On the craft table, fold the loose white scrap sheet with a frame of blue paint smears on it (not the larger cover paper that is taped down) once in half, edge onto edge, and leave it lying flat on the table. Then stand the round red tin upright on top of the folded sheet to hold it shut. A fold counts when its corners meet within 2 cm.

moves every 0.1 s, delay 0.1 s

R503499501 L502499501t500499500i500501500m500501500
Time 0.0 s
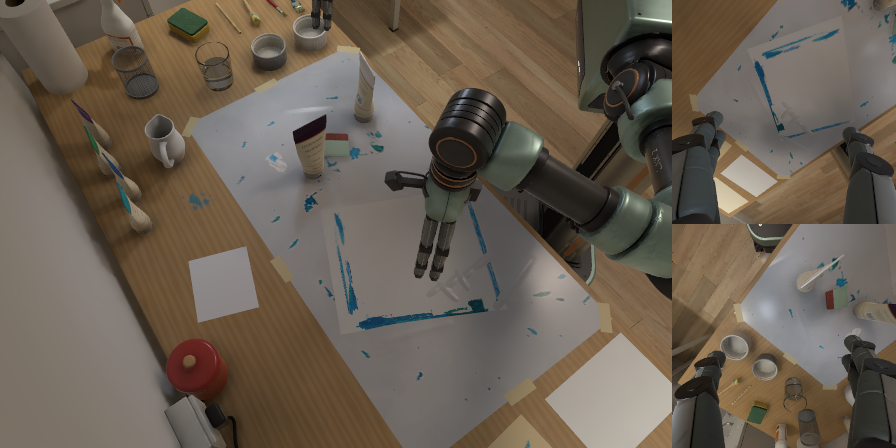C562 R497672473500600500481500402126t500425646i512574647m488574647e571640489 L538671340500600500519500598126t500575645i512426647m488426647e609635312

L502495500t500491500i500509500m500509500
L502490500t500488500i500512500m500512500
L502489501t500489500i500511500m500511500
Lt500491500i500511500m500511500
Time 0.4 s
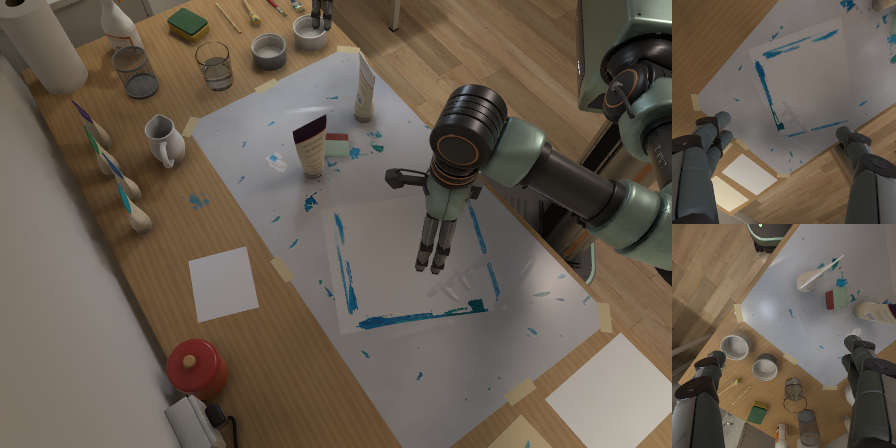C562 R497672473501600500481500402126t500425646i512574647m488574647e571640489 L538669340500600500519500598112t500565646i512436647m488436647e610631313

Lt500493500i500511500m500511500
R502500501 Lt500494500i500511500m500511500
Lt500494500i500511500m500511500
Lt500494500i500511500m500511500
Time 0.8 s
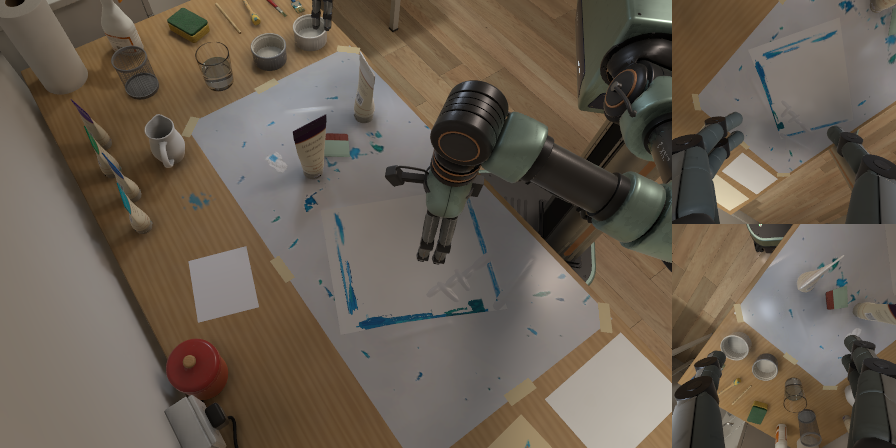C562 R497672473501600500481500402126t500425646i512574647m488574647e571640489 L538668340500600500519500598091t500557646i512448647m488448647e611628314

Lt500493500i500504500m500504500
L504498501t500492500i500504500m500504500
L504498501t500491500i500504500m500504500
L503498501t500502500i500501500m500501500
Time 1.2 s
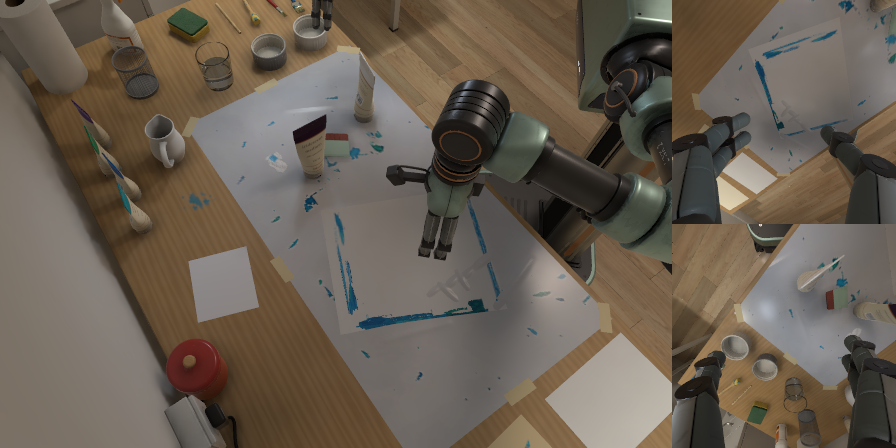C562 R497672473501600500481500402126t500425646i512574647m488574647e571640489 L539668340500600500519500598076t500549646i512456647m488456647e611629313

Lt500495499i500508499m500508499
Lt500498500i500502500m500502500
Lt500496500i500501500m500501500
Lt500498500i500501500m500501500
R502498501 L501498500t500498500i500499500m500499500
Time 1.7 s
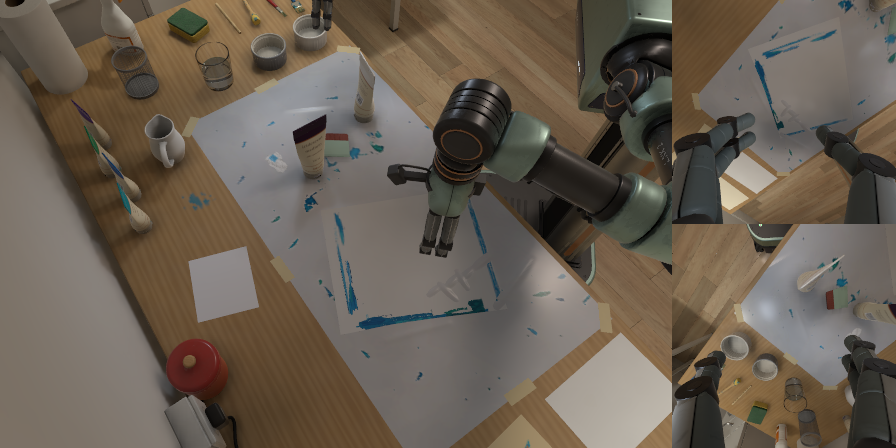C562 R497672473501600500481500402126t500425646i512574647m488574647e571640489 L539668340500600500519500598067t500544646i512460647m488460647e611629313

R503495501e500495500 L502495501e500494501
R503490502e499494500 L502490501e499491500
R503488501e499490500 L502486501e499488500
R502484501e500483500 L501484500e499484500
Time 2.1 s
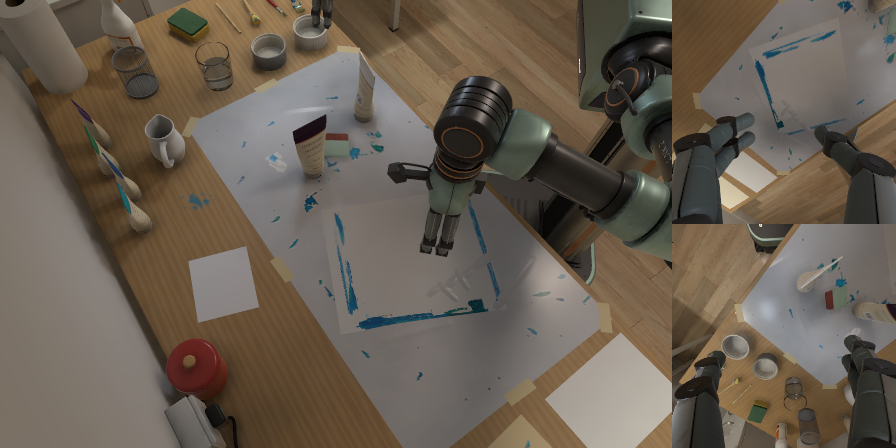C562 R498670473501600500481500402126t500425646i512574647m488574647e571638489 L539666340500600500519500598066t500543646i512460647m488460647e611627313

R503481501e500480500 L502481501e500481500
R503477501e501476500 L502478501e500476501
R502474501e502469500 L502474501e501470503
R502472501e503463501 L502471501e502466504
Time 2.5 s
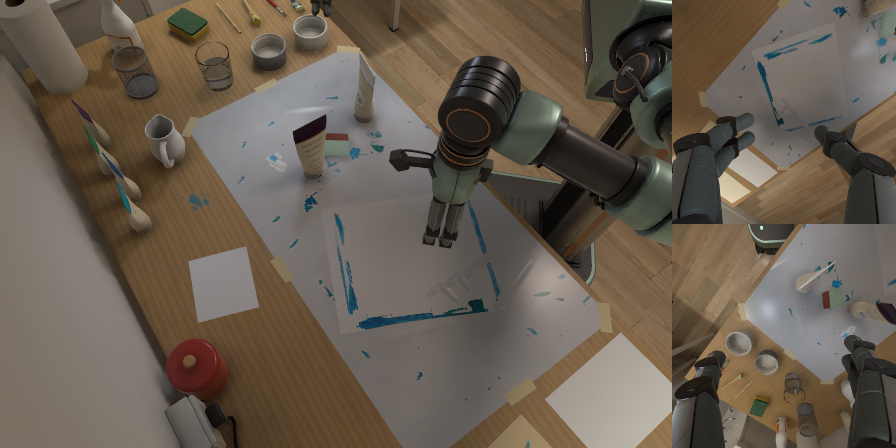C562 R497662473501600500481500402126t500425646i512574647m488574647e571630489 L539658340500600500519500598066t500543646i512460647m488460647e611619314

R503472502e503465501 L502471501e501468503
R503476502e501475500 L502476501e500475501
R502479501e500480500 L501478500e499479500
R502477501e500477500 L501477500e499476500
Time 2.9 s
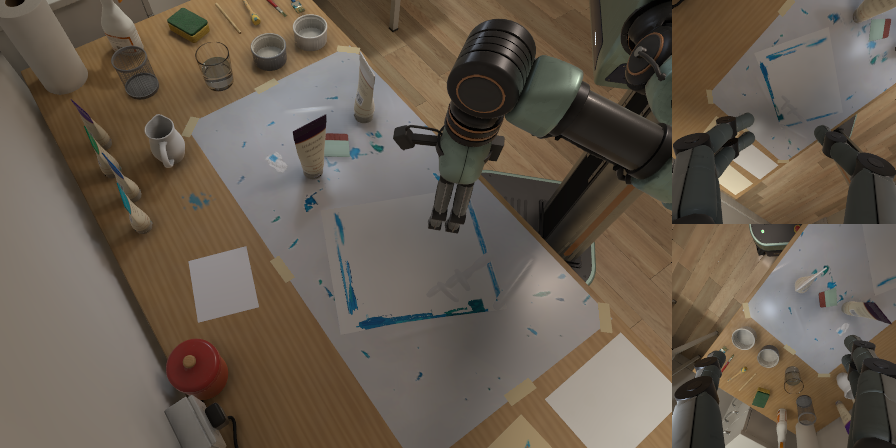C562 R498651473500600500481500402126t500425646i512574647m488574647e572617489 L539647341500600500519500598066t500543646i512460647m488460647e612607314

R503476501e500476500 L501476501e500475501
R503476501e500476500 L502475501e500475501
R503477501e500478500 L503476501e500477500
R503476501e500476500 L502476501e500476500
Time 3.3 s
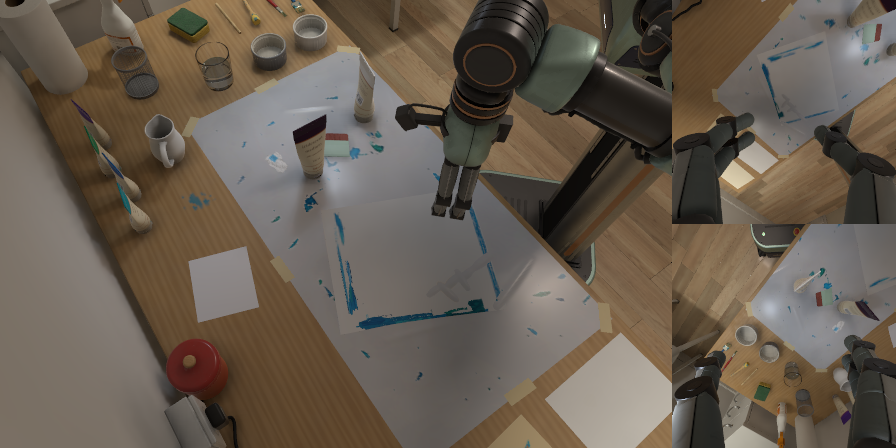C562 R497642473500600500481500402126t500425646i512574647m488574647e572608489 L539638340500600500519500598066t500543646i512460647m488460647e612598314

R503476501e500476500 L502476501e500475501
R503475501e501473500 L502475501e500473502
R503477502e500477500 L502476501e500476501
R503476502e500476500 L502475500e500475501
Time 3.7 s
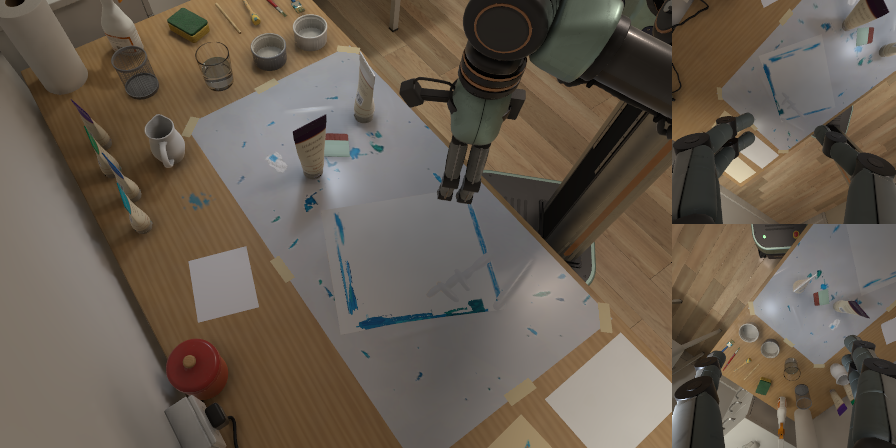C562 R497632473501600500481500402126t500425646i512574647m488574647e572598489 L539628340500600500519500598066t500543646i512460647m488460647e612588314

R503478502e500479500 L502477501e499477500
R503476501e500476500 L502476501e500475501
R503475501e501474500 L502475501e500474501
R503476501e500476500 L502476500e500476501
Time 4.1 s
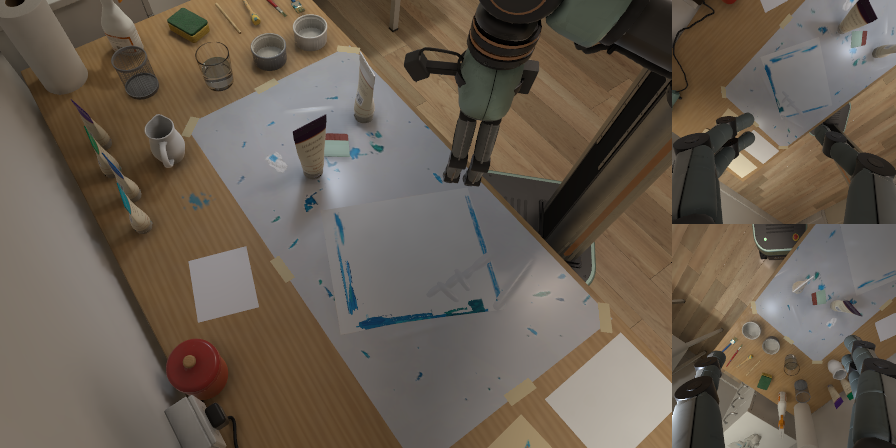C562 R497623473500600500481500402126t500425646i512574647m488574647e571589489 L539619340500600500519500598066t500543646i512460647m488460647e612579314

R504477502e500477500 L502477501e499476501
R503477501e501475500 L502476501e500474501
R503476501e501474500 L502475501e500474501
R503476502e500476500 L502475501e500475501
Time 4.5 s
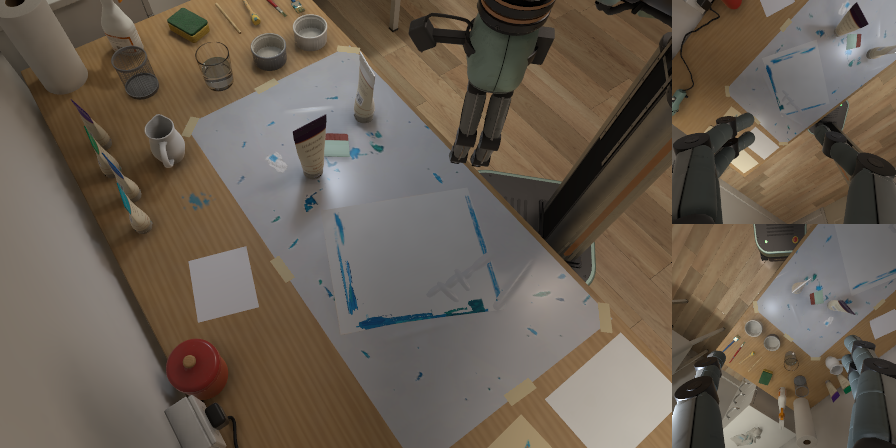C562 R497613473501600500481500402126t500425646i512574647m488574647e572579489 L539609340500600500519500598066t500543646i512460647m488460647e612569314

R504476502e500478500 L502476501e499476501
R504477502e500478500 L502477501e499477501
R503478501e500479500 L502478501e499478500
R503477501e500477500 L502476501e499476501
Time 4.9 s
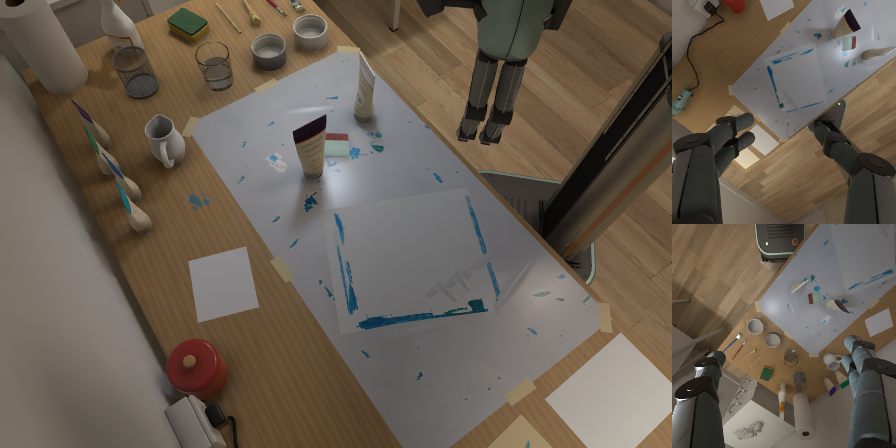C562 R497603473501600500481500402126t500425646i512574647m488574647e572569489 L539599340500600500519500598066t500543646i512460647m488460647e612559314

R503476501e501474500 L502475501e500474501
R504476502e500476500 L502475501e500474501
R504476502e500478500 L503476501e499476501
R504477502e500477500 L503476501e500476501
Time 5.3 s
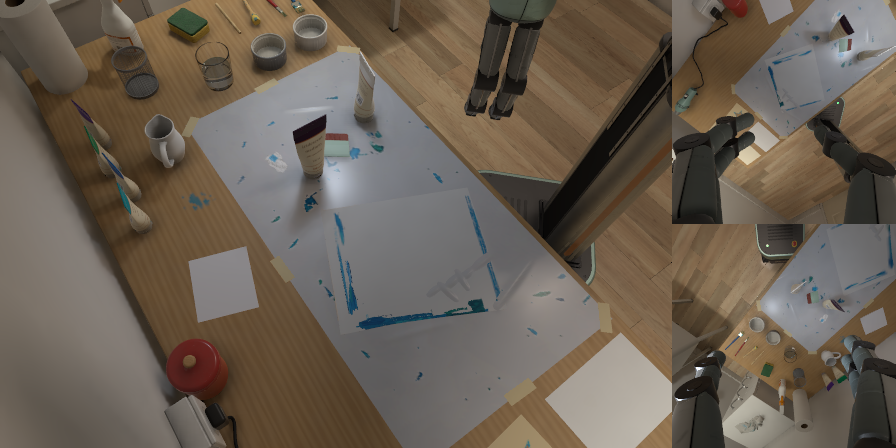C562 R497593473500600500481500402126t500425646i512574647m488574647e572559489 L539589340500600500519500598066t500543646i512460647m488460647e612549314

R503476501e501475500 L502476500e500475501
R503477501e500479500 L502477500e499477500
R504480502e498486500 L502480501e498482499
R504484502e498490500 L502483501e497486498
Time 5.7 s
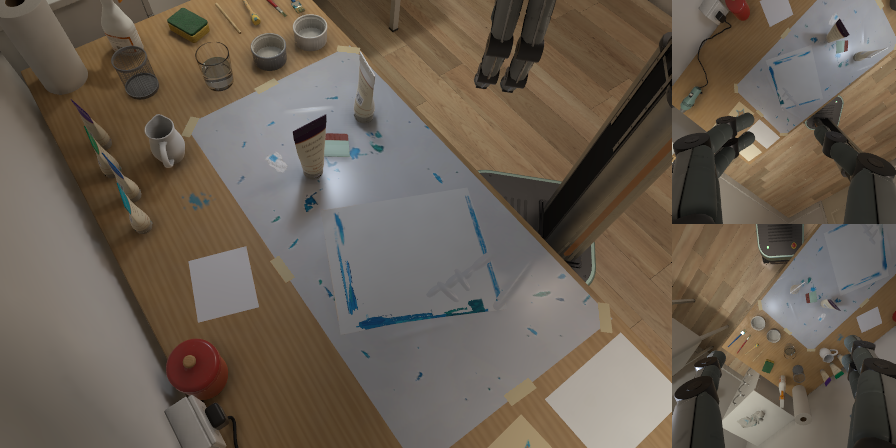C562 R497584473500600500481500402126t500425646i512574647m488574647e571551489 L539580340500600500519500598066t500543646i512460647m488460647e612541314

R503488501e499490500 L502487501e498489499
R503491501e500490500 L502490501e500490501
R503493501e501492500 L503494501e500492501
L503497501
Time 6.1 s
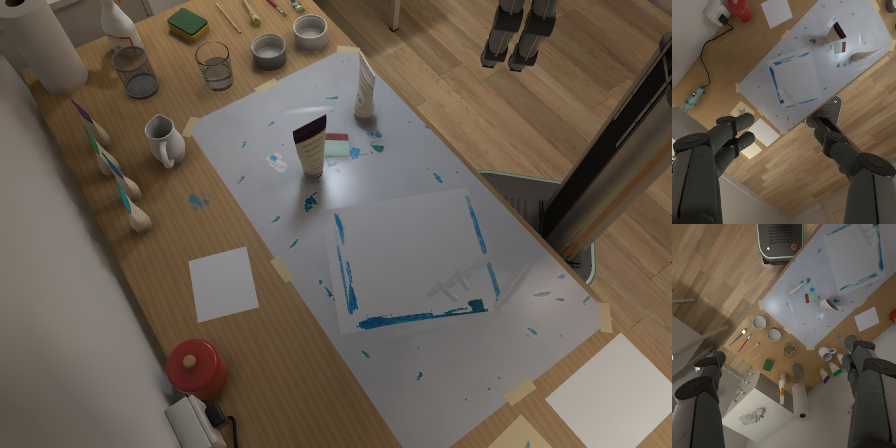C562 R497579473500600500481500402126t500425646i512574647m488574647e571547489 L538575340500600500519500598066t500543646i512460647m488460647e611536313

R504498502
hold
hold
hold
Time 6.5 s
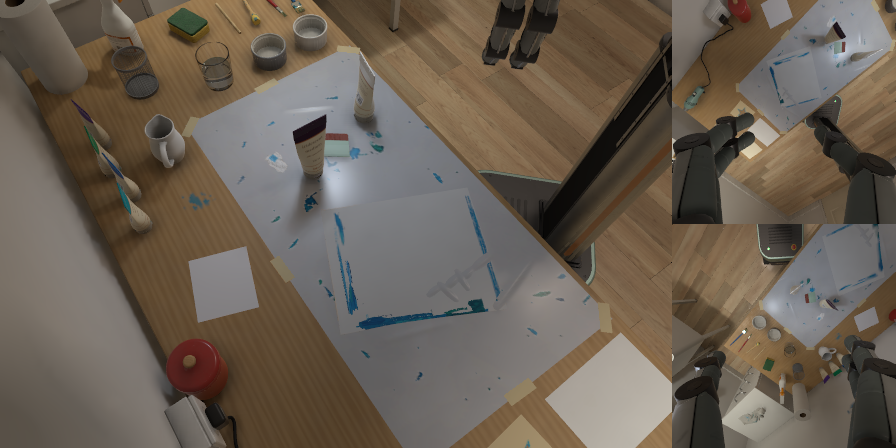C562 R497578473501600500481500402126t500425646i512574647m488574647e571547489 L539574340500600500519500598066t500543646i512460647m488460647e611536313

hold
L502500502
L500503505502499501500
L497507509505498501500
L495511513507496501500
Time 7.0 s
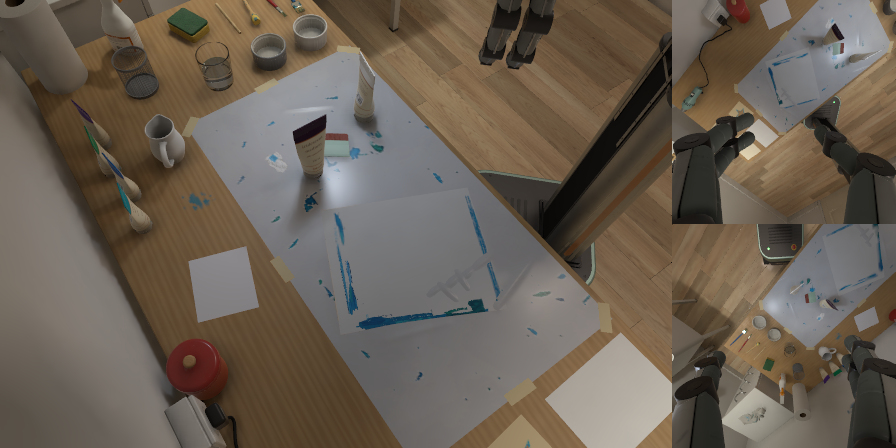C562 R497578473501600500481500402126t500425646i512574647m488574647e571546489 L538575342500600502518498598066t500543646i512460647m488460647e611536313

L493514516508495500500
L492518520511494500500
L490520524513492500500
L489523528515490500500
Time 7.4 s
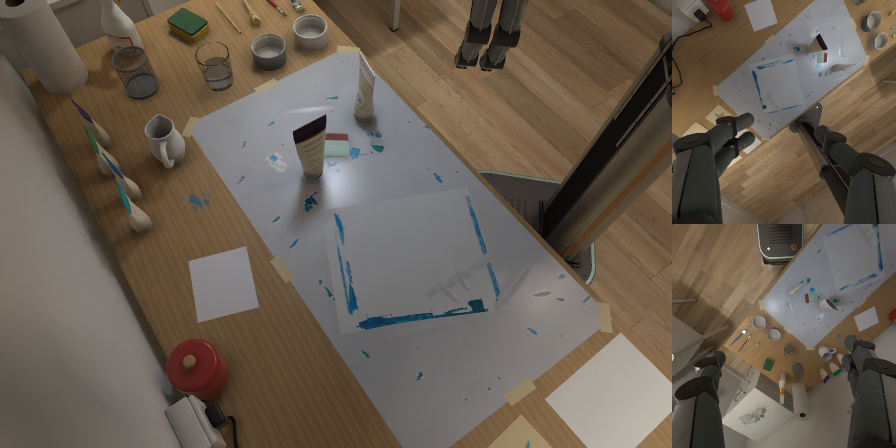C562 R497578473501600500481500402126t500425646i512574647m488574647e571546489 L534582349499599515511485598066t500543646i512460647m488460647e609539313

L489524530517488499500
L489526533519486498500
L488526534521484497500
L488526535522481495500e493524498
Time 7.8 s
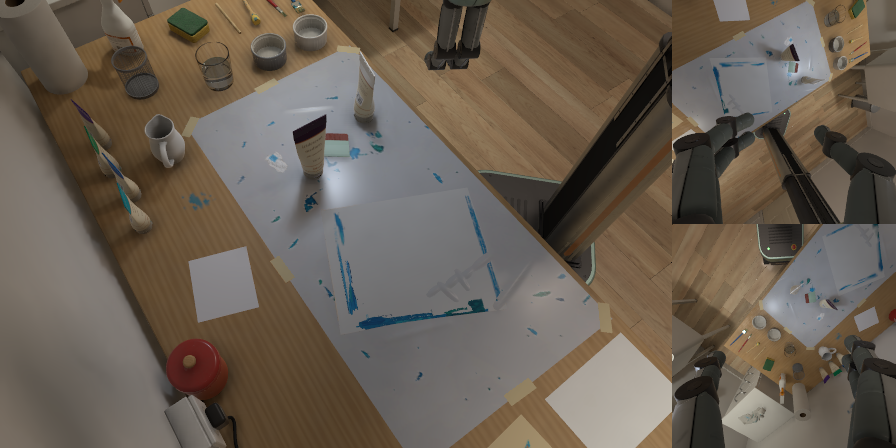C562 R497578473501600500481500402126t500425646i512574647m488574647e571546489 L528593362497592539492461592066t500543646i512460647m488460647e605547312

L487525535524479493500e496522500
L487526535525476491500e497525500
L487525532526473489500e498532499
L486525528527471486500e502534500
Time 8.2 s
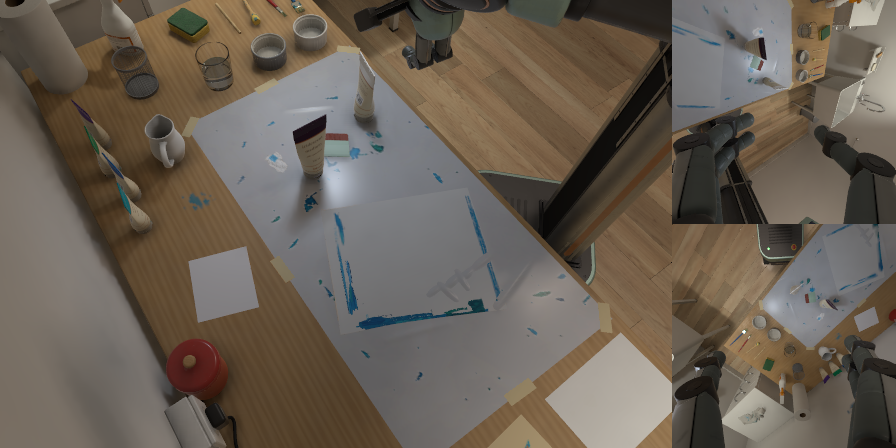C562 R497578473501600500481500402126t500425646i512574647m488574647e571546489 L522604377490574566460436566066t500543646i512459647m488459647e603557312

L485526522528468483500
L485528515528466481500
L484531508529464478500
L486535501530462475500
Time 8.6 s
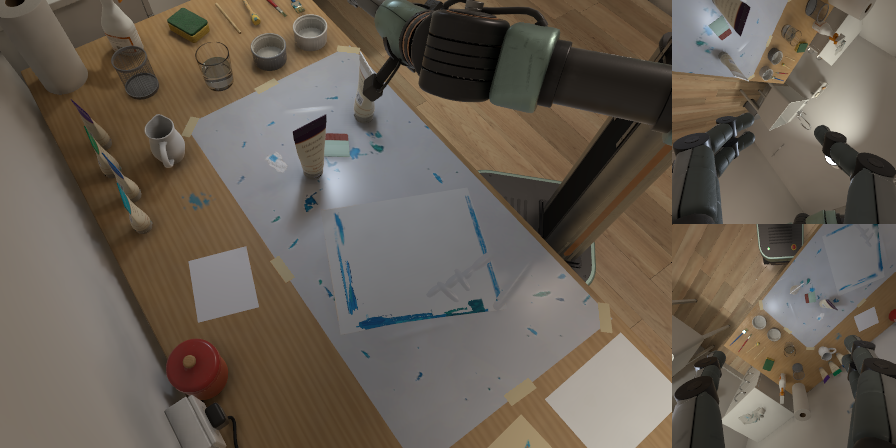C562 R497578473501600500481500402126t500425646i512574647m488574647e571546489 L514615386471549582424436512066t500543646i512459647m488459647e605570312

L490539497533459471500
L496543492536457466500
L502548487539456464500
L509555480540455462500
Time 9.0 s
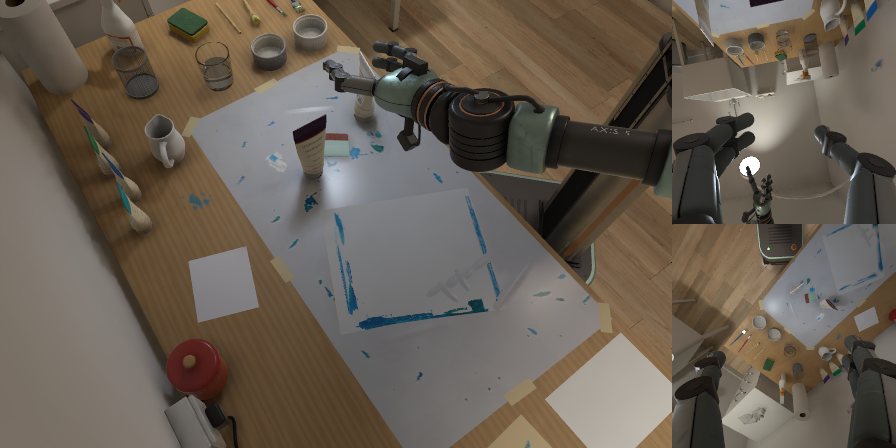C562 R497578473501600500481500402126t500425646i512574647m488574647e571546489 L509632384440530575420487442066t500543646i512459647m488459647e613587314

L519562474539454462500
L530569469539453461500
L543574467538452462500
L557577468537450462500
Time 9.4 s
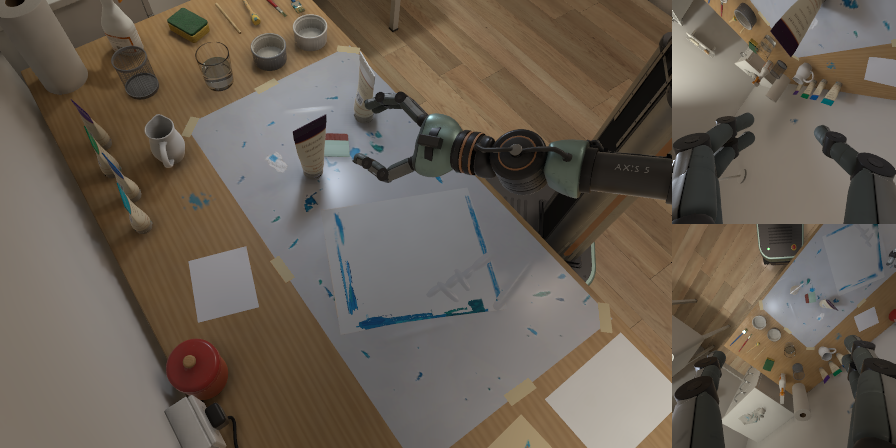C562 R497578473501600500481500402126t500425646i512574647m488574647e571546489 L516660372418537543485559421066t500543646i512459647m488459647e630602320

L570576471534449464500
L573569473529451467500
L547552470515460475500
L515536468503470481500
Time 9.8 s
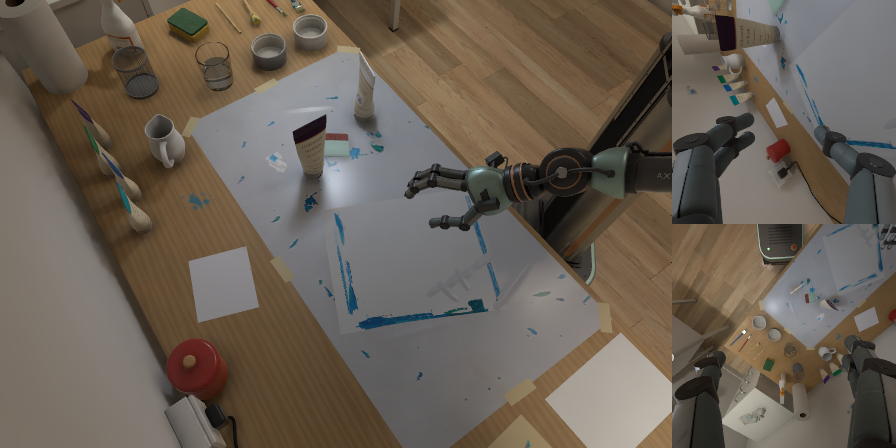C562 R498578473501600500481500402126t500425646i512574647m488574647e571546489 L543691358425566508562573471066t500543646i512459647m488459647e649609330

L494524472497478484500
L494521479498482484500
L499520487500485483500
L503517495501487483500
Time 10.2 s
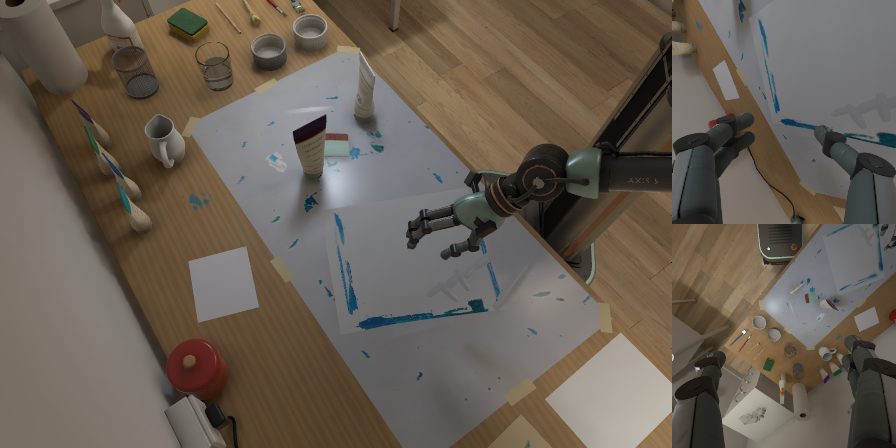C562 R497579473501600500481500402126t500425646i512574647m488574647e571546489 L543703347444581486583556493066t500543646i512459647m488459647e646618336

L506514502503489483500
L507512508504491484500
L506510512506493484500
L506508515506495485500
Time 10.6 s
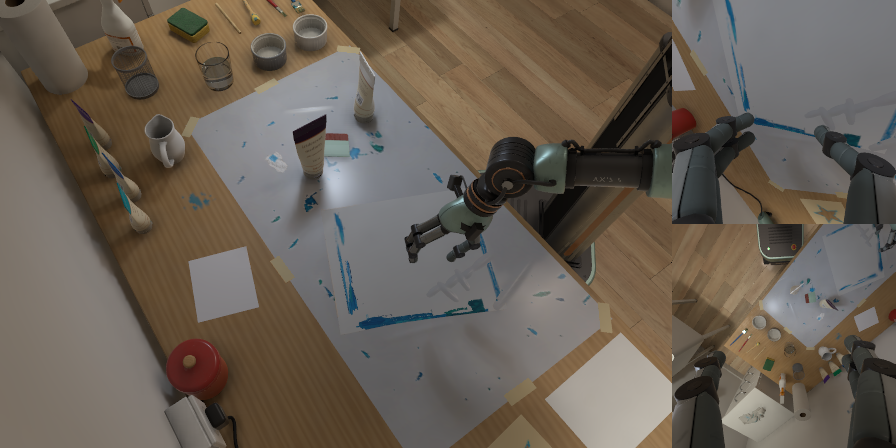C562 R498578473500600500481500402126t500425646i512574647m488574647e571546489 L546710348467593483593535508066t500543646i512459647m488459647e638624342

L506506516507497486500
L506503517507498488500
L505501518507498489500
L504499516506499490500
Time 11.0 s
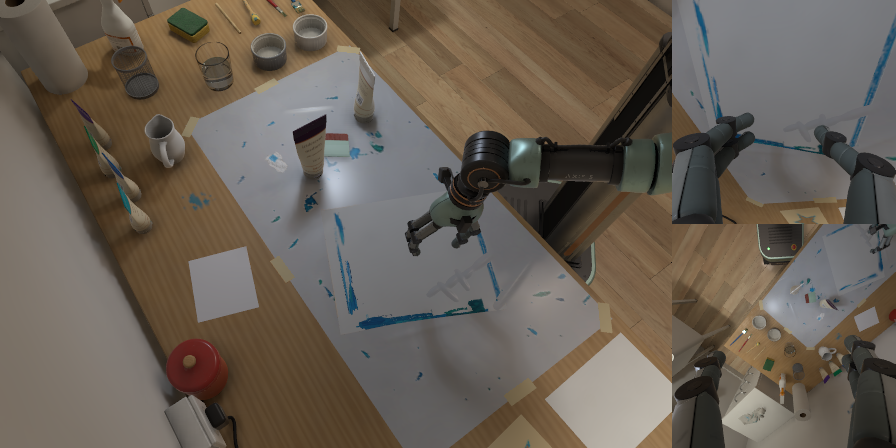C562 R497578473501600500481500402126t500425646i512574647m488574647e571546489 L548713355487599492598515515066t500543646i512459647m488459647e631628347

L503498514505500492500
L503498512504500494500
L503498510503500495500
L502498507502500497500
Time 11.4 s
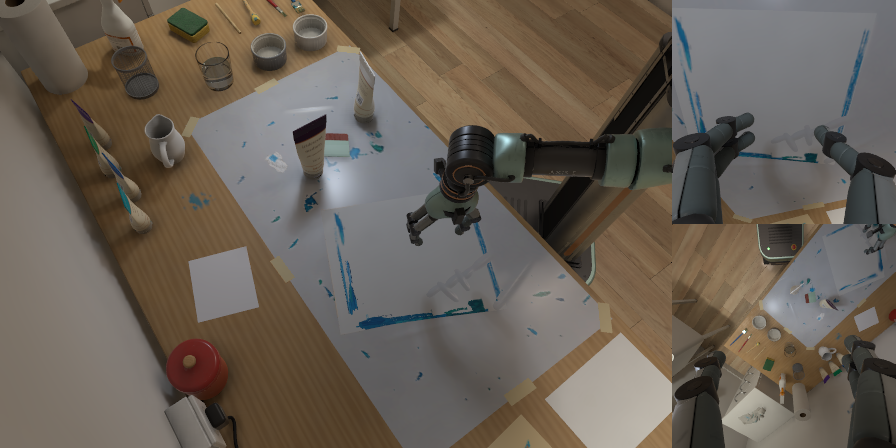C562 R497578473501600500481500402126t500425646i512574647m488574647e571546489 L550713360498600498599502516066t500543646i512459647m488459647e627630350

L502498504
L502499502501500500500
hold
hold
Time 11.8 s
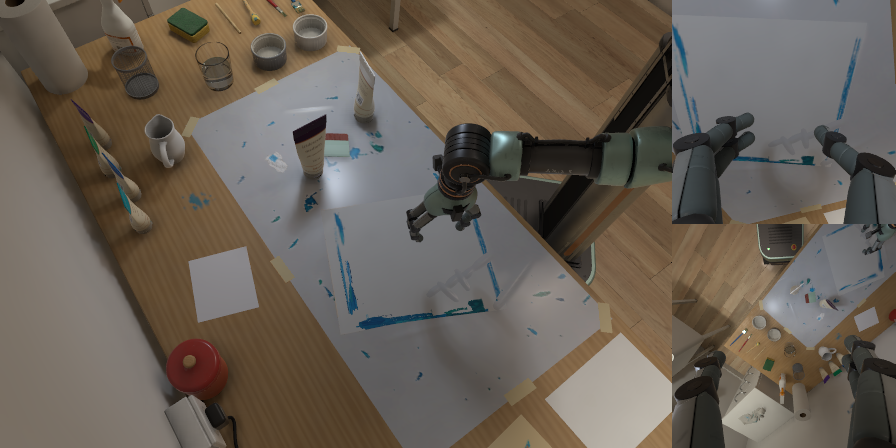C562 R497578473501600500481500402126t500425646i512574647m488574647e571546489 L550713362500600500599500516066t500543646i512459647m488459647e626631351

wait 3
L500499500
hold
hold
L501500501
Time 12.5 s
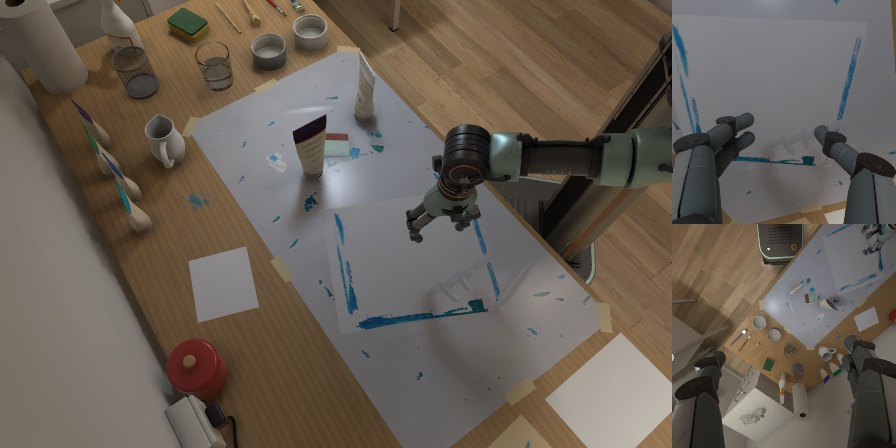C562 R497578473501600500481500402126t500425646i512574647m488574647e571546489 L550713362500600500599500516066t500543646i512459647m488459647e626631351

L501511501
L500524501
L500536501
L500541500
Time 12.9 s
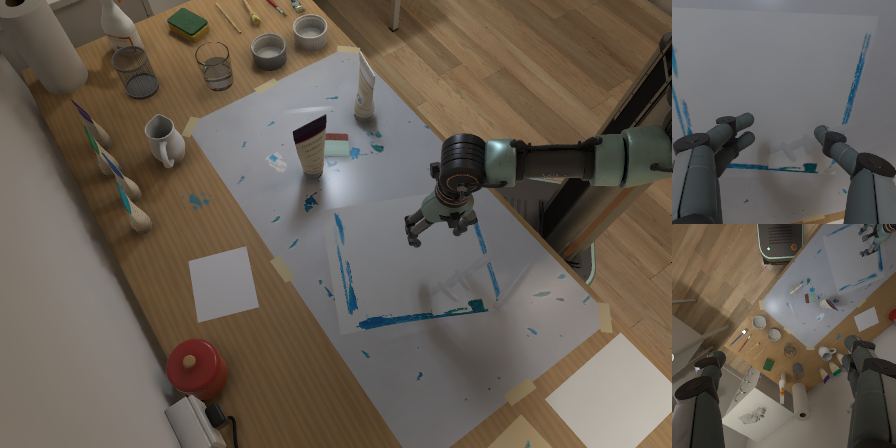C562 R497578473500600500481500402126t500425646i512574647m488574647e571546489 L549719362500600500599500516066t500543646i512459647m488459647e625632353

L501537501
L501527501
L501519500
L502513500
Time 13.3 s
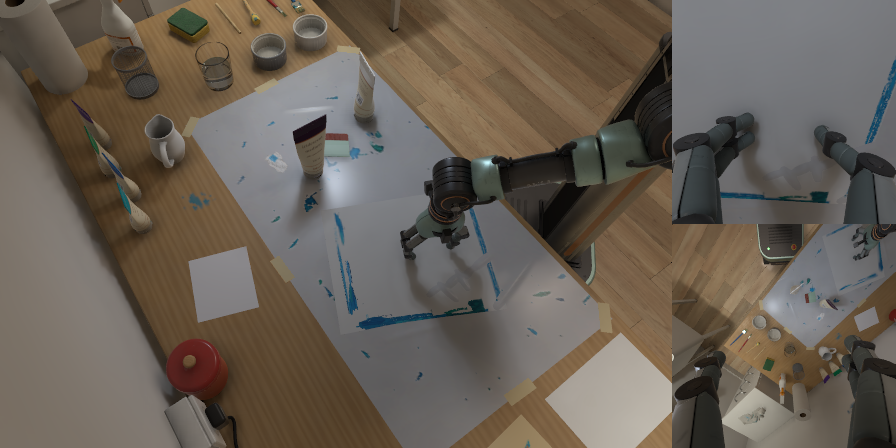C562 R497578473501600500481500402126t500425646i512574647m488574647e571546489 L549734362500600500599500516066t500543646i512459647m488459647e619635361

L501506500
L503505501500500499500
Lt500499500
Li500498501m500498501
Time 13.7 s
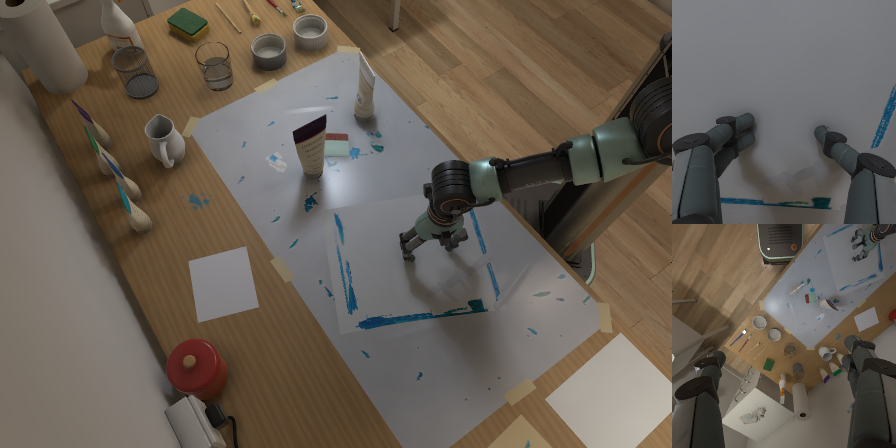C562 R498578473500600500481500402126t500425646i512574647m488574647e571546489 L549735361500600500599500516066t500543646i512460646m488460646e617635362

hold
L509503504500499499500
L515501508500498499500t500498500
L525500512500497499500
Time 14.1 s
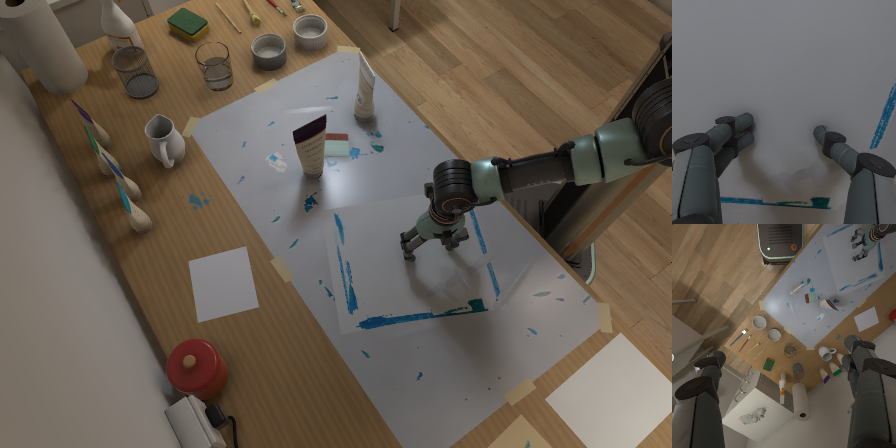C562 R498578473501600500481500402126t500425646i512574647m488574647e571546489 L550735362499600500599501517066t500541645i512458647m488458647e618635362

L532500514500496499500
L539500515500494499500t500501500
L542500515500493499500i500502500m500502500
L544500514501492499500
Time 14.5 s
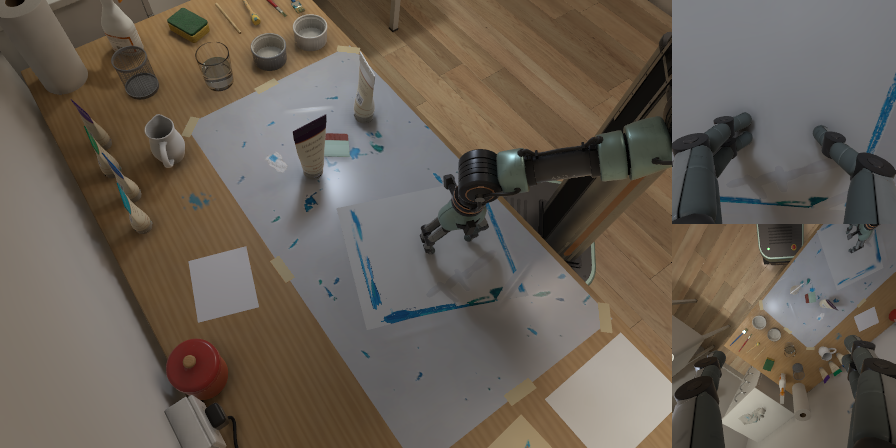C562 R497578473501600500481500402126t500425646i512574647m488574647e571546489 L562735367499600499597501523067t500541645i512457647m488457647e630636362

L543500512501492499500i500503500m500503500
L543500507500491499500t500497500i500502500m500502500
L544500504500490499500t500501500
L541500498500490499500t500501500i500502500m500502500
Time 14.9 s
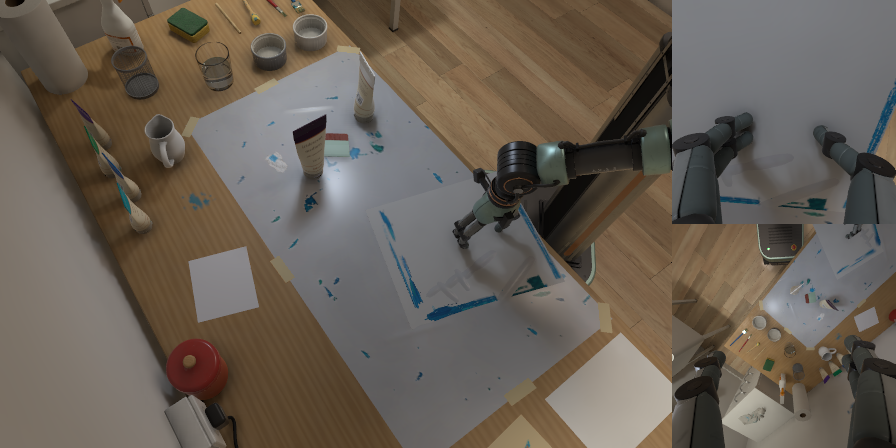C562 R497578473501600500481500402126t500425646i512574647m488574647e571546489 L579735371499600499594501535066t500541645i512458647m488458647e644633362

L536500493500490499500m500503499
L528500490500491499500
L519500490501493499500i500502500
L511500493m500499500
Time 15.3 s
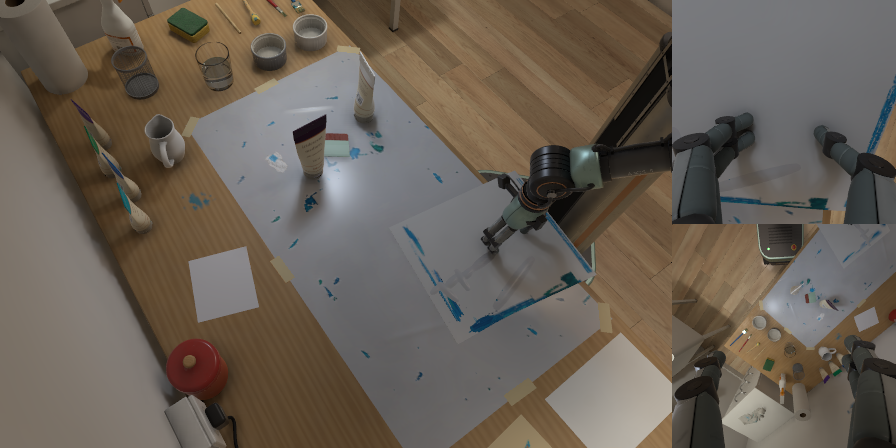C562 R498578473500600500481500402126t500425646i512574647m488574647e571546489 L592735368499600500589501546066t500542645i512459647m488460646e654629359

L505500497500498499500
Li500501500
hold
L503498500
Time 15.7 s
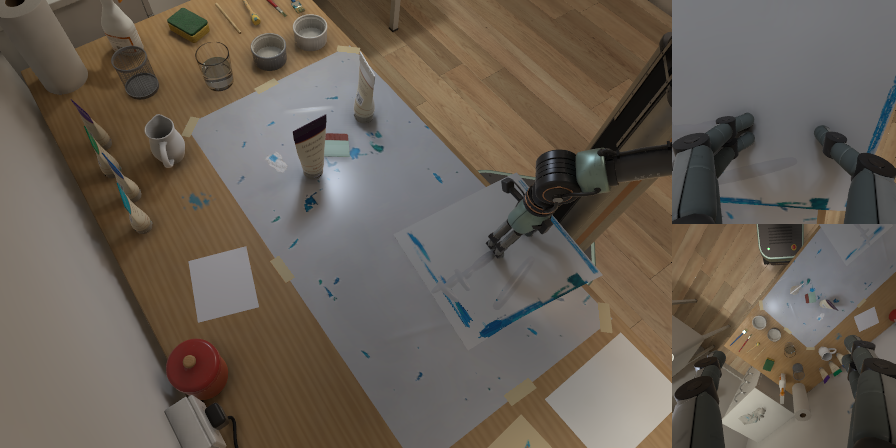C562 R497578473501600500481500402126t500425646i512574647m488574647e571546489 L593735367499600500587501549066t500543645i512459646m488459646e656628357

L504487501
L506477503499500502500
L516479509496500507500i500499500
L528487515493501512500
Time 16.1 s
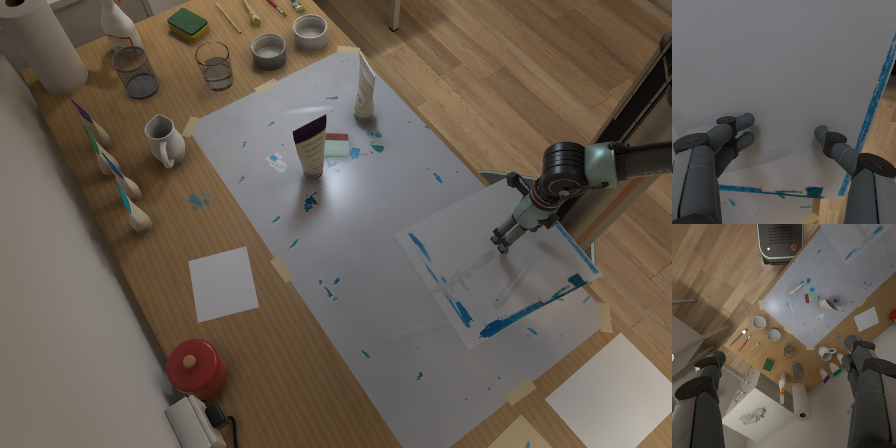C562 R497578473501600500481500402126t500425646i512574647m488574647e571546489 L595730367498600499587503548066t500542645i512460646m488459646e658625355

L535494519491501516500
L536497519490501517500
L534499518491501516500
L532499517491501515500
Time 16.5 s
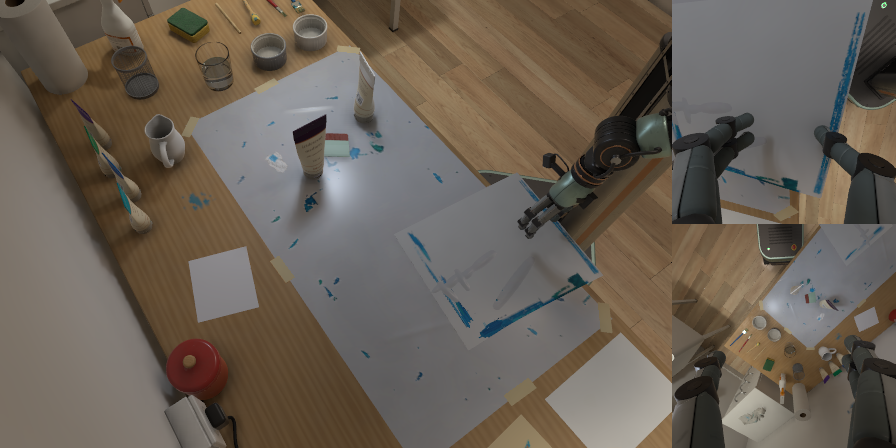C562 R498578473500600500481500402126t500425646i512574647m488574647e571546489 L608727374476596487585527546066t500542645i512459646m488459646e677618367

L526502512492501514500
L517505509494501511500
L512508505495500509500
L509510505495500509500
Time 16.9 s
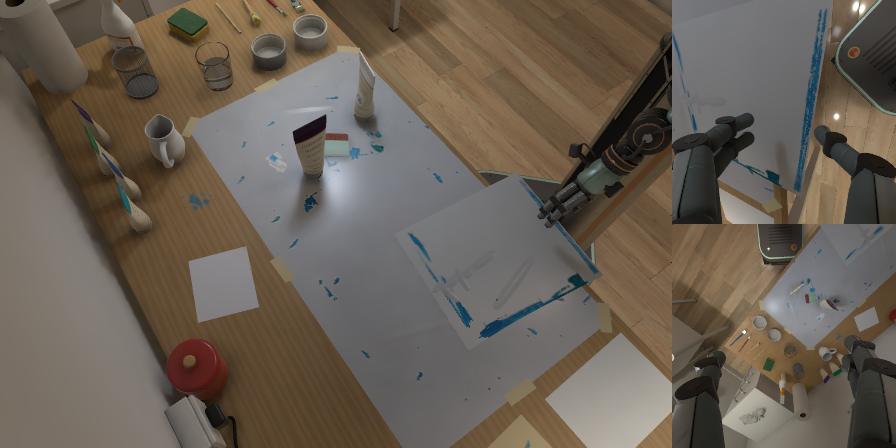C562 R498578473500600500481500402126t500425646i512574647m488574647e571546489 L617729378460589478579546541066t500542645i512459646m488459646e686612381

L500516501495501509500
L491521496495501509500
L484518491497500506500
L482512490
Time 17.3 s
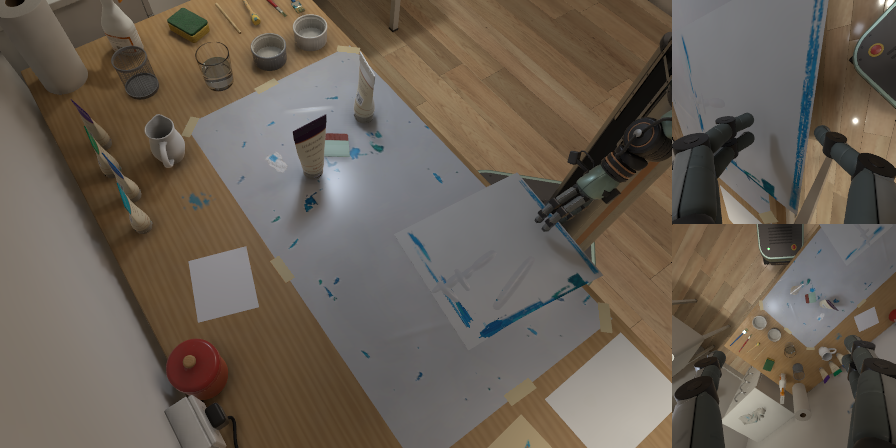C562 R498578473500600500481500402126t500425646i512574647m488574647e571546489 L616736378449582473573558537066t500542645i512459646m488459646e683617385

L481508489
L483507490
L491504495
L497501498
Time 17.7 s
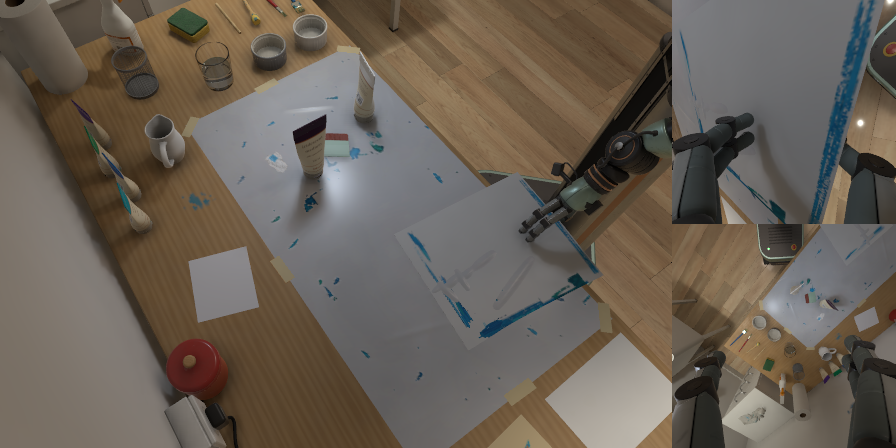C562 R497578473501600500481500402126t500425646i512574647m488574647e571546489 L608739374448581473572558538066t500542645i512459646m488459646e676622382

hold
hold
L502499501t500496500i500504500m500504500
Lt500495500i500505500m500505500
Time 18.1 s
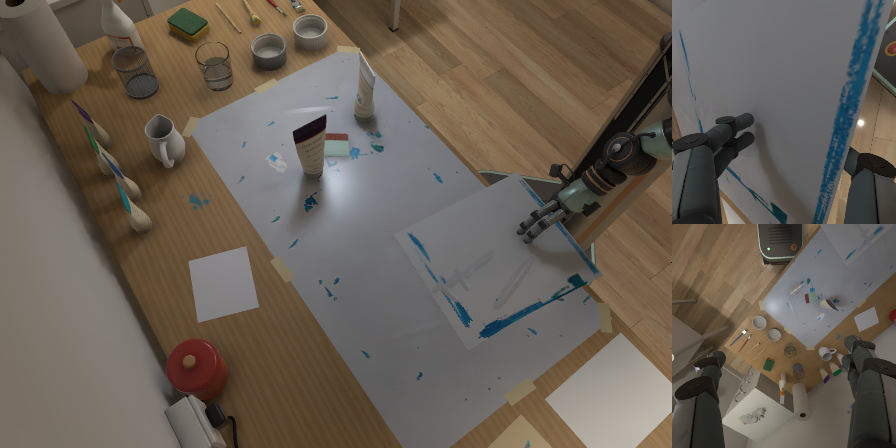C562 R498578473500600500481500402126t500425646i512574647m488574647e571546489 L608740374448581473572558538066t500542645i512459646m488459646e676623381

L502498501t500495500i500505500
L502496501t500495500i500505500m500505500
L502495501t500495500i500505500m500505500
L500494500t500495500i500505500m500505500
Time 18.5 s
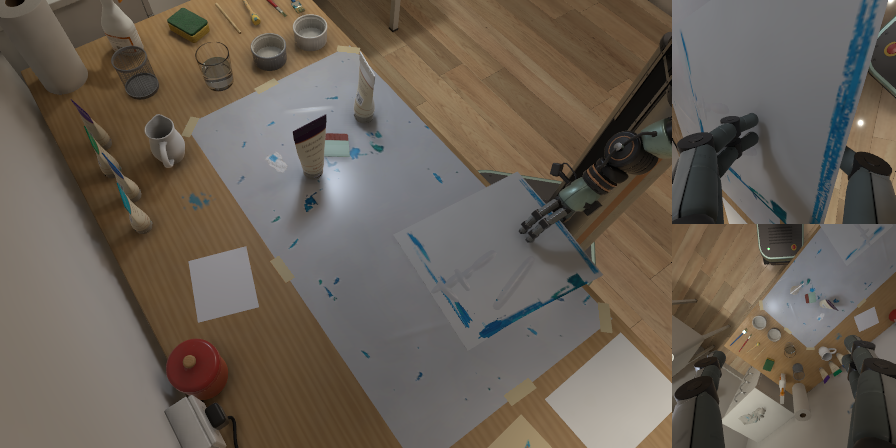C562 R498578473501600500481500402126t500425646i512574647m488574647e571546489 L608739374449581473572558538055t500537645i512465646m488465646e676622382

L498492499t500495500i500505500m500505500
L498491499t500495500i500505500m500504500
L499490500t500495500i500505500m500505500
L501489500t500495500i500505500m500504500
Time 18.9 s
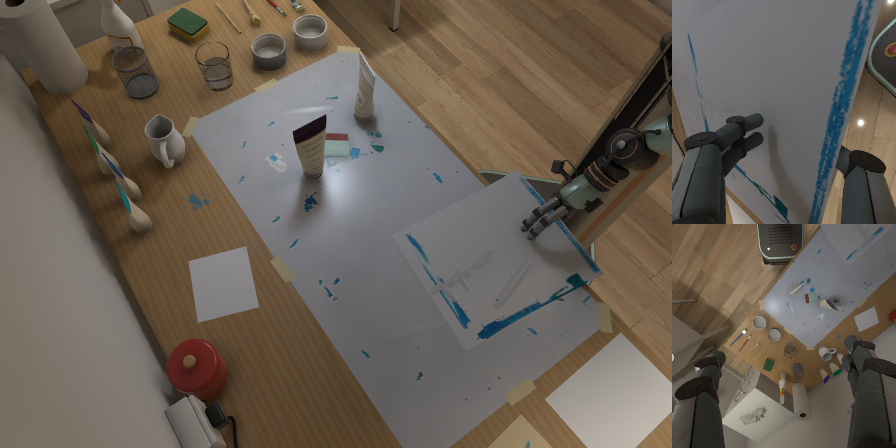C562 R498578473500600500481500402126t500425646i512574647m488574647e571546489 L607736374449581473572558538044t500531646i512470647m488470646e678621381

L502488501t500495500i500505500m500504500
L502488501t500495500i500505500m500504500
L503488501t500495500i500505500m500504500
L502487501t500495500i500505500m500504500
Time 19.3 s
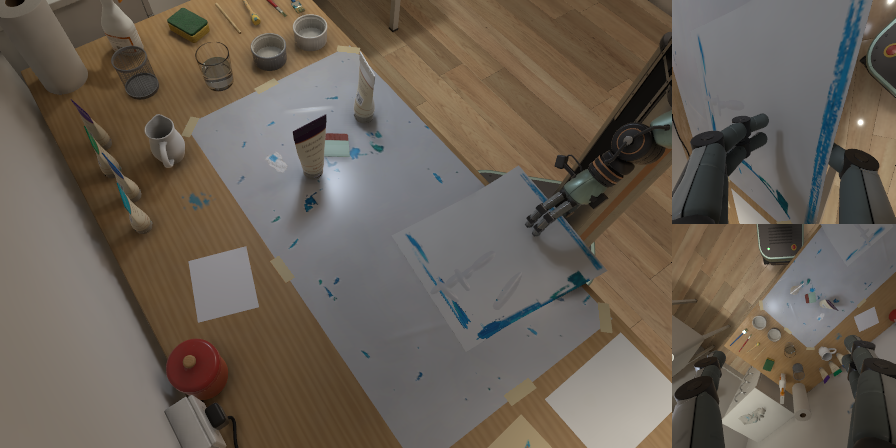C562 R498578473501600500481500402126t500425646i512574647m488574647e571546489 L608731374449581473572558538033t500525646i512476646m488474646e681618381

L501487501t500495500i500505500m500504500
L501487501t500495500i500505500m500504500
L501489500t500495500i500505500m500504500
L502489500t500495500i500505500m500504500
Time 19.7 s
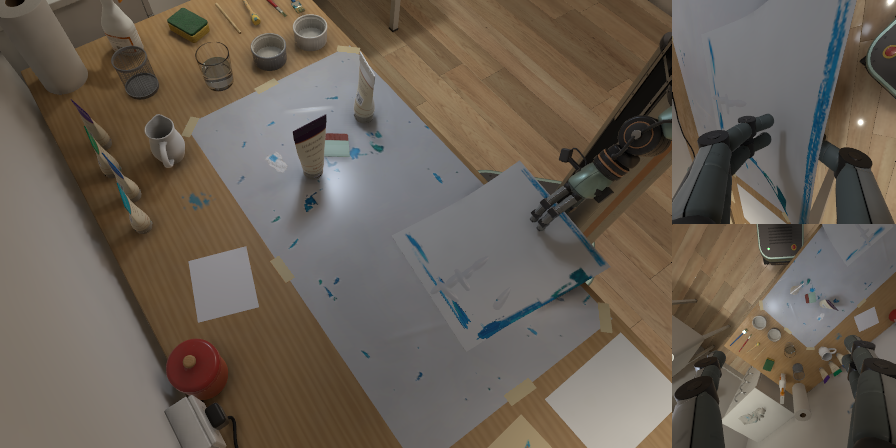C562 R498578473501600500481500402126t500425646i512574647m488574647e571546489 L608726374449581473572558538022t500519645i512482646m488479646e684615381

L501490500t500495500i500505500m500504500
L501491501t500495500i500505500m500504500
L501492501t500495500i500505500m500504500
L501492501t500495500i500505500m500504500
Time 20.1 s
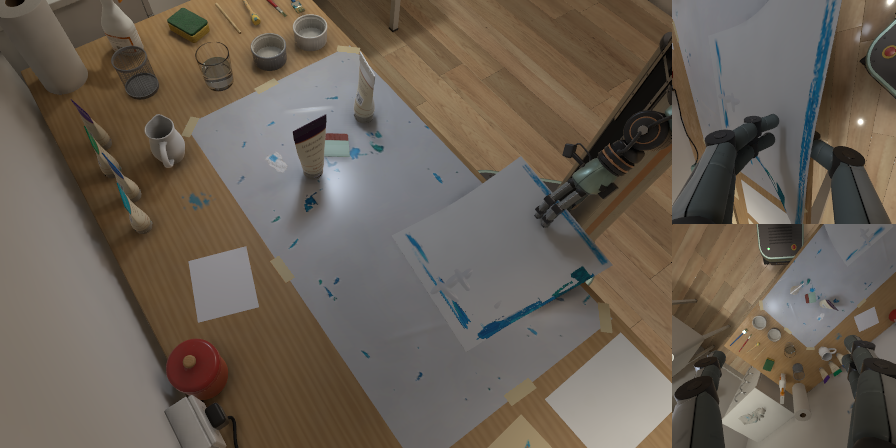C562 R498578473501600500481500402126t500425646i512574647m488574647e571546489 L608722374449581473572558538011t500513646i512487647m488483646e686612381

L502492501t500495500i500505500m500504500
L503492501t500495500i500505500m500504500
L502493501t500495500i500505500m500504500
L502494501t500495500i500505500m500504500
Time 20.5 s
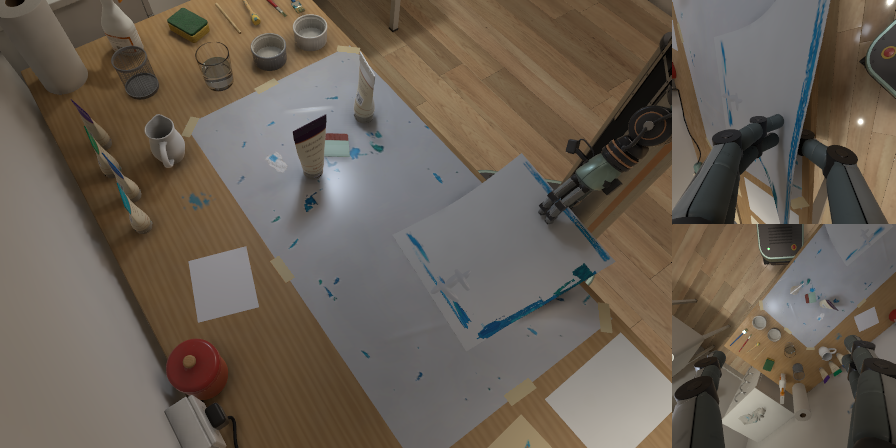C562 R498578473501600500481500402126t500425646i512574647m488574647e571546489 L609719374449581473572558538001t500508646i512492647m488488646e688610381

L501494501t500494500i500506500m500504501
L501494500i500507499m500505500
L496490500501500498500t500497499m500506500
L490485499502500495500i500504498m500507499
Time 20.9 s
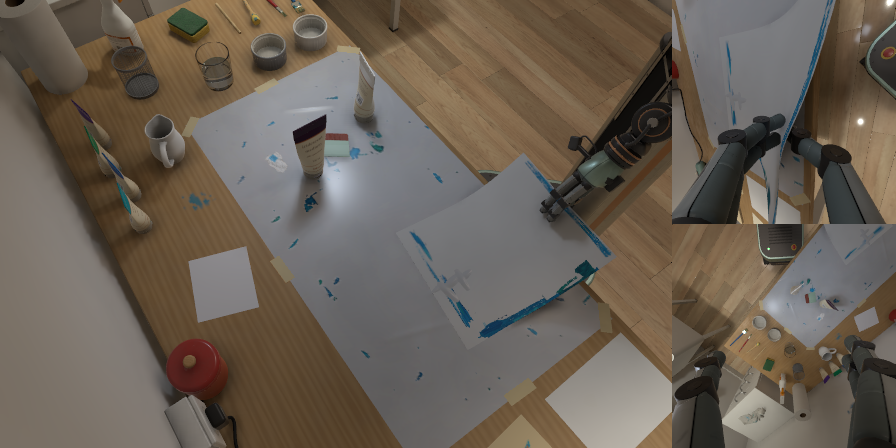C562 R498578473500600500481500402126t500425646i512574647m488574647e571546489 L609717374449581473572558538000t500506648i512494649m488490648e689609381

L483478499504500492500m500508499
L479473499506500489500m500508499
L474467500508499487500t500491496i500508497m500505497
L471462501509499486500t500487494i500511496m500507496
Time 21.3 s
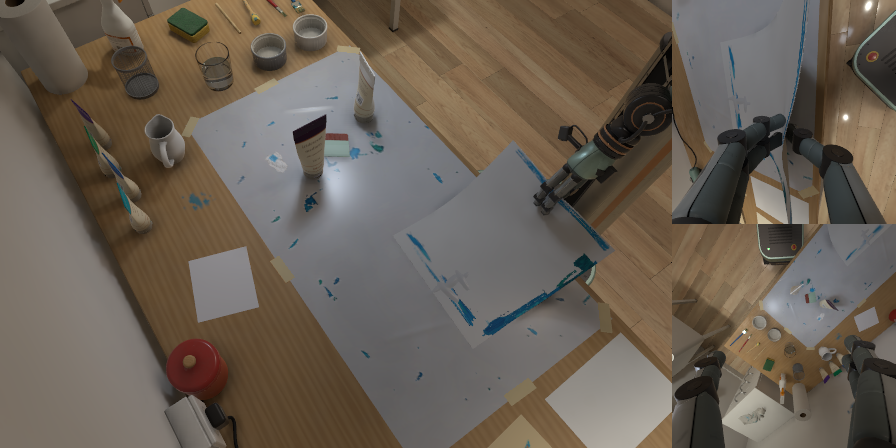C562 R498578473500600500481500402126t500425646i512574647m488574647e571546489 L601708374460589478579546541000t500508647i512494648m488495648e688609375

L470460502508500486500t500483492i500513494m500509494
L472459503507500487500
L473458504506499488500m500509496
L475458505505499490500t500485493
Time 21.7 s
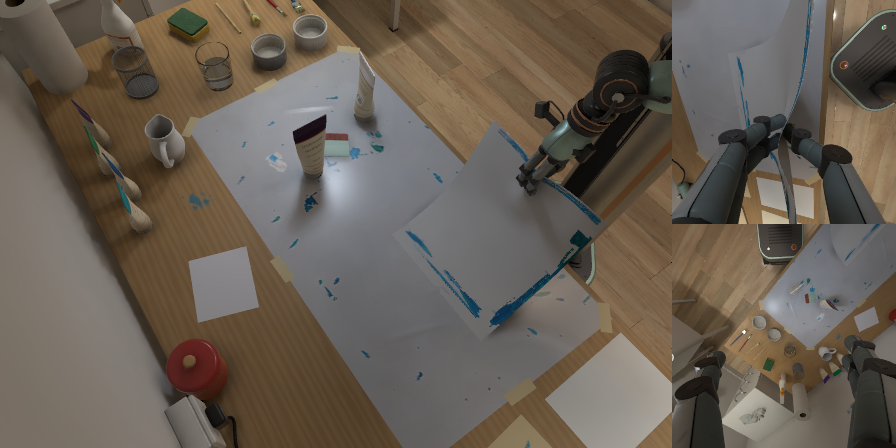C562 R497578473500600500481500402126t500425646i512574647m488574647e571546489 L589692375478597488585525546000t500506647i512494648m488495647e675613355

L475457506505499491500
L477458507504499492500
L478458508503500494500
L479460508503500495500
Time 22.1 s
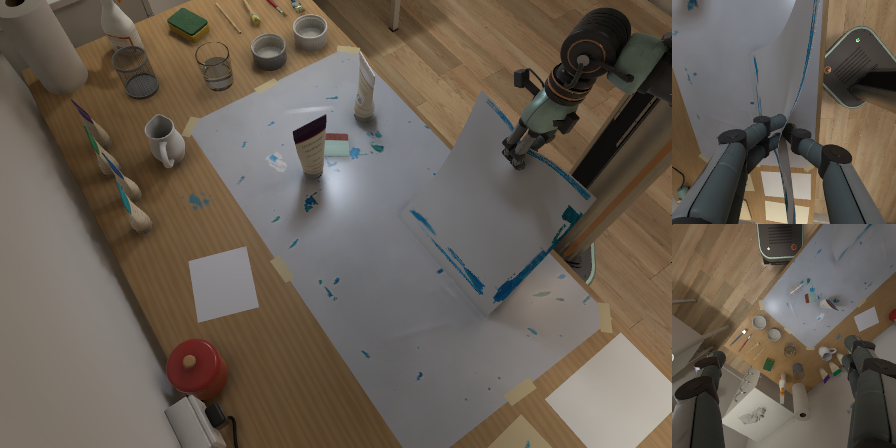C562 R497578473500600500481500402126t500425646i512574647m488574647e571546489 L579674378490599494587512548000t500506647i512494648m488494647e653615337

L484466507502499496500
L488474505502499497500
L494484504501500498500
hold
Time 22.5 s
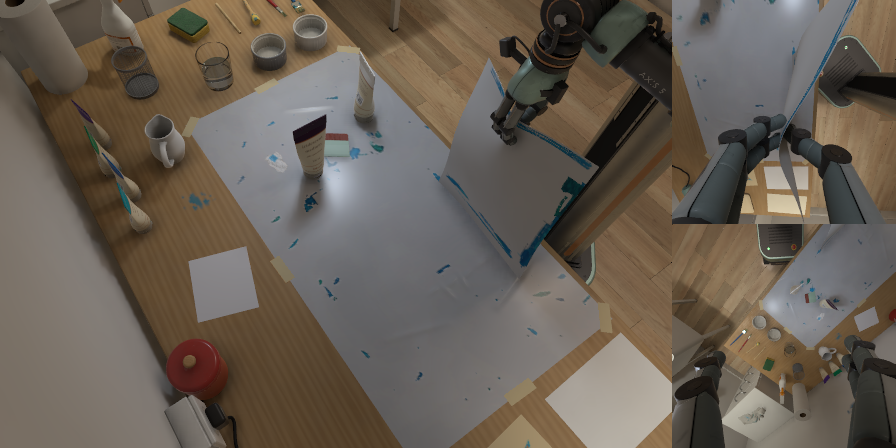C562 R497578473501600500481500402126t500425646i512574647m488574647e571546489 L572662380495600497587506548000t500506647i512495648m488494647e635614330

hold
hold
L501499500
hold
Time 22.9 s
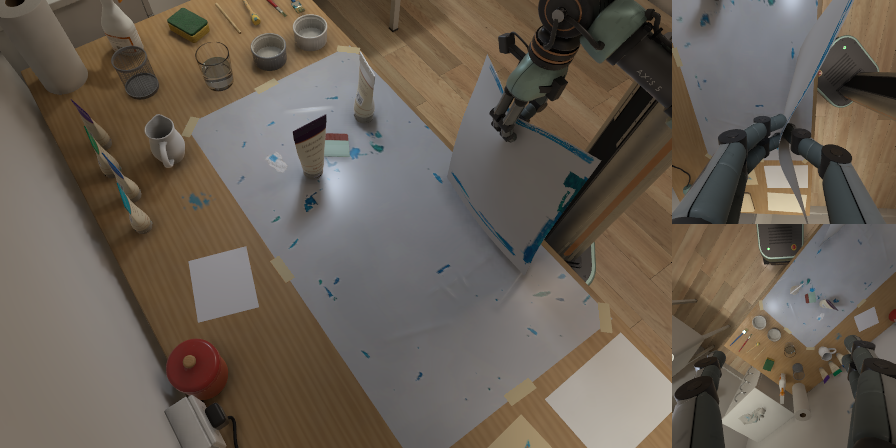C562 R497578473501600500481500402126t500425646i512574647m488574647e571546489 L572661380495600497587505548000t500506647i512495648m488494647e633614330

hold
hold
hold
hold
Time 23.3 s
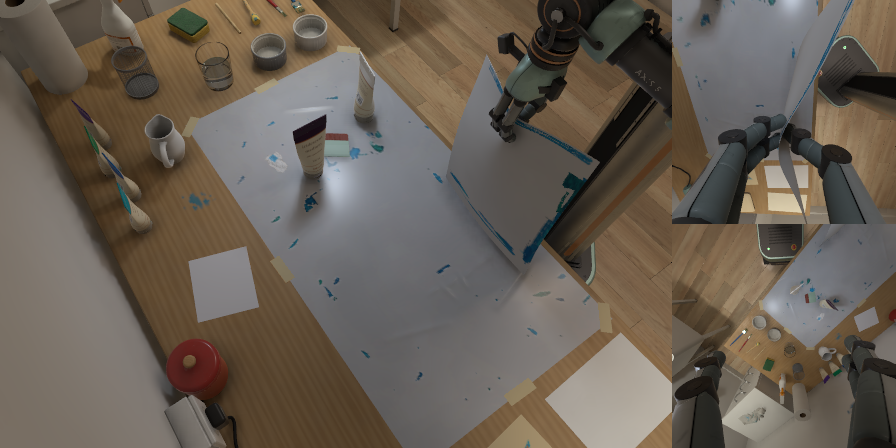C562 R497578473501600500481500402126t500425646i512574647m488574647e571546489 L571661380495600497587505548000t500506647i512495648m488494647e633614329

hold
hold
hold
hold
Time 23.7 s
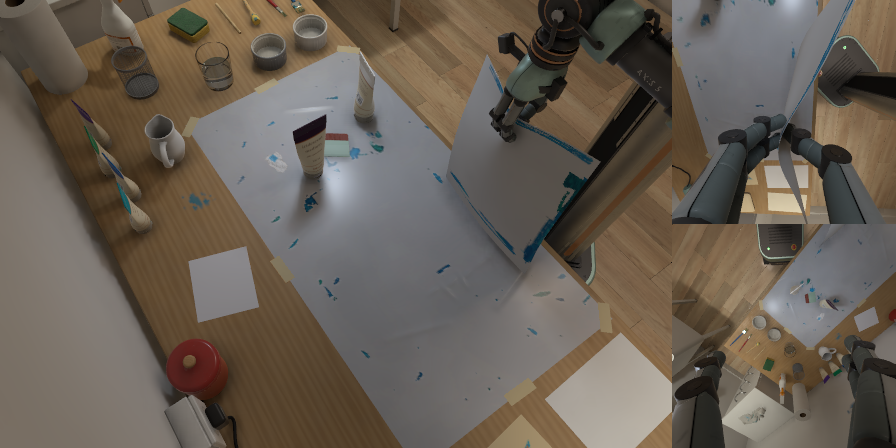C562 R497578473501600500481500402126t500425646i512574647m488574647e571546489 L572661380495600497587505548000t500506647i512495648m488494647e633614329

hold
hold
hold
L496506498500500501500
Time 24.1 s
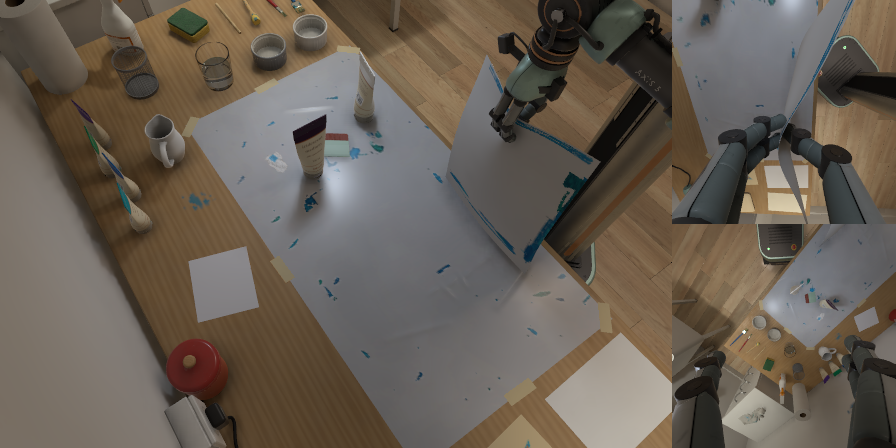C562 R497578473501600500481500402126t500425646i512574647m488574647e571546489 L572661380495600497587505548000t500506647i512495648m488494647e633614330

L490514495499500503500
L485520491496500506500
L481522489494500510500
L480522489493500513500
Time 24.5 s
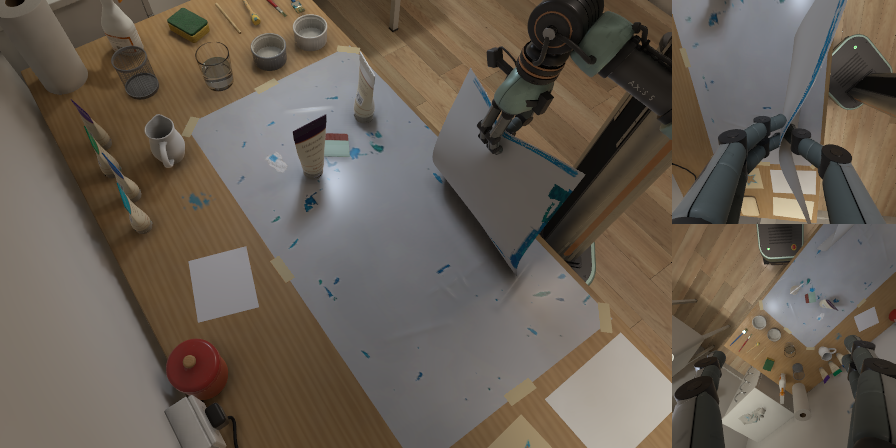C562 R497578473501600500481500402126t500425646i512574647m488574647e571546489 L566667377490599494587512548000t500506647i512495648m488494647e636617333

L482520489491500515500
L484518491490500517500
L487517492490500517500
L489517493490500517500
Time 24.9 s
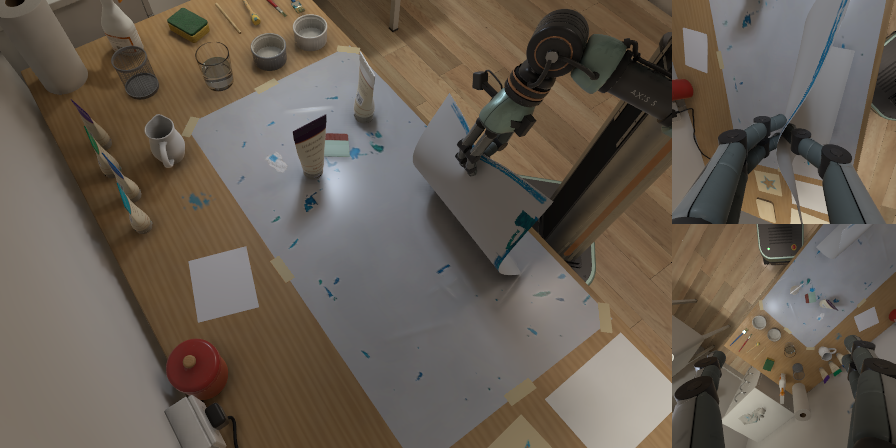C562 R497578473501600500481500402126t500425646i512574647m488574647e571546489 L558676373469594483582535545000t500506647i512495648m488494647e646625346

L491517494490500517500
L493518496490500518500
L496518498490500518500
L499521499490500517500
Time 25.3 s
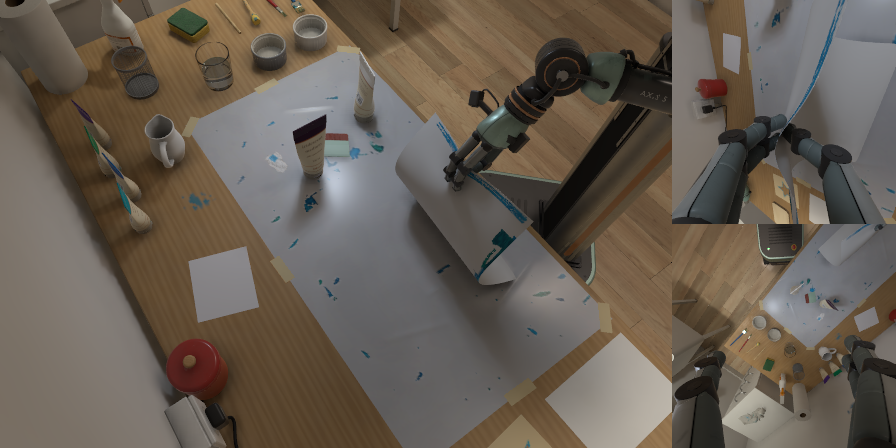C562 R497578473501600500481500402126t500425646i512574647m488574647e571546489 L553684370448581471571559539000t500506647i512495648m488494647e658628361

L502524501491500517500
L505529503491500516500
L507532504492500514500
L508534505494500510500
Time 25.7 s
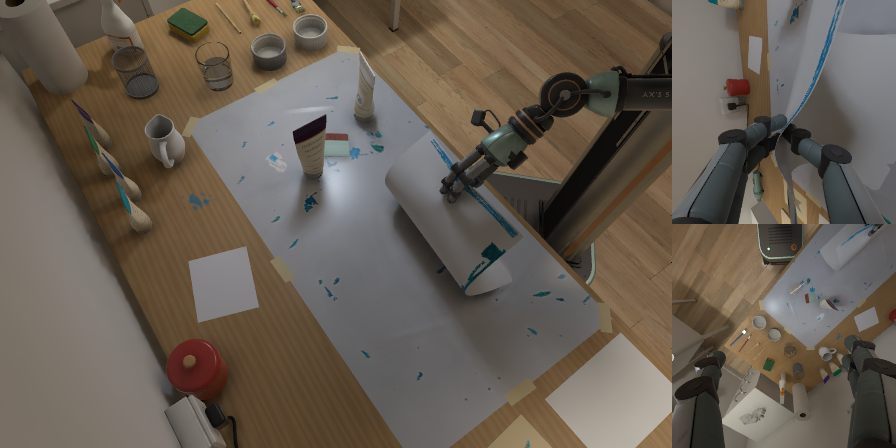C562 R498578473500600500481500402126t500425646i512574647m488574647e571546489 L554694370432563461555578530000t500506647i512495647m488495647e666628376

L508534506497501507500
L509534506499501503500
L510534505500500500500
L508529504501500498500
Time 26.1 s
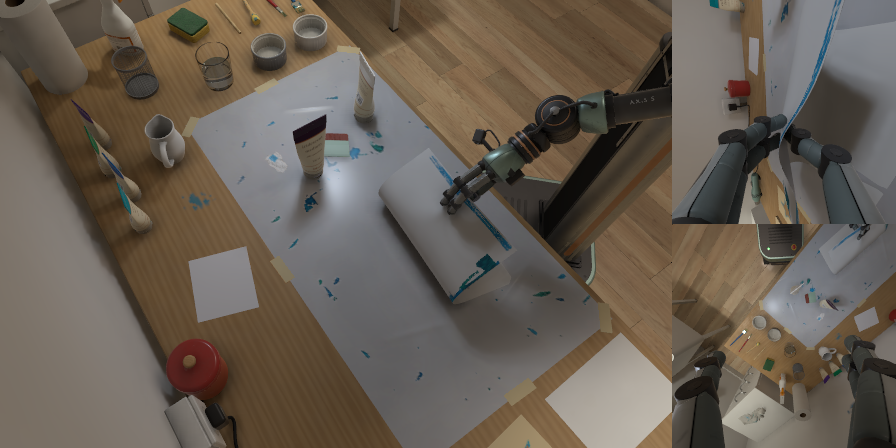C562 R497578473501600500481500402126t500425646i512574647m488574647e571546489 L557709372427556460549583527000t500506647i512495647m488495647e664630383

L507524503
L505514502501500499500
hold
hold
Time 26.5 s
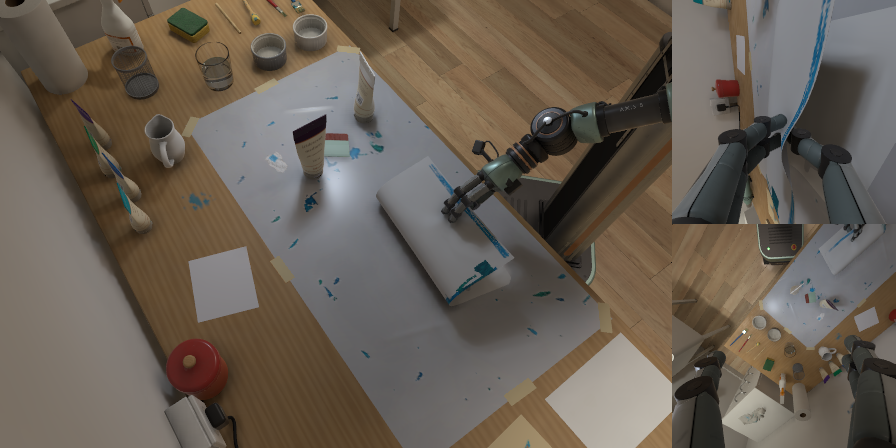C562 R497578473501600500481500402126t500425646i512574647m488574647e571546489 L559718373428557460550582528000t500506647i512495648m488494647e661632385

hold
L508502500500503500500
L514504499500506500500
L519506498500508500500
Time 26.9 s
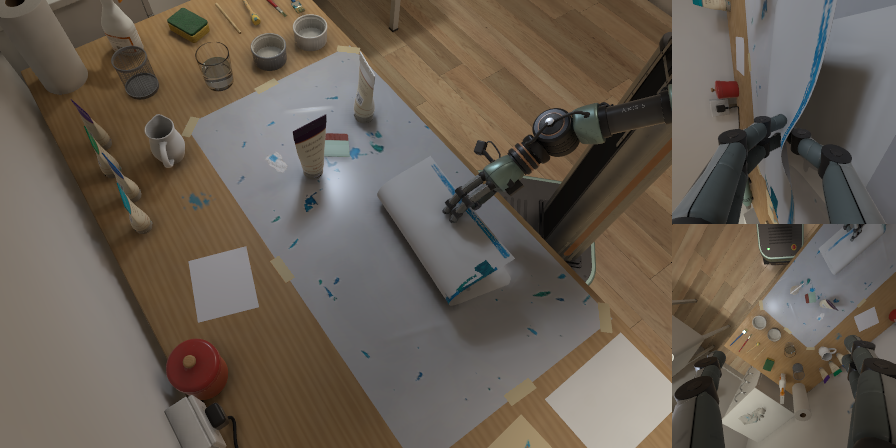C562 R497578473501600500481500402126t500425646i512574647m488574647e571546489 L561718373427558462551582527000t500506647i512495648m488494647e661632384

L517505498500508500500
L512503499
L504500500500502500500
L501499501
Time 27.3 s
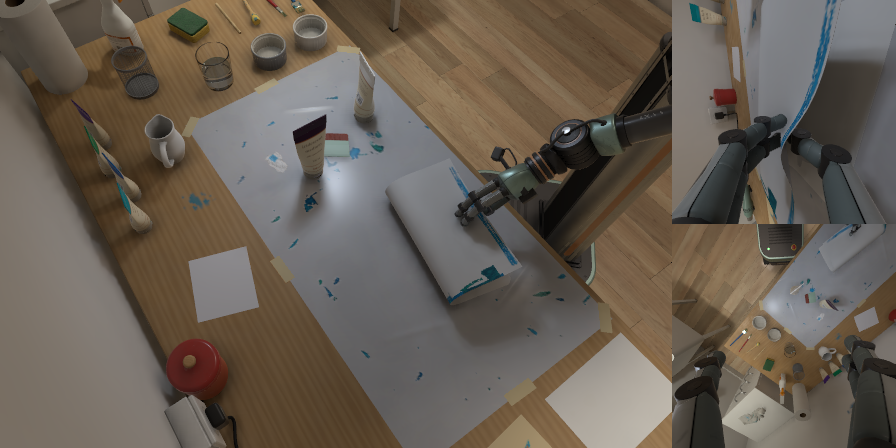C562 R498578473500600500481500402126t500425646i512574647m488574647e571546489 L566720372425558468553582522000t500506647i512495648m488494647e665630381

hold
L501500501t500486493i500512495
L503503501501500498500t500497497i500502498m500500499
L506506502502500494500t500516499i500483500m500483500
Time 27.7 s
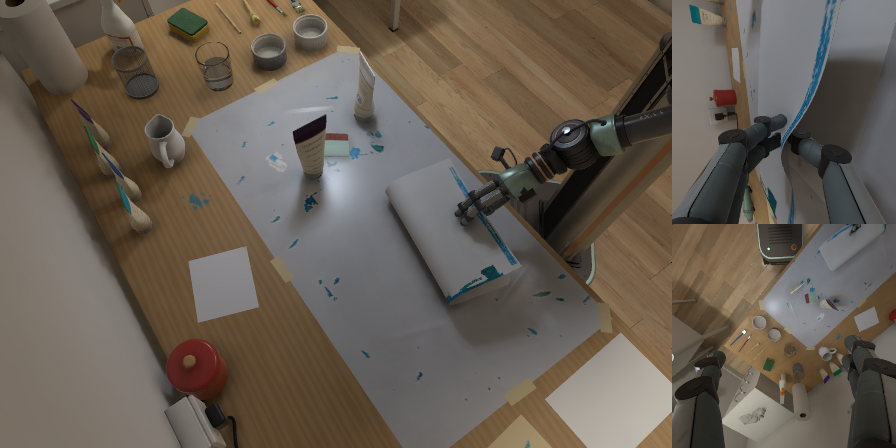C562 R497578473501600500481500402126t500425646i512574647m488574647e571546489 L566720373425558469554581522000t500506647i512495648m488494647e665630380

L509507503504500490500t500528499i500475499m500476500
L511508504505499487500t500527499i500476499m500477500
L509504503506499486500t500520499i500479499m500480499
L506500502506500486500i500488500m500489500
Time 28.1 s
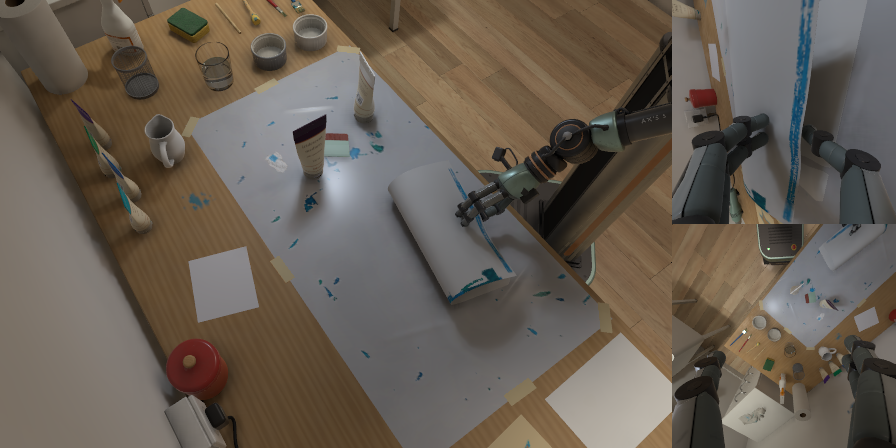C562 R498578473500600500481500402126t500425646i512574647m488574647e571546489 L570724374435570472565571527041t500531646i512473647m488473647e666629380

L504497502507501485500t500504500
L503496502507500485500m500498500
L502493502508500481500
L501492502510500477500
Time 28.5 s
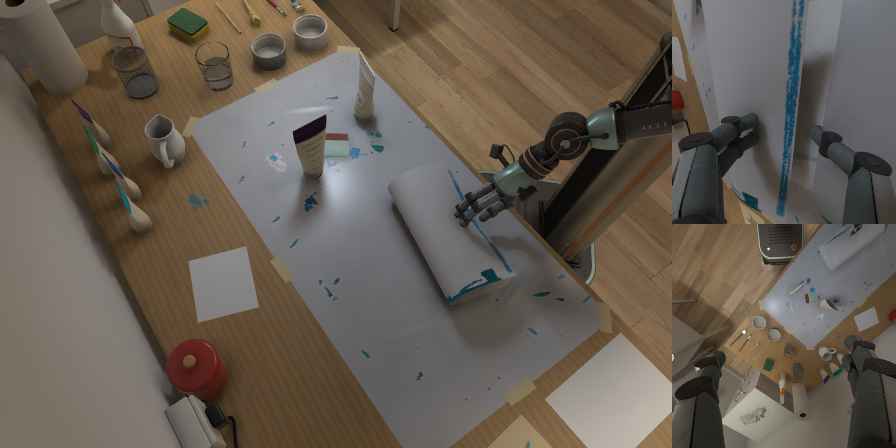C562 R498578473501600500481500402126t500425646i512574647m488574647e571546489 L571723374451585479578553533056t500537645i512464647m488464647e665629375

L500490502512500474500
L499490501513500472500
L498489500513500471500
L497489499513500471500
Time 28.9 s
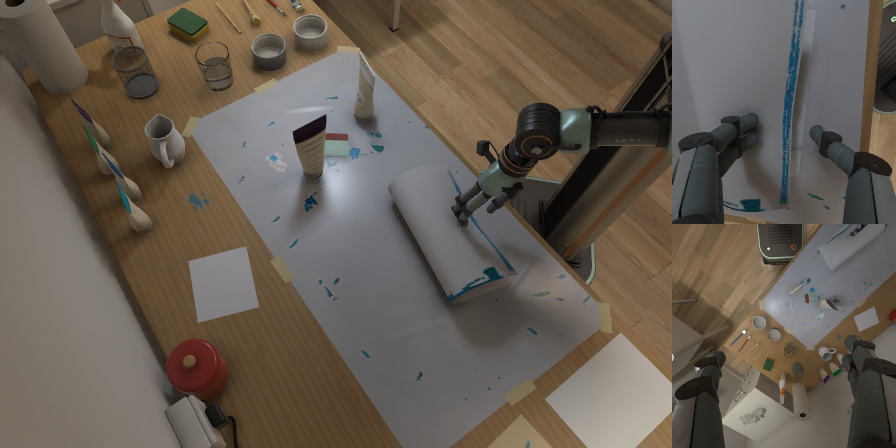C562 R498578473500600500481500402126t500425646i512574647m488574647e571546489 L572720375486599494591515538056t500537645i512464647m488464647e654631364

L497490498512500472500
L496491498511500473500
L496492499510500476500
L497493499508499481500
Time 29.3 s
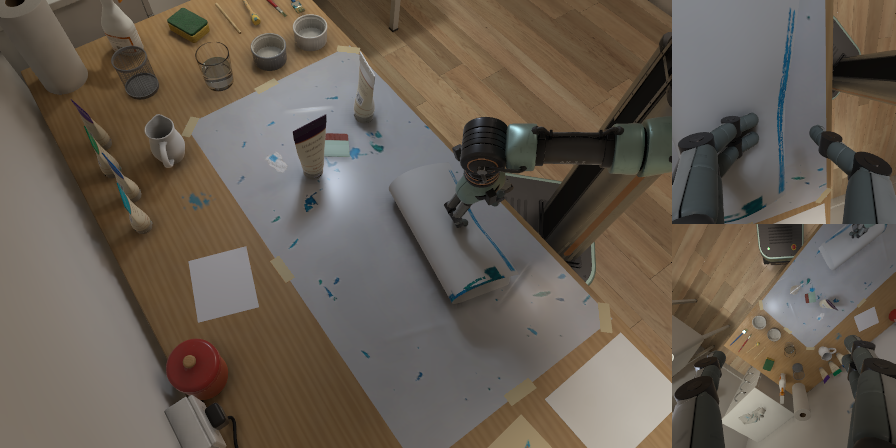C562 R497578473500600500481500402126t500425646i512574647m488574647e571546489 L571716374525596510589473536056t500537645i512464647m488464647e633633357

L498495499506499486500
L499497499504500491500
hold
L501499501500500499500
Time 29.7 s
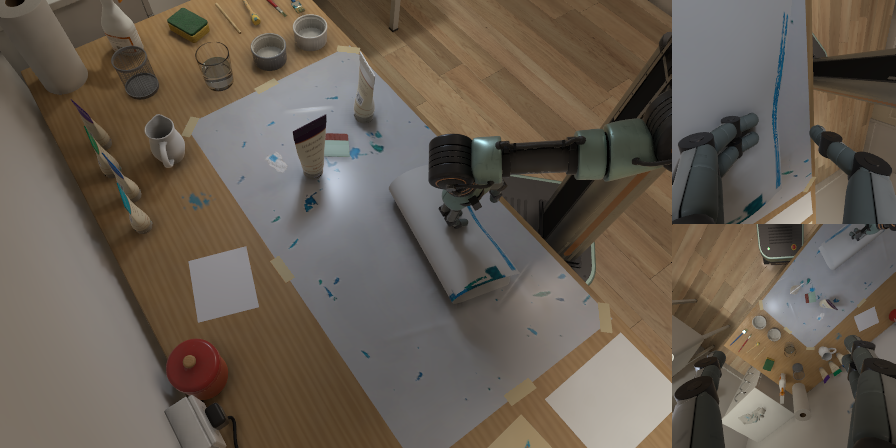C562 R497578473501600500481500402126t500425646i512574647m488574647e571546489 L570714374542589518582455534056t500537645i512464647m488464647e621634358

hold
hold
Lt500499500i500501500m500501500
L500500500t500491500i500509500m500509500
L500502500t500488500i500512500m500512500
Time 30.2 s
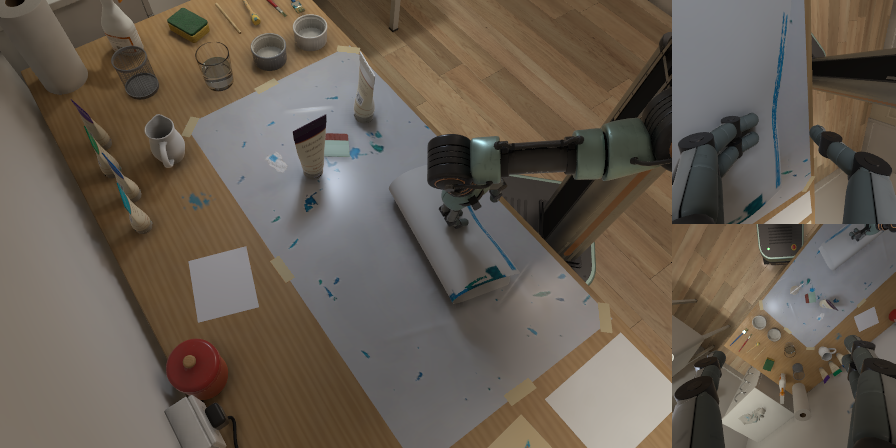C562 R497578473501600500481500402126t500425646i512574647m488574647e571546489 L570714374542589517582454534056t500537645i512464647m488464647e620634358

L499504499t500488500i500512500m500512500
L499505499t500488500i500513500m500512500
L498506499t500488500i500513500m500512500
L498507499t500496500i500502500m500502500
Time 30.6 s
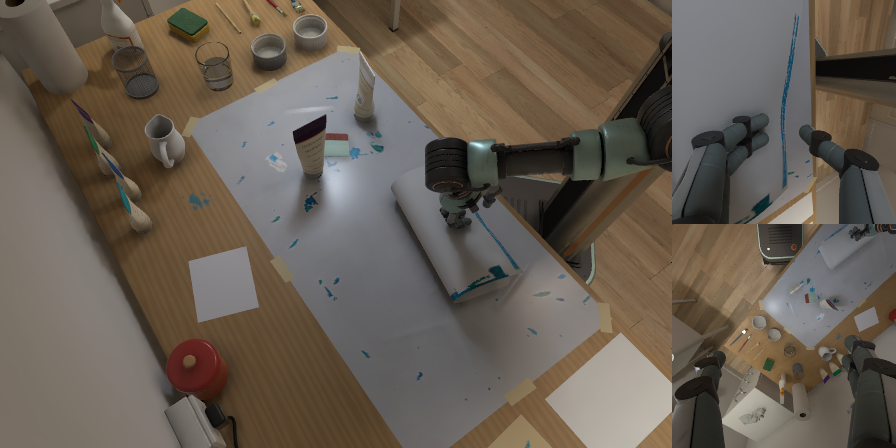C562 R497578473501600500481500402126t500425646i512574647m488574647e571546489 L569716374542589517582454534030t500524646i512477647m488477647e619634359

L498508499t500493498i500506498m500506498
L498508500t500497500i500504500m500504500
L499509500t500494498i500506499m500505499
L499509499t500487495i500511497m500510497
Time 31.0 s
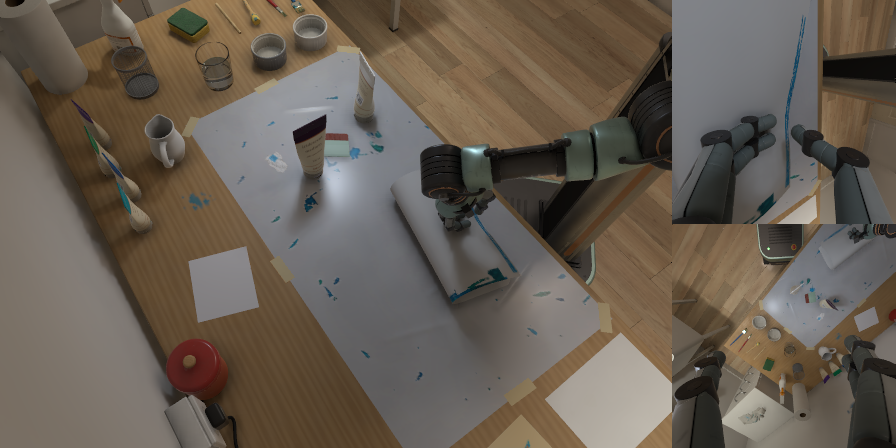C562 R497578473501600500481500402126t500425646i512574647m488574647e571546489 L568720373542589517582454534014t500516645i512485646m488485646e616635361

L498510499t500499500i500501500m500502500
L498510499t500497499i500503499m500503499
L498510499t500505503i500496502m500497502
L498511500t500499500i500502500m500501500
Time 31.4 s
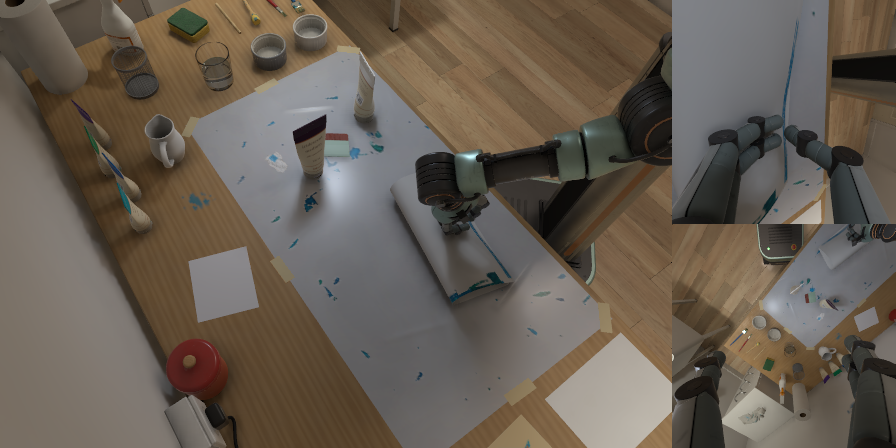C562 R497578473501600500481500402126t500425646i512574647m488574647e571546489 L567724373542589517582454534002t500510643i512491645m488490645e613635363

L498512500t500494498i500506498m500505499
L499512500t500502501i500498501m500498501
L499512499t500504502
L498512499499500501500m500494503
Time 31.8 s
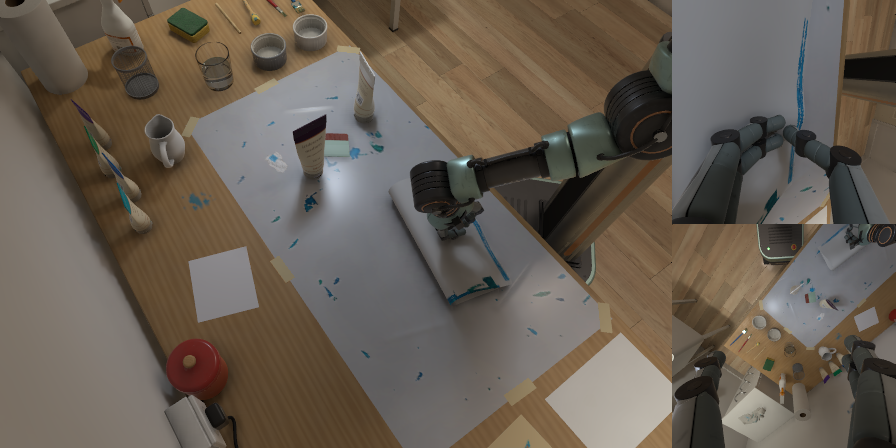C562 R497578473501600500481500402126t500425646i512574647m488574647e571546489 L566730372542589517582454534000t500507643i512493645m488492645e609635365

L500508500497500506500i500496501
L502505501495500511500i500497501m500497502
L505504501493500516500m500498500
L505503502492500520500
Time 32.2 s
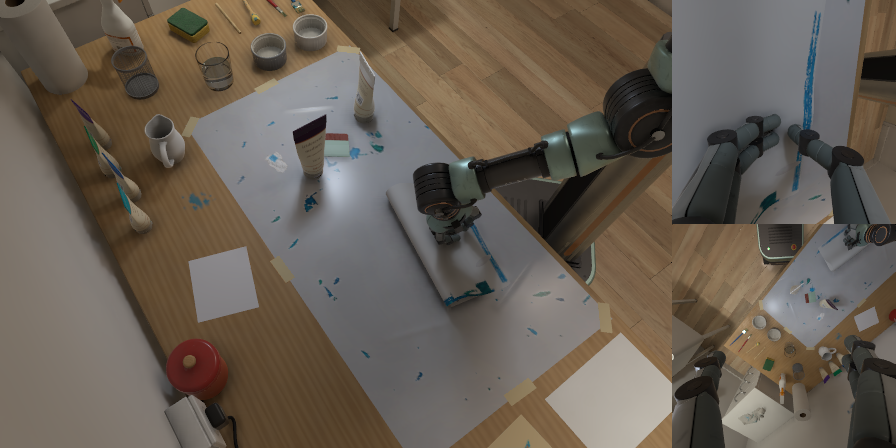C562 R497578473501600500481500402126t500425646i512574647m488574647e571546489 L565734372536592514585462536008t500513645i512488647m488487647e611636366

L506504502491500522500
L505505502491500522500
L505504502490500522500i500497501
L505504502490500522500m500496502
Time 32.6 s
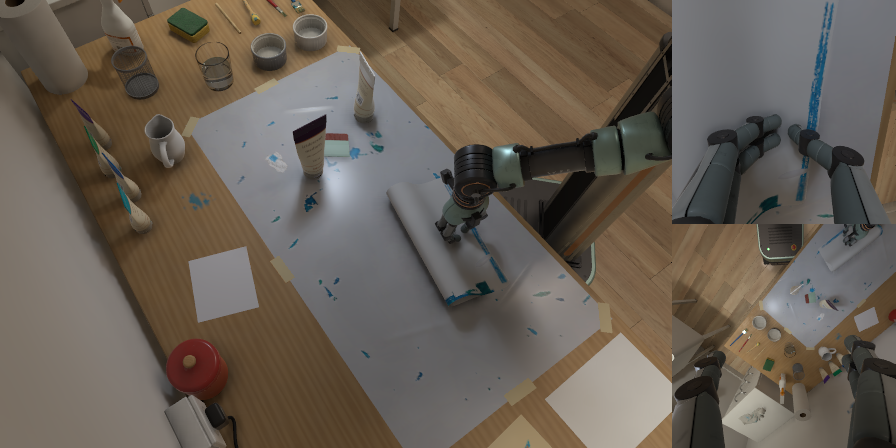C562 R498578473500600500481500402126t500425646i512574647m488574647e571546489 L566735372507600503592493538006t500513645i512489646m488489646e630636365

L504503502491500521500m500496502
L503504501491500521500i500497501
L502503500492500519500t500503502
L503503500493500516500t500505503i500501500
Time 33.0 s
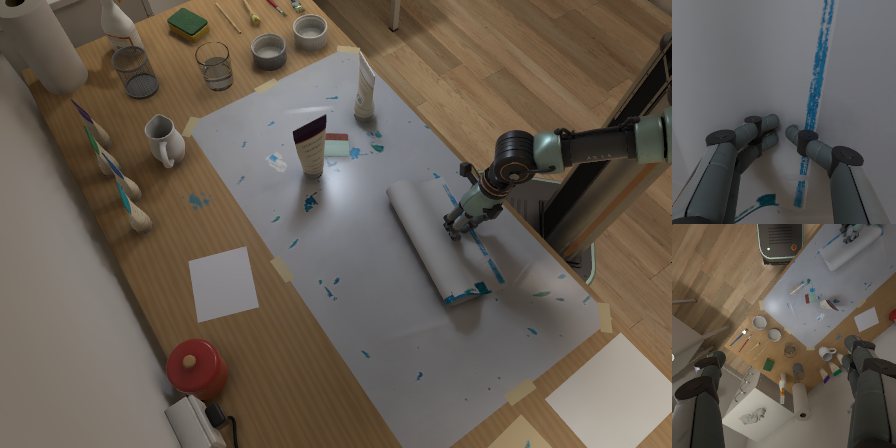C562 R498578473500600500481500402126t500425646i512574647m488574647e571546489 L567735373477597490589525537006t500510643i512486647m488486647e646635368

L502503500496500510500
Lt500507504m500500499
L501502500499500501500t500508504m500501499
Lt500509504
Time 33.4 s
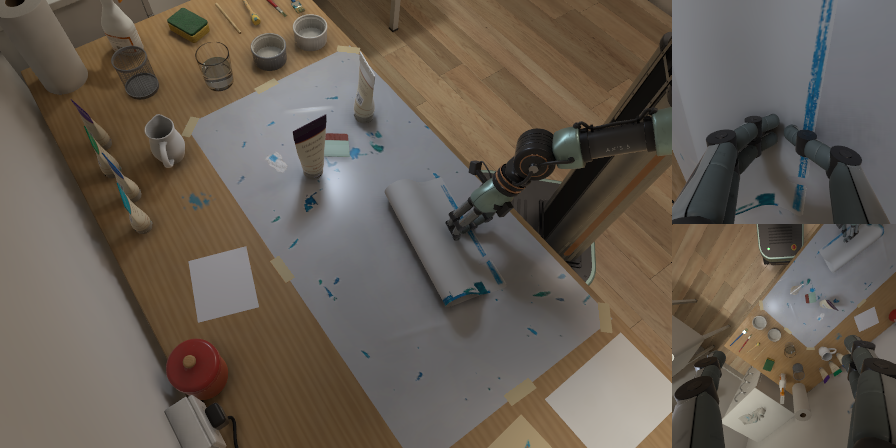C562 R498578473500600500481500402126t500425646i512574647m488574647e571546489 L567735373462591485584541535005t500509644i512487647m488486648e652634371

Lt500510504i500501500m500502500
Lt500511504
Lt500510504i500491500m500491500
Li500489501m500489501
Li500483504m500483504
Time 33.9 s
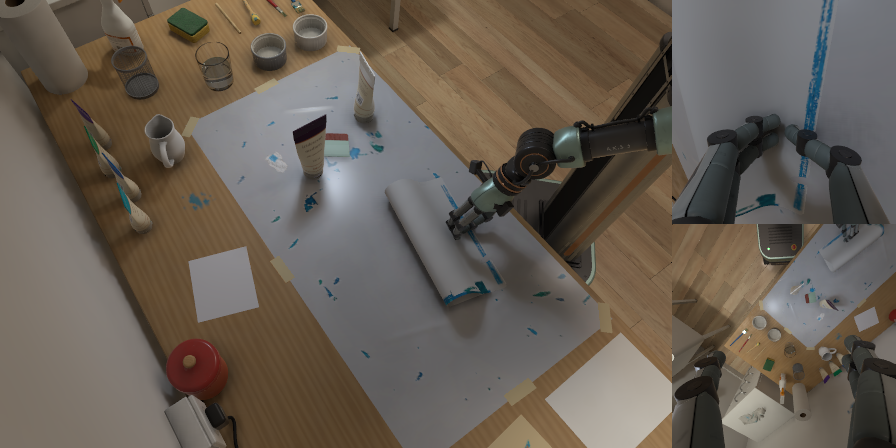C562 R498578473500600500481500402126t500425646i512574647m488574647e571546489 L567734373462591484584541534006t500510644i512487647m488486647e652634372

Li500482503m500483503
Li500482502m500482502
Li500482501m500482501
Li500482500m500482500
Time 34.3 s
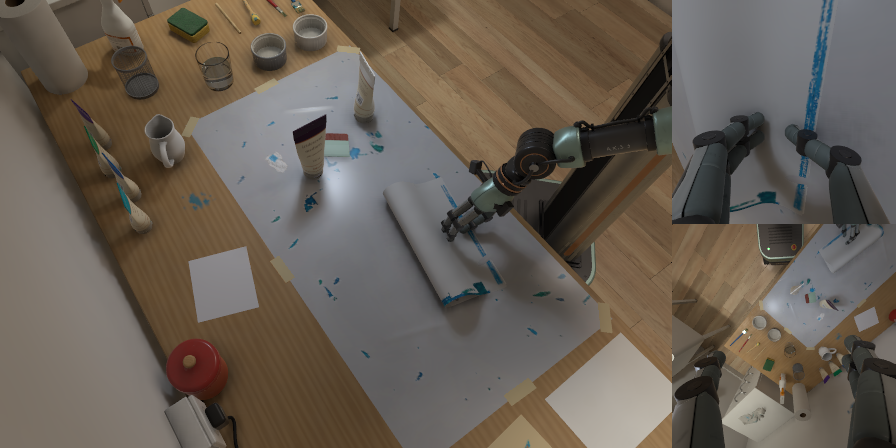C562 R498578473500600500481500402126t500425646i512574647m488574647e571546489 L567734373462591484584541534025t500510645i512468650m488468650e652634372

Li500482499m500482499
Li500482498m500482498
Li500482497m500482497
Li500482496m500482496
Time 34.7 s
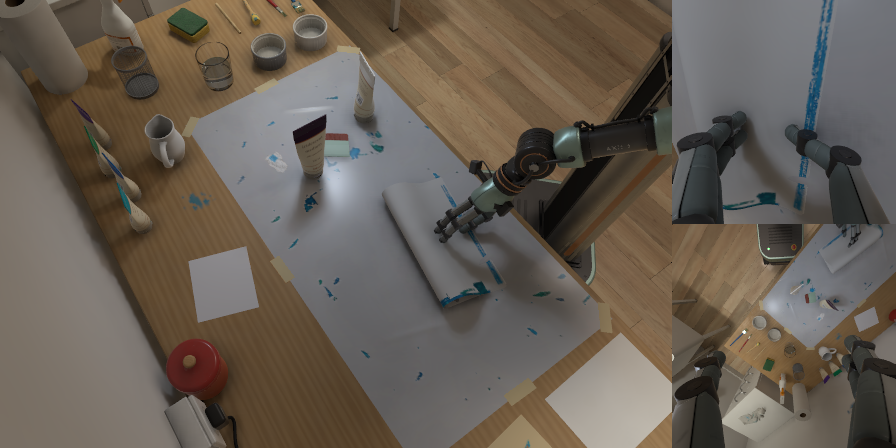C562 R498578473500600500481500402126t500425646i512574647m488574647e571546489 L567734373462591484584541534045t500510645i512448650m488447650e652634372

Li500482495m500482495
Li500482494m500482494
Li500483493m500483493
L501504500501500499500i500483491m500483491
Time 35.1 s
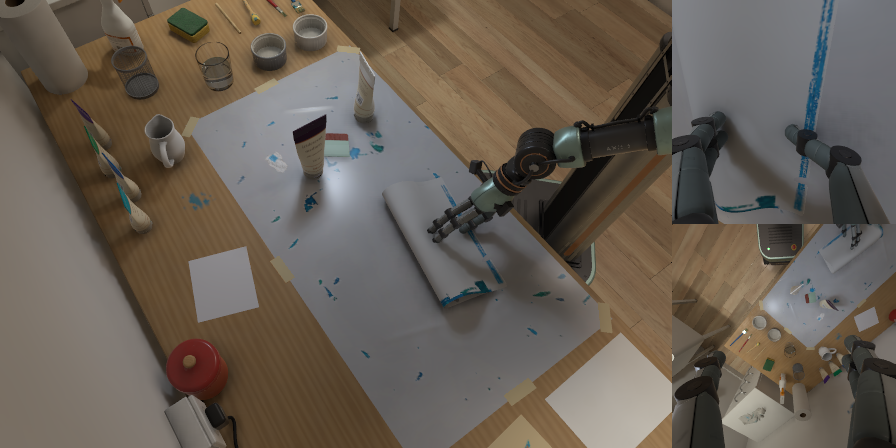C562 R498578473500600500481500402126t500425646i512574647m488574647e571546489 L567734373462591484584541534066t500510645i512426645m488426645e652634372

L501504499502500496500i500484491m500484491
L500504499503500493500i500488493m500488493
L499505498504500488500i500492495m500492495
L499505498506500485500i500494496m500494496
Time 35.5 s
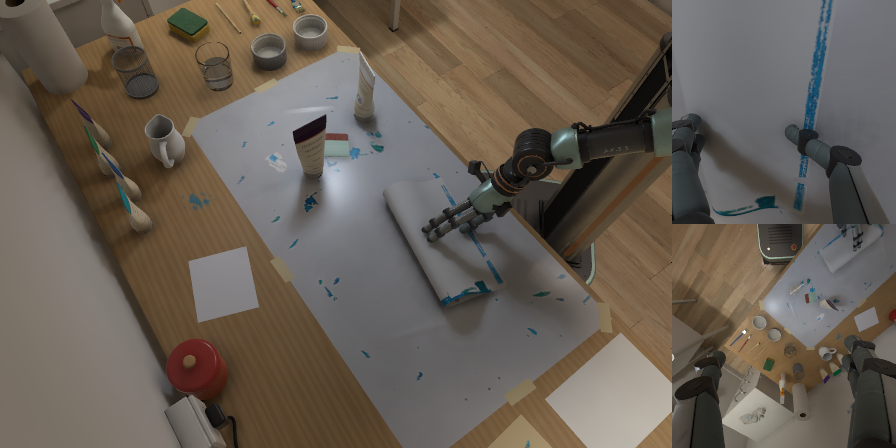C562 R498578473500600500481500402126t500425646i512574647m488574647e571546489 L567734373466593486586537535085t500510644i512407636m488407635e651634370

L498505498508500482500i500495497m500494497
L498506498509500480500i500495497m500495497
L498506498509500479500i500496497m500495496
L499506499508500479500i500496497
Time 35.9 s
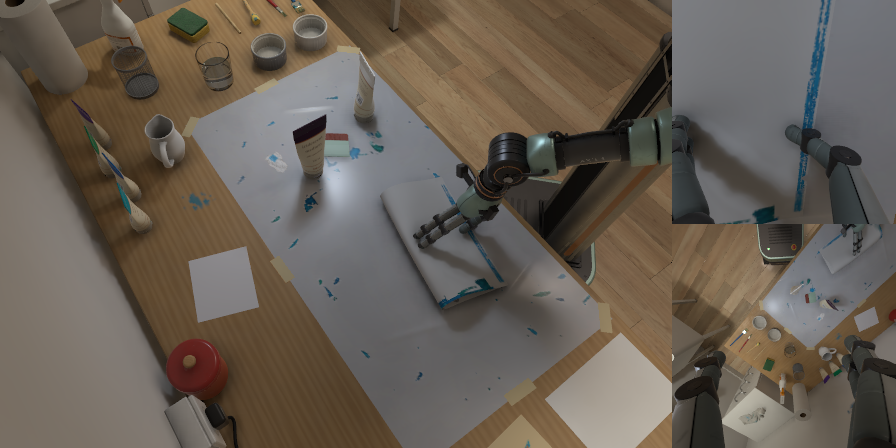C562 R498578473500600500481500402126t500425646i512574647m488574647e571546489 L566735372488599495592513537093t500510644i512400631m488399631e640636366

L500506499507500482500
L501506499505500487500
L503506500503500493500t500509504
hold
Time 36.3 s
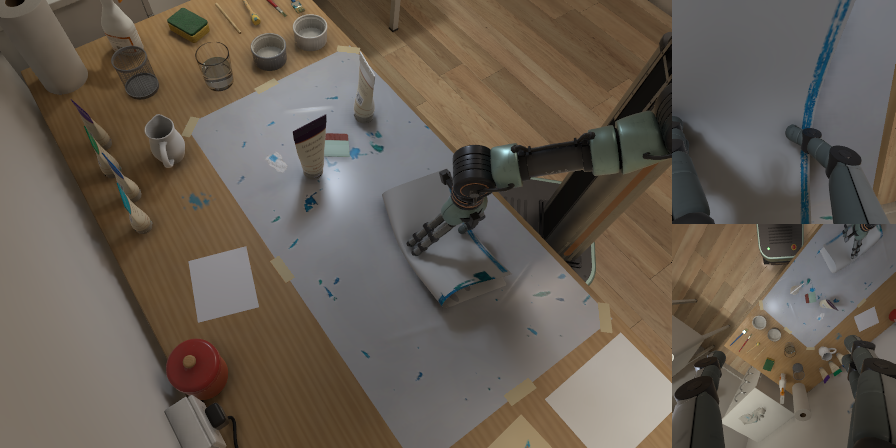C562 R497578473500600500481500402126t500425646i512574647m488574647e571546489 L565736372512599504592487537096t500510644i512397629m488397629e626637365

hold
hold
hold
hold
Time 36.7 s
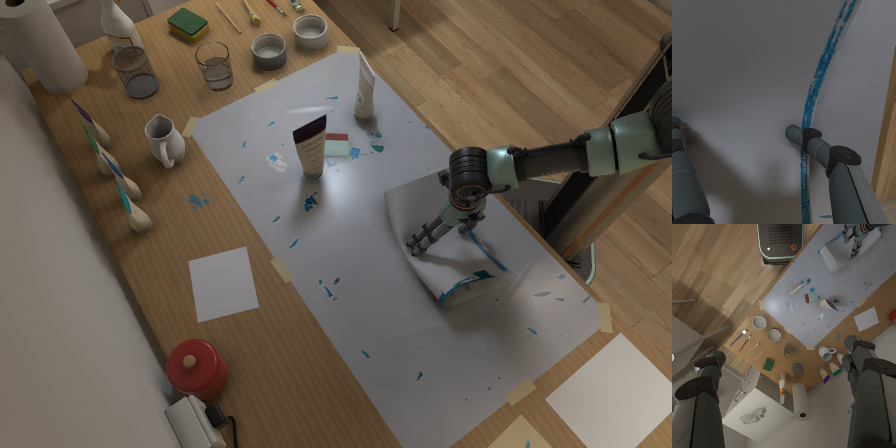C562 R498578473500600500481500402126t500425646i512574647m488574647e571546489 L565736372513599505592486537096t500510644i512397628m488397628e626637365

L502505500496500508500t500520506i500512509m500512509
L500504499492500518500t500566501i500537521m500537521
L497502497491500523500t500584488i500541521m500542521
L496501496491499521500t500582482i500527512m500524512
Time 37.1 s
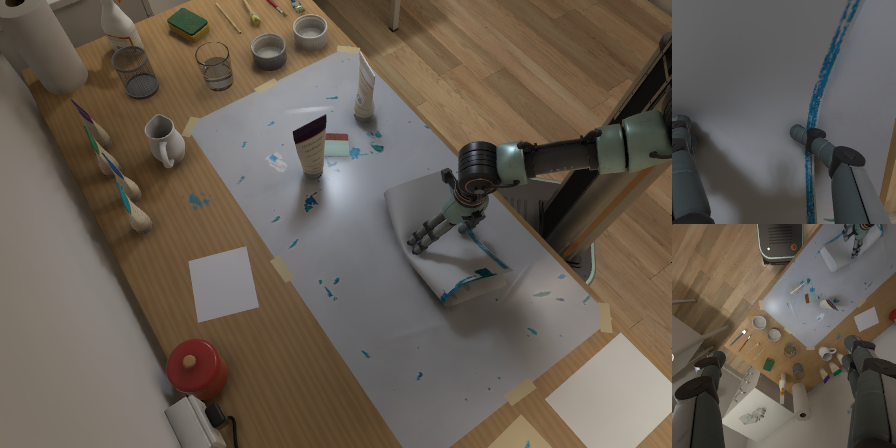C562 R497578473501600500481500402126t500425646i512574647m488574647e571546489 L563735371500600499593500537094t500519646i512408637m488408637e632636365

L497503495491499520500t500565475i500505502m500504502
L491497495491500522500t500529480i500494498m500493498
L490490496491502522500t500508494i500492498
L492487497492505521500t500495504
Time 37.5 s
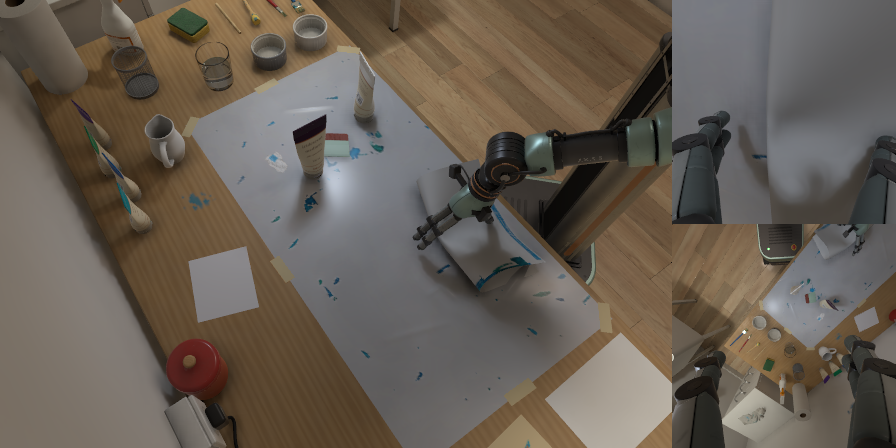C562 R497578473501600500481500402126t500425646i512574647m488574647e571546489 L559732370472595489589530536126t500604626i512431648m488430648e643635366

L492488501493511518500t500488511
L494491505495517514500t500482516
L495496509497523509500t500477519
L496500510499527506500t500472519
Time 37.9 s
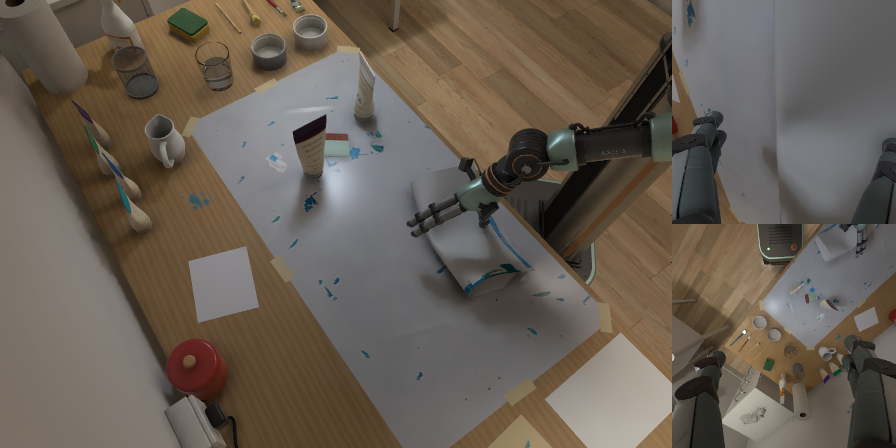C562 R498578473500600500481500402126t500425646i512574647m488574647e571546489 L555727371451586488584550521126t500603627i512426647m488427647e650633366

L498503511499529505500t500472516
L500504510499529505500t500474512
L502504510500530504500t500477509
L502504510500529505500t500481506
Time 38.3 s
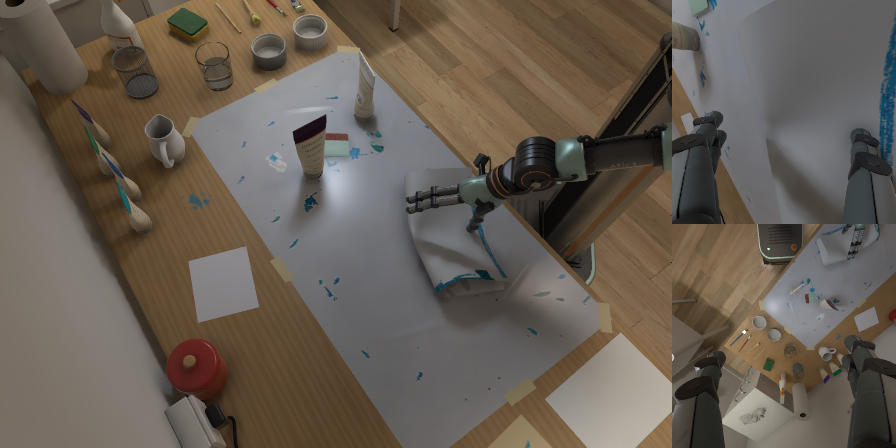C562 R498578473500600500481500402126t500425646i512574647m488574647e571546489 L555725376448585508584552488126t500579644i512426647m488427647e651631361

L502504510501527505500
L504503510501524504500t500496501
L503502507501516503500t500501500
Lt500506499
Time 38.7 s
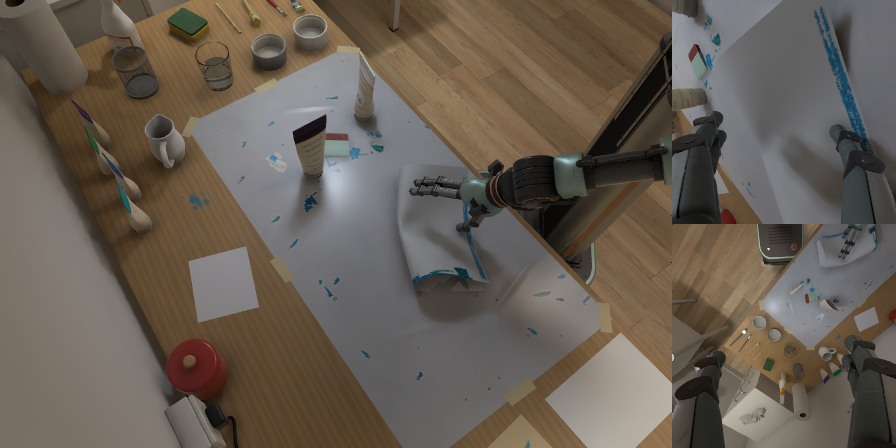C562 R498578473500600500481500402126t500425646i512574647m488574647e571546489 L556726380453584527573554458118t500561650i512426647m488427647e648630356

Lt500508498
Lt500510497
Lt500512496
L502503501t500513495
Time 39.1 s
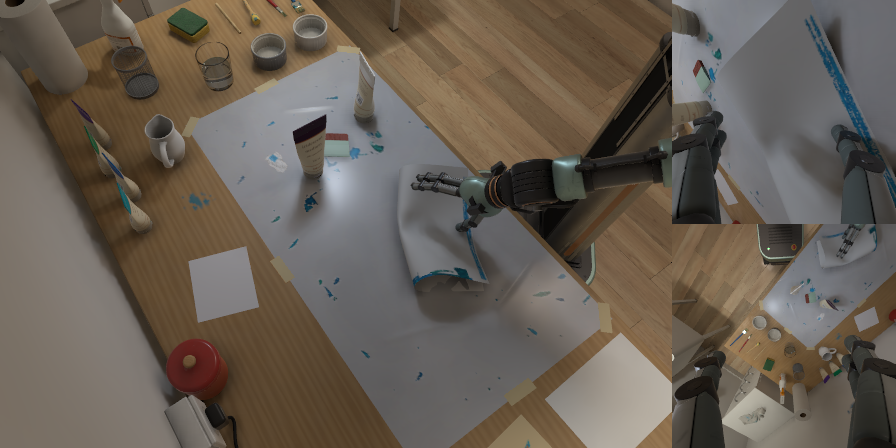C562 R498578473500600500481500402126t500425646i512574647m488574647e571546489 L556726381454584530570555454121t500564650i512426647m488427647e647630356

L503503501501501501500t500514494
L506504504501511500500t500515494
L510505507500523500500t500515494
L512507510497529497500t500515494
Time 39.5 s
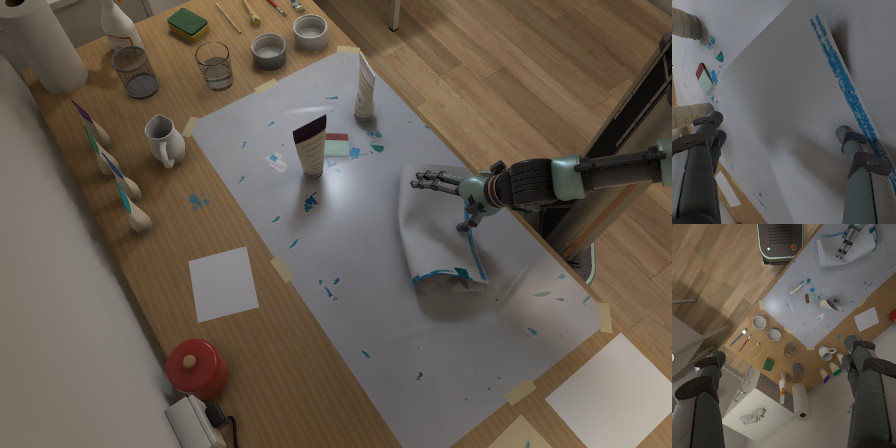C562 R498578473501600500481500402126t500425646i512574647m488574647e571546489 L556725382455583533567555450126t500569647i512426647m488427647e647630356

L512510511493528494500t500515494
L507513511489519490500t500514493
L503517510484510487500t500513494
L500519508482503486500t500510495
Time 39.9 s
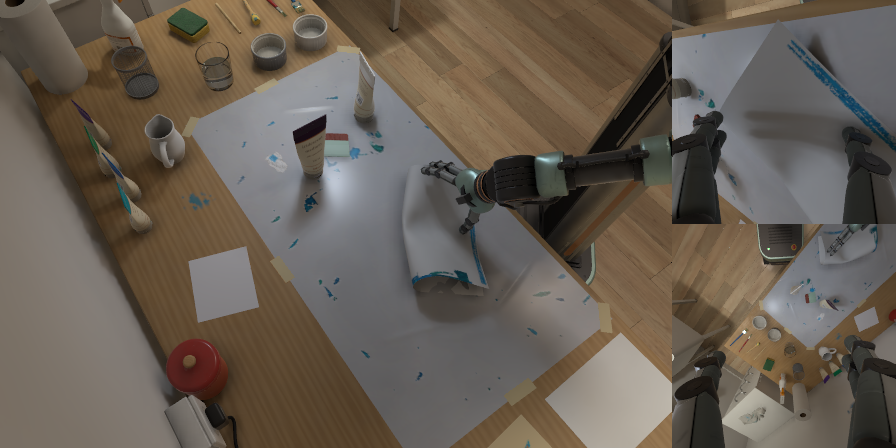C562 R498578473500600500481500402126t500425646i512574647m488574647e571546489 L559727387475590536549543424126t500576645i512426647m488427647e641633358

L499519506481501487500t500505497
L499517504481500488500t500500499
L500515504483500489500t500497501
L501509503489500493500t500495502
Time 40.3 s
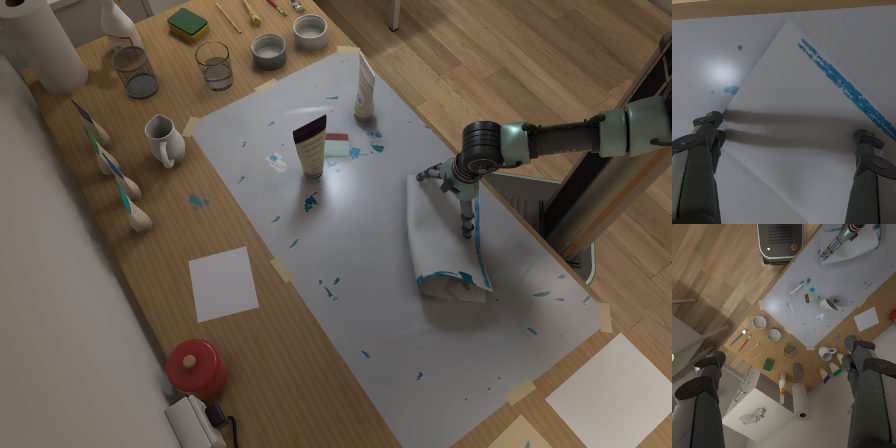C562 R497578473500600500481500402126t500425646i512574647m488574647e571546489 L559734389494599510552512415126t500585641i512426647m488426647e633639373

L501503501t500494503
L503499498505500502500t500493503i500501500
L504494497512500507500t500494503i500502500m500501500
L505489496518500511500t500493503
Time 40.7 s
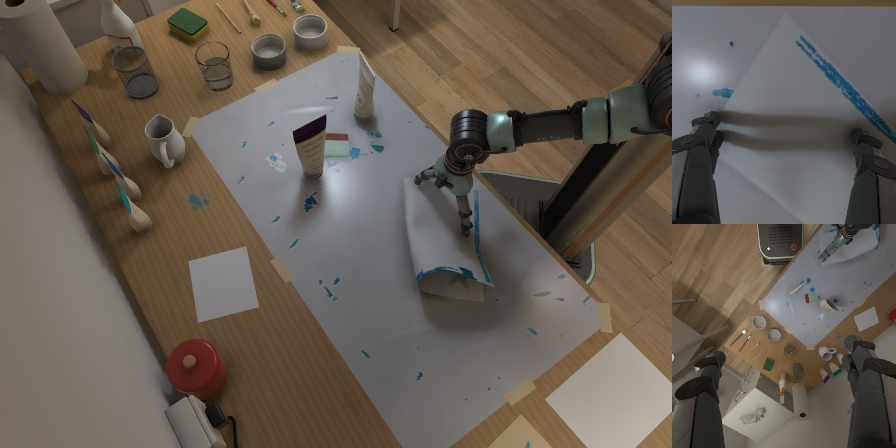C562 R498578473500600500481500402126t500425646i512574647m488574647e571546489 L559735389498600503552504415126t500581642i512425647m488425646e630639377

L506487494522500514500t500492504m500502500
L506486493524499515500m500501500
L505488492524496515500t500490505
L500492490519486513500t500490505m500499500
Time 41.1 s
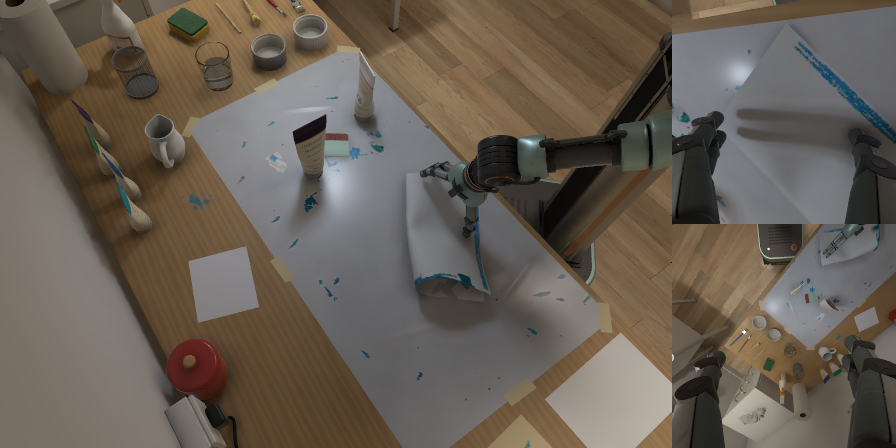C562 R498578473500600500481500402126t500425646i512574647m488574647e571546489 L560729387482594529549534420126t500580643i512427646m488427646e639634362

L495496488513474511500t500489505
L492500489509467508500t500490504
L492502491506466505500t500491504
L493504492504467503500t500492503
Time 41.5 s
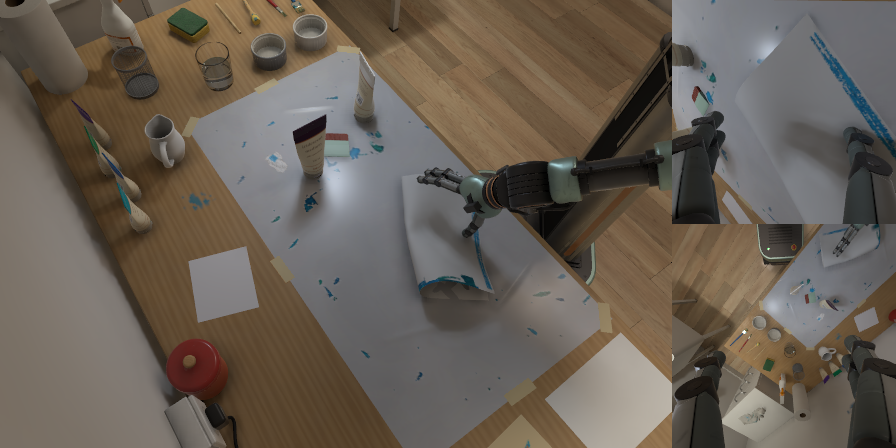C562 R498578473500600500481500402126t500425646i512574647m488574647e571546489 L558726382460585533564552443126t500575646i512427646m488426646e646630355

L494504492503469503500
L496503492503471504500t500496501
L497503491503471504500t500498500
L498503490503471504500t500499500
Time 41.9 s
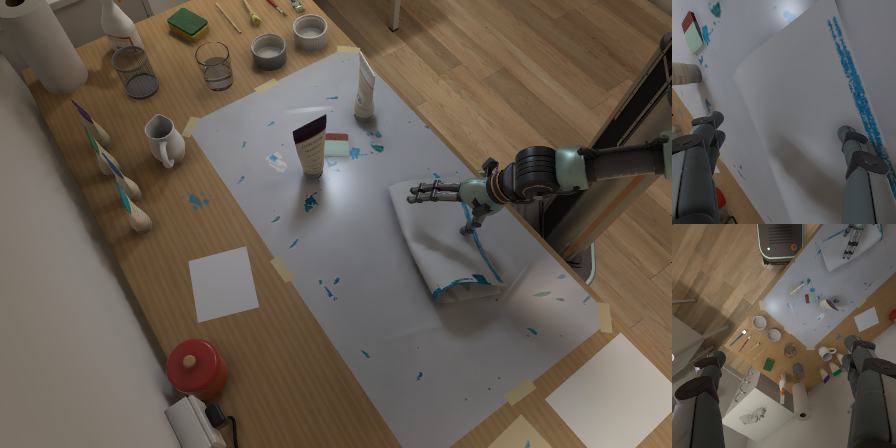C562 R498578473500600500481500402126t500425646i512574647m488574647e571546489 L555726377449585513581553475126t500570648i512427646m488426646e650631359

L499503489502470503500t500502499
L501503487501468503500t500503499
L503503485500464503500t500505499
L506503484500461503500t500506498
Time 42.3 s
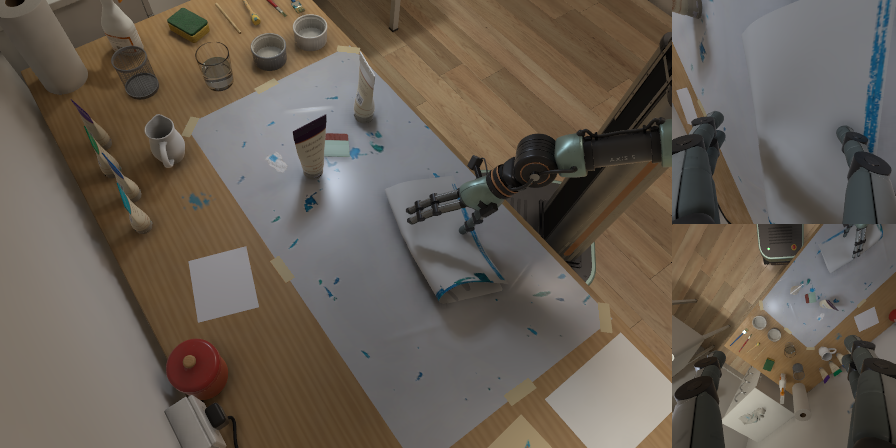C562 R498578473500600500481500402126t500425646i512574647m488574647e571546489 L555725371447584492584554510126t500569647i512427646m488426646e651632365

L509504484500459503500t500507498
L511504485499458502500t500508497
L513504487499458502500t500509496
L514504489499461502500t500510496
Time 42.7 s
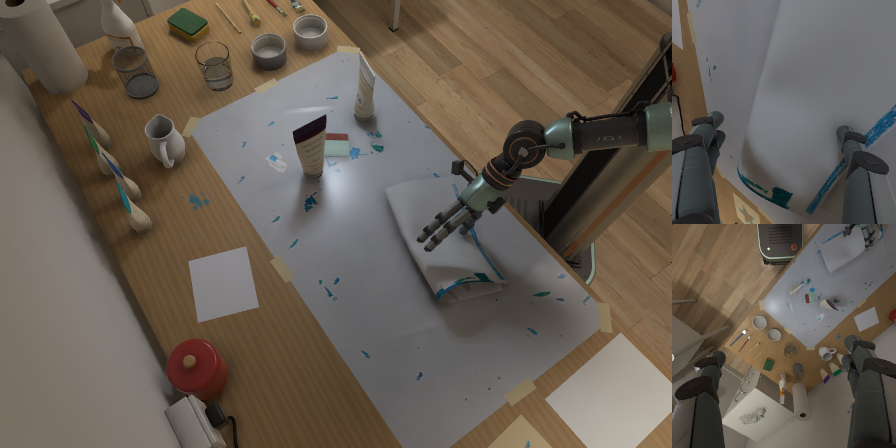C562 R498578473500600500481500402126t500425646i512574647m488574647e571546489 L558725364458584465565554553126t500569648i512427646m488426646e649635373

L515504491499464502500t500511495
L513504494498472502500t500511495
L508504497498485501500t500511495
Lt500511495
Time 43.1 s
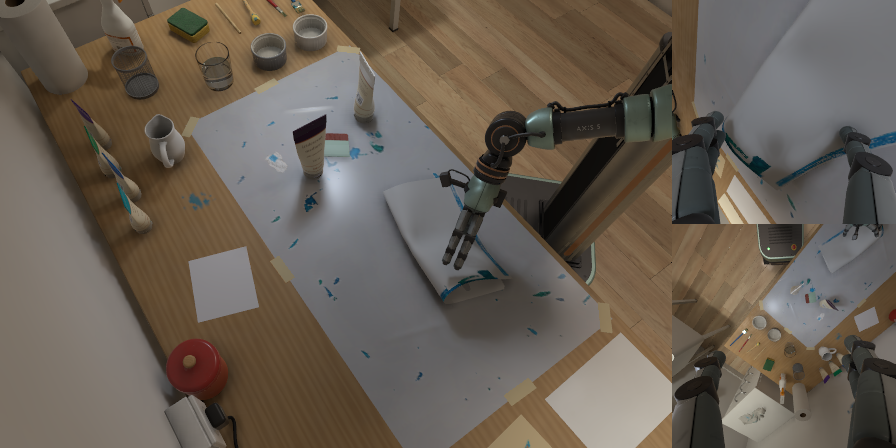C562 R498578473500600500481500402126t500425646i512574647m488574647e571546489 L563725360478584450534555576126t500572646i512427646m488426646e644637378

hold
hold
Lt500511495
L504506499502496500500
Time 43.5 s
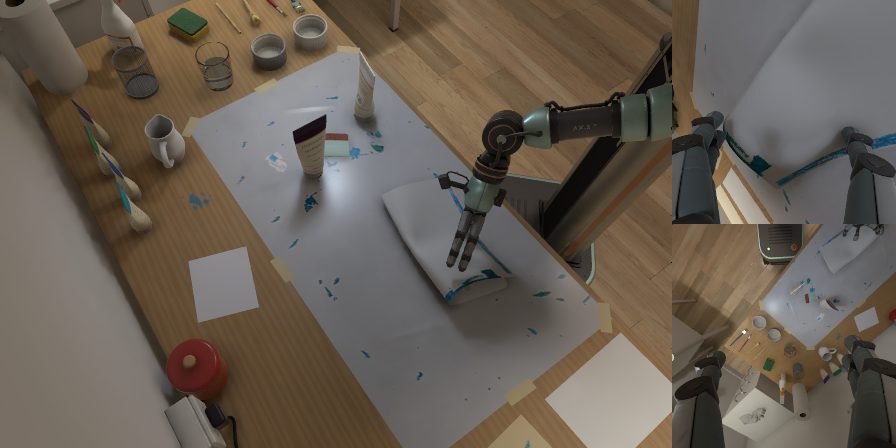C562 R498578473500600500481500402126t500425646i512574647m488574647e571546489 L563725360480584449531555578126t500573646i512427646m488426646e643638378

L505509495509491498500
L505513492515489495500t500510496
L504516490518492494500
L503517491521496494500t500506497
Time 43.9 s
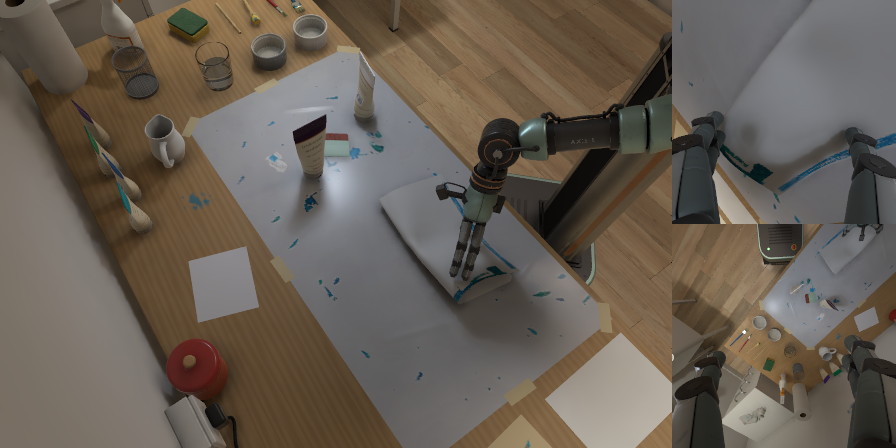C562 R498578473500600500481500402126t500425646i512574647m488574647e571546489 L564728358489592461525540588126t500578644i512427646m488426646e641637372

L502518492522498495500t500504498
L501516494520499495500t500501500
L501514496518500495500t500499501
L501510498513500497500t500498501
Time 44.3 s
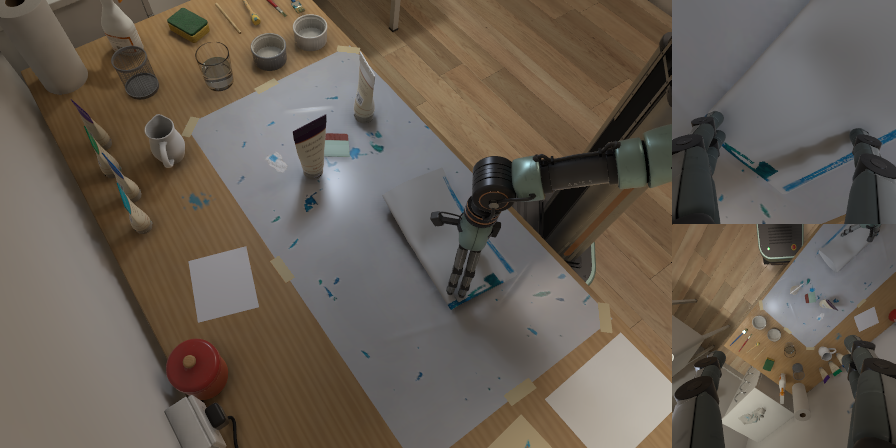C562 R497578473500600500481500402126t500425646i512574647m488574647e571546489 L564734355498600491525509596126t500581643i512426646m488426646e634634358

Lt500497502i500499500
L501503500501500500500t500496502
Lt500495503
Lt500494503m500502501
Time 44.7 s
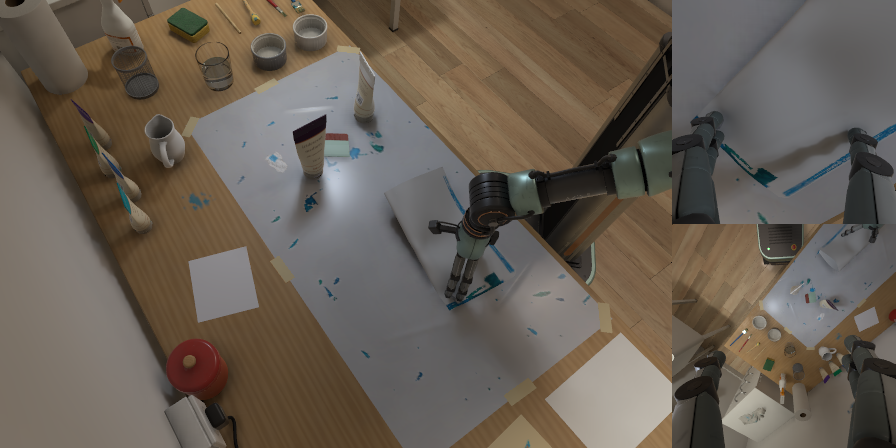C562 R498578473500600500481500402126t500425646i512574647m488574647e571546489 L564736355499600499525501597126t500580644i512426646m488424646e631633355

Li500500501
Lt500493503
L501496500498500500500t500493503m500504502
L501485501494500501500t500492503
L497469501489500502500t500493502m500501501
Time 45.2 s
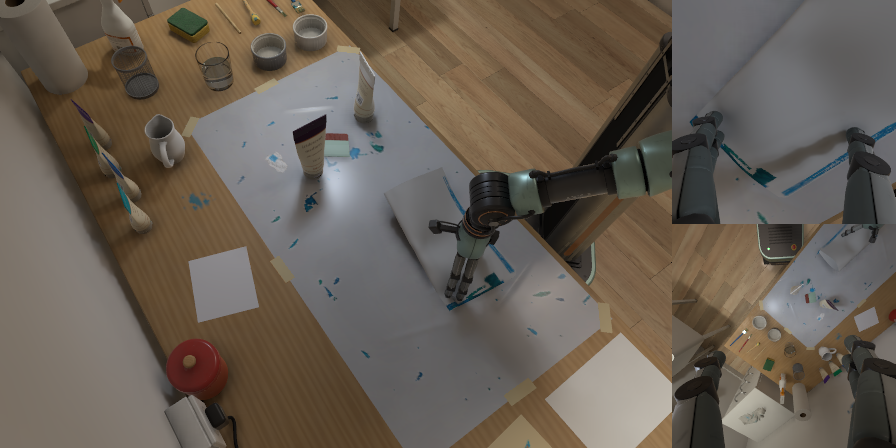C562 R498578473500600500481500402126t500425646i512574647m488574647e571546489 L564735355499600498525502597126t500577645i512425647m488425646e631633355

L494452501486500503500t500498500i500501500
L489441498487500503500t500502499m500499500
L485437493490500503500t500504498m500500499
L481438489494499502500
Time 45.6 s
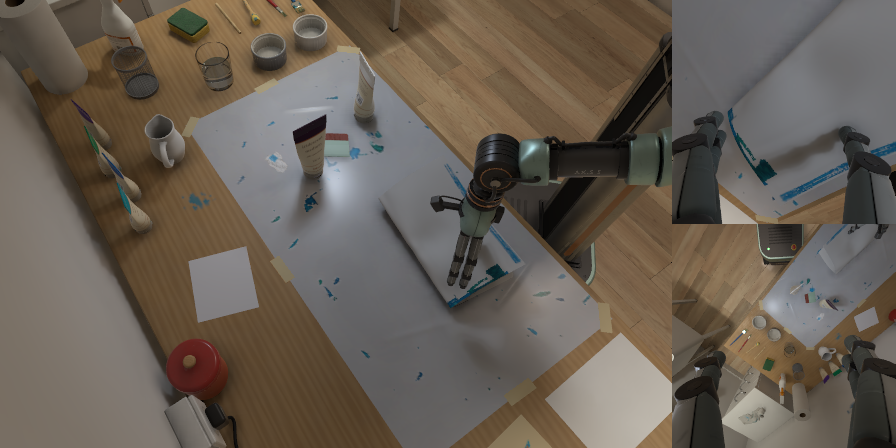C562 R497578473501600500481500402126t500425646i512574647m488574647e571546489 L561718355495598482524519595126t500572647i512426647m488426647e637631352

L477438487497499501500t500502499
L472442485499498503500
L466447483500496507500m500499500
L460452481500493511500
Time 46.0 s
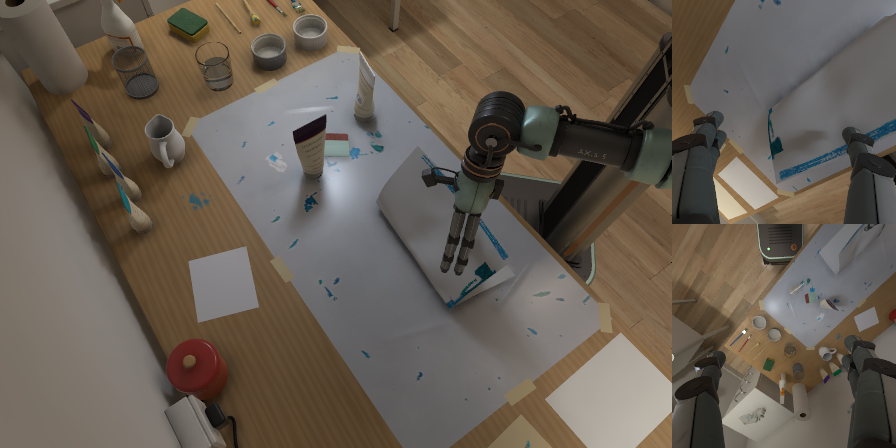C562 R497578473501600500481500402126t500425646i512574647m488574647e571546489 L552693350492597476522525594126t500575645i512426647m488427646e631623339

L456458481500491514500
L453459481500491516500
L453462481500491516500
L453462480500491516500
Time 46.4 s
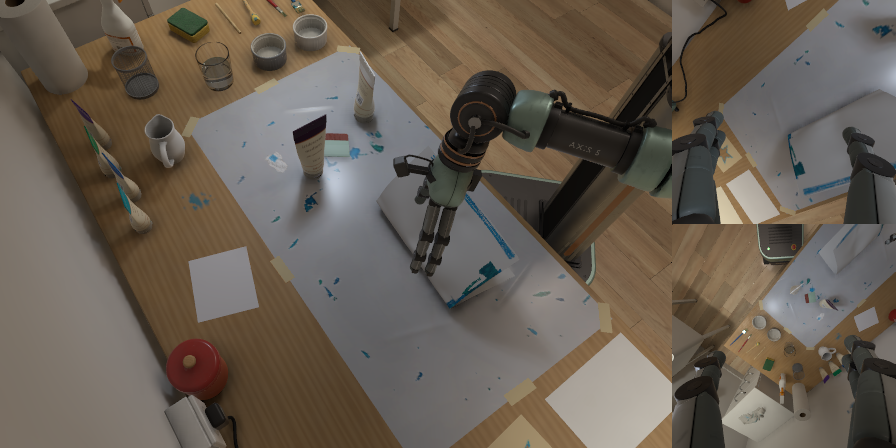C562 R497578473500600500481500402126t500425646i512574647m488574647e571546489 L533675342477594475506527596126t500575645i512426647m488426647e620611327

L453462480500491517500
L453462480500491517500
L453462480500491517500
L453462480500491516500
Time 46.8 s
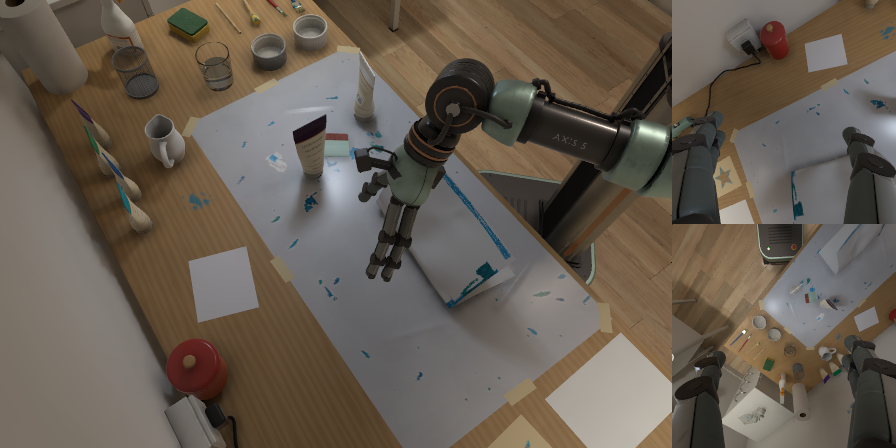C562 R497578473501600500481500402126t500425646i512574647m488574647e571546489 L512660333460587472487525596126t500575645i512426647m488426647e611606325

L454462480500491516500
L453462481500490517500
L452461481500490517500
L453462481499491516500
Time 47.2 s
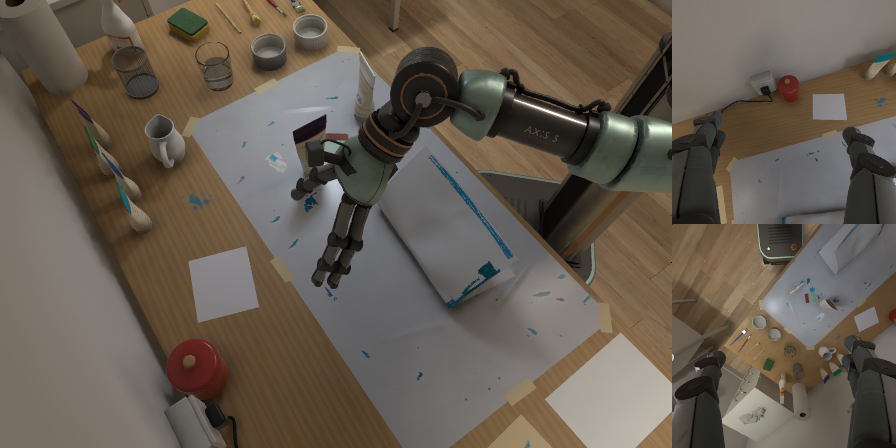C562 R497578473500600500481500402126t500425646i512574647m488574647e571546489 L491644325445576466469519593126t500575645i512426647m488426647e601608329

L453462481499491516500
L453462481499491517500
L454463482500491517500
L457465483500491516500
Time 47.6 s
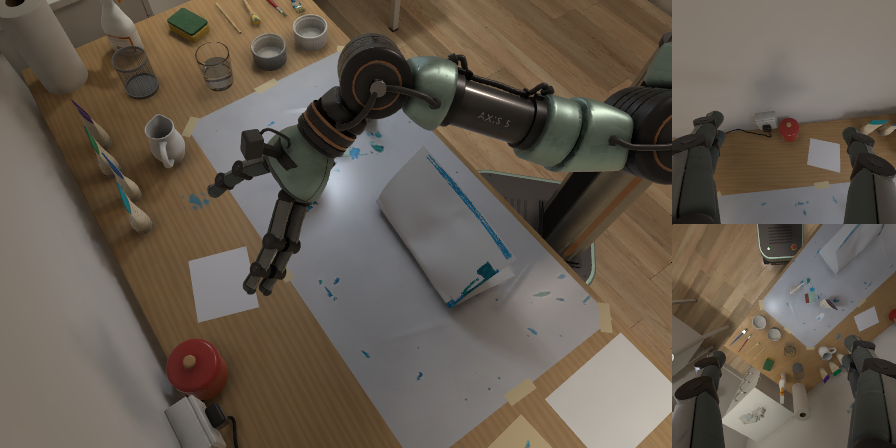C562 R497578473500600500481500402126t500425646i512574647m488574647e571546489 L470629316435563458454510588126t500575645i512426647m488426647e587609338

L465471487499493512500
L477480492499495508500
L490489497
hold
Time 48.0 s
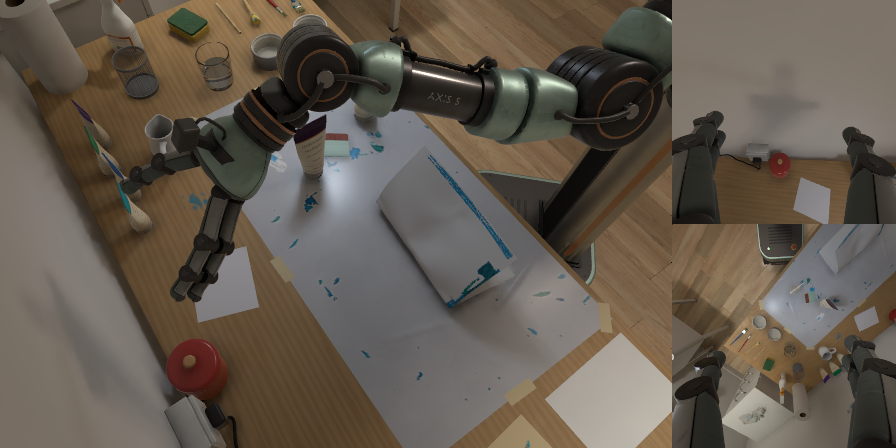C562 R497578473501600500481500402126t500425646i512574647m488574647e571546489 L454617310429551451444501583126t500575645i512426647m488426647e573605348

hold
hold
L502499501500500501500
L501497500t500495500i500504500m500504500
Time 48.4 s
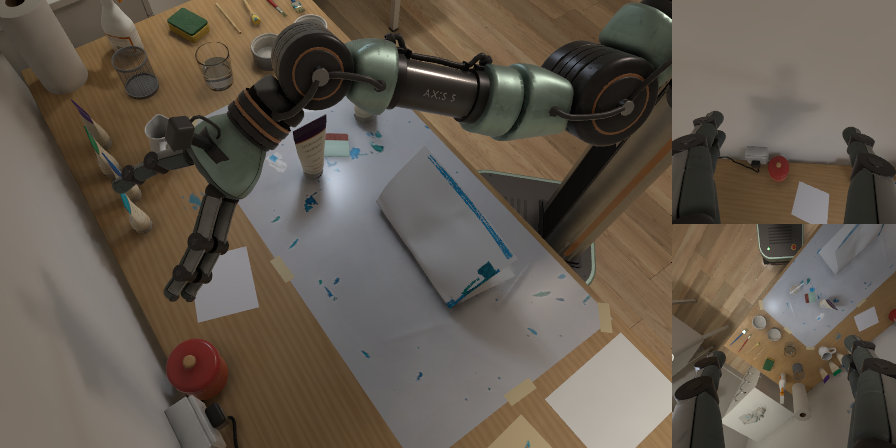C562 R497578473501600500481500402126t500425646i512574647m488574647e571546489 L454616310429550451443500582126t500575645i512426647m488426647e573605348

L495490496t500488500i500512500m500512500
L488482490t500494502i500504501m500505501
L483476486t500499500i500500499m500501500
L480473484t500499499i500502499m500503499
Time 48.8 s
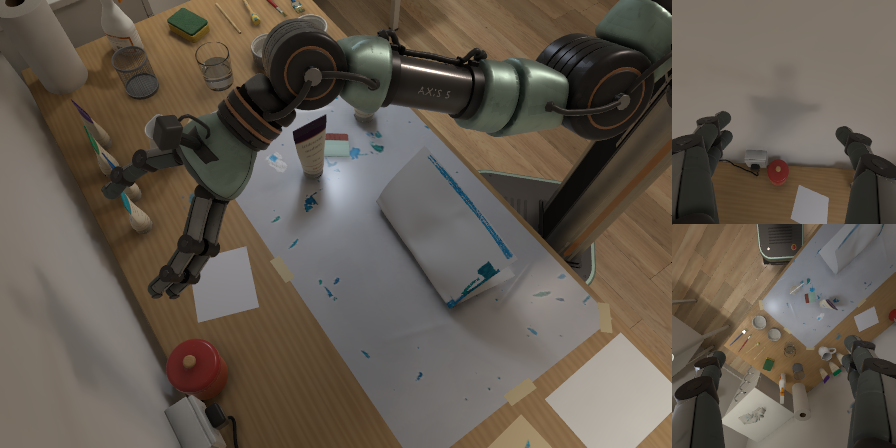C562 R497578473501600500481500402126t500425646i512574647m488574647e571546489 L451613308429550451443500582115t500566646i512435648m488435647e570602349

L481472485t500498499i500502499m500503499
L486478489t500497499i500504499m500503499
L493486494t500497501i500502501m500502501
Lt500487502i500510502m500510502
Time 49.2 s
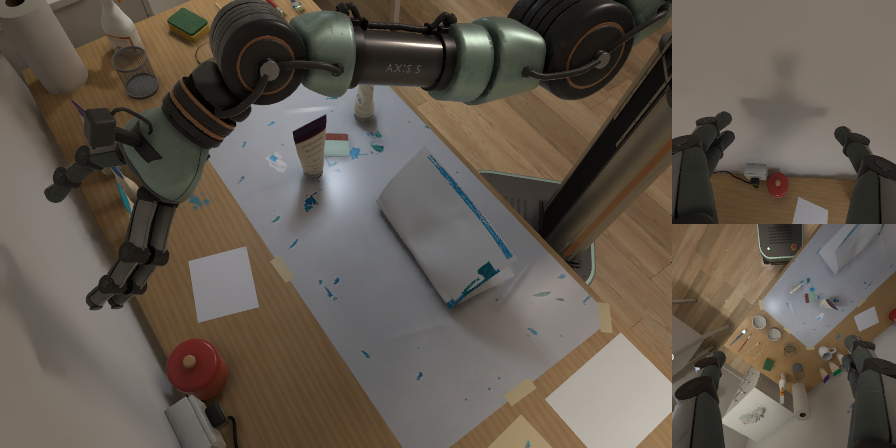C562 R497578473501600500481500402126t500425646i512574647m488574647e571546489 L442603301429550451443500582112t500565645i512435647m488436647e560589353

L503497501t500499501i500502501m500502501
Lt500492501i500508501m500508501
L503498501t500506499i500496499m500496499
Lt500497500i500502500m500502500
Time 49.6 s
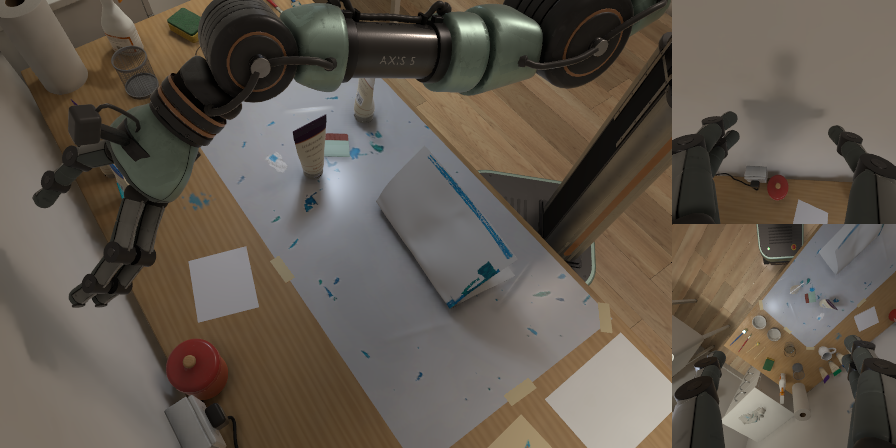C562 R497578473501600500481500402126t500425646i512574647m488574647e571546489 L442602301429550451443500582101t500559647i512441648m488441648e559587353

L503499502t500505498i500496498m500495498
L504498503m500497499
L504498502t500504499i500497499
hold
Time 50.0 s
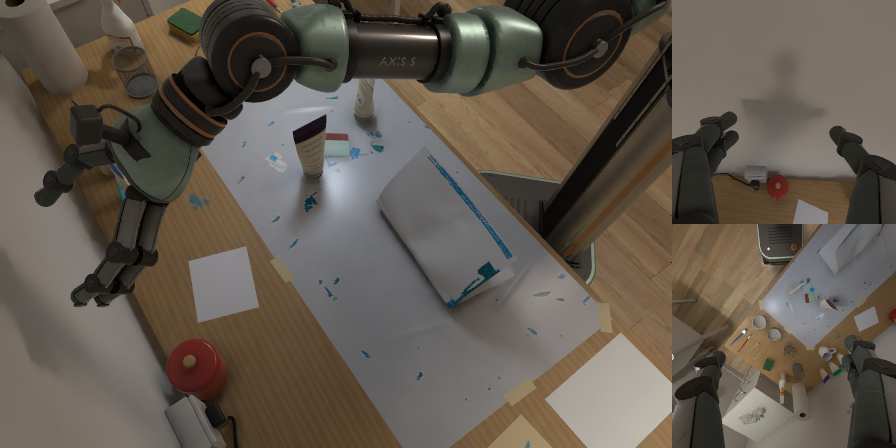C562 R497578473501600500481500402126t500425646i512574647m488574647e571546489 L442602301429550451443500582104t500561646i512440647m488440647e559588353

hold
hold
hold
R504503502 L502501502
R504506502e500505500 L503505502e498503502
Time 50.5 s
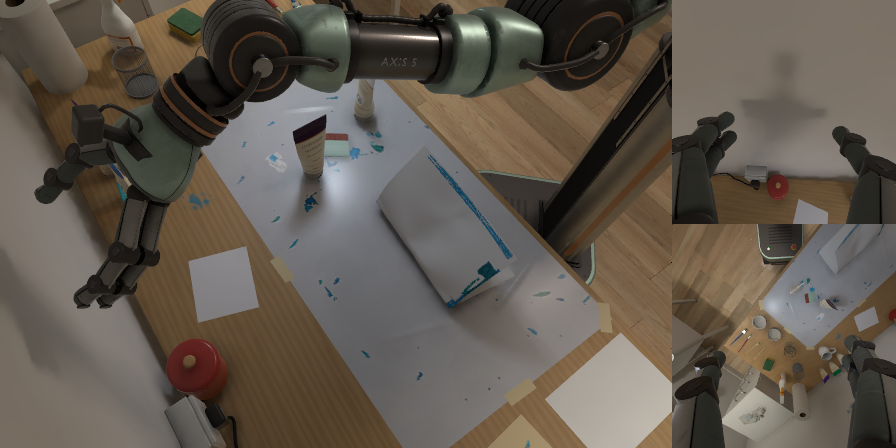C562 R497578473501600500481500402126t500425646i512574647m488574647e571546489 L442602301429550451443500582108t500563646i512438647m488439647e559588353

R504510501e500508500 L503509501e498508502
R505513501e501511500 L503512501e497512502
R505516501e501514500 L502514501e497514502
R504519502e500517501 L502517501e497517502
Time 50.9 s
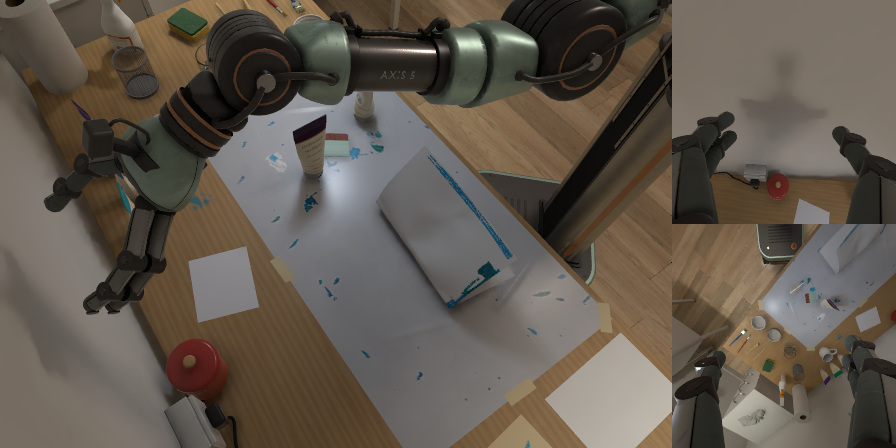C562 R497583473500600500481500402126t500425646i512574647m488574647e571551489 L442607301429550451443500582108t500563646i512438647m488439647e559591353

R504523502e500522501 L502520501e498519502
R504525502e499526500 L502523502e498520502
R504526502e499527500 L503524502e498520502
R504522502e500522500 L503521501e498518502
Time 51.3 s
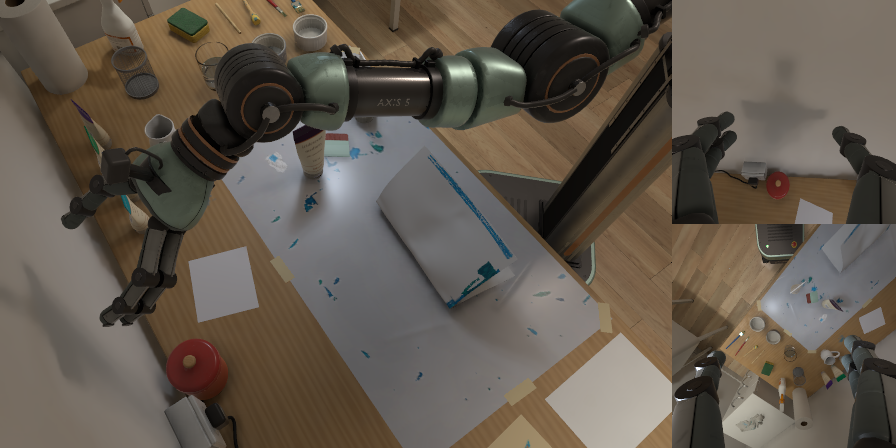C562 R497593473500600500481500402126t500425646i512574647m488574647e571561489 L442617301429550451443500582108t500563646i512438647m488439647e559600353

R504519502e500518500 L502518501e498517502
R504519501e500517500 L502517501e497517502
R504519501e500517500 L502517502e497518502
R504521501e500519500 L503519501e498519502
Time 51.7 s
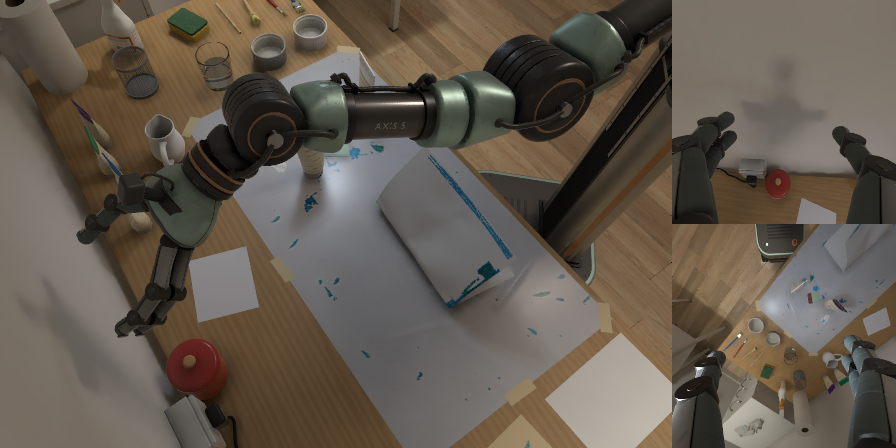C562 R497602473500600500481500402126t500425646i512574647m488574647e570570489 L442625301429550451443500582108t500563646i512438647m488439647e559609353

R504519502e500517501 L502518501e498518502
R504521502e500518501 L502520501e498519502
R504522502e500519501 L502521501e498520502
R503523502e500521500 L503521501e498521502
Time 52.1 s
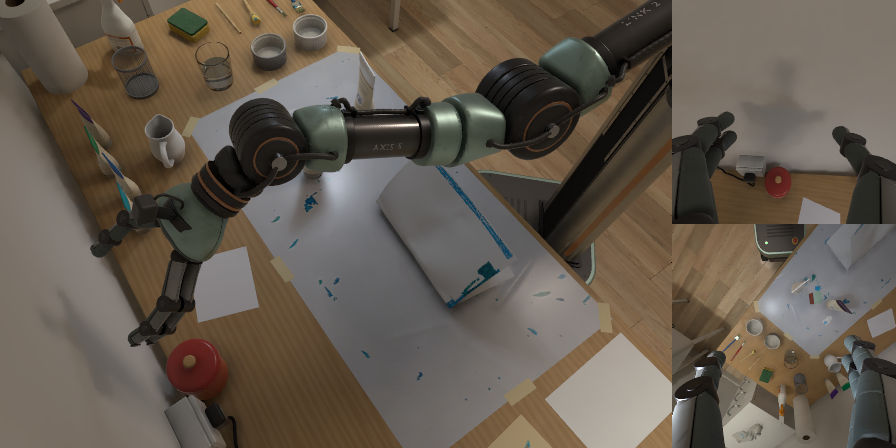C562 R497610473501600500481500402126t500425646i512574647m488574647e570579489 L442634301429550451443500582108t500563646i512438647m488439647e559617353

R503522501e500519500 L503520501e498520502
R504520501e500518500 L502519501e498519502
R504521501e500519500 L502520501e498520502
R504521502e500519501 L502520502e498520502
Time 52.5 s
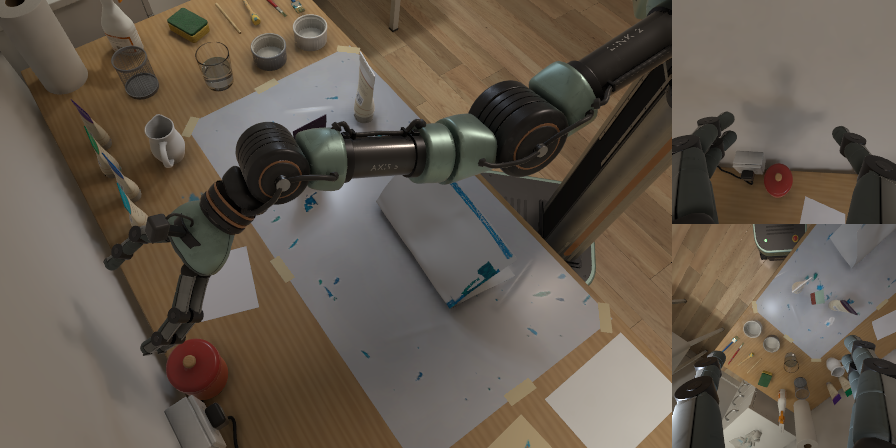C562 R497620473500600500481500402126t500425646i512574647m488574647e570588489 L442643301429550451443500582108t500563646i512438647m488439647e559627353

R503523502e500520501 L502521502e498520502
R503522502e500520501 L502521502e498520502
R503521501e500518500 L502519501e498519502
R504520501e500517500 L503518501e498519502
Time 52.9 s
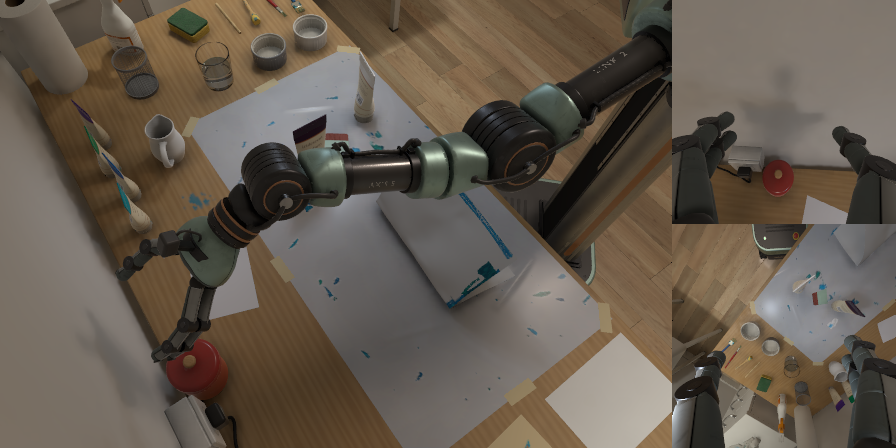C562 R497629473500600500481500402126t500425646i512574647m488574647e570598489 L442653301429550451443500582108t500563646i512438647m488439647e559636353

R504520501e500518500 L503518501e498519502
R504520502e500518501 L502519501e498518502
R503521502e500520500 L502520501e498519502
R503521502e500519500 L502520501e498519502
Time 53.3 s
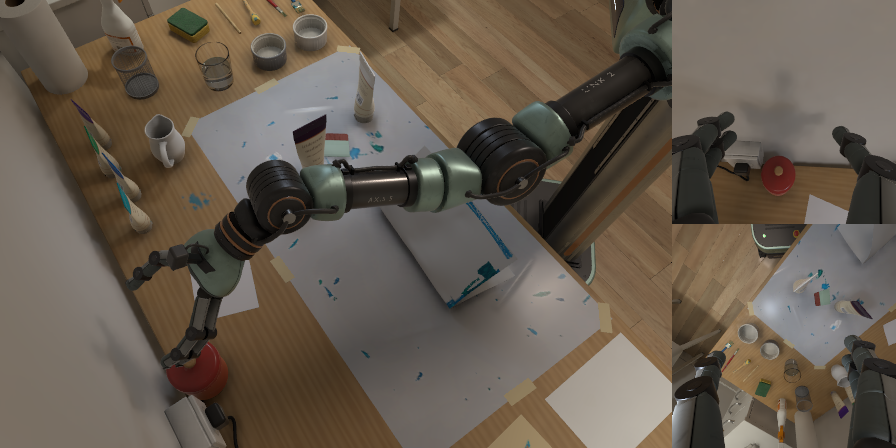C562 R497638473500600500481500402126t500425646i512574647m488574647e570606489 L442661301429550451443500582108t500563646i512438647m488439647e559645353

R503521501e500518500 L502519501e498519502
R503521501e500519500 L502519501e498519502
R504520501e500519500 L502518501e498519502
R504521501e500519500 L502520501e498520502
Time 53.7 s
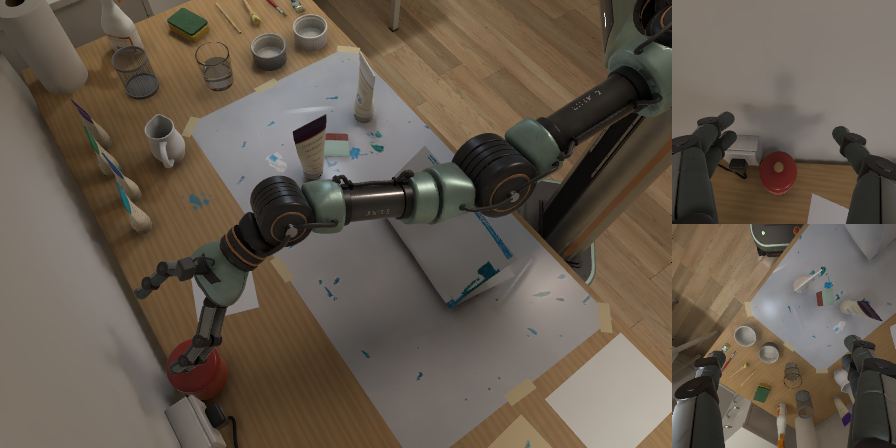C562 R497647473500600500481500402126t500425646i512574647m488574647e570615489 L442670301429550451443500582108t500563646i512438647m488439647e559654353

R503520501e500518500 L502519501e498520502
R503522501e500519501 L502521501e498520502
R503522502e500520500 L502521501e498520502
R503521502e500520501 L502520501e498520502
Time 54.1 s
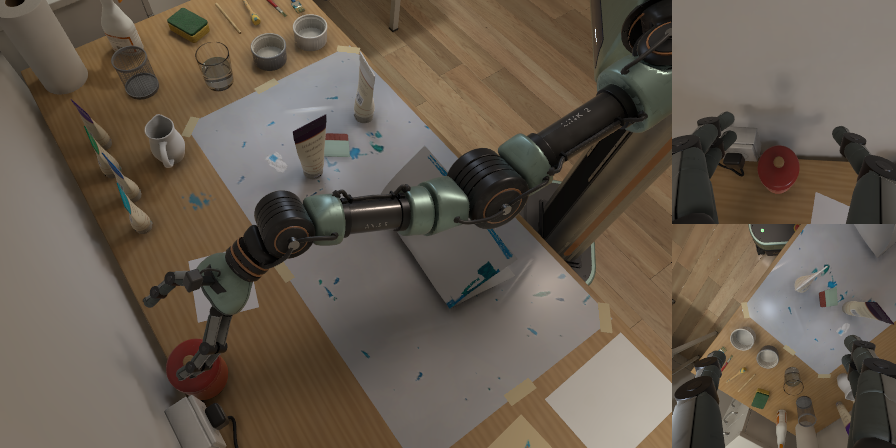C562 R497656473500600500481500402126t500425646i512574647m488574647e570624489 L442679301429550451443500582108t500563646i512438647m488439647e559663353

R503520502e500519501 L502519501e498519501
R503521501e500519500 L502519501e498519501
R503522501e500520500 L502520501e498520502
R503522501e500520500 L502520501e498520502
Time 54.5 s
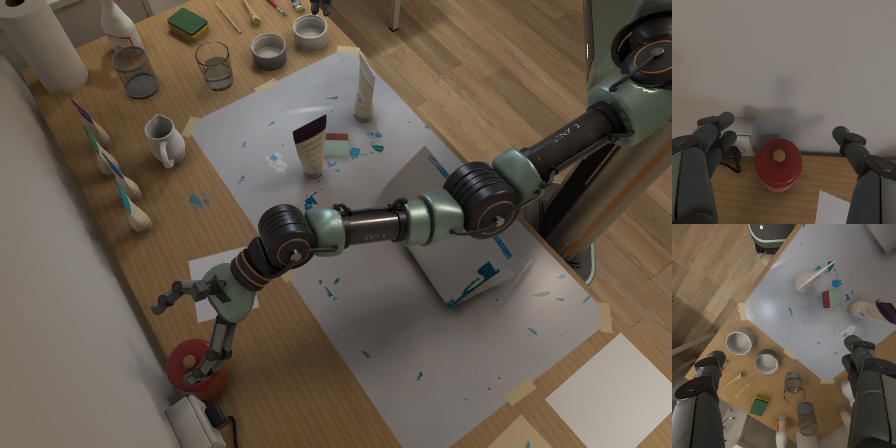C562 R497665473500600500481500402126t500425646i512574647m488574647e570633489 L442688301429550451443500582108t500563646i512438647m488439647e559672353

R503521501e500519500 L502519501e498520502
R503519501e501517500 L502518501e498519501
R503518501e501515501 L502517501e498519501
R503514501e502509501 L502513501e498517501
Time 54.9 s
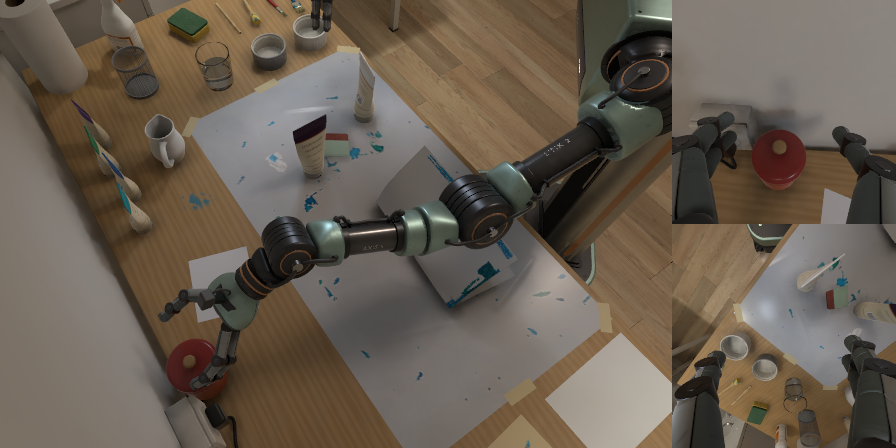C562 R497673473500600500481500402126t500425646i512574647m488574647e570642489 L442697301429550451443500582108t500563646i512438647m488439647e559681353

R503511502e501506501 L502510501e498513501
R503507502e501505501 L502507501e498508501
R503504501e500504500 L502503501e498504502
hold
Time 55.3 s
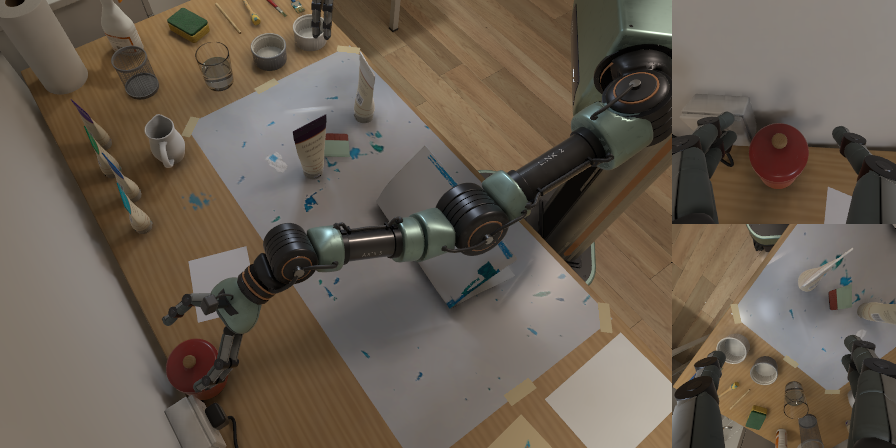C562 R497678473500600500481500402126t500425646i512574647m488574647e571646489 L442701301429550451443500582108t500563646i512438647m488439647e559687353

hold
R503500501
hold
hold
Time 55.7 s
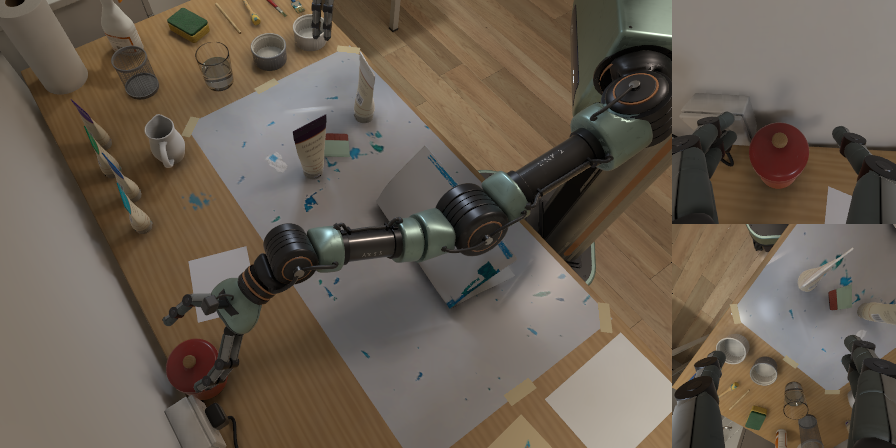C562 R497678473501600500481500402126t500425646i512574647m488574647e571646489 L442702301429550451443500582108t500563646i512438647m488439647e559687353

L501509501
L500520501
L500529501
L500531501
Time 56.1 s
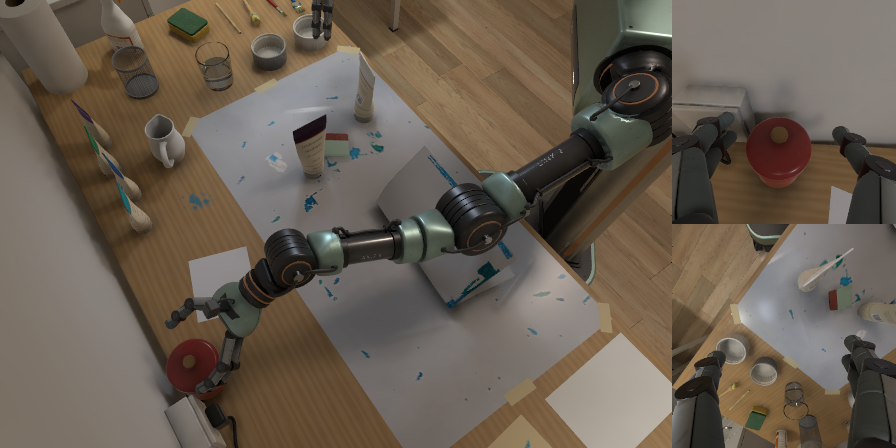C562 R497678473501600500481500402126t500425646i512574647m488574647e571646489 L442707301429550451443500582108t500563646i512438647m488439647e559688354

L500532501
L500531500
L501528500
L501524501
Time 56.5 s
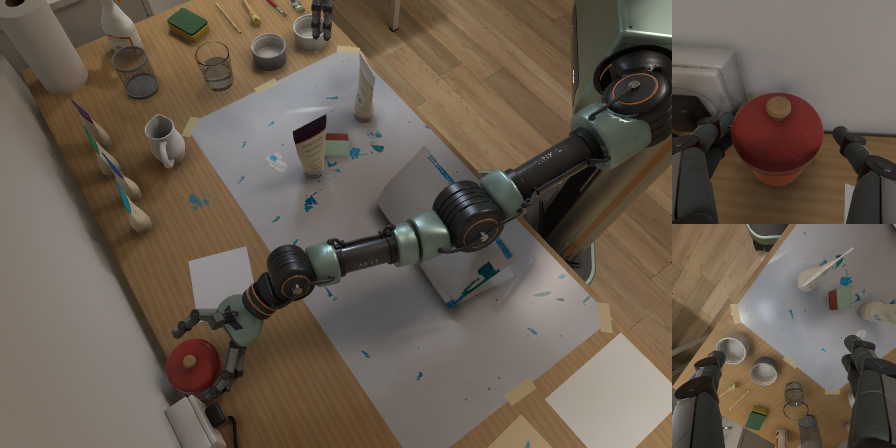C562 R497678473500600500481500402126t500425646i512574647m488574647e571646489 L441721301429550451443500582108t500563646i512438647m488439647e558689356

L502514501
hold
L503498501
hold
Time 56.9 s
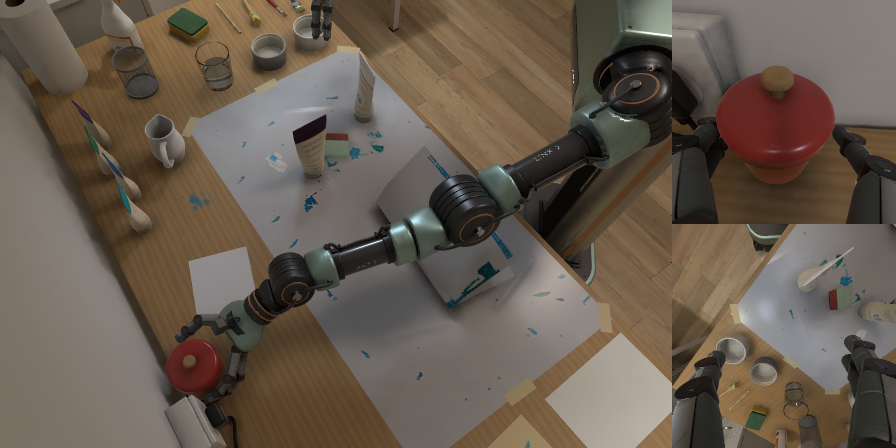C562 R497678473501600500481500402126t500425646i512574647m488574647e571646489 L440726301429550451443500582108t500563646i512438647m488439647e557687357

hold
L503498501
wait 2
L504497501
hold
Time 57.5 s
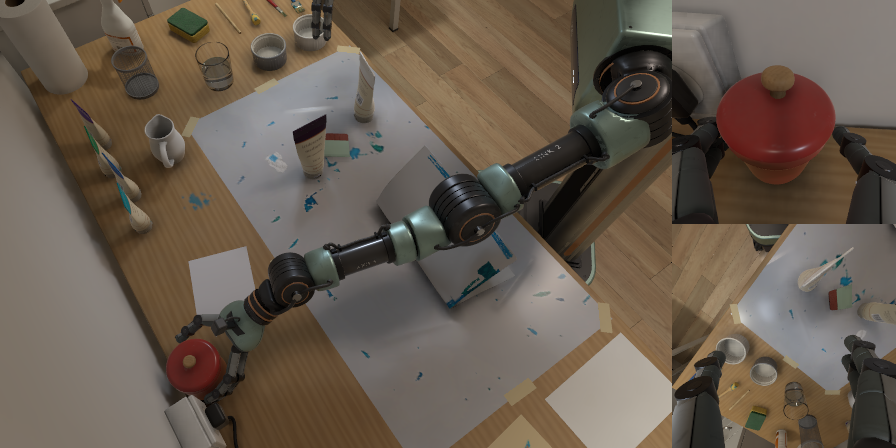C562 R497678473501600500481500402126t500425646i512574647m488574647e571646489 L440726300429550451443500582108t500563646i512438647m488439647e557687357

hold
L502497501
hold
Lt500494500i500505500m500505500
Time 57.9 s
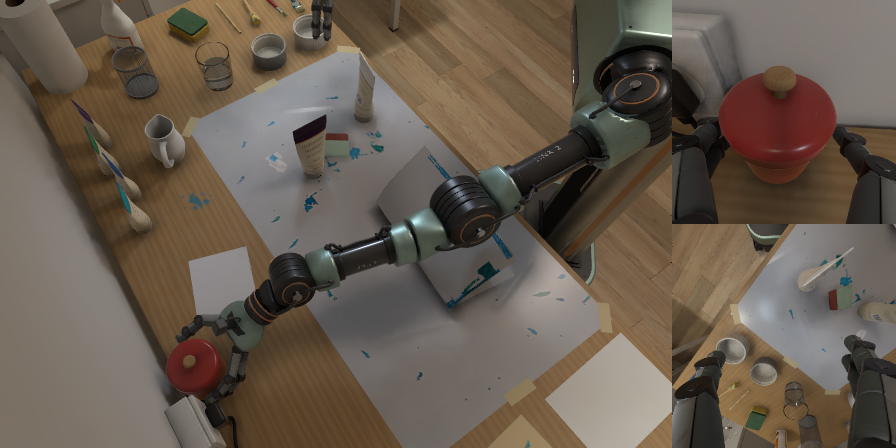C562 R497678473501600500481500402126t500425646i512574647m488574647e571646489 L441726300429550451443500582108t500563646i512438647m488439647e557687357

L504498501
L504498500i500505500
L504498499i500505500m500505500
Lt500499500i500505500m500505500
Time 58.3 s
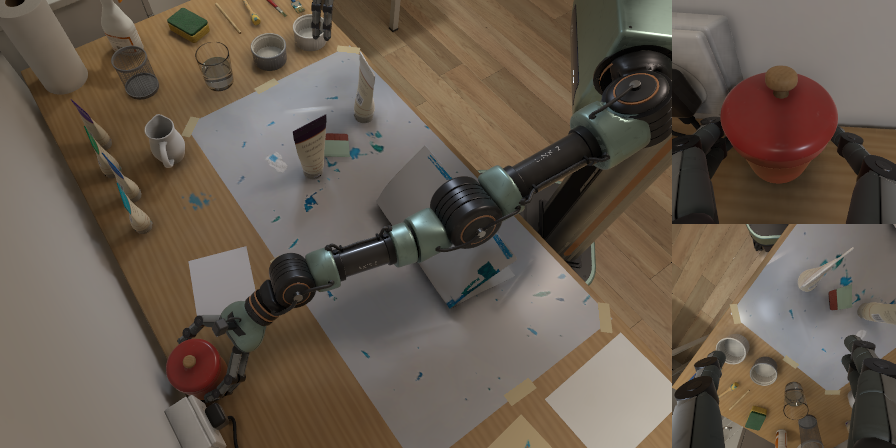C562 R497678473501600500481500402126t500425646i512574647m488574647e571646489 L441726300429550451443500582098t500558646i512443646m488443647e557688357

Lt500498500i500505500m500505500
Lt500497500i500505500m500505500
Lt500497500i500505500m500505500
Lt500496500i500505500m500505500
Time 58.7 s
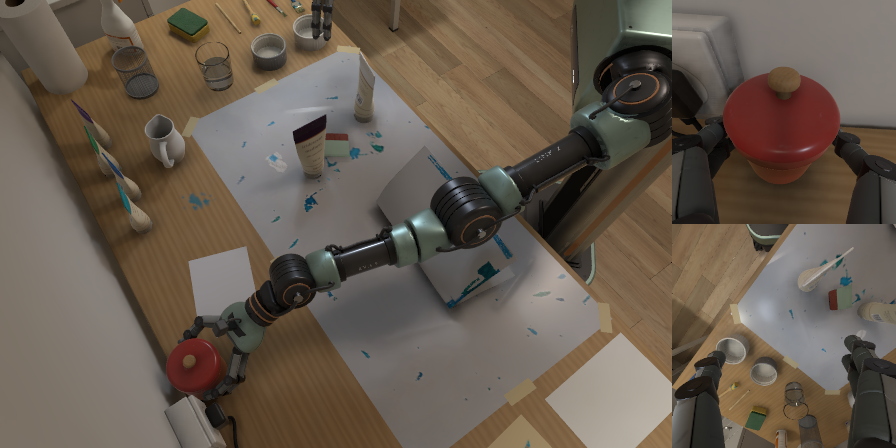C562 R497678473501600500481500402126t500425646i512574647m488574647e571646489 L441726300429550451443500582090t500556646i512448646m488448647e557688357

Lt500496500i500506500m500499500
Lt500496500i500505500
Lt500496500i500501500
Lt500501500i500501500m500501500
Lt500491500i500508500m500509500
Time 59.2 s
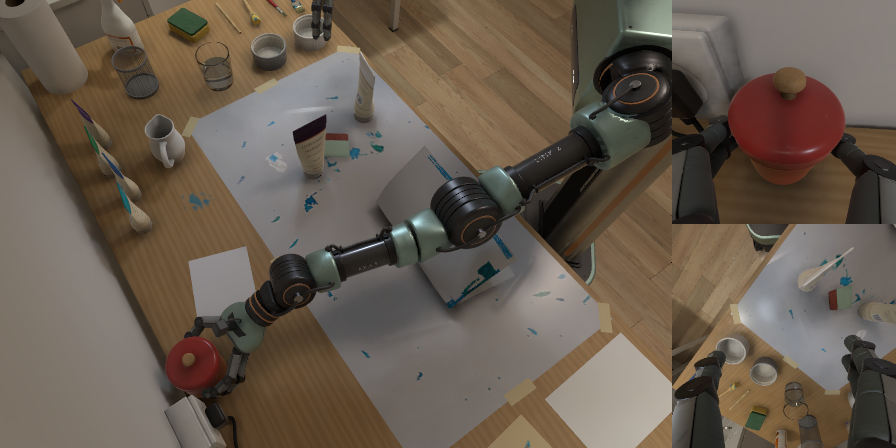C562 R497678473501600500481500402126t500425646i512574647m488574647e571646489 L441726300429550451443500582084t500551646i512452646m488448647e557688357

Lt500481499i500517499m500517499
Lt500473497i500522498m500521499
hold
Lt500472496i500524497m500521498
hold
R503498502 L503496501
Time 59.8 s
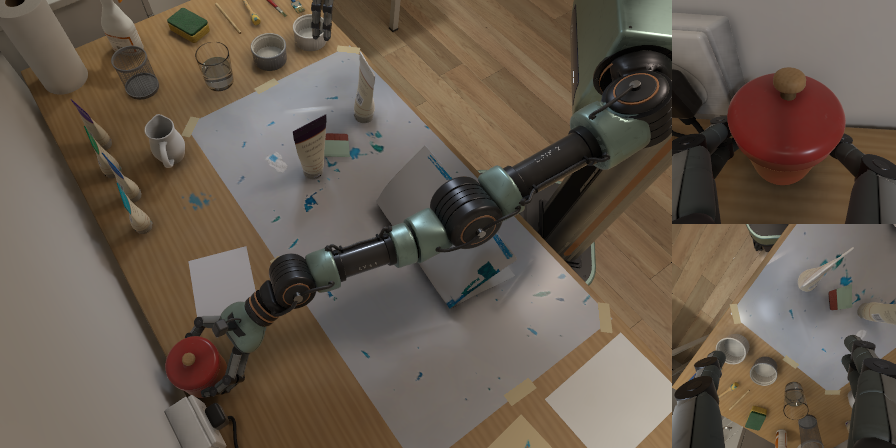C562 R497678473501600500481500402126t500425646i512574647m488574647e571646489 L441726300429550451443500582079t500549645i512454646m488453646e557688357

R504494502e500496500 L503493501e499494501
R504489501e499493500 L503487501e499487501
R504484501e500486500 L503480501e499480501
R503479501e501476500 L503475501e499477501
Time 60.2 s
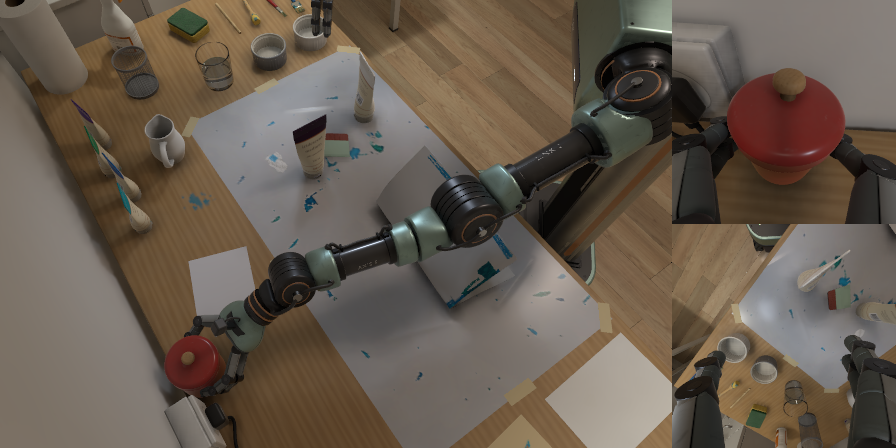C562 R497675473501600500481500402126t500425646i512574647m488574647e571644489 L441724300429550451443500582078t500549645i512454646m488453646e557686357

R503474502e502467501 L503471501e500478500
R504473502e503463501 L503470502e500480500
R504477502e502472501 L504475502e500479500
R504477501e500476500 L503476502e499476501
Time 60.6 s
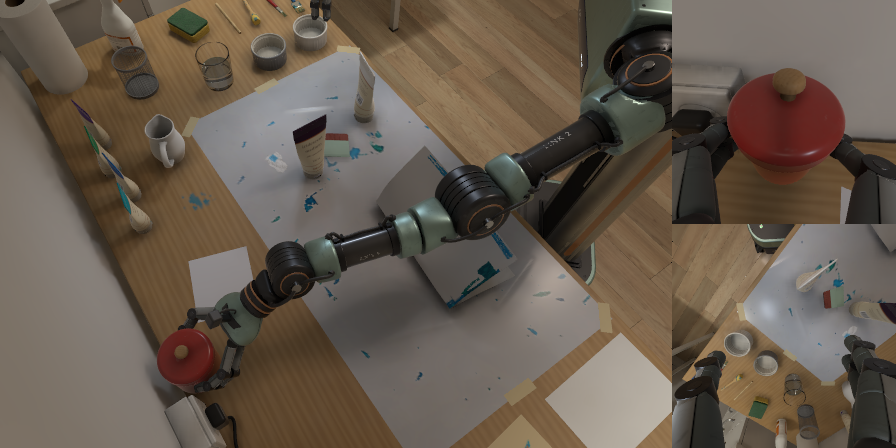C562 R497665473501600500481500402126t500425646i512574647m488574647e571633489 L441713300429550451443500582078t500549645i512454646m488453646e558678356

R503479501e500478500 L503477501e498475501
R503477501e500476500 L502475502e498475501
R504478502e500477500 L503475501e498475501
R504477502e501475500 L503474501e498476501
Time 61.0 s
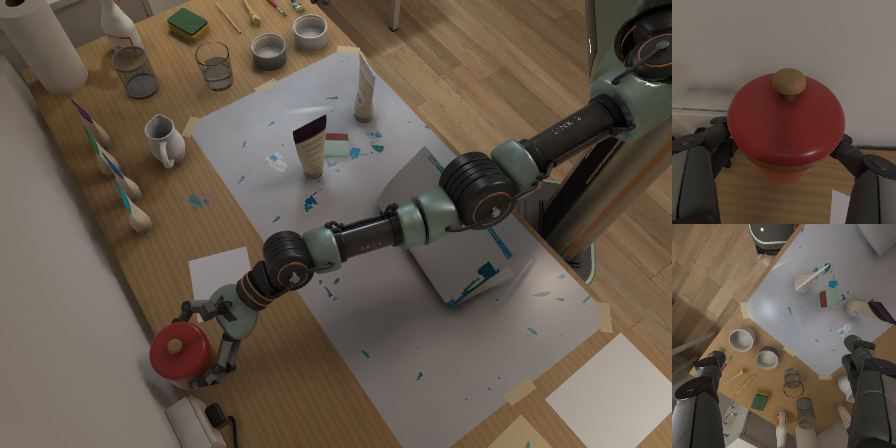C562 R497656473500600500481500402126t500425646i512574647m488574647e572623489 L441704300429550451443500582078t500549645i512454646m488453646e558669356

R504478502e500477500 L503475501e498476501
R504478502e500477500 L503476502e499477501
R504479501e500480500 L503478502e498476502
R504479501e500480500 L503477502e498476502
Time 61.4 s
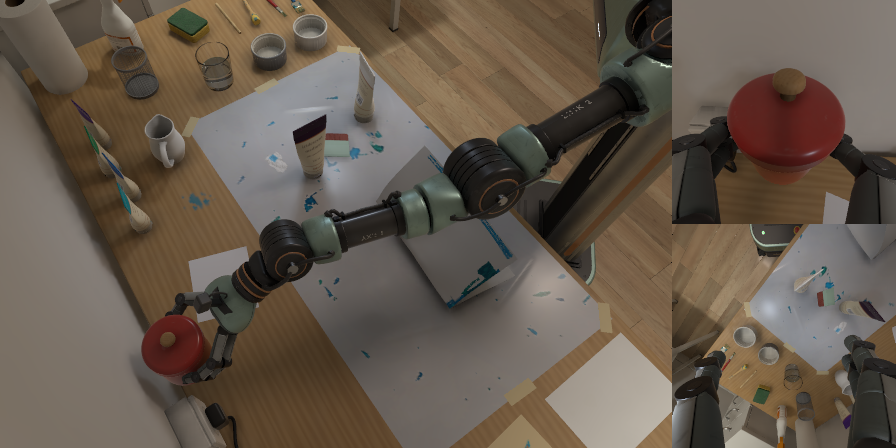C562 R497647473500600500481500402126t500425646i512574647m488574647e572613489 L441695300429550451443500582078t500549645i512454646m488453646e558660356

R504479501e500480500 L503476502e498475501
R504478502e500477500 L503474501e498475501
R504477502e501475500 L503475501e498475501
R504478502e500477500 L503476501e498476501
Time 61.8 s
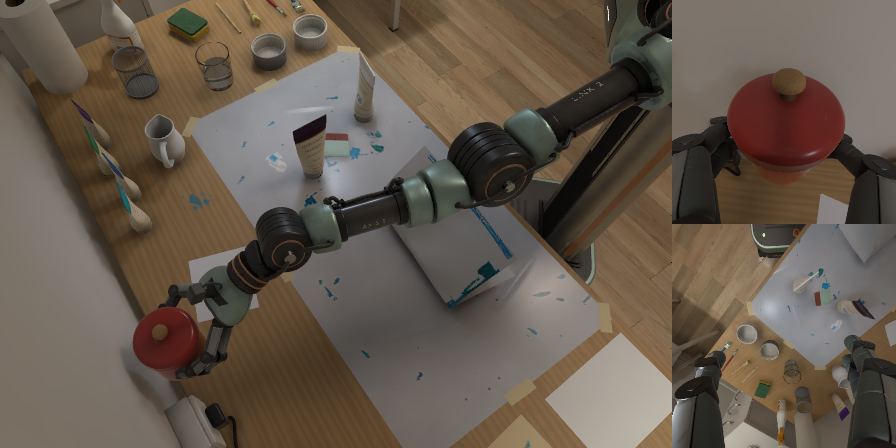C562 R497638473500600500481500402126t500425646i512574647m488574647e572605489 L441686300429550451443500582078t500549645i512454646m488453646e558651356

R504479502e500479500 L503477502e498477501
R504480502e500481500 L503477502e498476501
R504481502e499485500 L503478502e498475502
R505484502e497492500 L503482502e497473503
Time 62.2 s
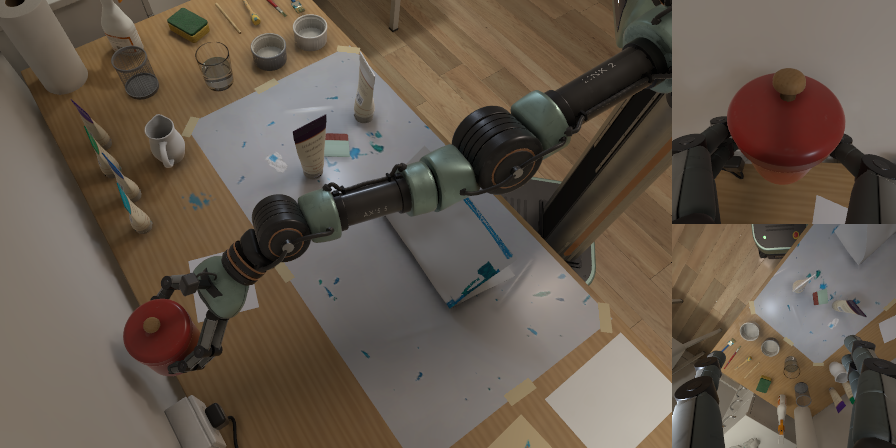C562 R497629473500600500481500402126t500425646i512574647m488574647e572596489 L441677300429550451443500582078t500549645i512454646m488453646e558642356

R505490501e498495500 L503487502e497480503
R504496501
hold
L503496501
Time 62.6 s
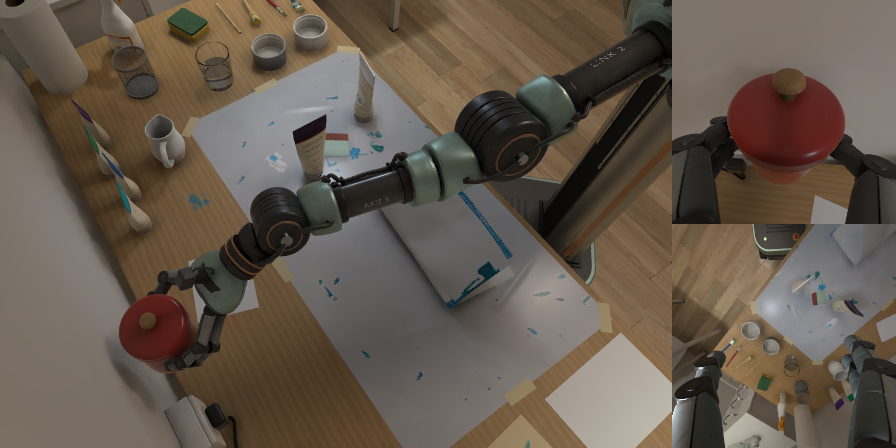C562 R497626473501600500481500402126t500425646i512574647m488574647e571594489 L441674300429550451443500582078t500549645i512454646m488453646e558635357

hold
hold
L510497505
L517498509
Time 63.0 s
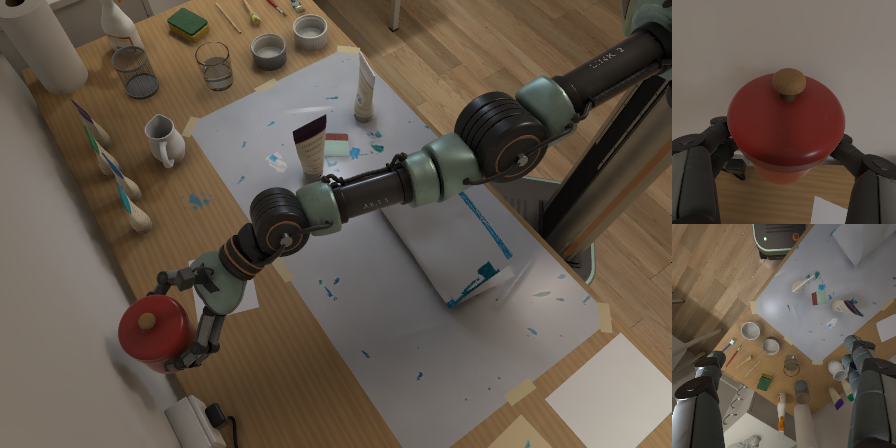C562 R497626473501600500481500402126t500425646i512574647m488574647e571594489 L441674300429550451443500582078t500549645i512454646m488453646e558636356

L521500512
L525500514
L530501518
L535502522
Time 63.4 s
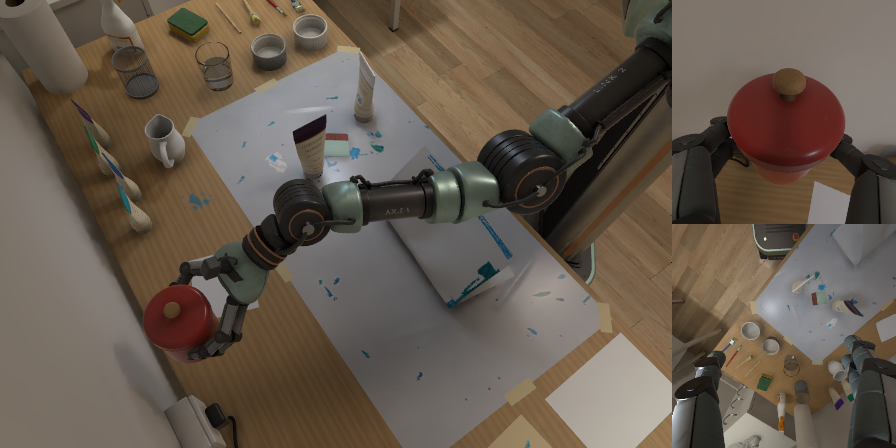C562 R497626473501600500481500402126t500425646i512574647m488574647e571593489 L450675305429550451443500582078t500549645i512454646m488453646e568649352

L541502525
L548504529500501500500
L552505532
L551505532
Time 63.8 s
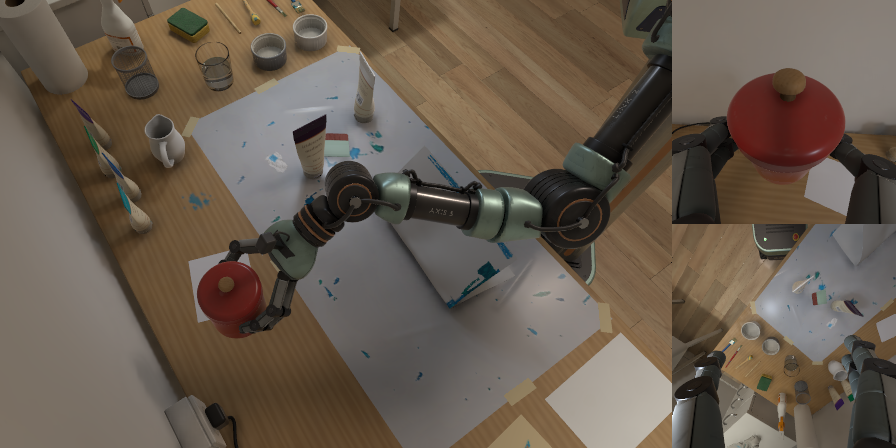C562 R497626473501600500481500402126t500425646i512574647m488574647e571593489 L467678315428550451444500583078t500549645i512454646m488453646e586660343

R504499502 L550504531
L550505531
L552505531
L551505530
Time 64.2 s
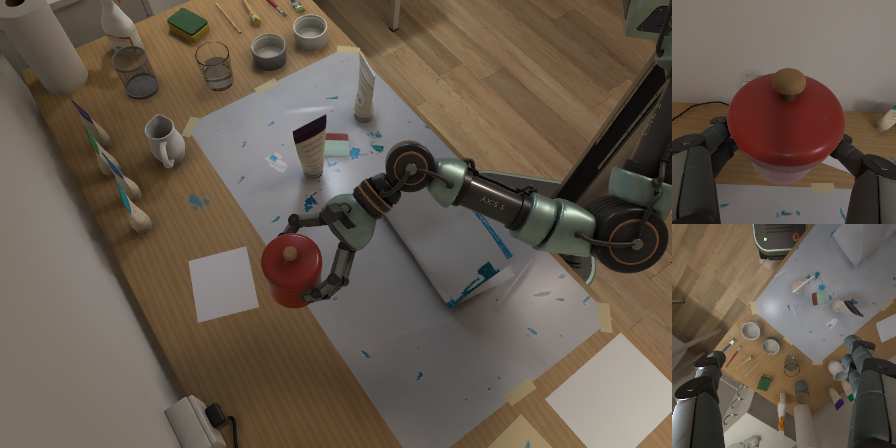C562 R497626473501600500481500402126t500425646i512574647m488574647e571593489 L488681328428550452444500583078t500549645i512454646m488453646e604662333

L551505531
L551505531500500500500
L550505530
L550505530
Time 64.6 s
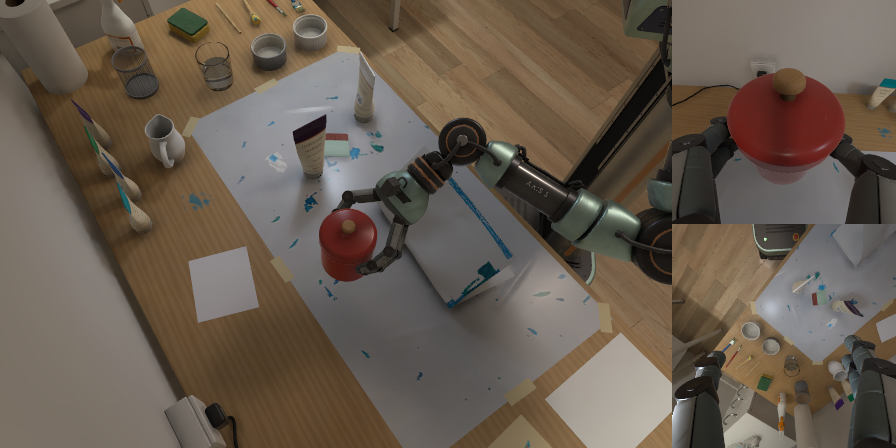C562 R497626473501600500481500402126t500425646i512574647m488574647e571593489 L509683340428550452444500583078t500549645i512454646m488453646e618659328

L551506532500500500500
L550505531
L548505529
L546505528
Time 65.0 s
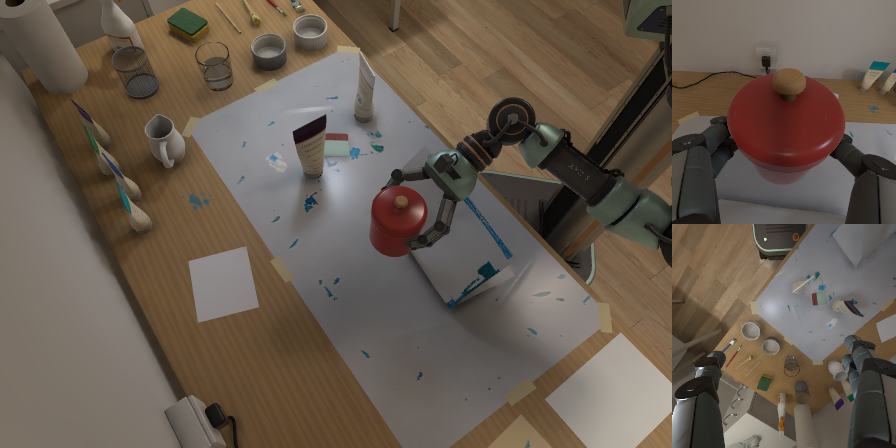C562 R497626473501600500481500402126t500425646i512574647m488574647e571593489 L530686353428550452445500583078t500549645i512454646m488453646e634665333

L541505525
L534503521
L521501513
L510500506
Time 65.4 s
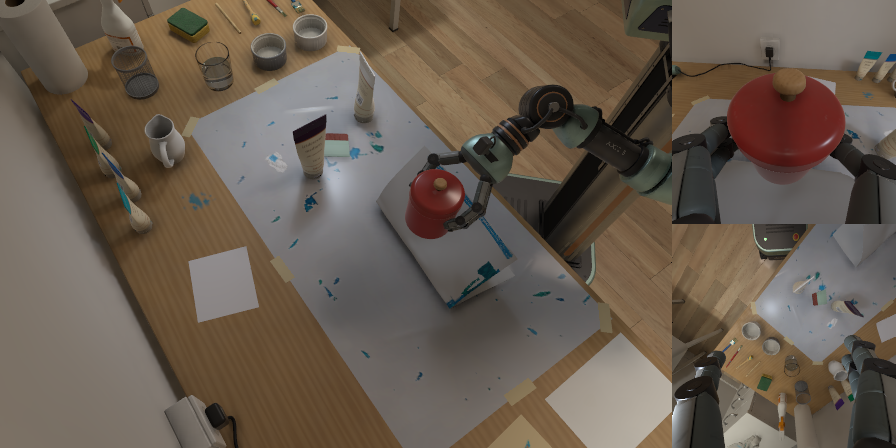C562 R498626473501600500481500402126t500425646i512574647m488574647e571593489 L545688362428550452444500583078t500549645i512454646m488453646e657674357

L502499501500501500500
L500499500
hold
L504506503
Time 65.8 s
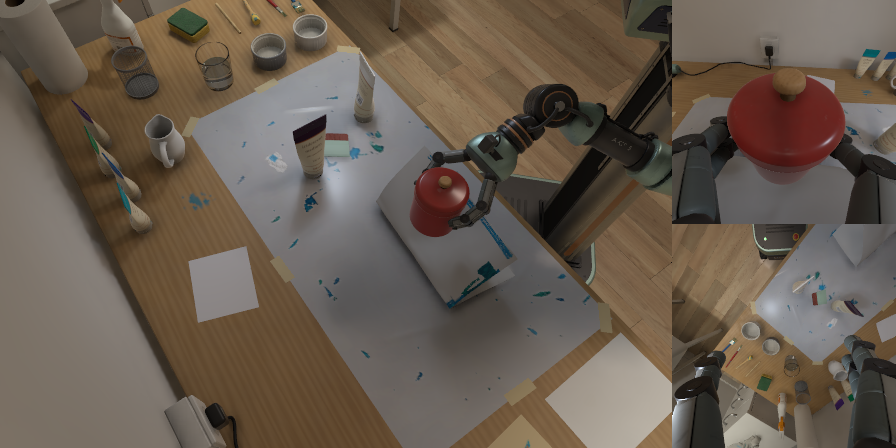C562 R497626473501600500481500402126t500425646i512574647m488574647e571593489 L546689362428550452445500584078t500549645i512454646m488453646e661674361

L508516505
L511524507
L513525508
L514525508
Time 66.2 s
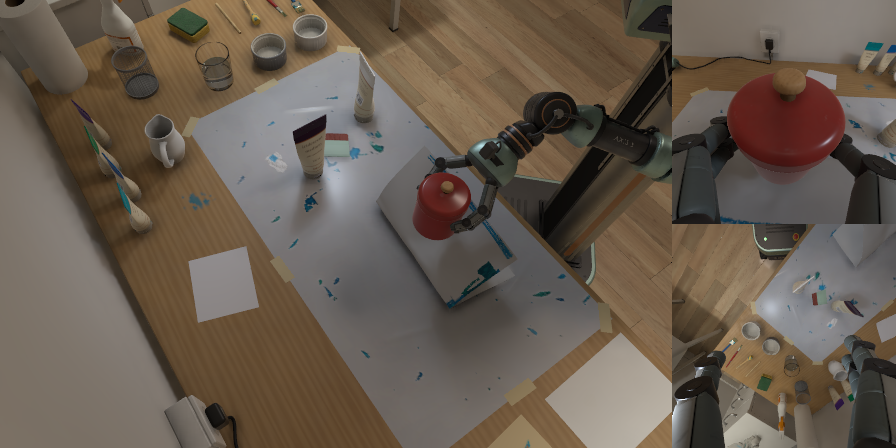C562 R498626473501600500481500402126t500425646i512574647m488574647e571593489 L549696364428550452445500583078t500549645i512454646m488453646e666674369

L515524508
L514525508
L513525508
L513526507
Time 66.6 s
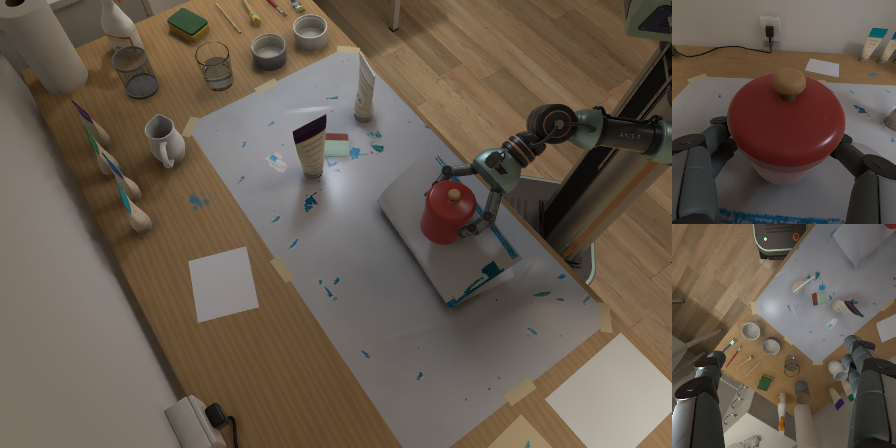C562 R498626473501600500481500402126t500425646i512574647m488574647e571593489 L554707367428550452445500584078t500549645i512454646m488453646e674671380

L511527506
L509527505
L508526504
L506521503
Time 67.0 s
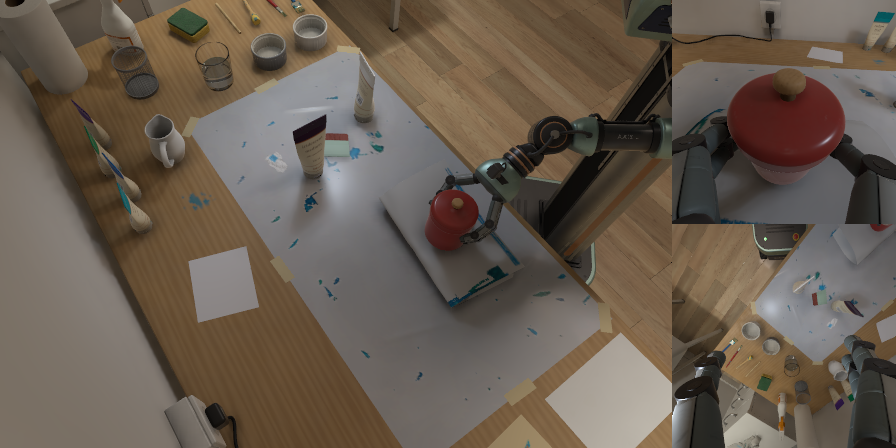C562 R498626473501600500481500402126t500425646i512574647m488574647e571593489 L558719369428550452445500584078t500549645i512454646m488453646e677669386

L503514502
L502509501
L502507501
L502505501
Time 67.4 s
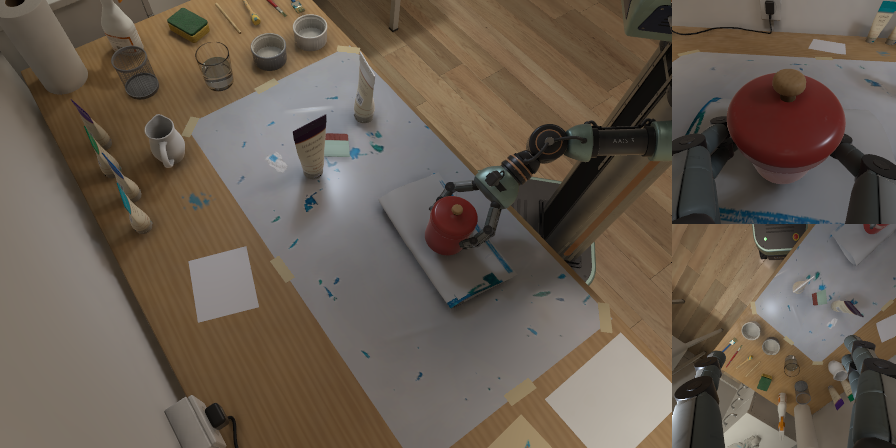C562 R498626473501600500481500402126t500425646i512574647m488574647e571593489 L559725370428550452445500584078t500549645i512454646m488453646e676670387

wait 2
Lt500475498i500521498m500519499
Lt500489500i500510500m500509500
Lt500501500i500499500m500499500
Lt500502500i500498500m500498500
Lt500502500i500497500m500497500
Lt500503500i500497500m500496500
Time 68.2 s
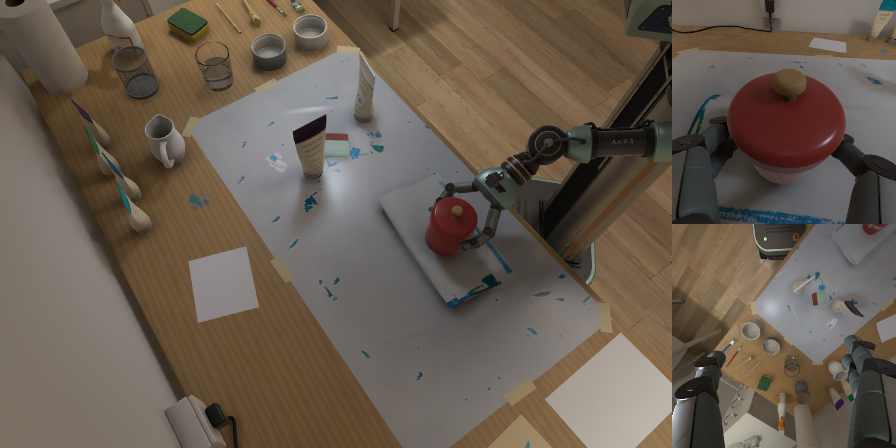C562 R498626473501600500481500402126t500425646i512574647m488574647e571593489 L560726370428550452445500584082t500551645i512452646m488451647e676670387

Lt500509500i500491500m500491500
Lt500513500i500483500m500484500
L501499500t500522500i500482501m500479500
Lt500516500
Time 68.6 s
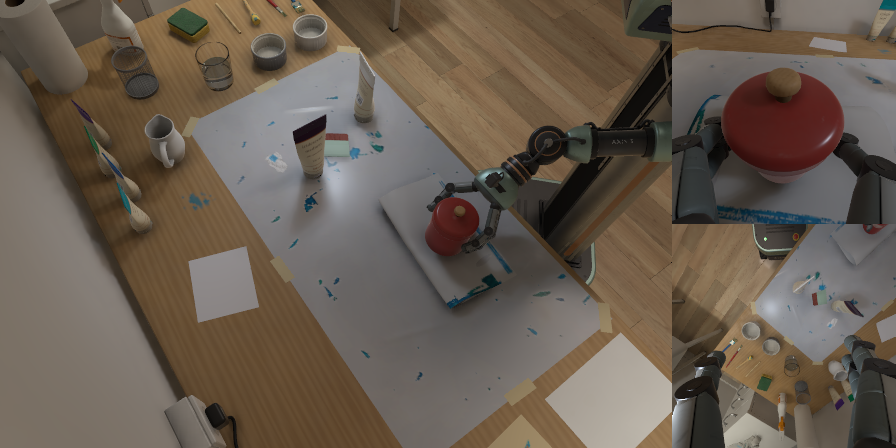C562 R498626473501600500481500402126t500425646i512574647m488574647e571593489 L560726370428550452445500584099t500559646i512443647m488442647e676670387

Lt500509500i500490500
Lt500503500
Lt500501500
hold
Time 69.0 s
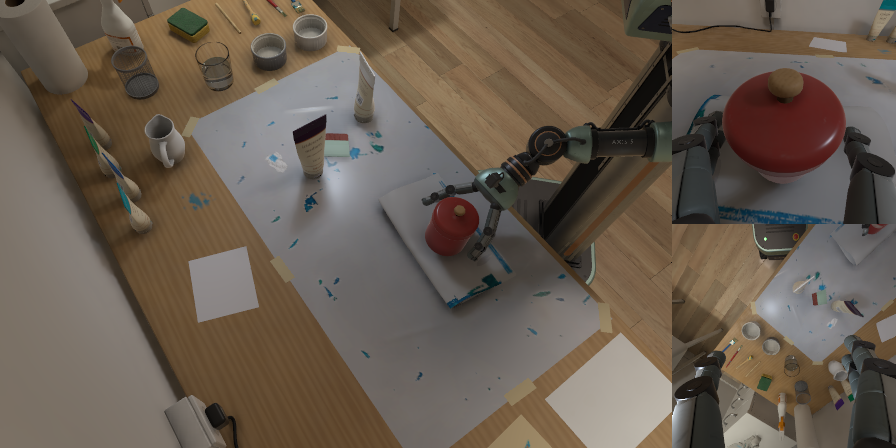C562 R498626473500600500481500402126t500425646i512574647m488574647e571593489 L560726370428550452445500584126t500575646i512427647m488426647e676670387

Lt500499500
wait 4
L500500500
L499500500
hold
L500499500
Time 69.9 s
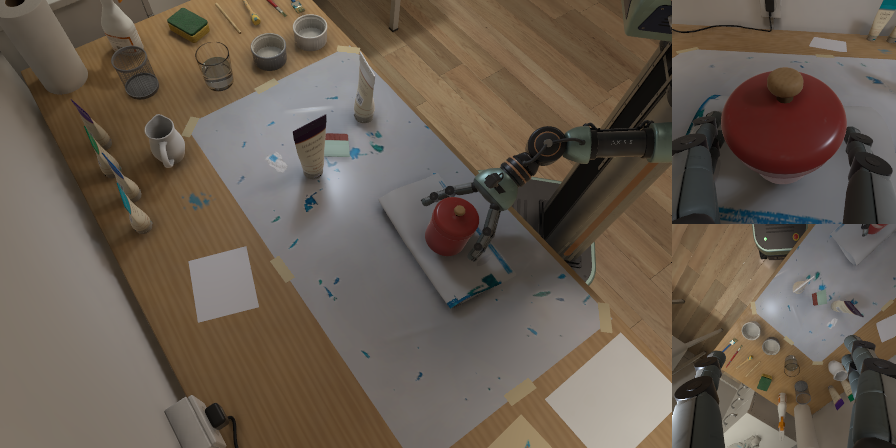C562 R498626473500600500481500402126t500425646i512574647m488574647e571593489 L559726370428550452445500584126t500575646i512426647m488426647e676670386

hold
hold
R502498501 L501497501
R502493501e500496500 L501493501e499494501
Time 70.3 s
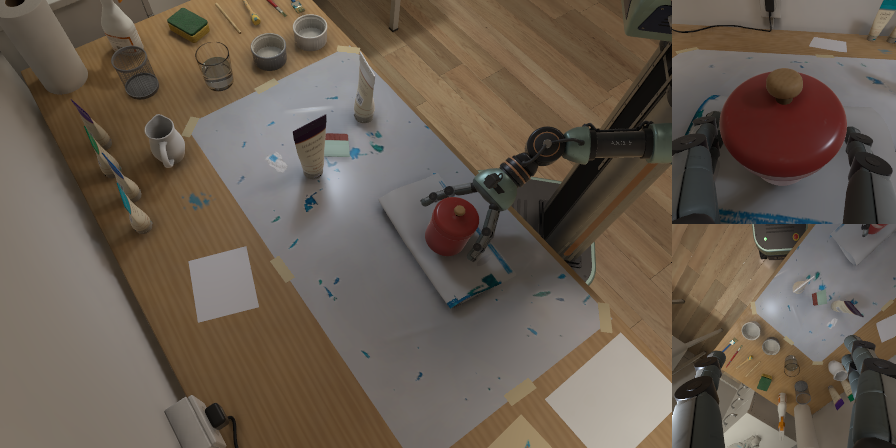C562 R498626473501600500481500402126t500425646i512574647m488574647e571593489 L559726370428550452445500584126t500575646i512426647m488426647e676670386

R502486501e499490500 L501487500e499487500
R502481500e500482500 L501481500e499481500
R502475500e501472500 L501475500e500479501
R502471500e503464501 L501472500e501477501
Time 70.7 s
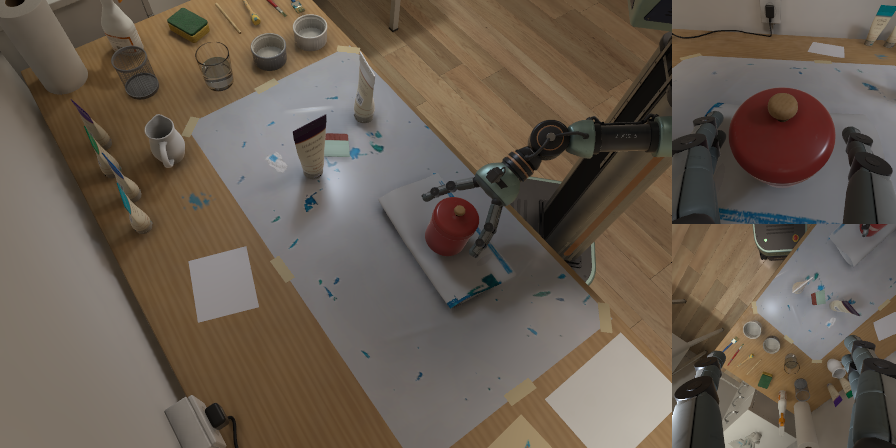C562 R498620473500600500481500402126t500425646i512574647m488574647e571589489 L559720370428550452445500584126t500575646i512426647m488426647e676666386

R502472501e502466501 L501472500e500477501
R502476501e501474501 L501476501e500478501
R502477501e500475501 L501476501e500478501
R501476501e501475501 L501476500e500478501
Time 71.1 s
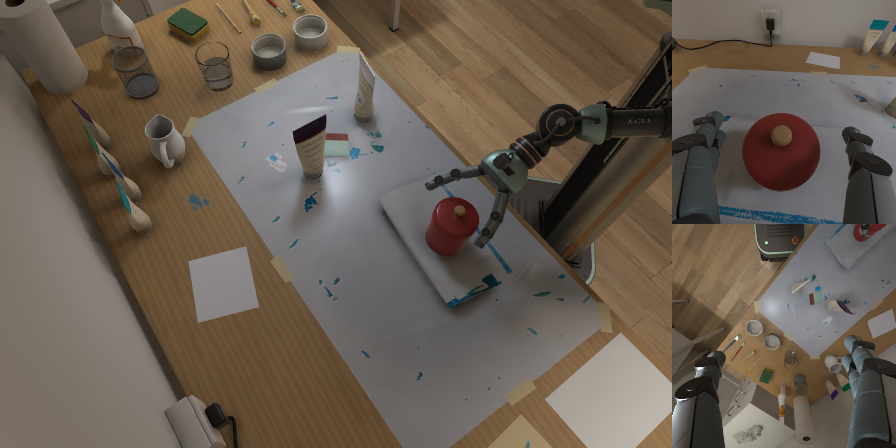C562 R498609473500600500481500402126t500425646i512574647m488574647e572576489 L559710370428550452445500584126t500575646i512426647m488426647e676656387

R502476501e500476500 L501476500e500478500
R502477501e500478500 L501477500e499478500
R502478501e499481500 L501478500e499479500
R502478501e500479500 L501477500e499479501
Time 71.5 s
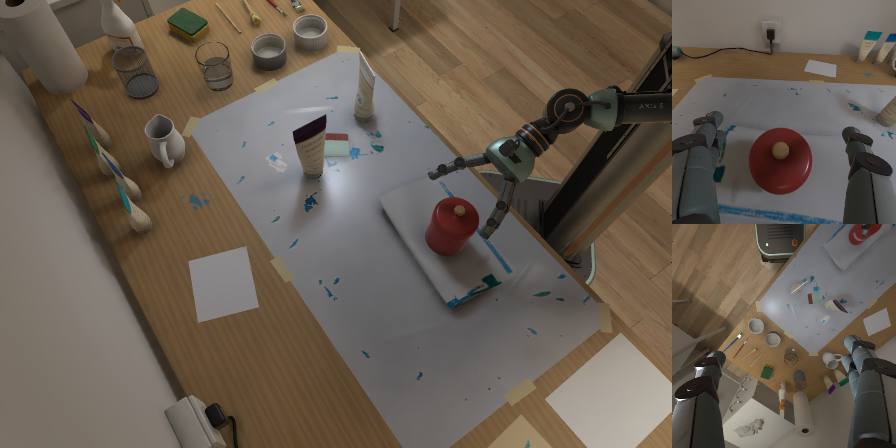C562 R498600473500600500481500402126t500425646i512574647m488574647e572566489 L559700370428550452445500584126t500575646i512426647m488426647e676647387

R502478501e500478500 L501478501e499480501
R502477501e500478500 L501478501e499479501
R502478500e499480500 L501478500e499479500
R502481500e498486500 L501480500e498479500
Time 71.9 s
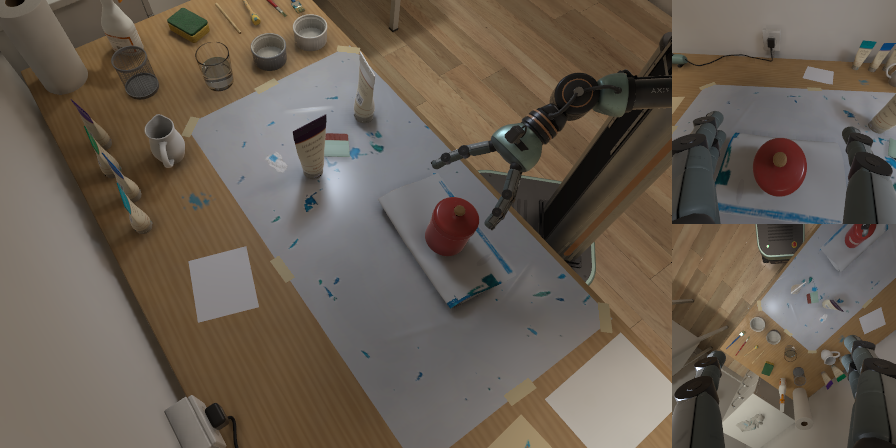C562 R497590473500600500481500402126t500425646i512574647m488574647e572557489 L559691370428550452445500584126t500575646i512426647m488426647e676637387

R502486500e497495500 L501486500e498482500
R502492501 L501492501
hold
hold
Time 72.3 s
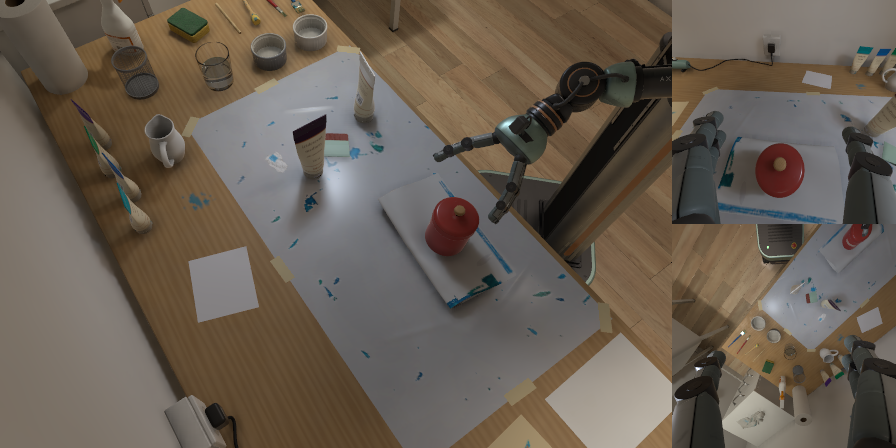C562 R497586473500600500481500402126t500425646i512574647m488574647e571553489 L559686370428550452445500584126t500575646i512426647m488426647e675630386

hold
R503499501
L501499500
L501499500
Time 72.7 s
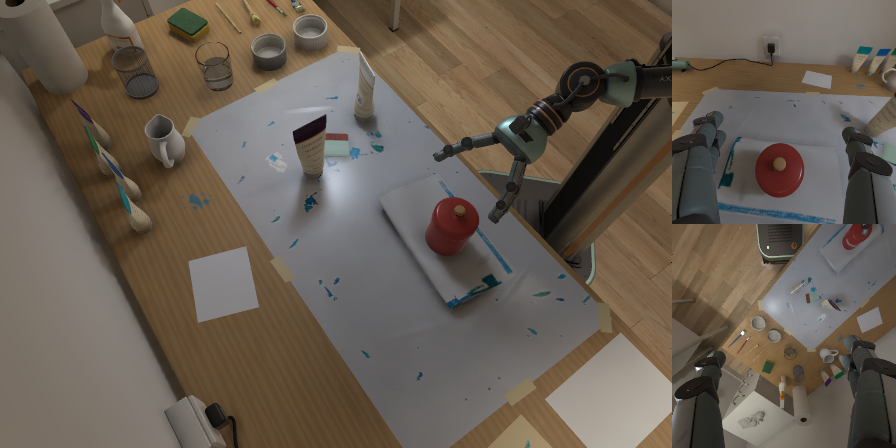C562 R497586473500600500481500402126t500425646i512574647m488574647e571553489 L559686370428550452445500584126t500575646i512426647m488426647e676630386

hold
hold
hold
hold
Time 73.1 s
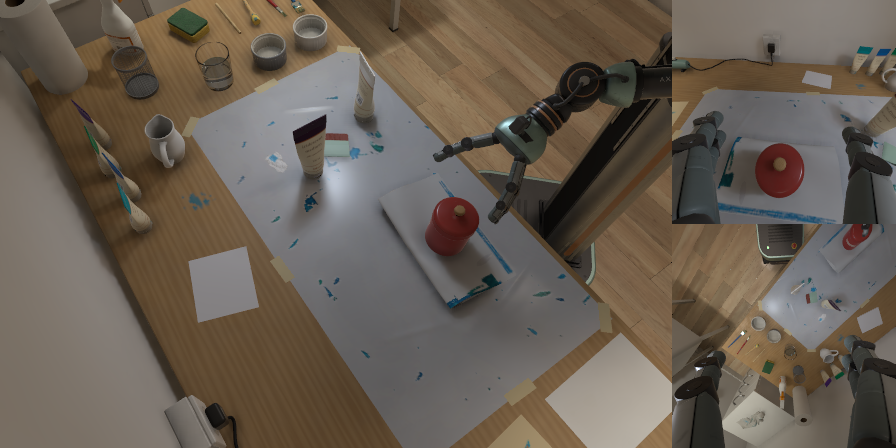C562 R497586473501600500481500402126t500425646i512574647m488574647e571553489 L559686370428550452445500584126t500575646i512426647m488426647e676630386

hold
hold
hold
hold
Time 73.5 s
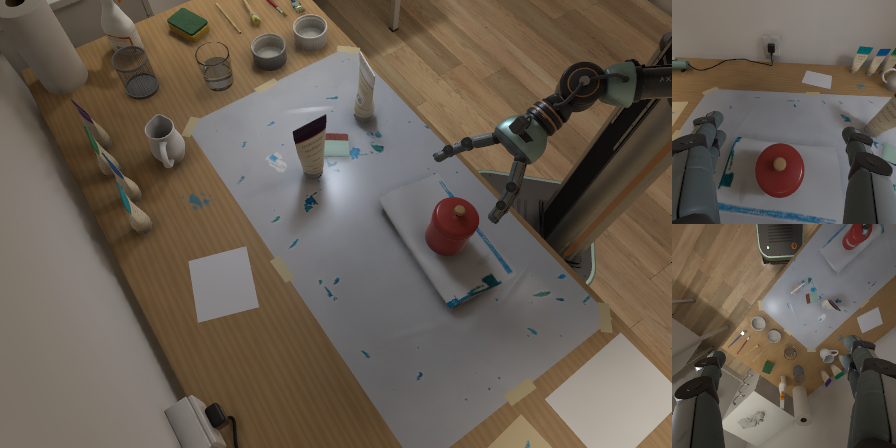C562 R497586473501600500481500402126t500425646i512574647m488574647e571553489 L559686370428550452445500584126t500575646i512426647m488426647e676630386

done
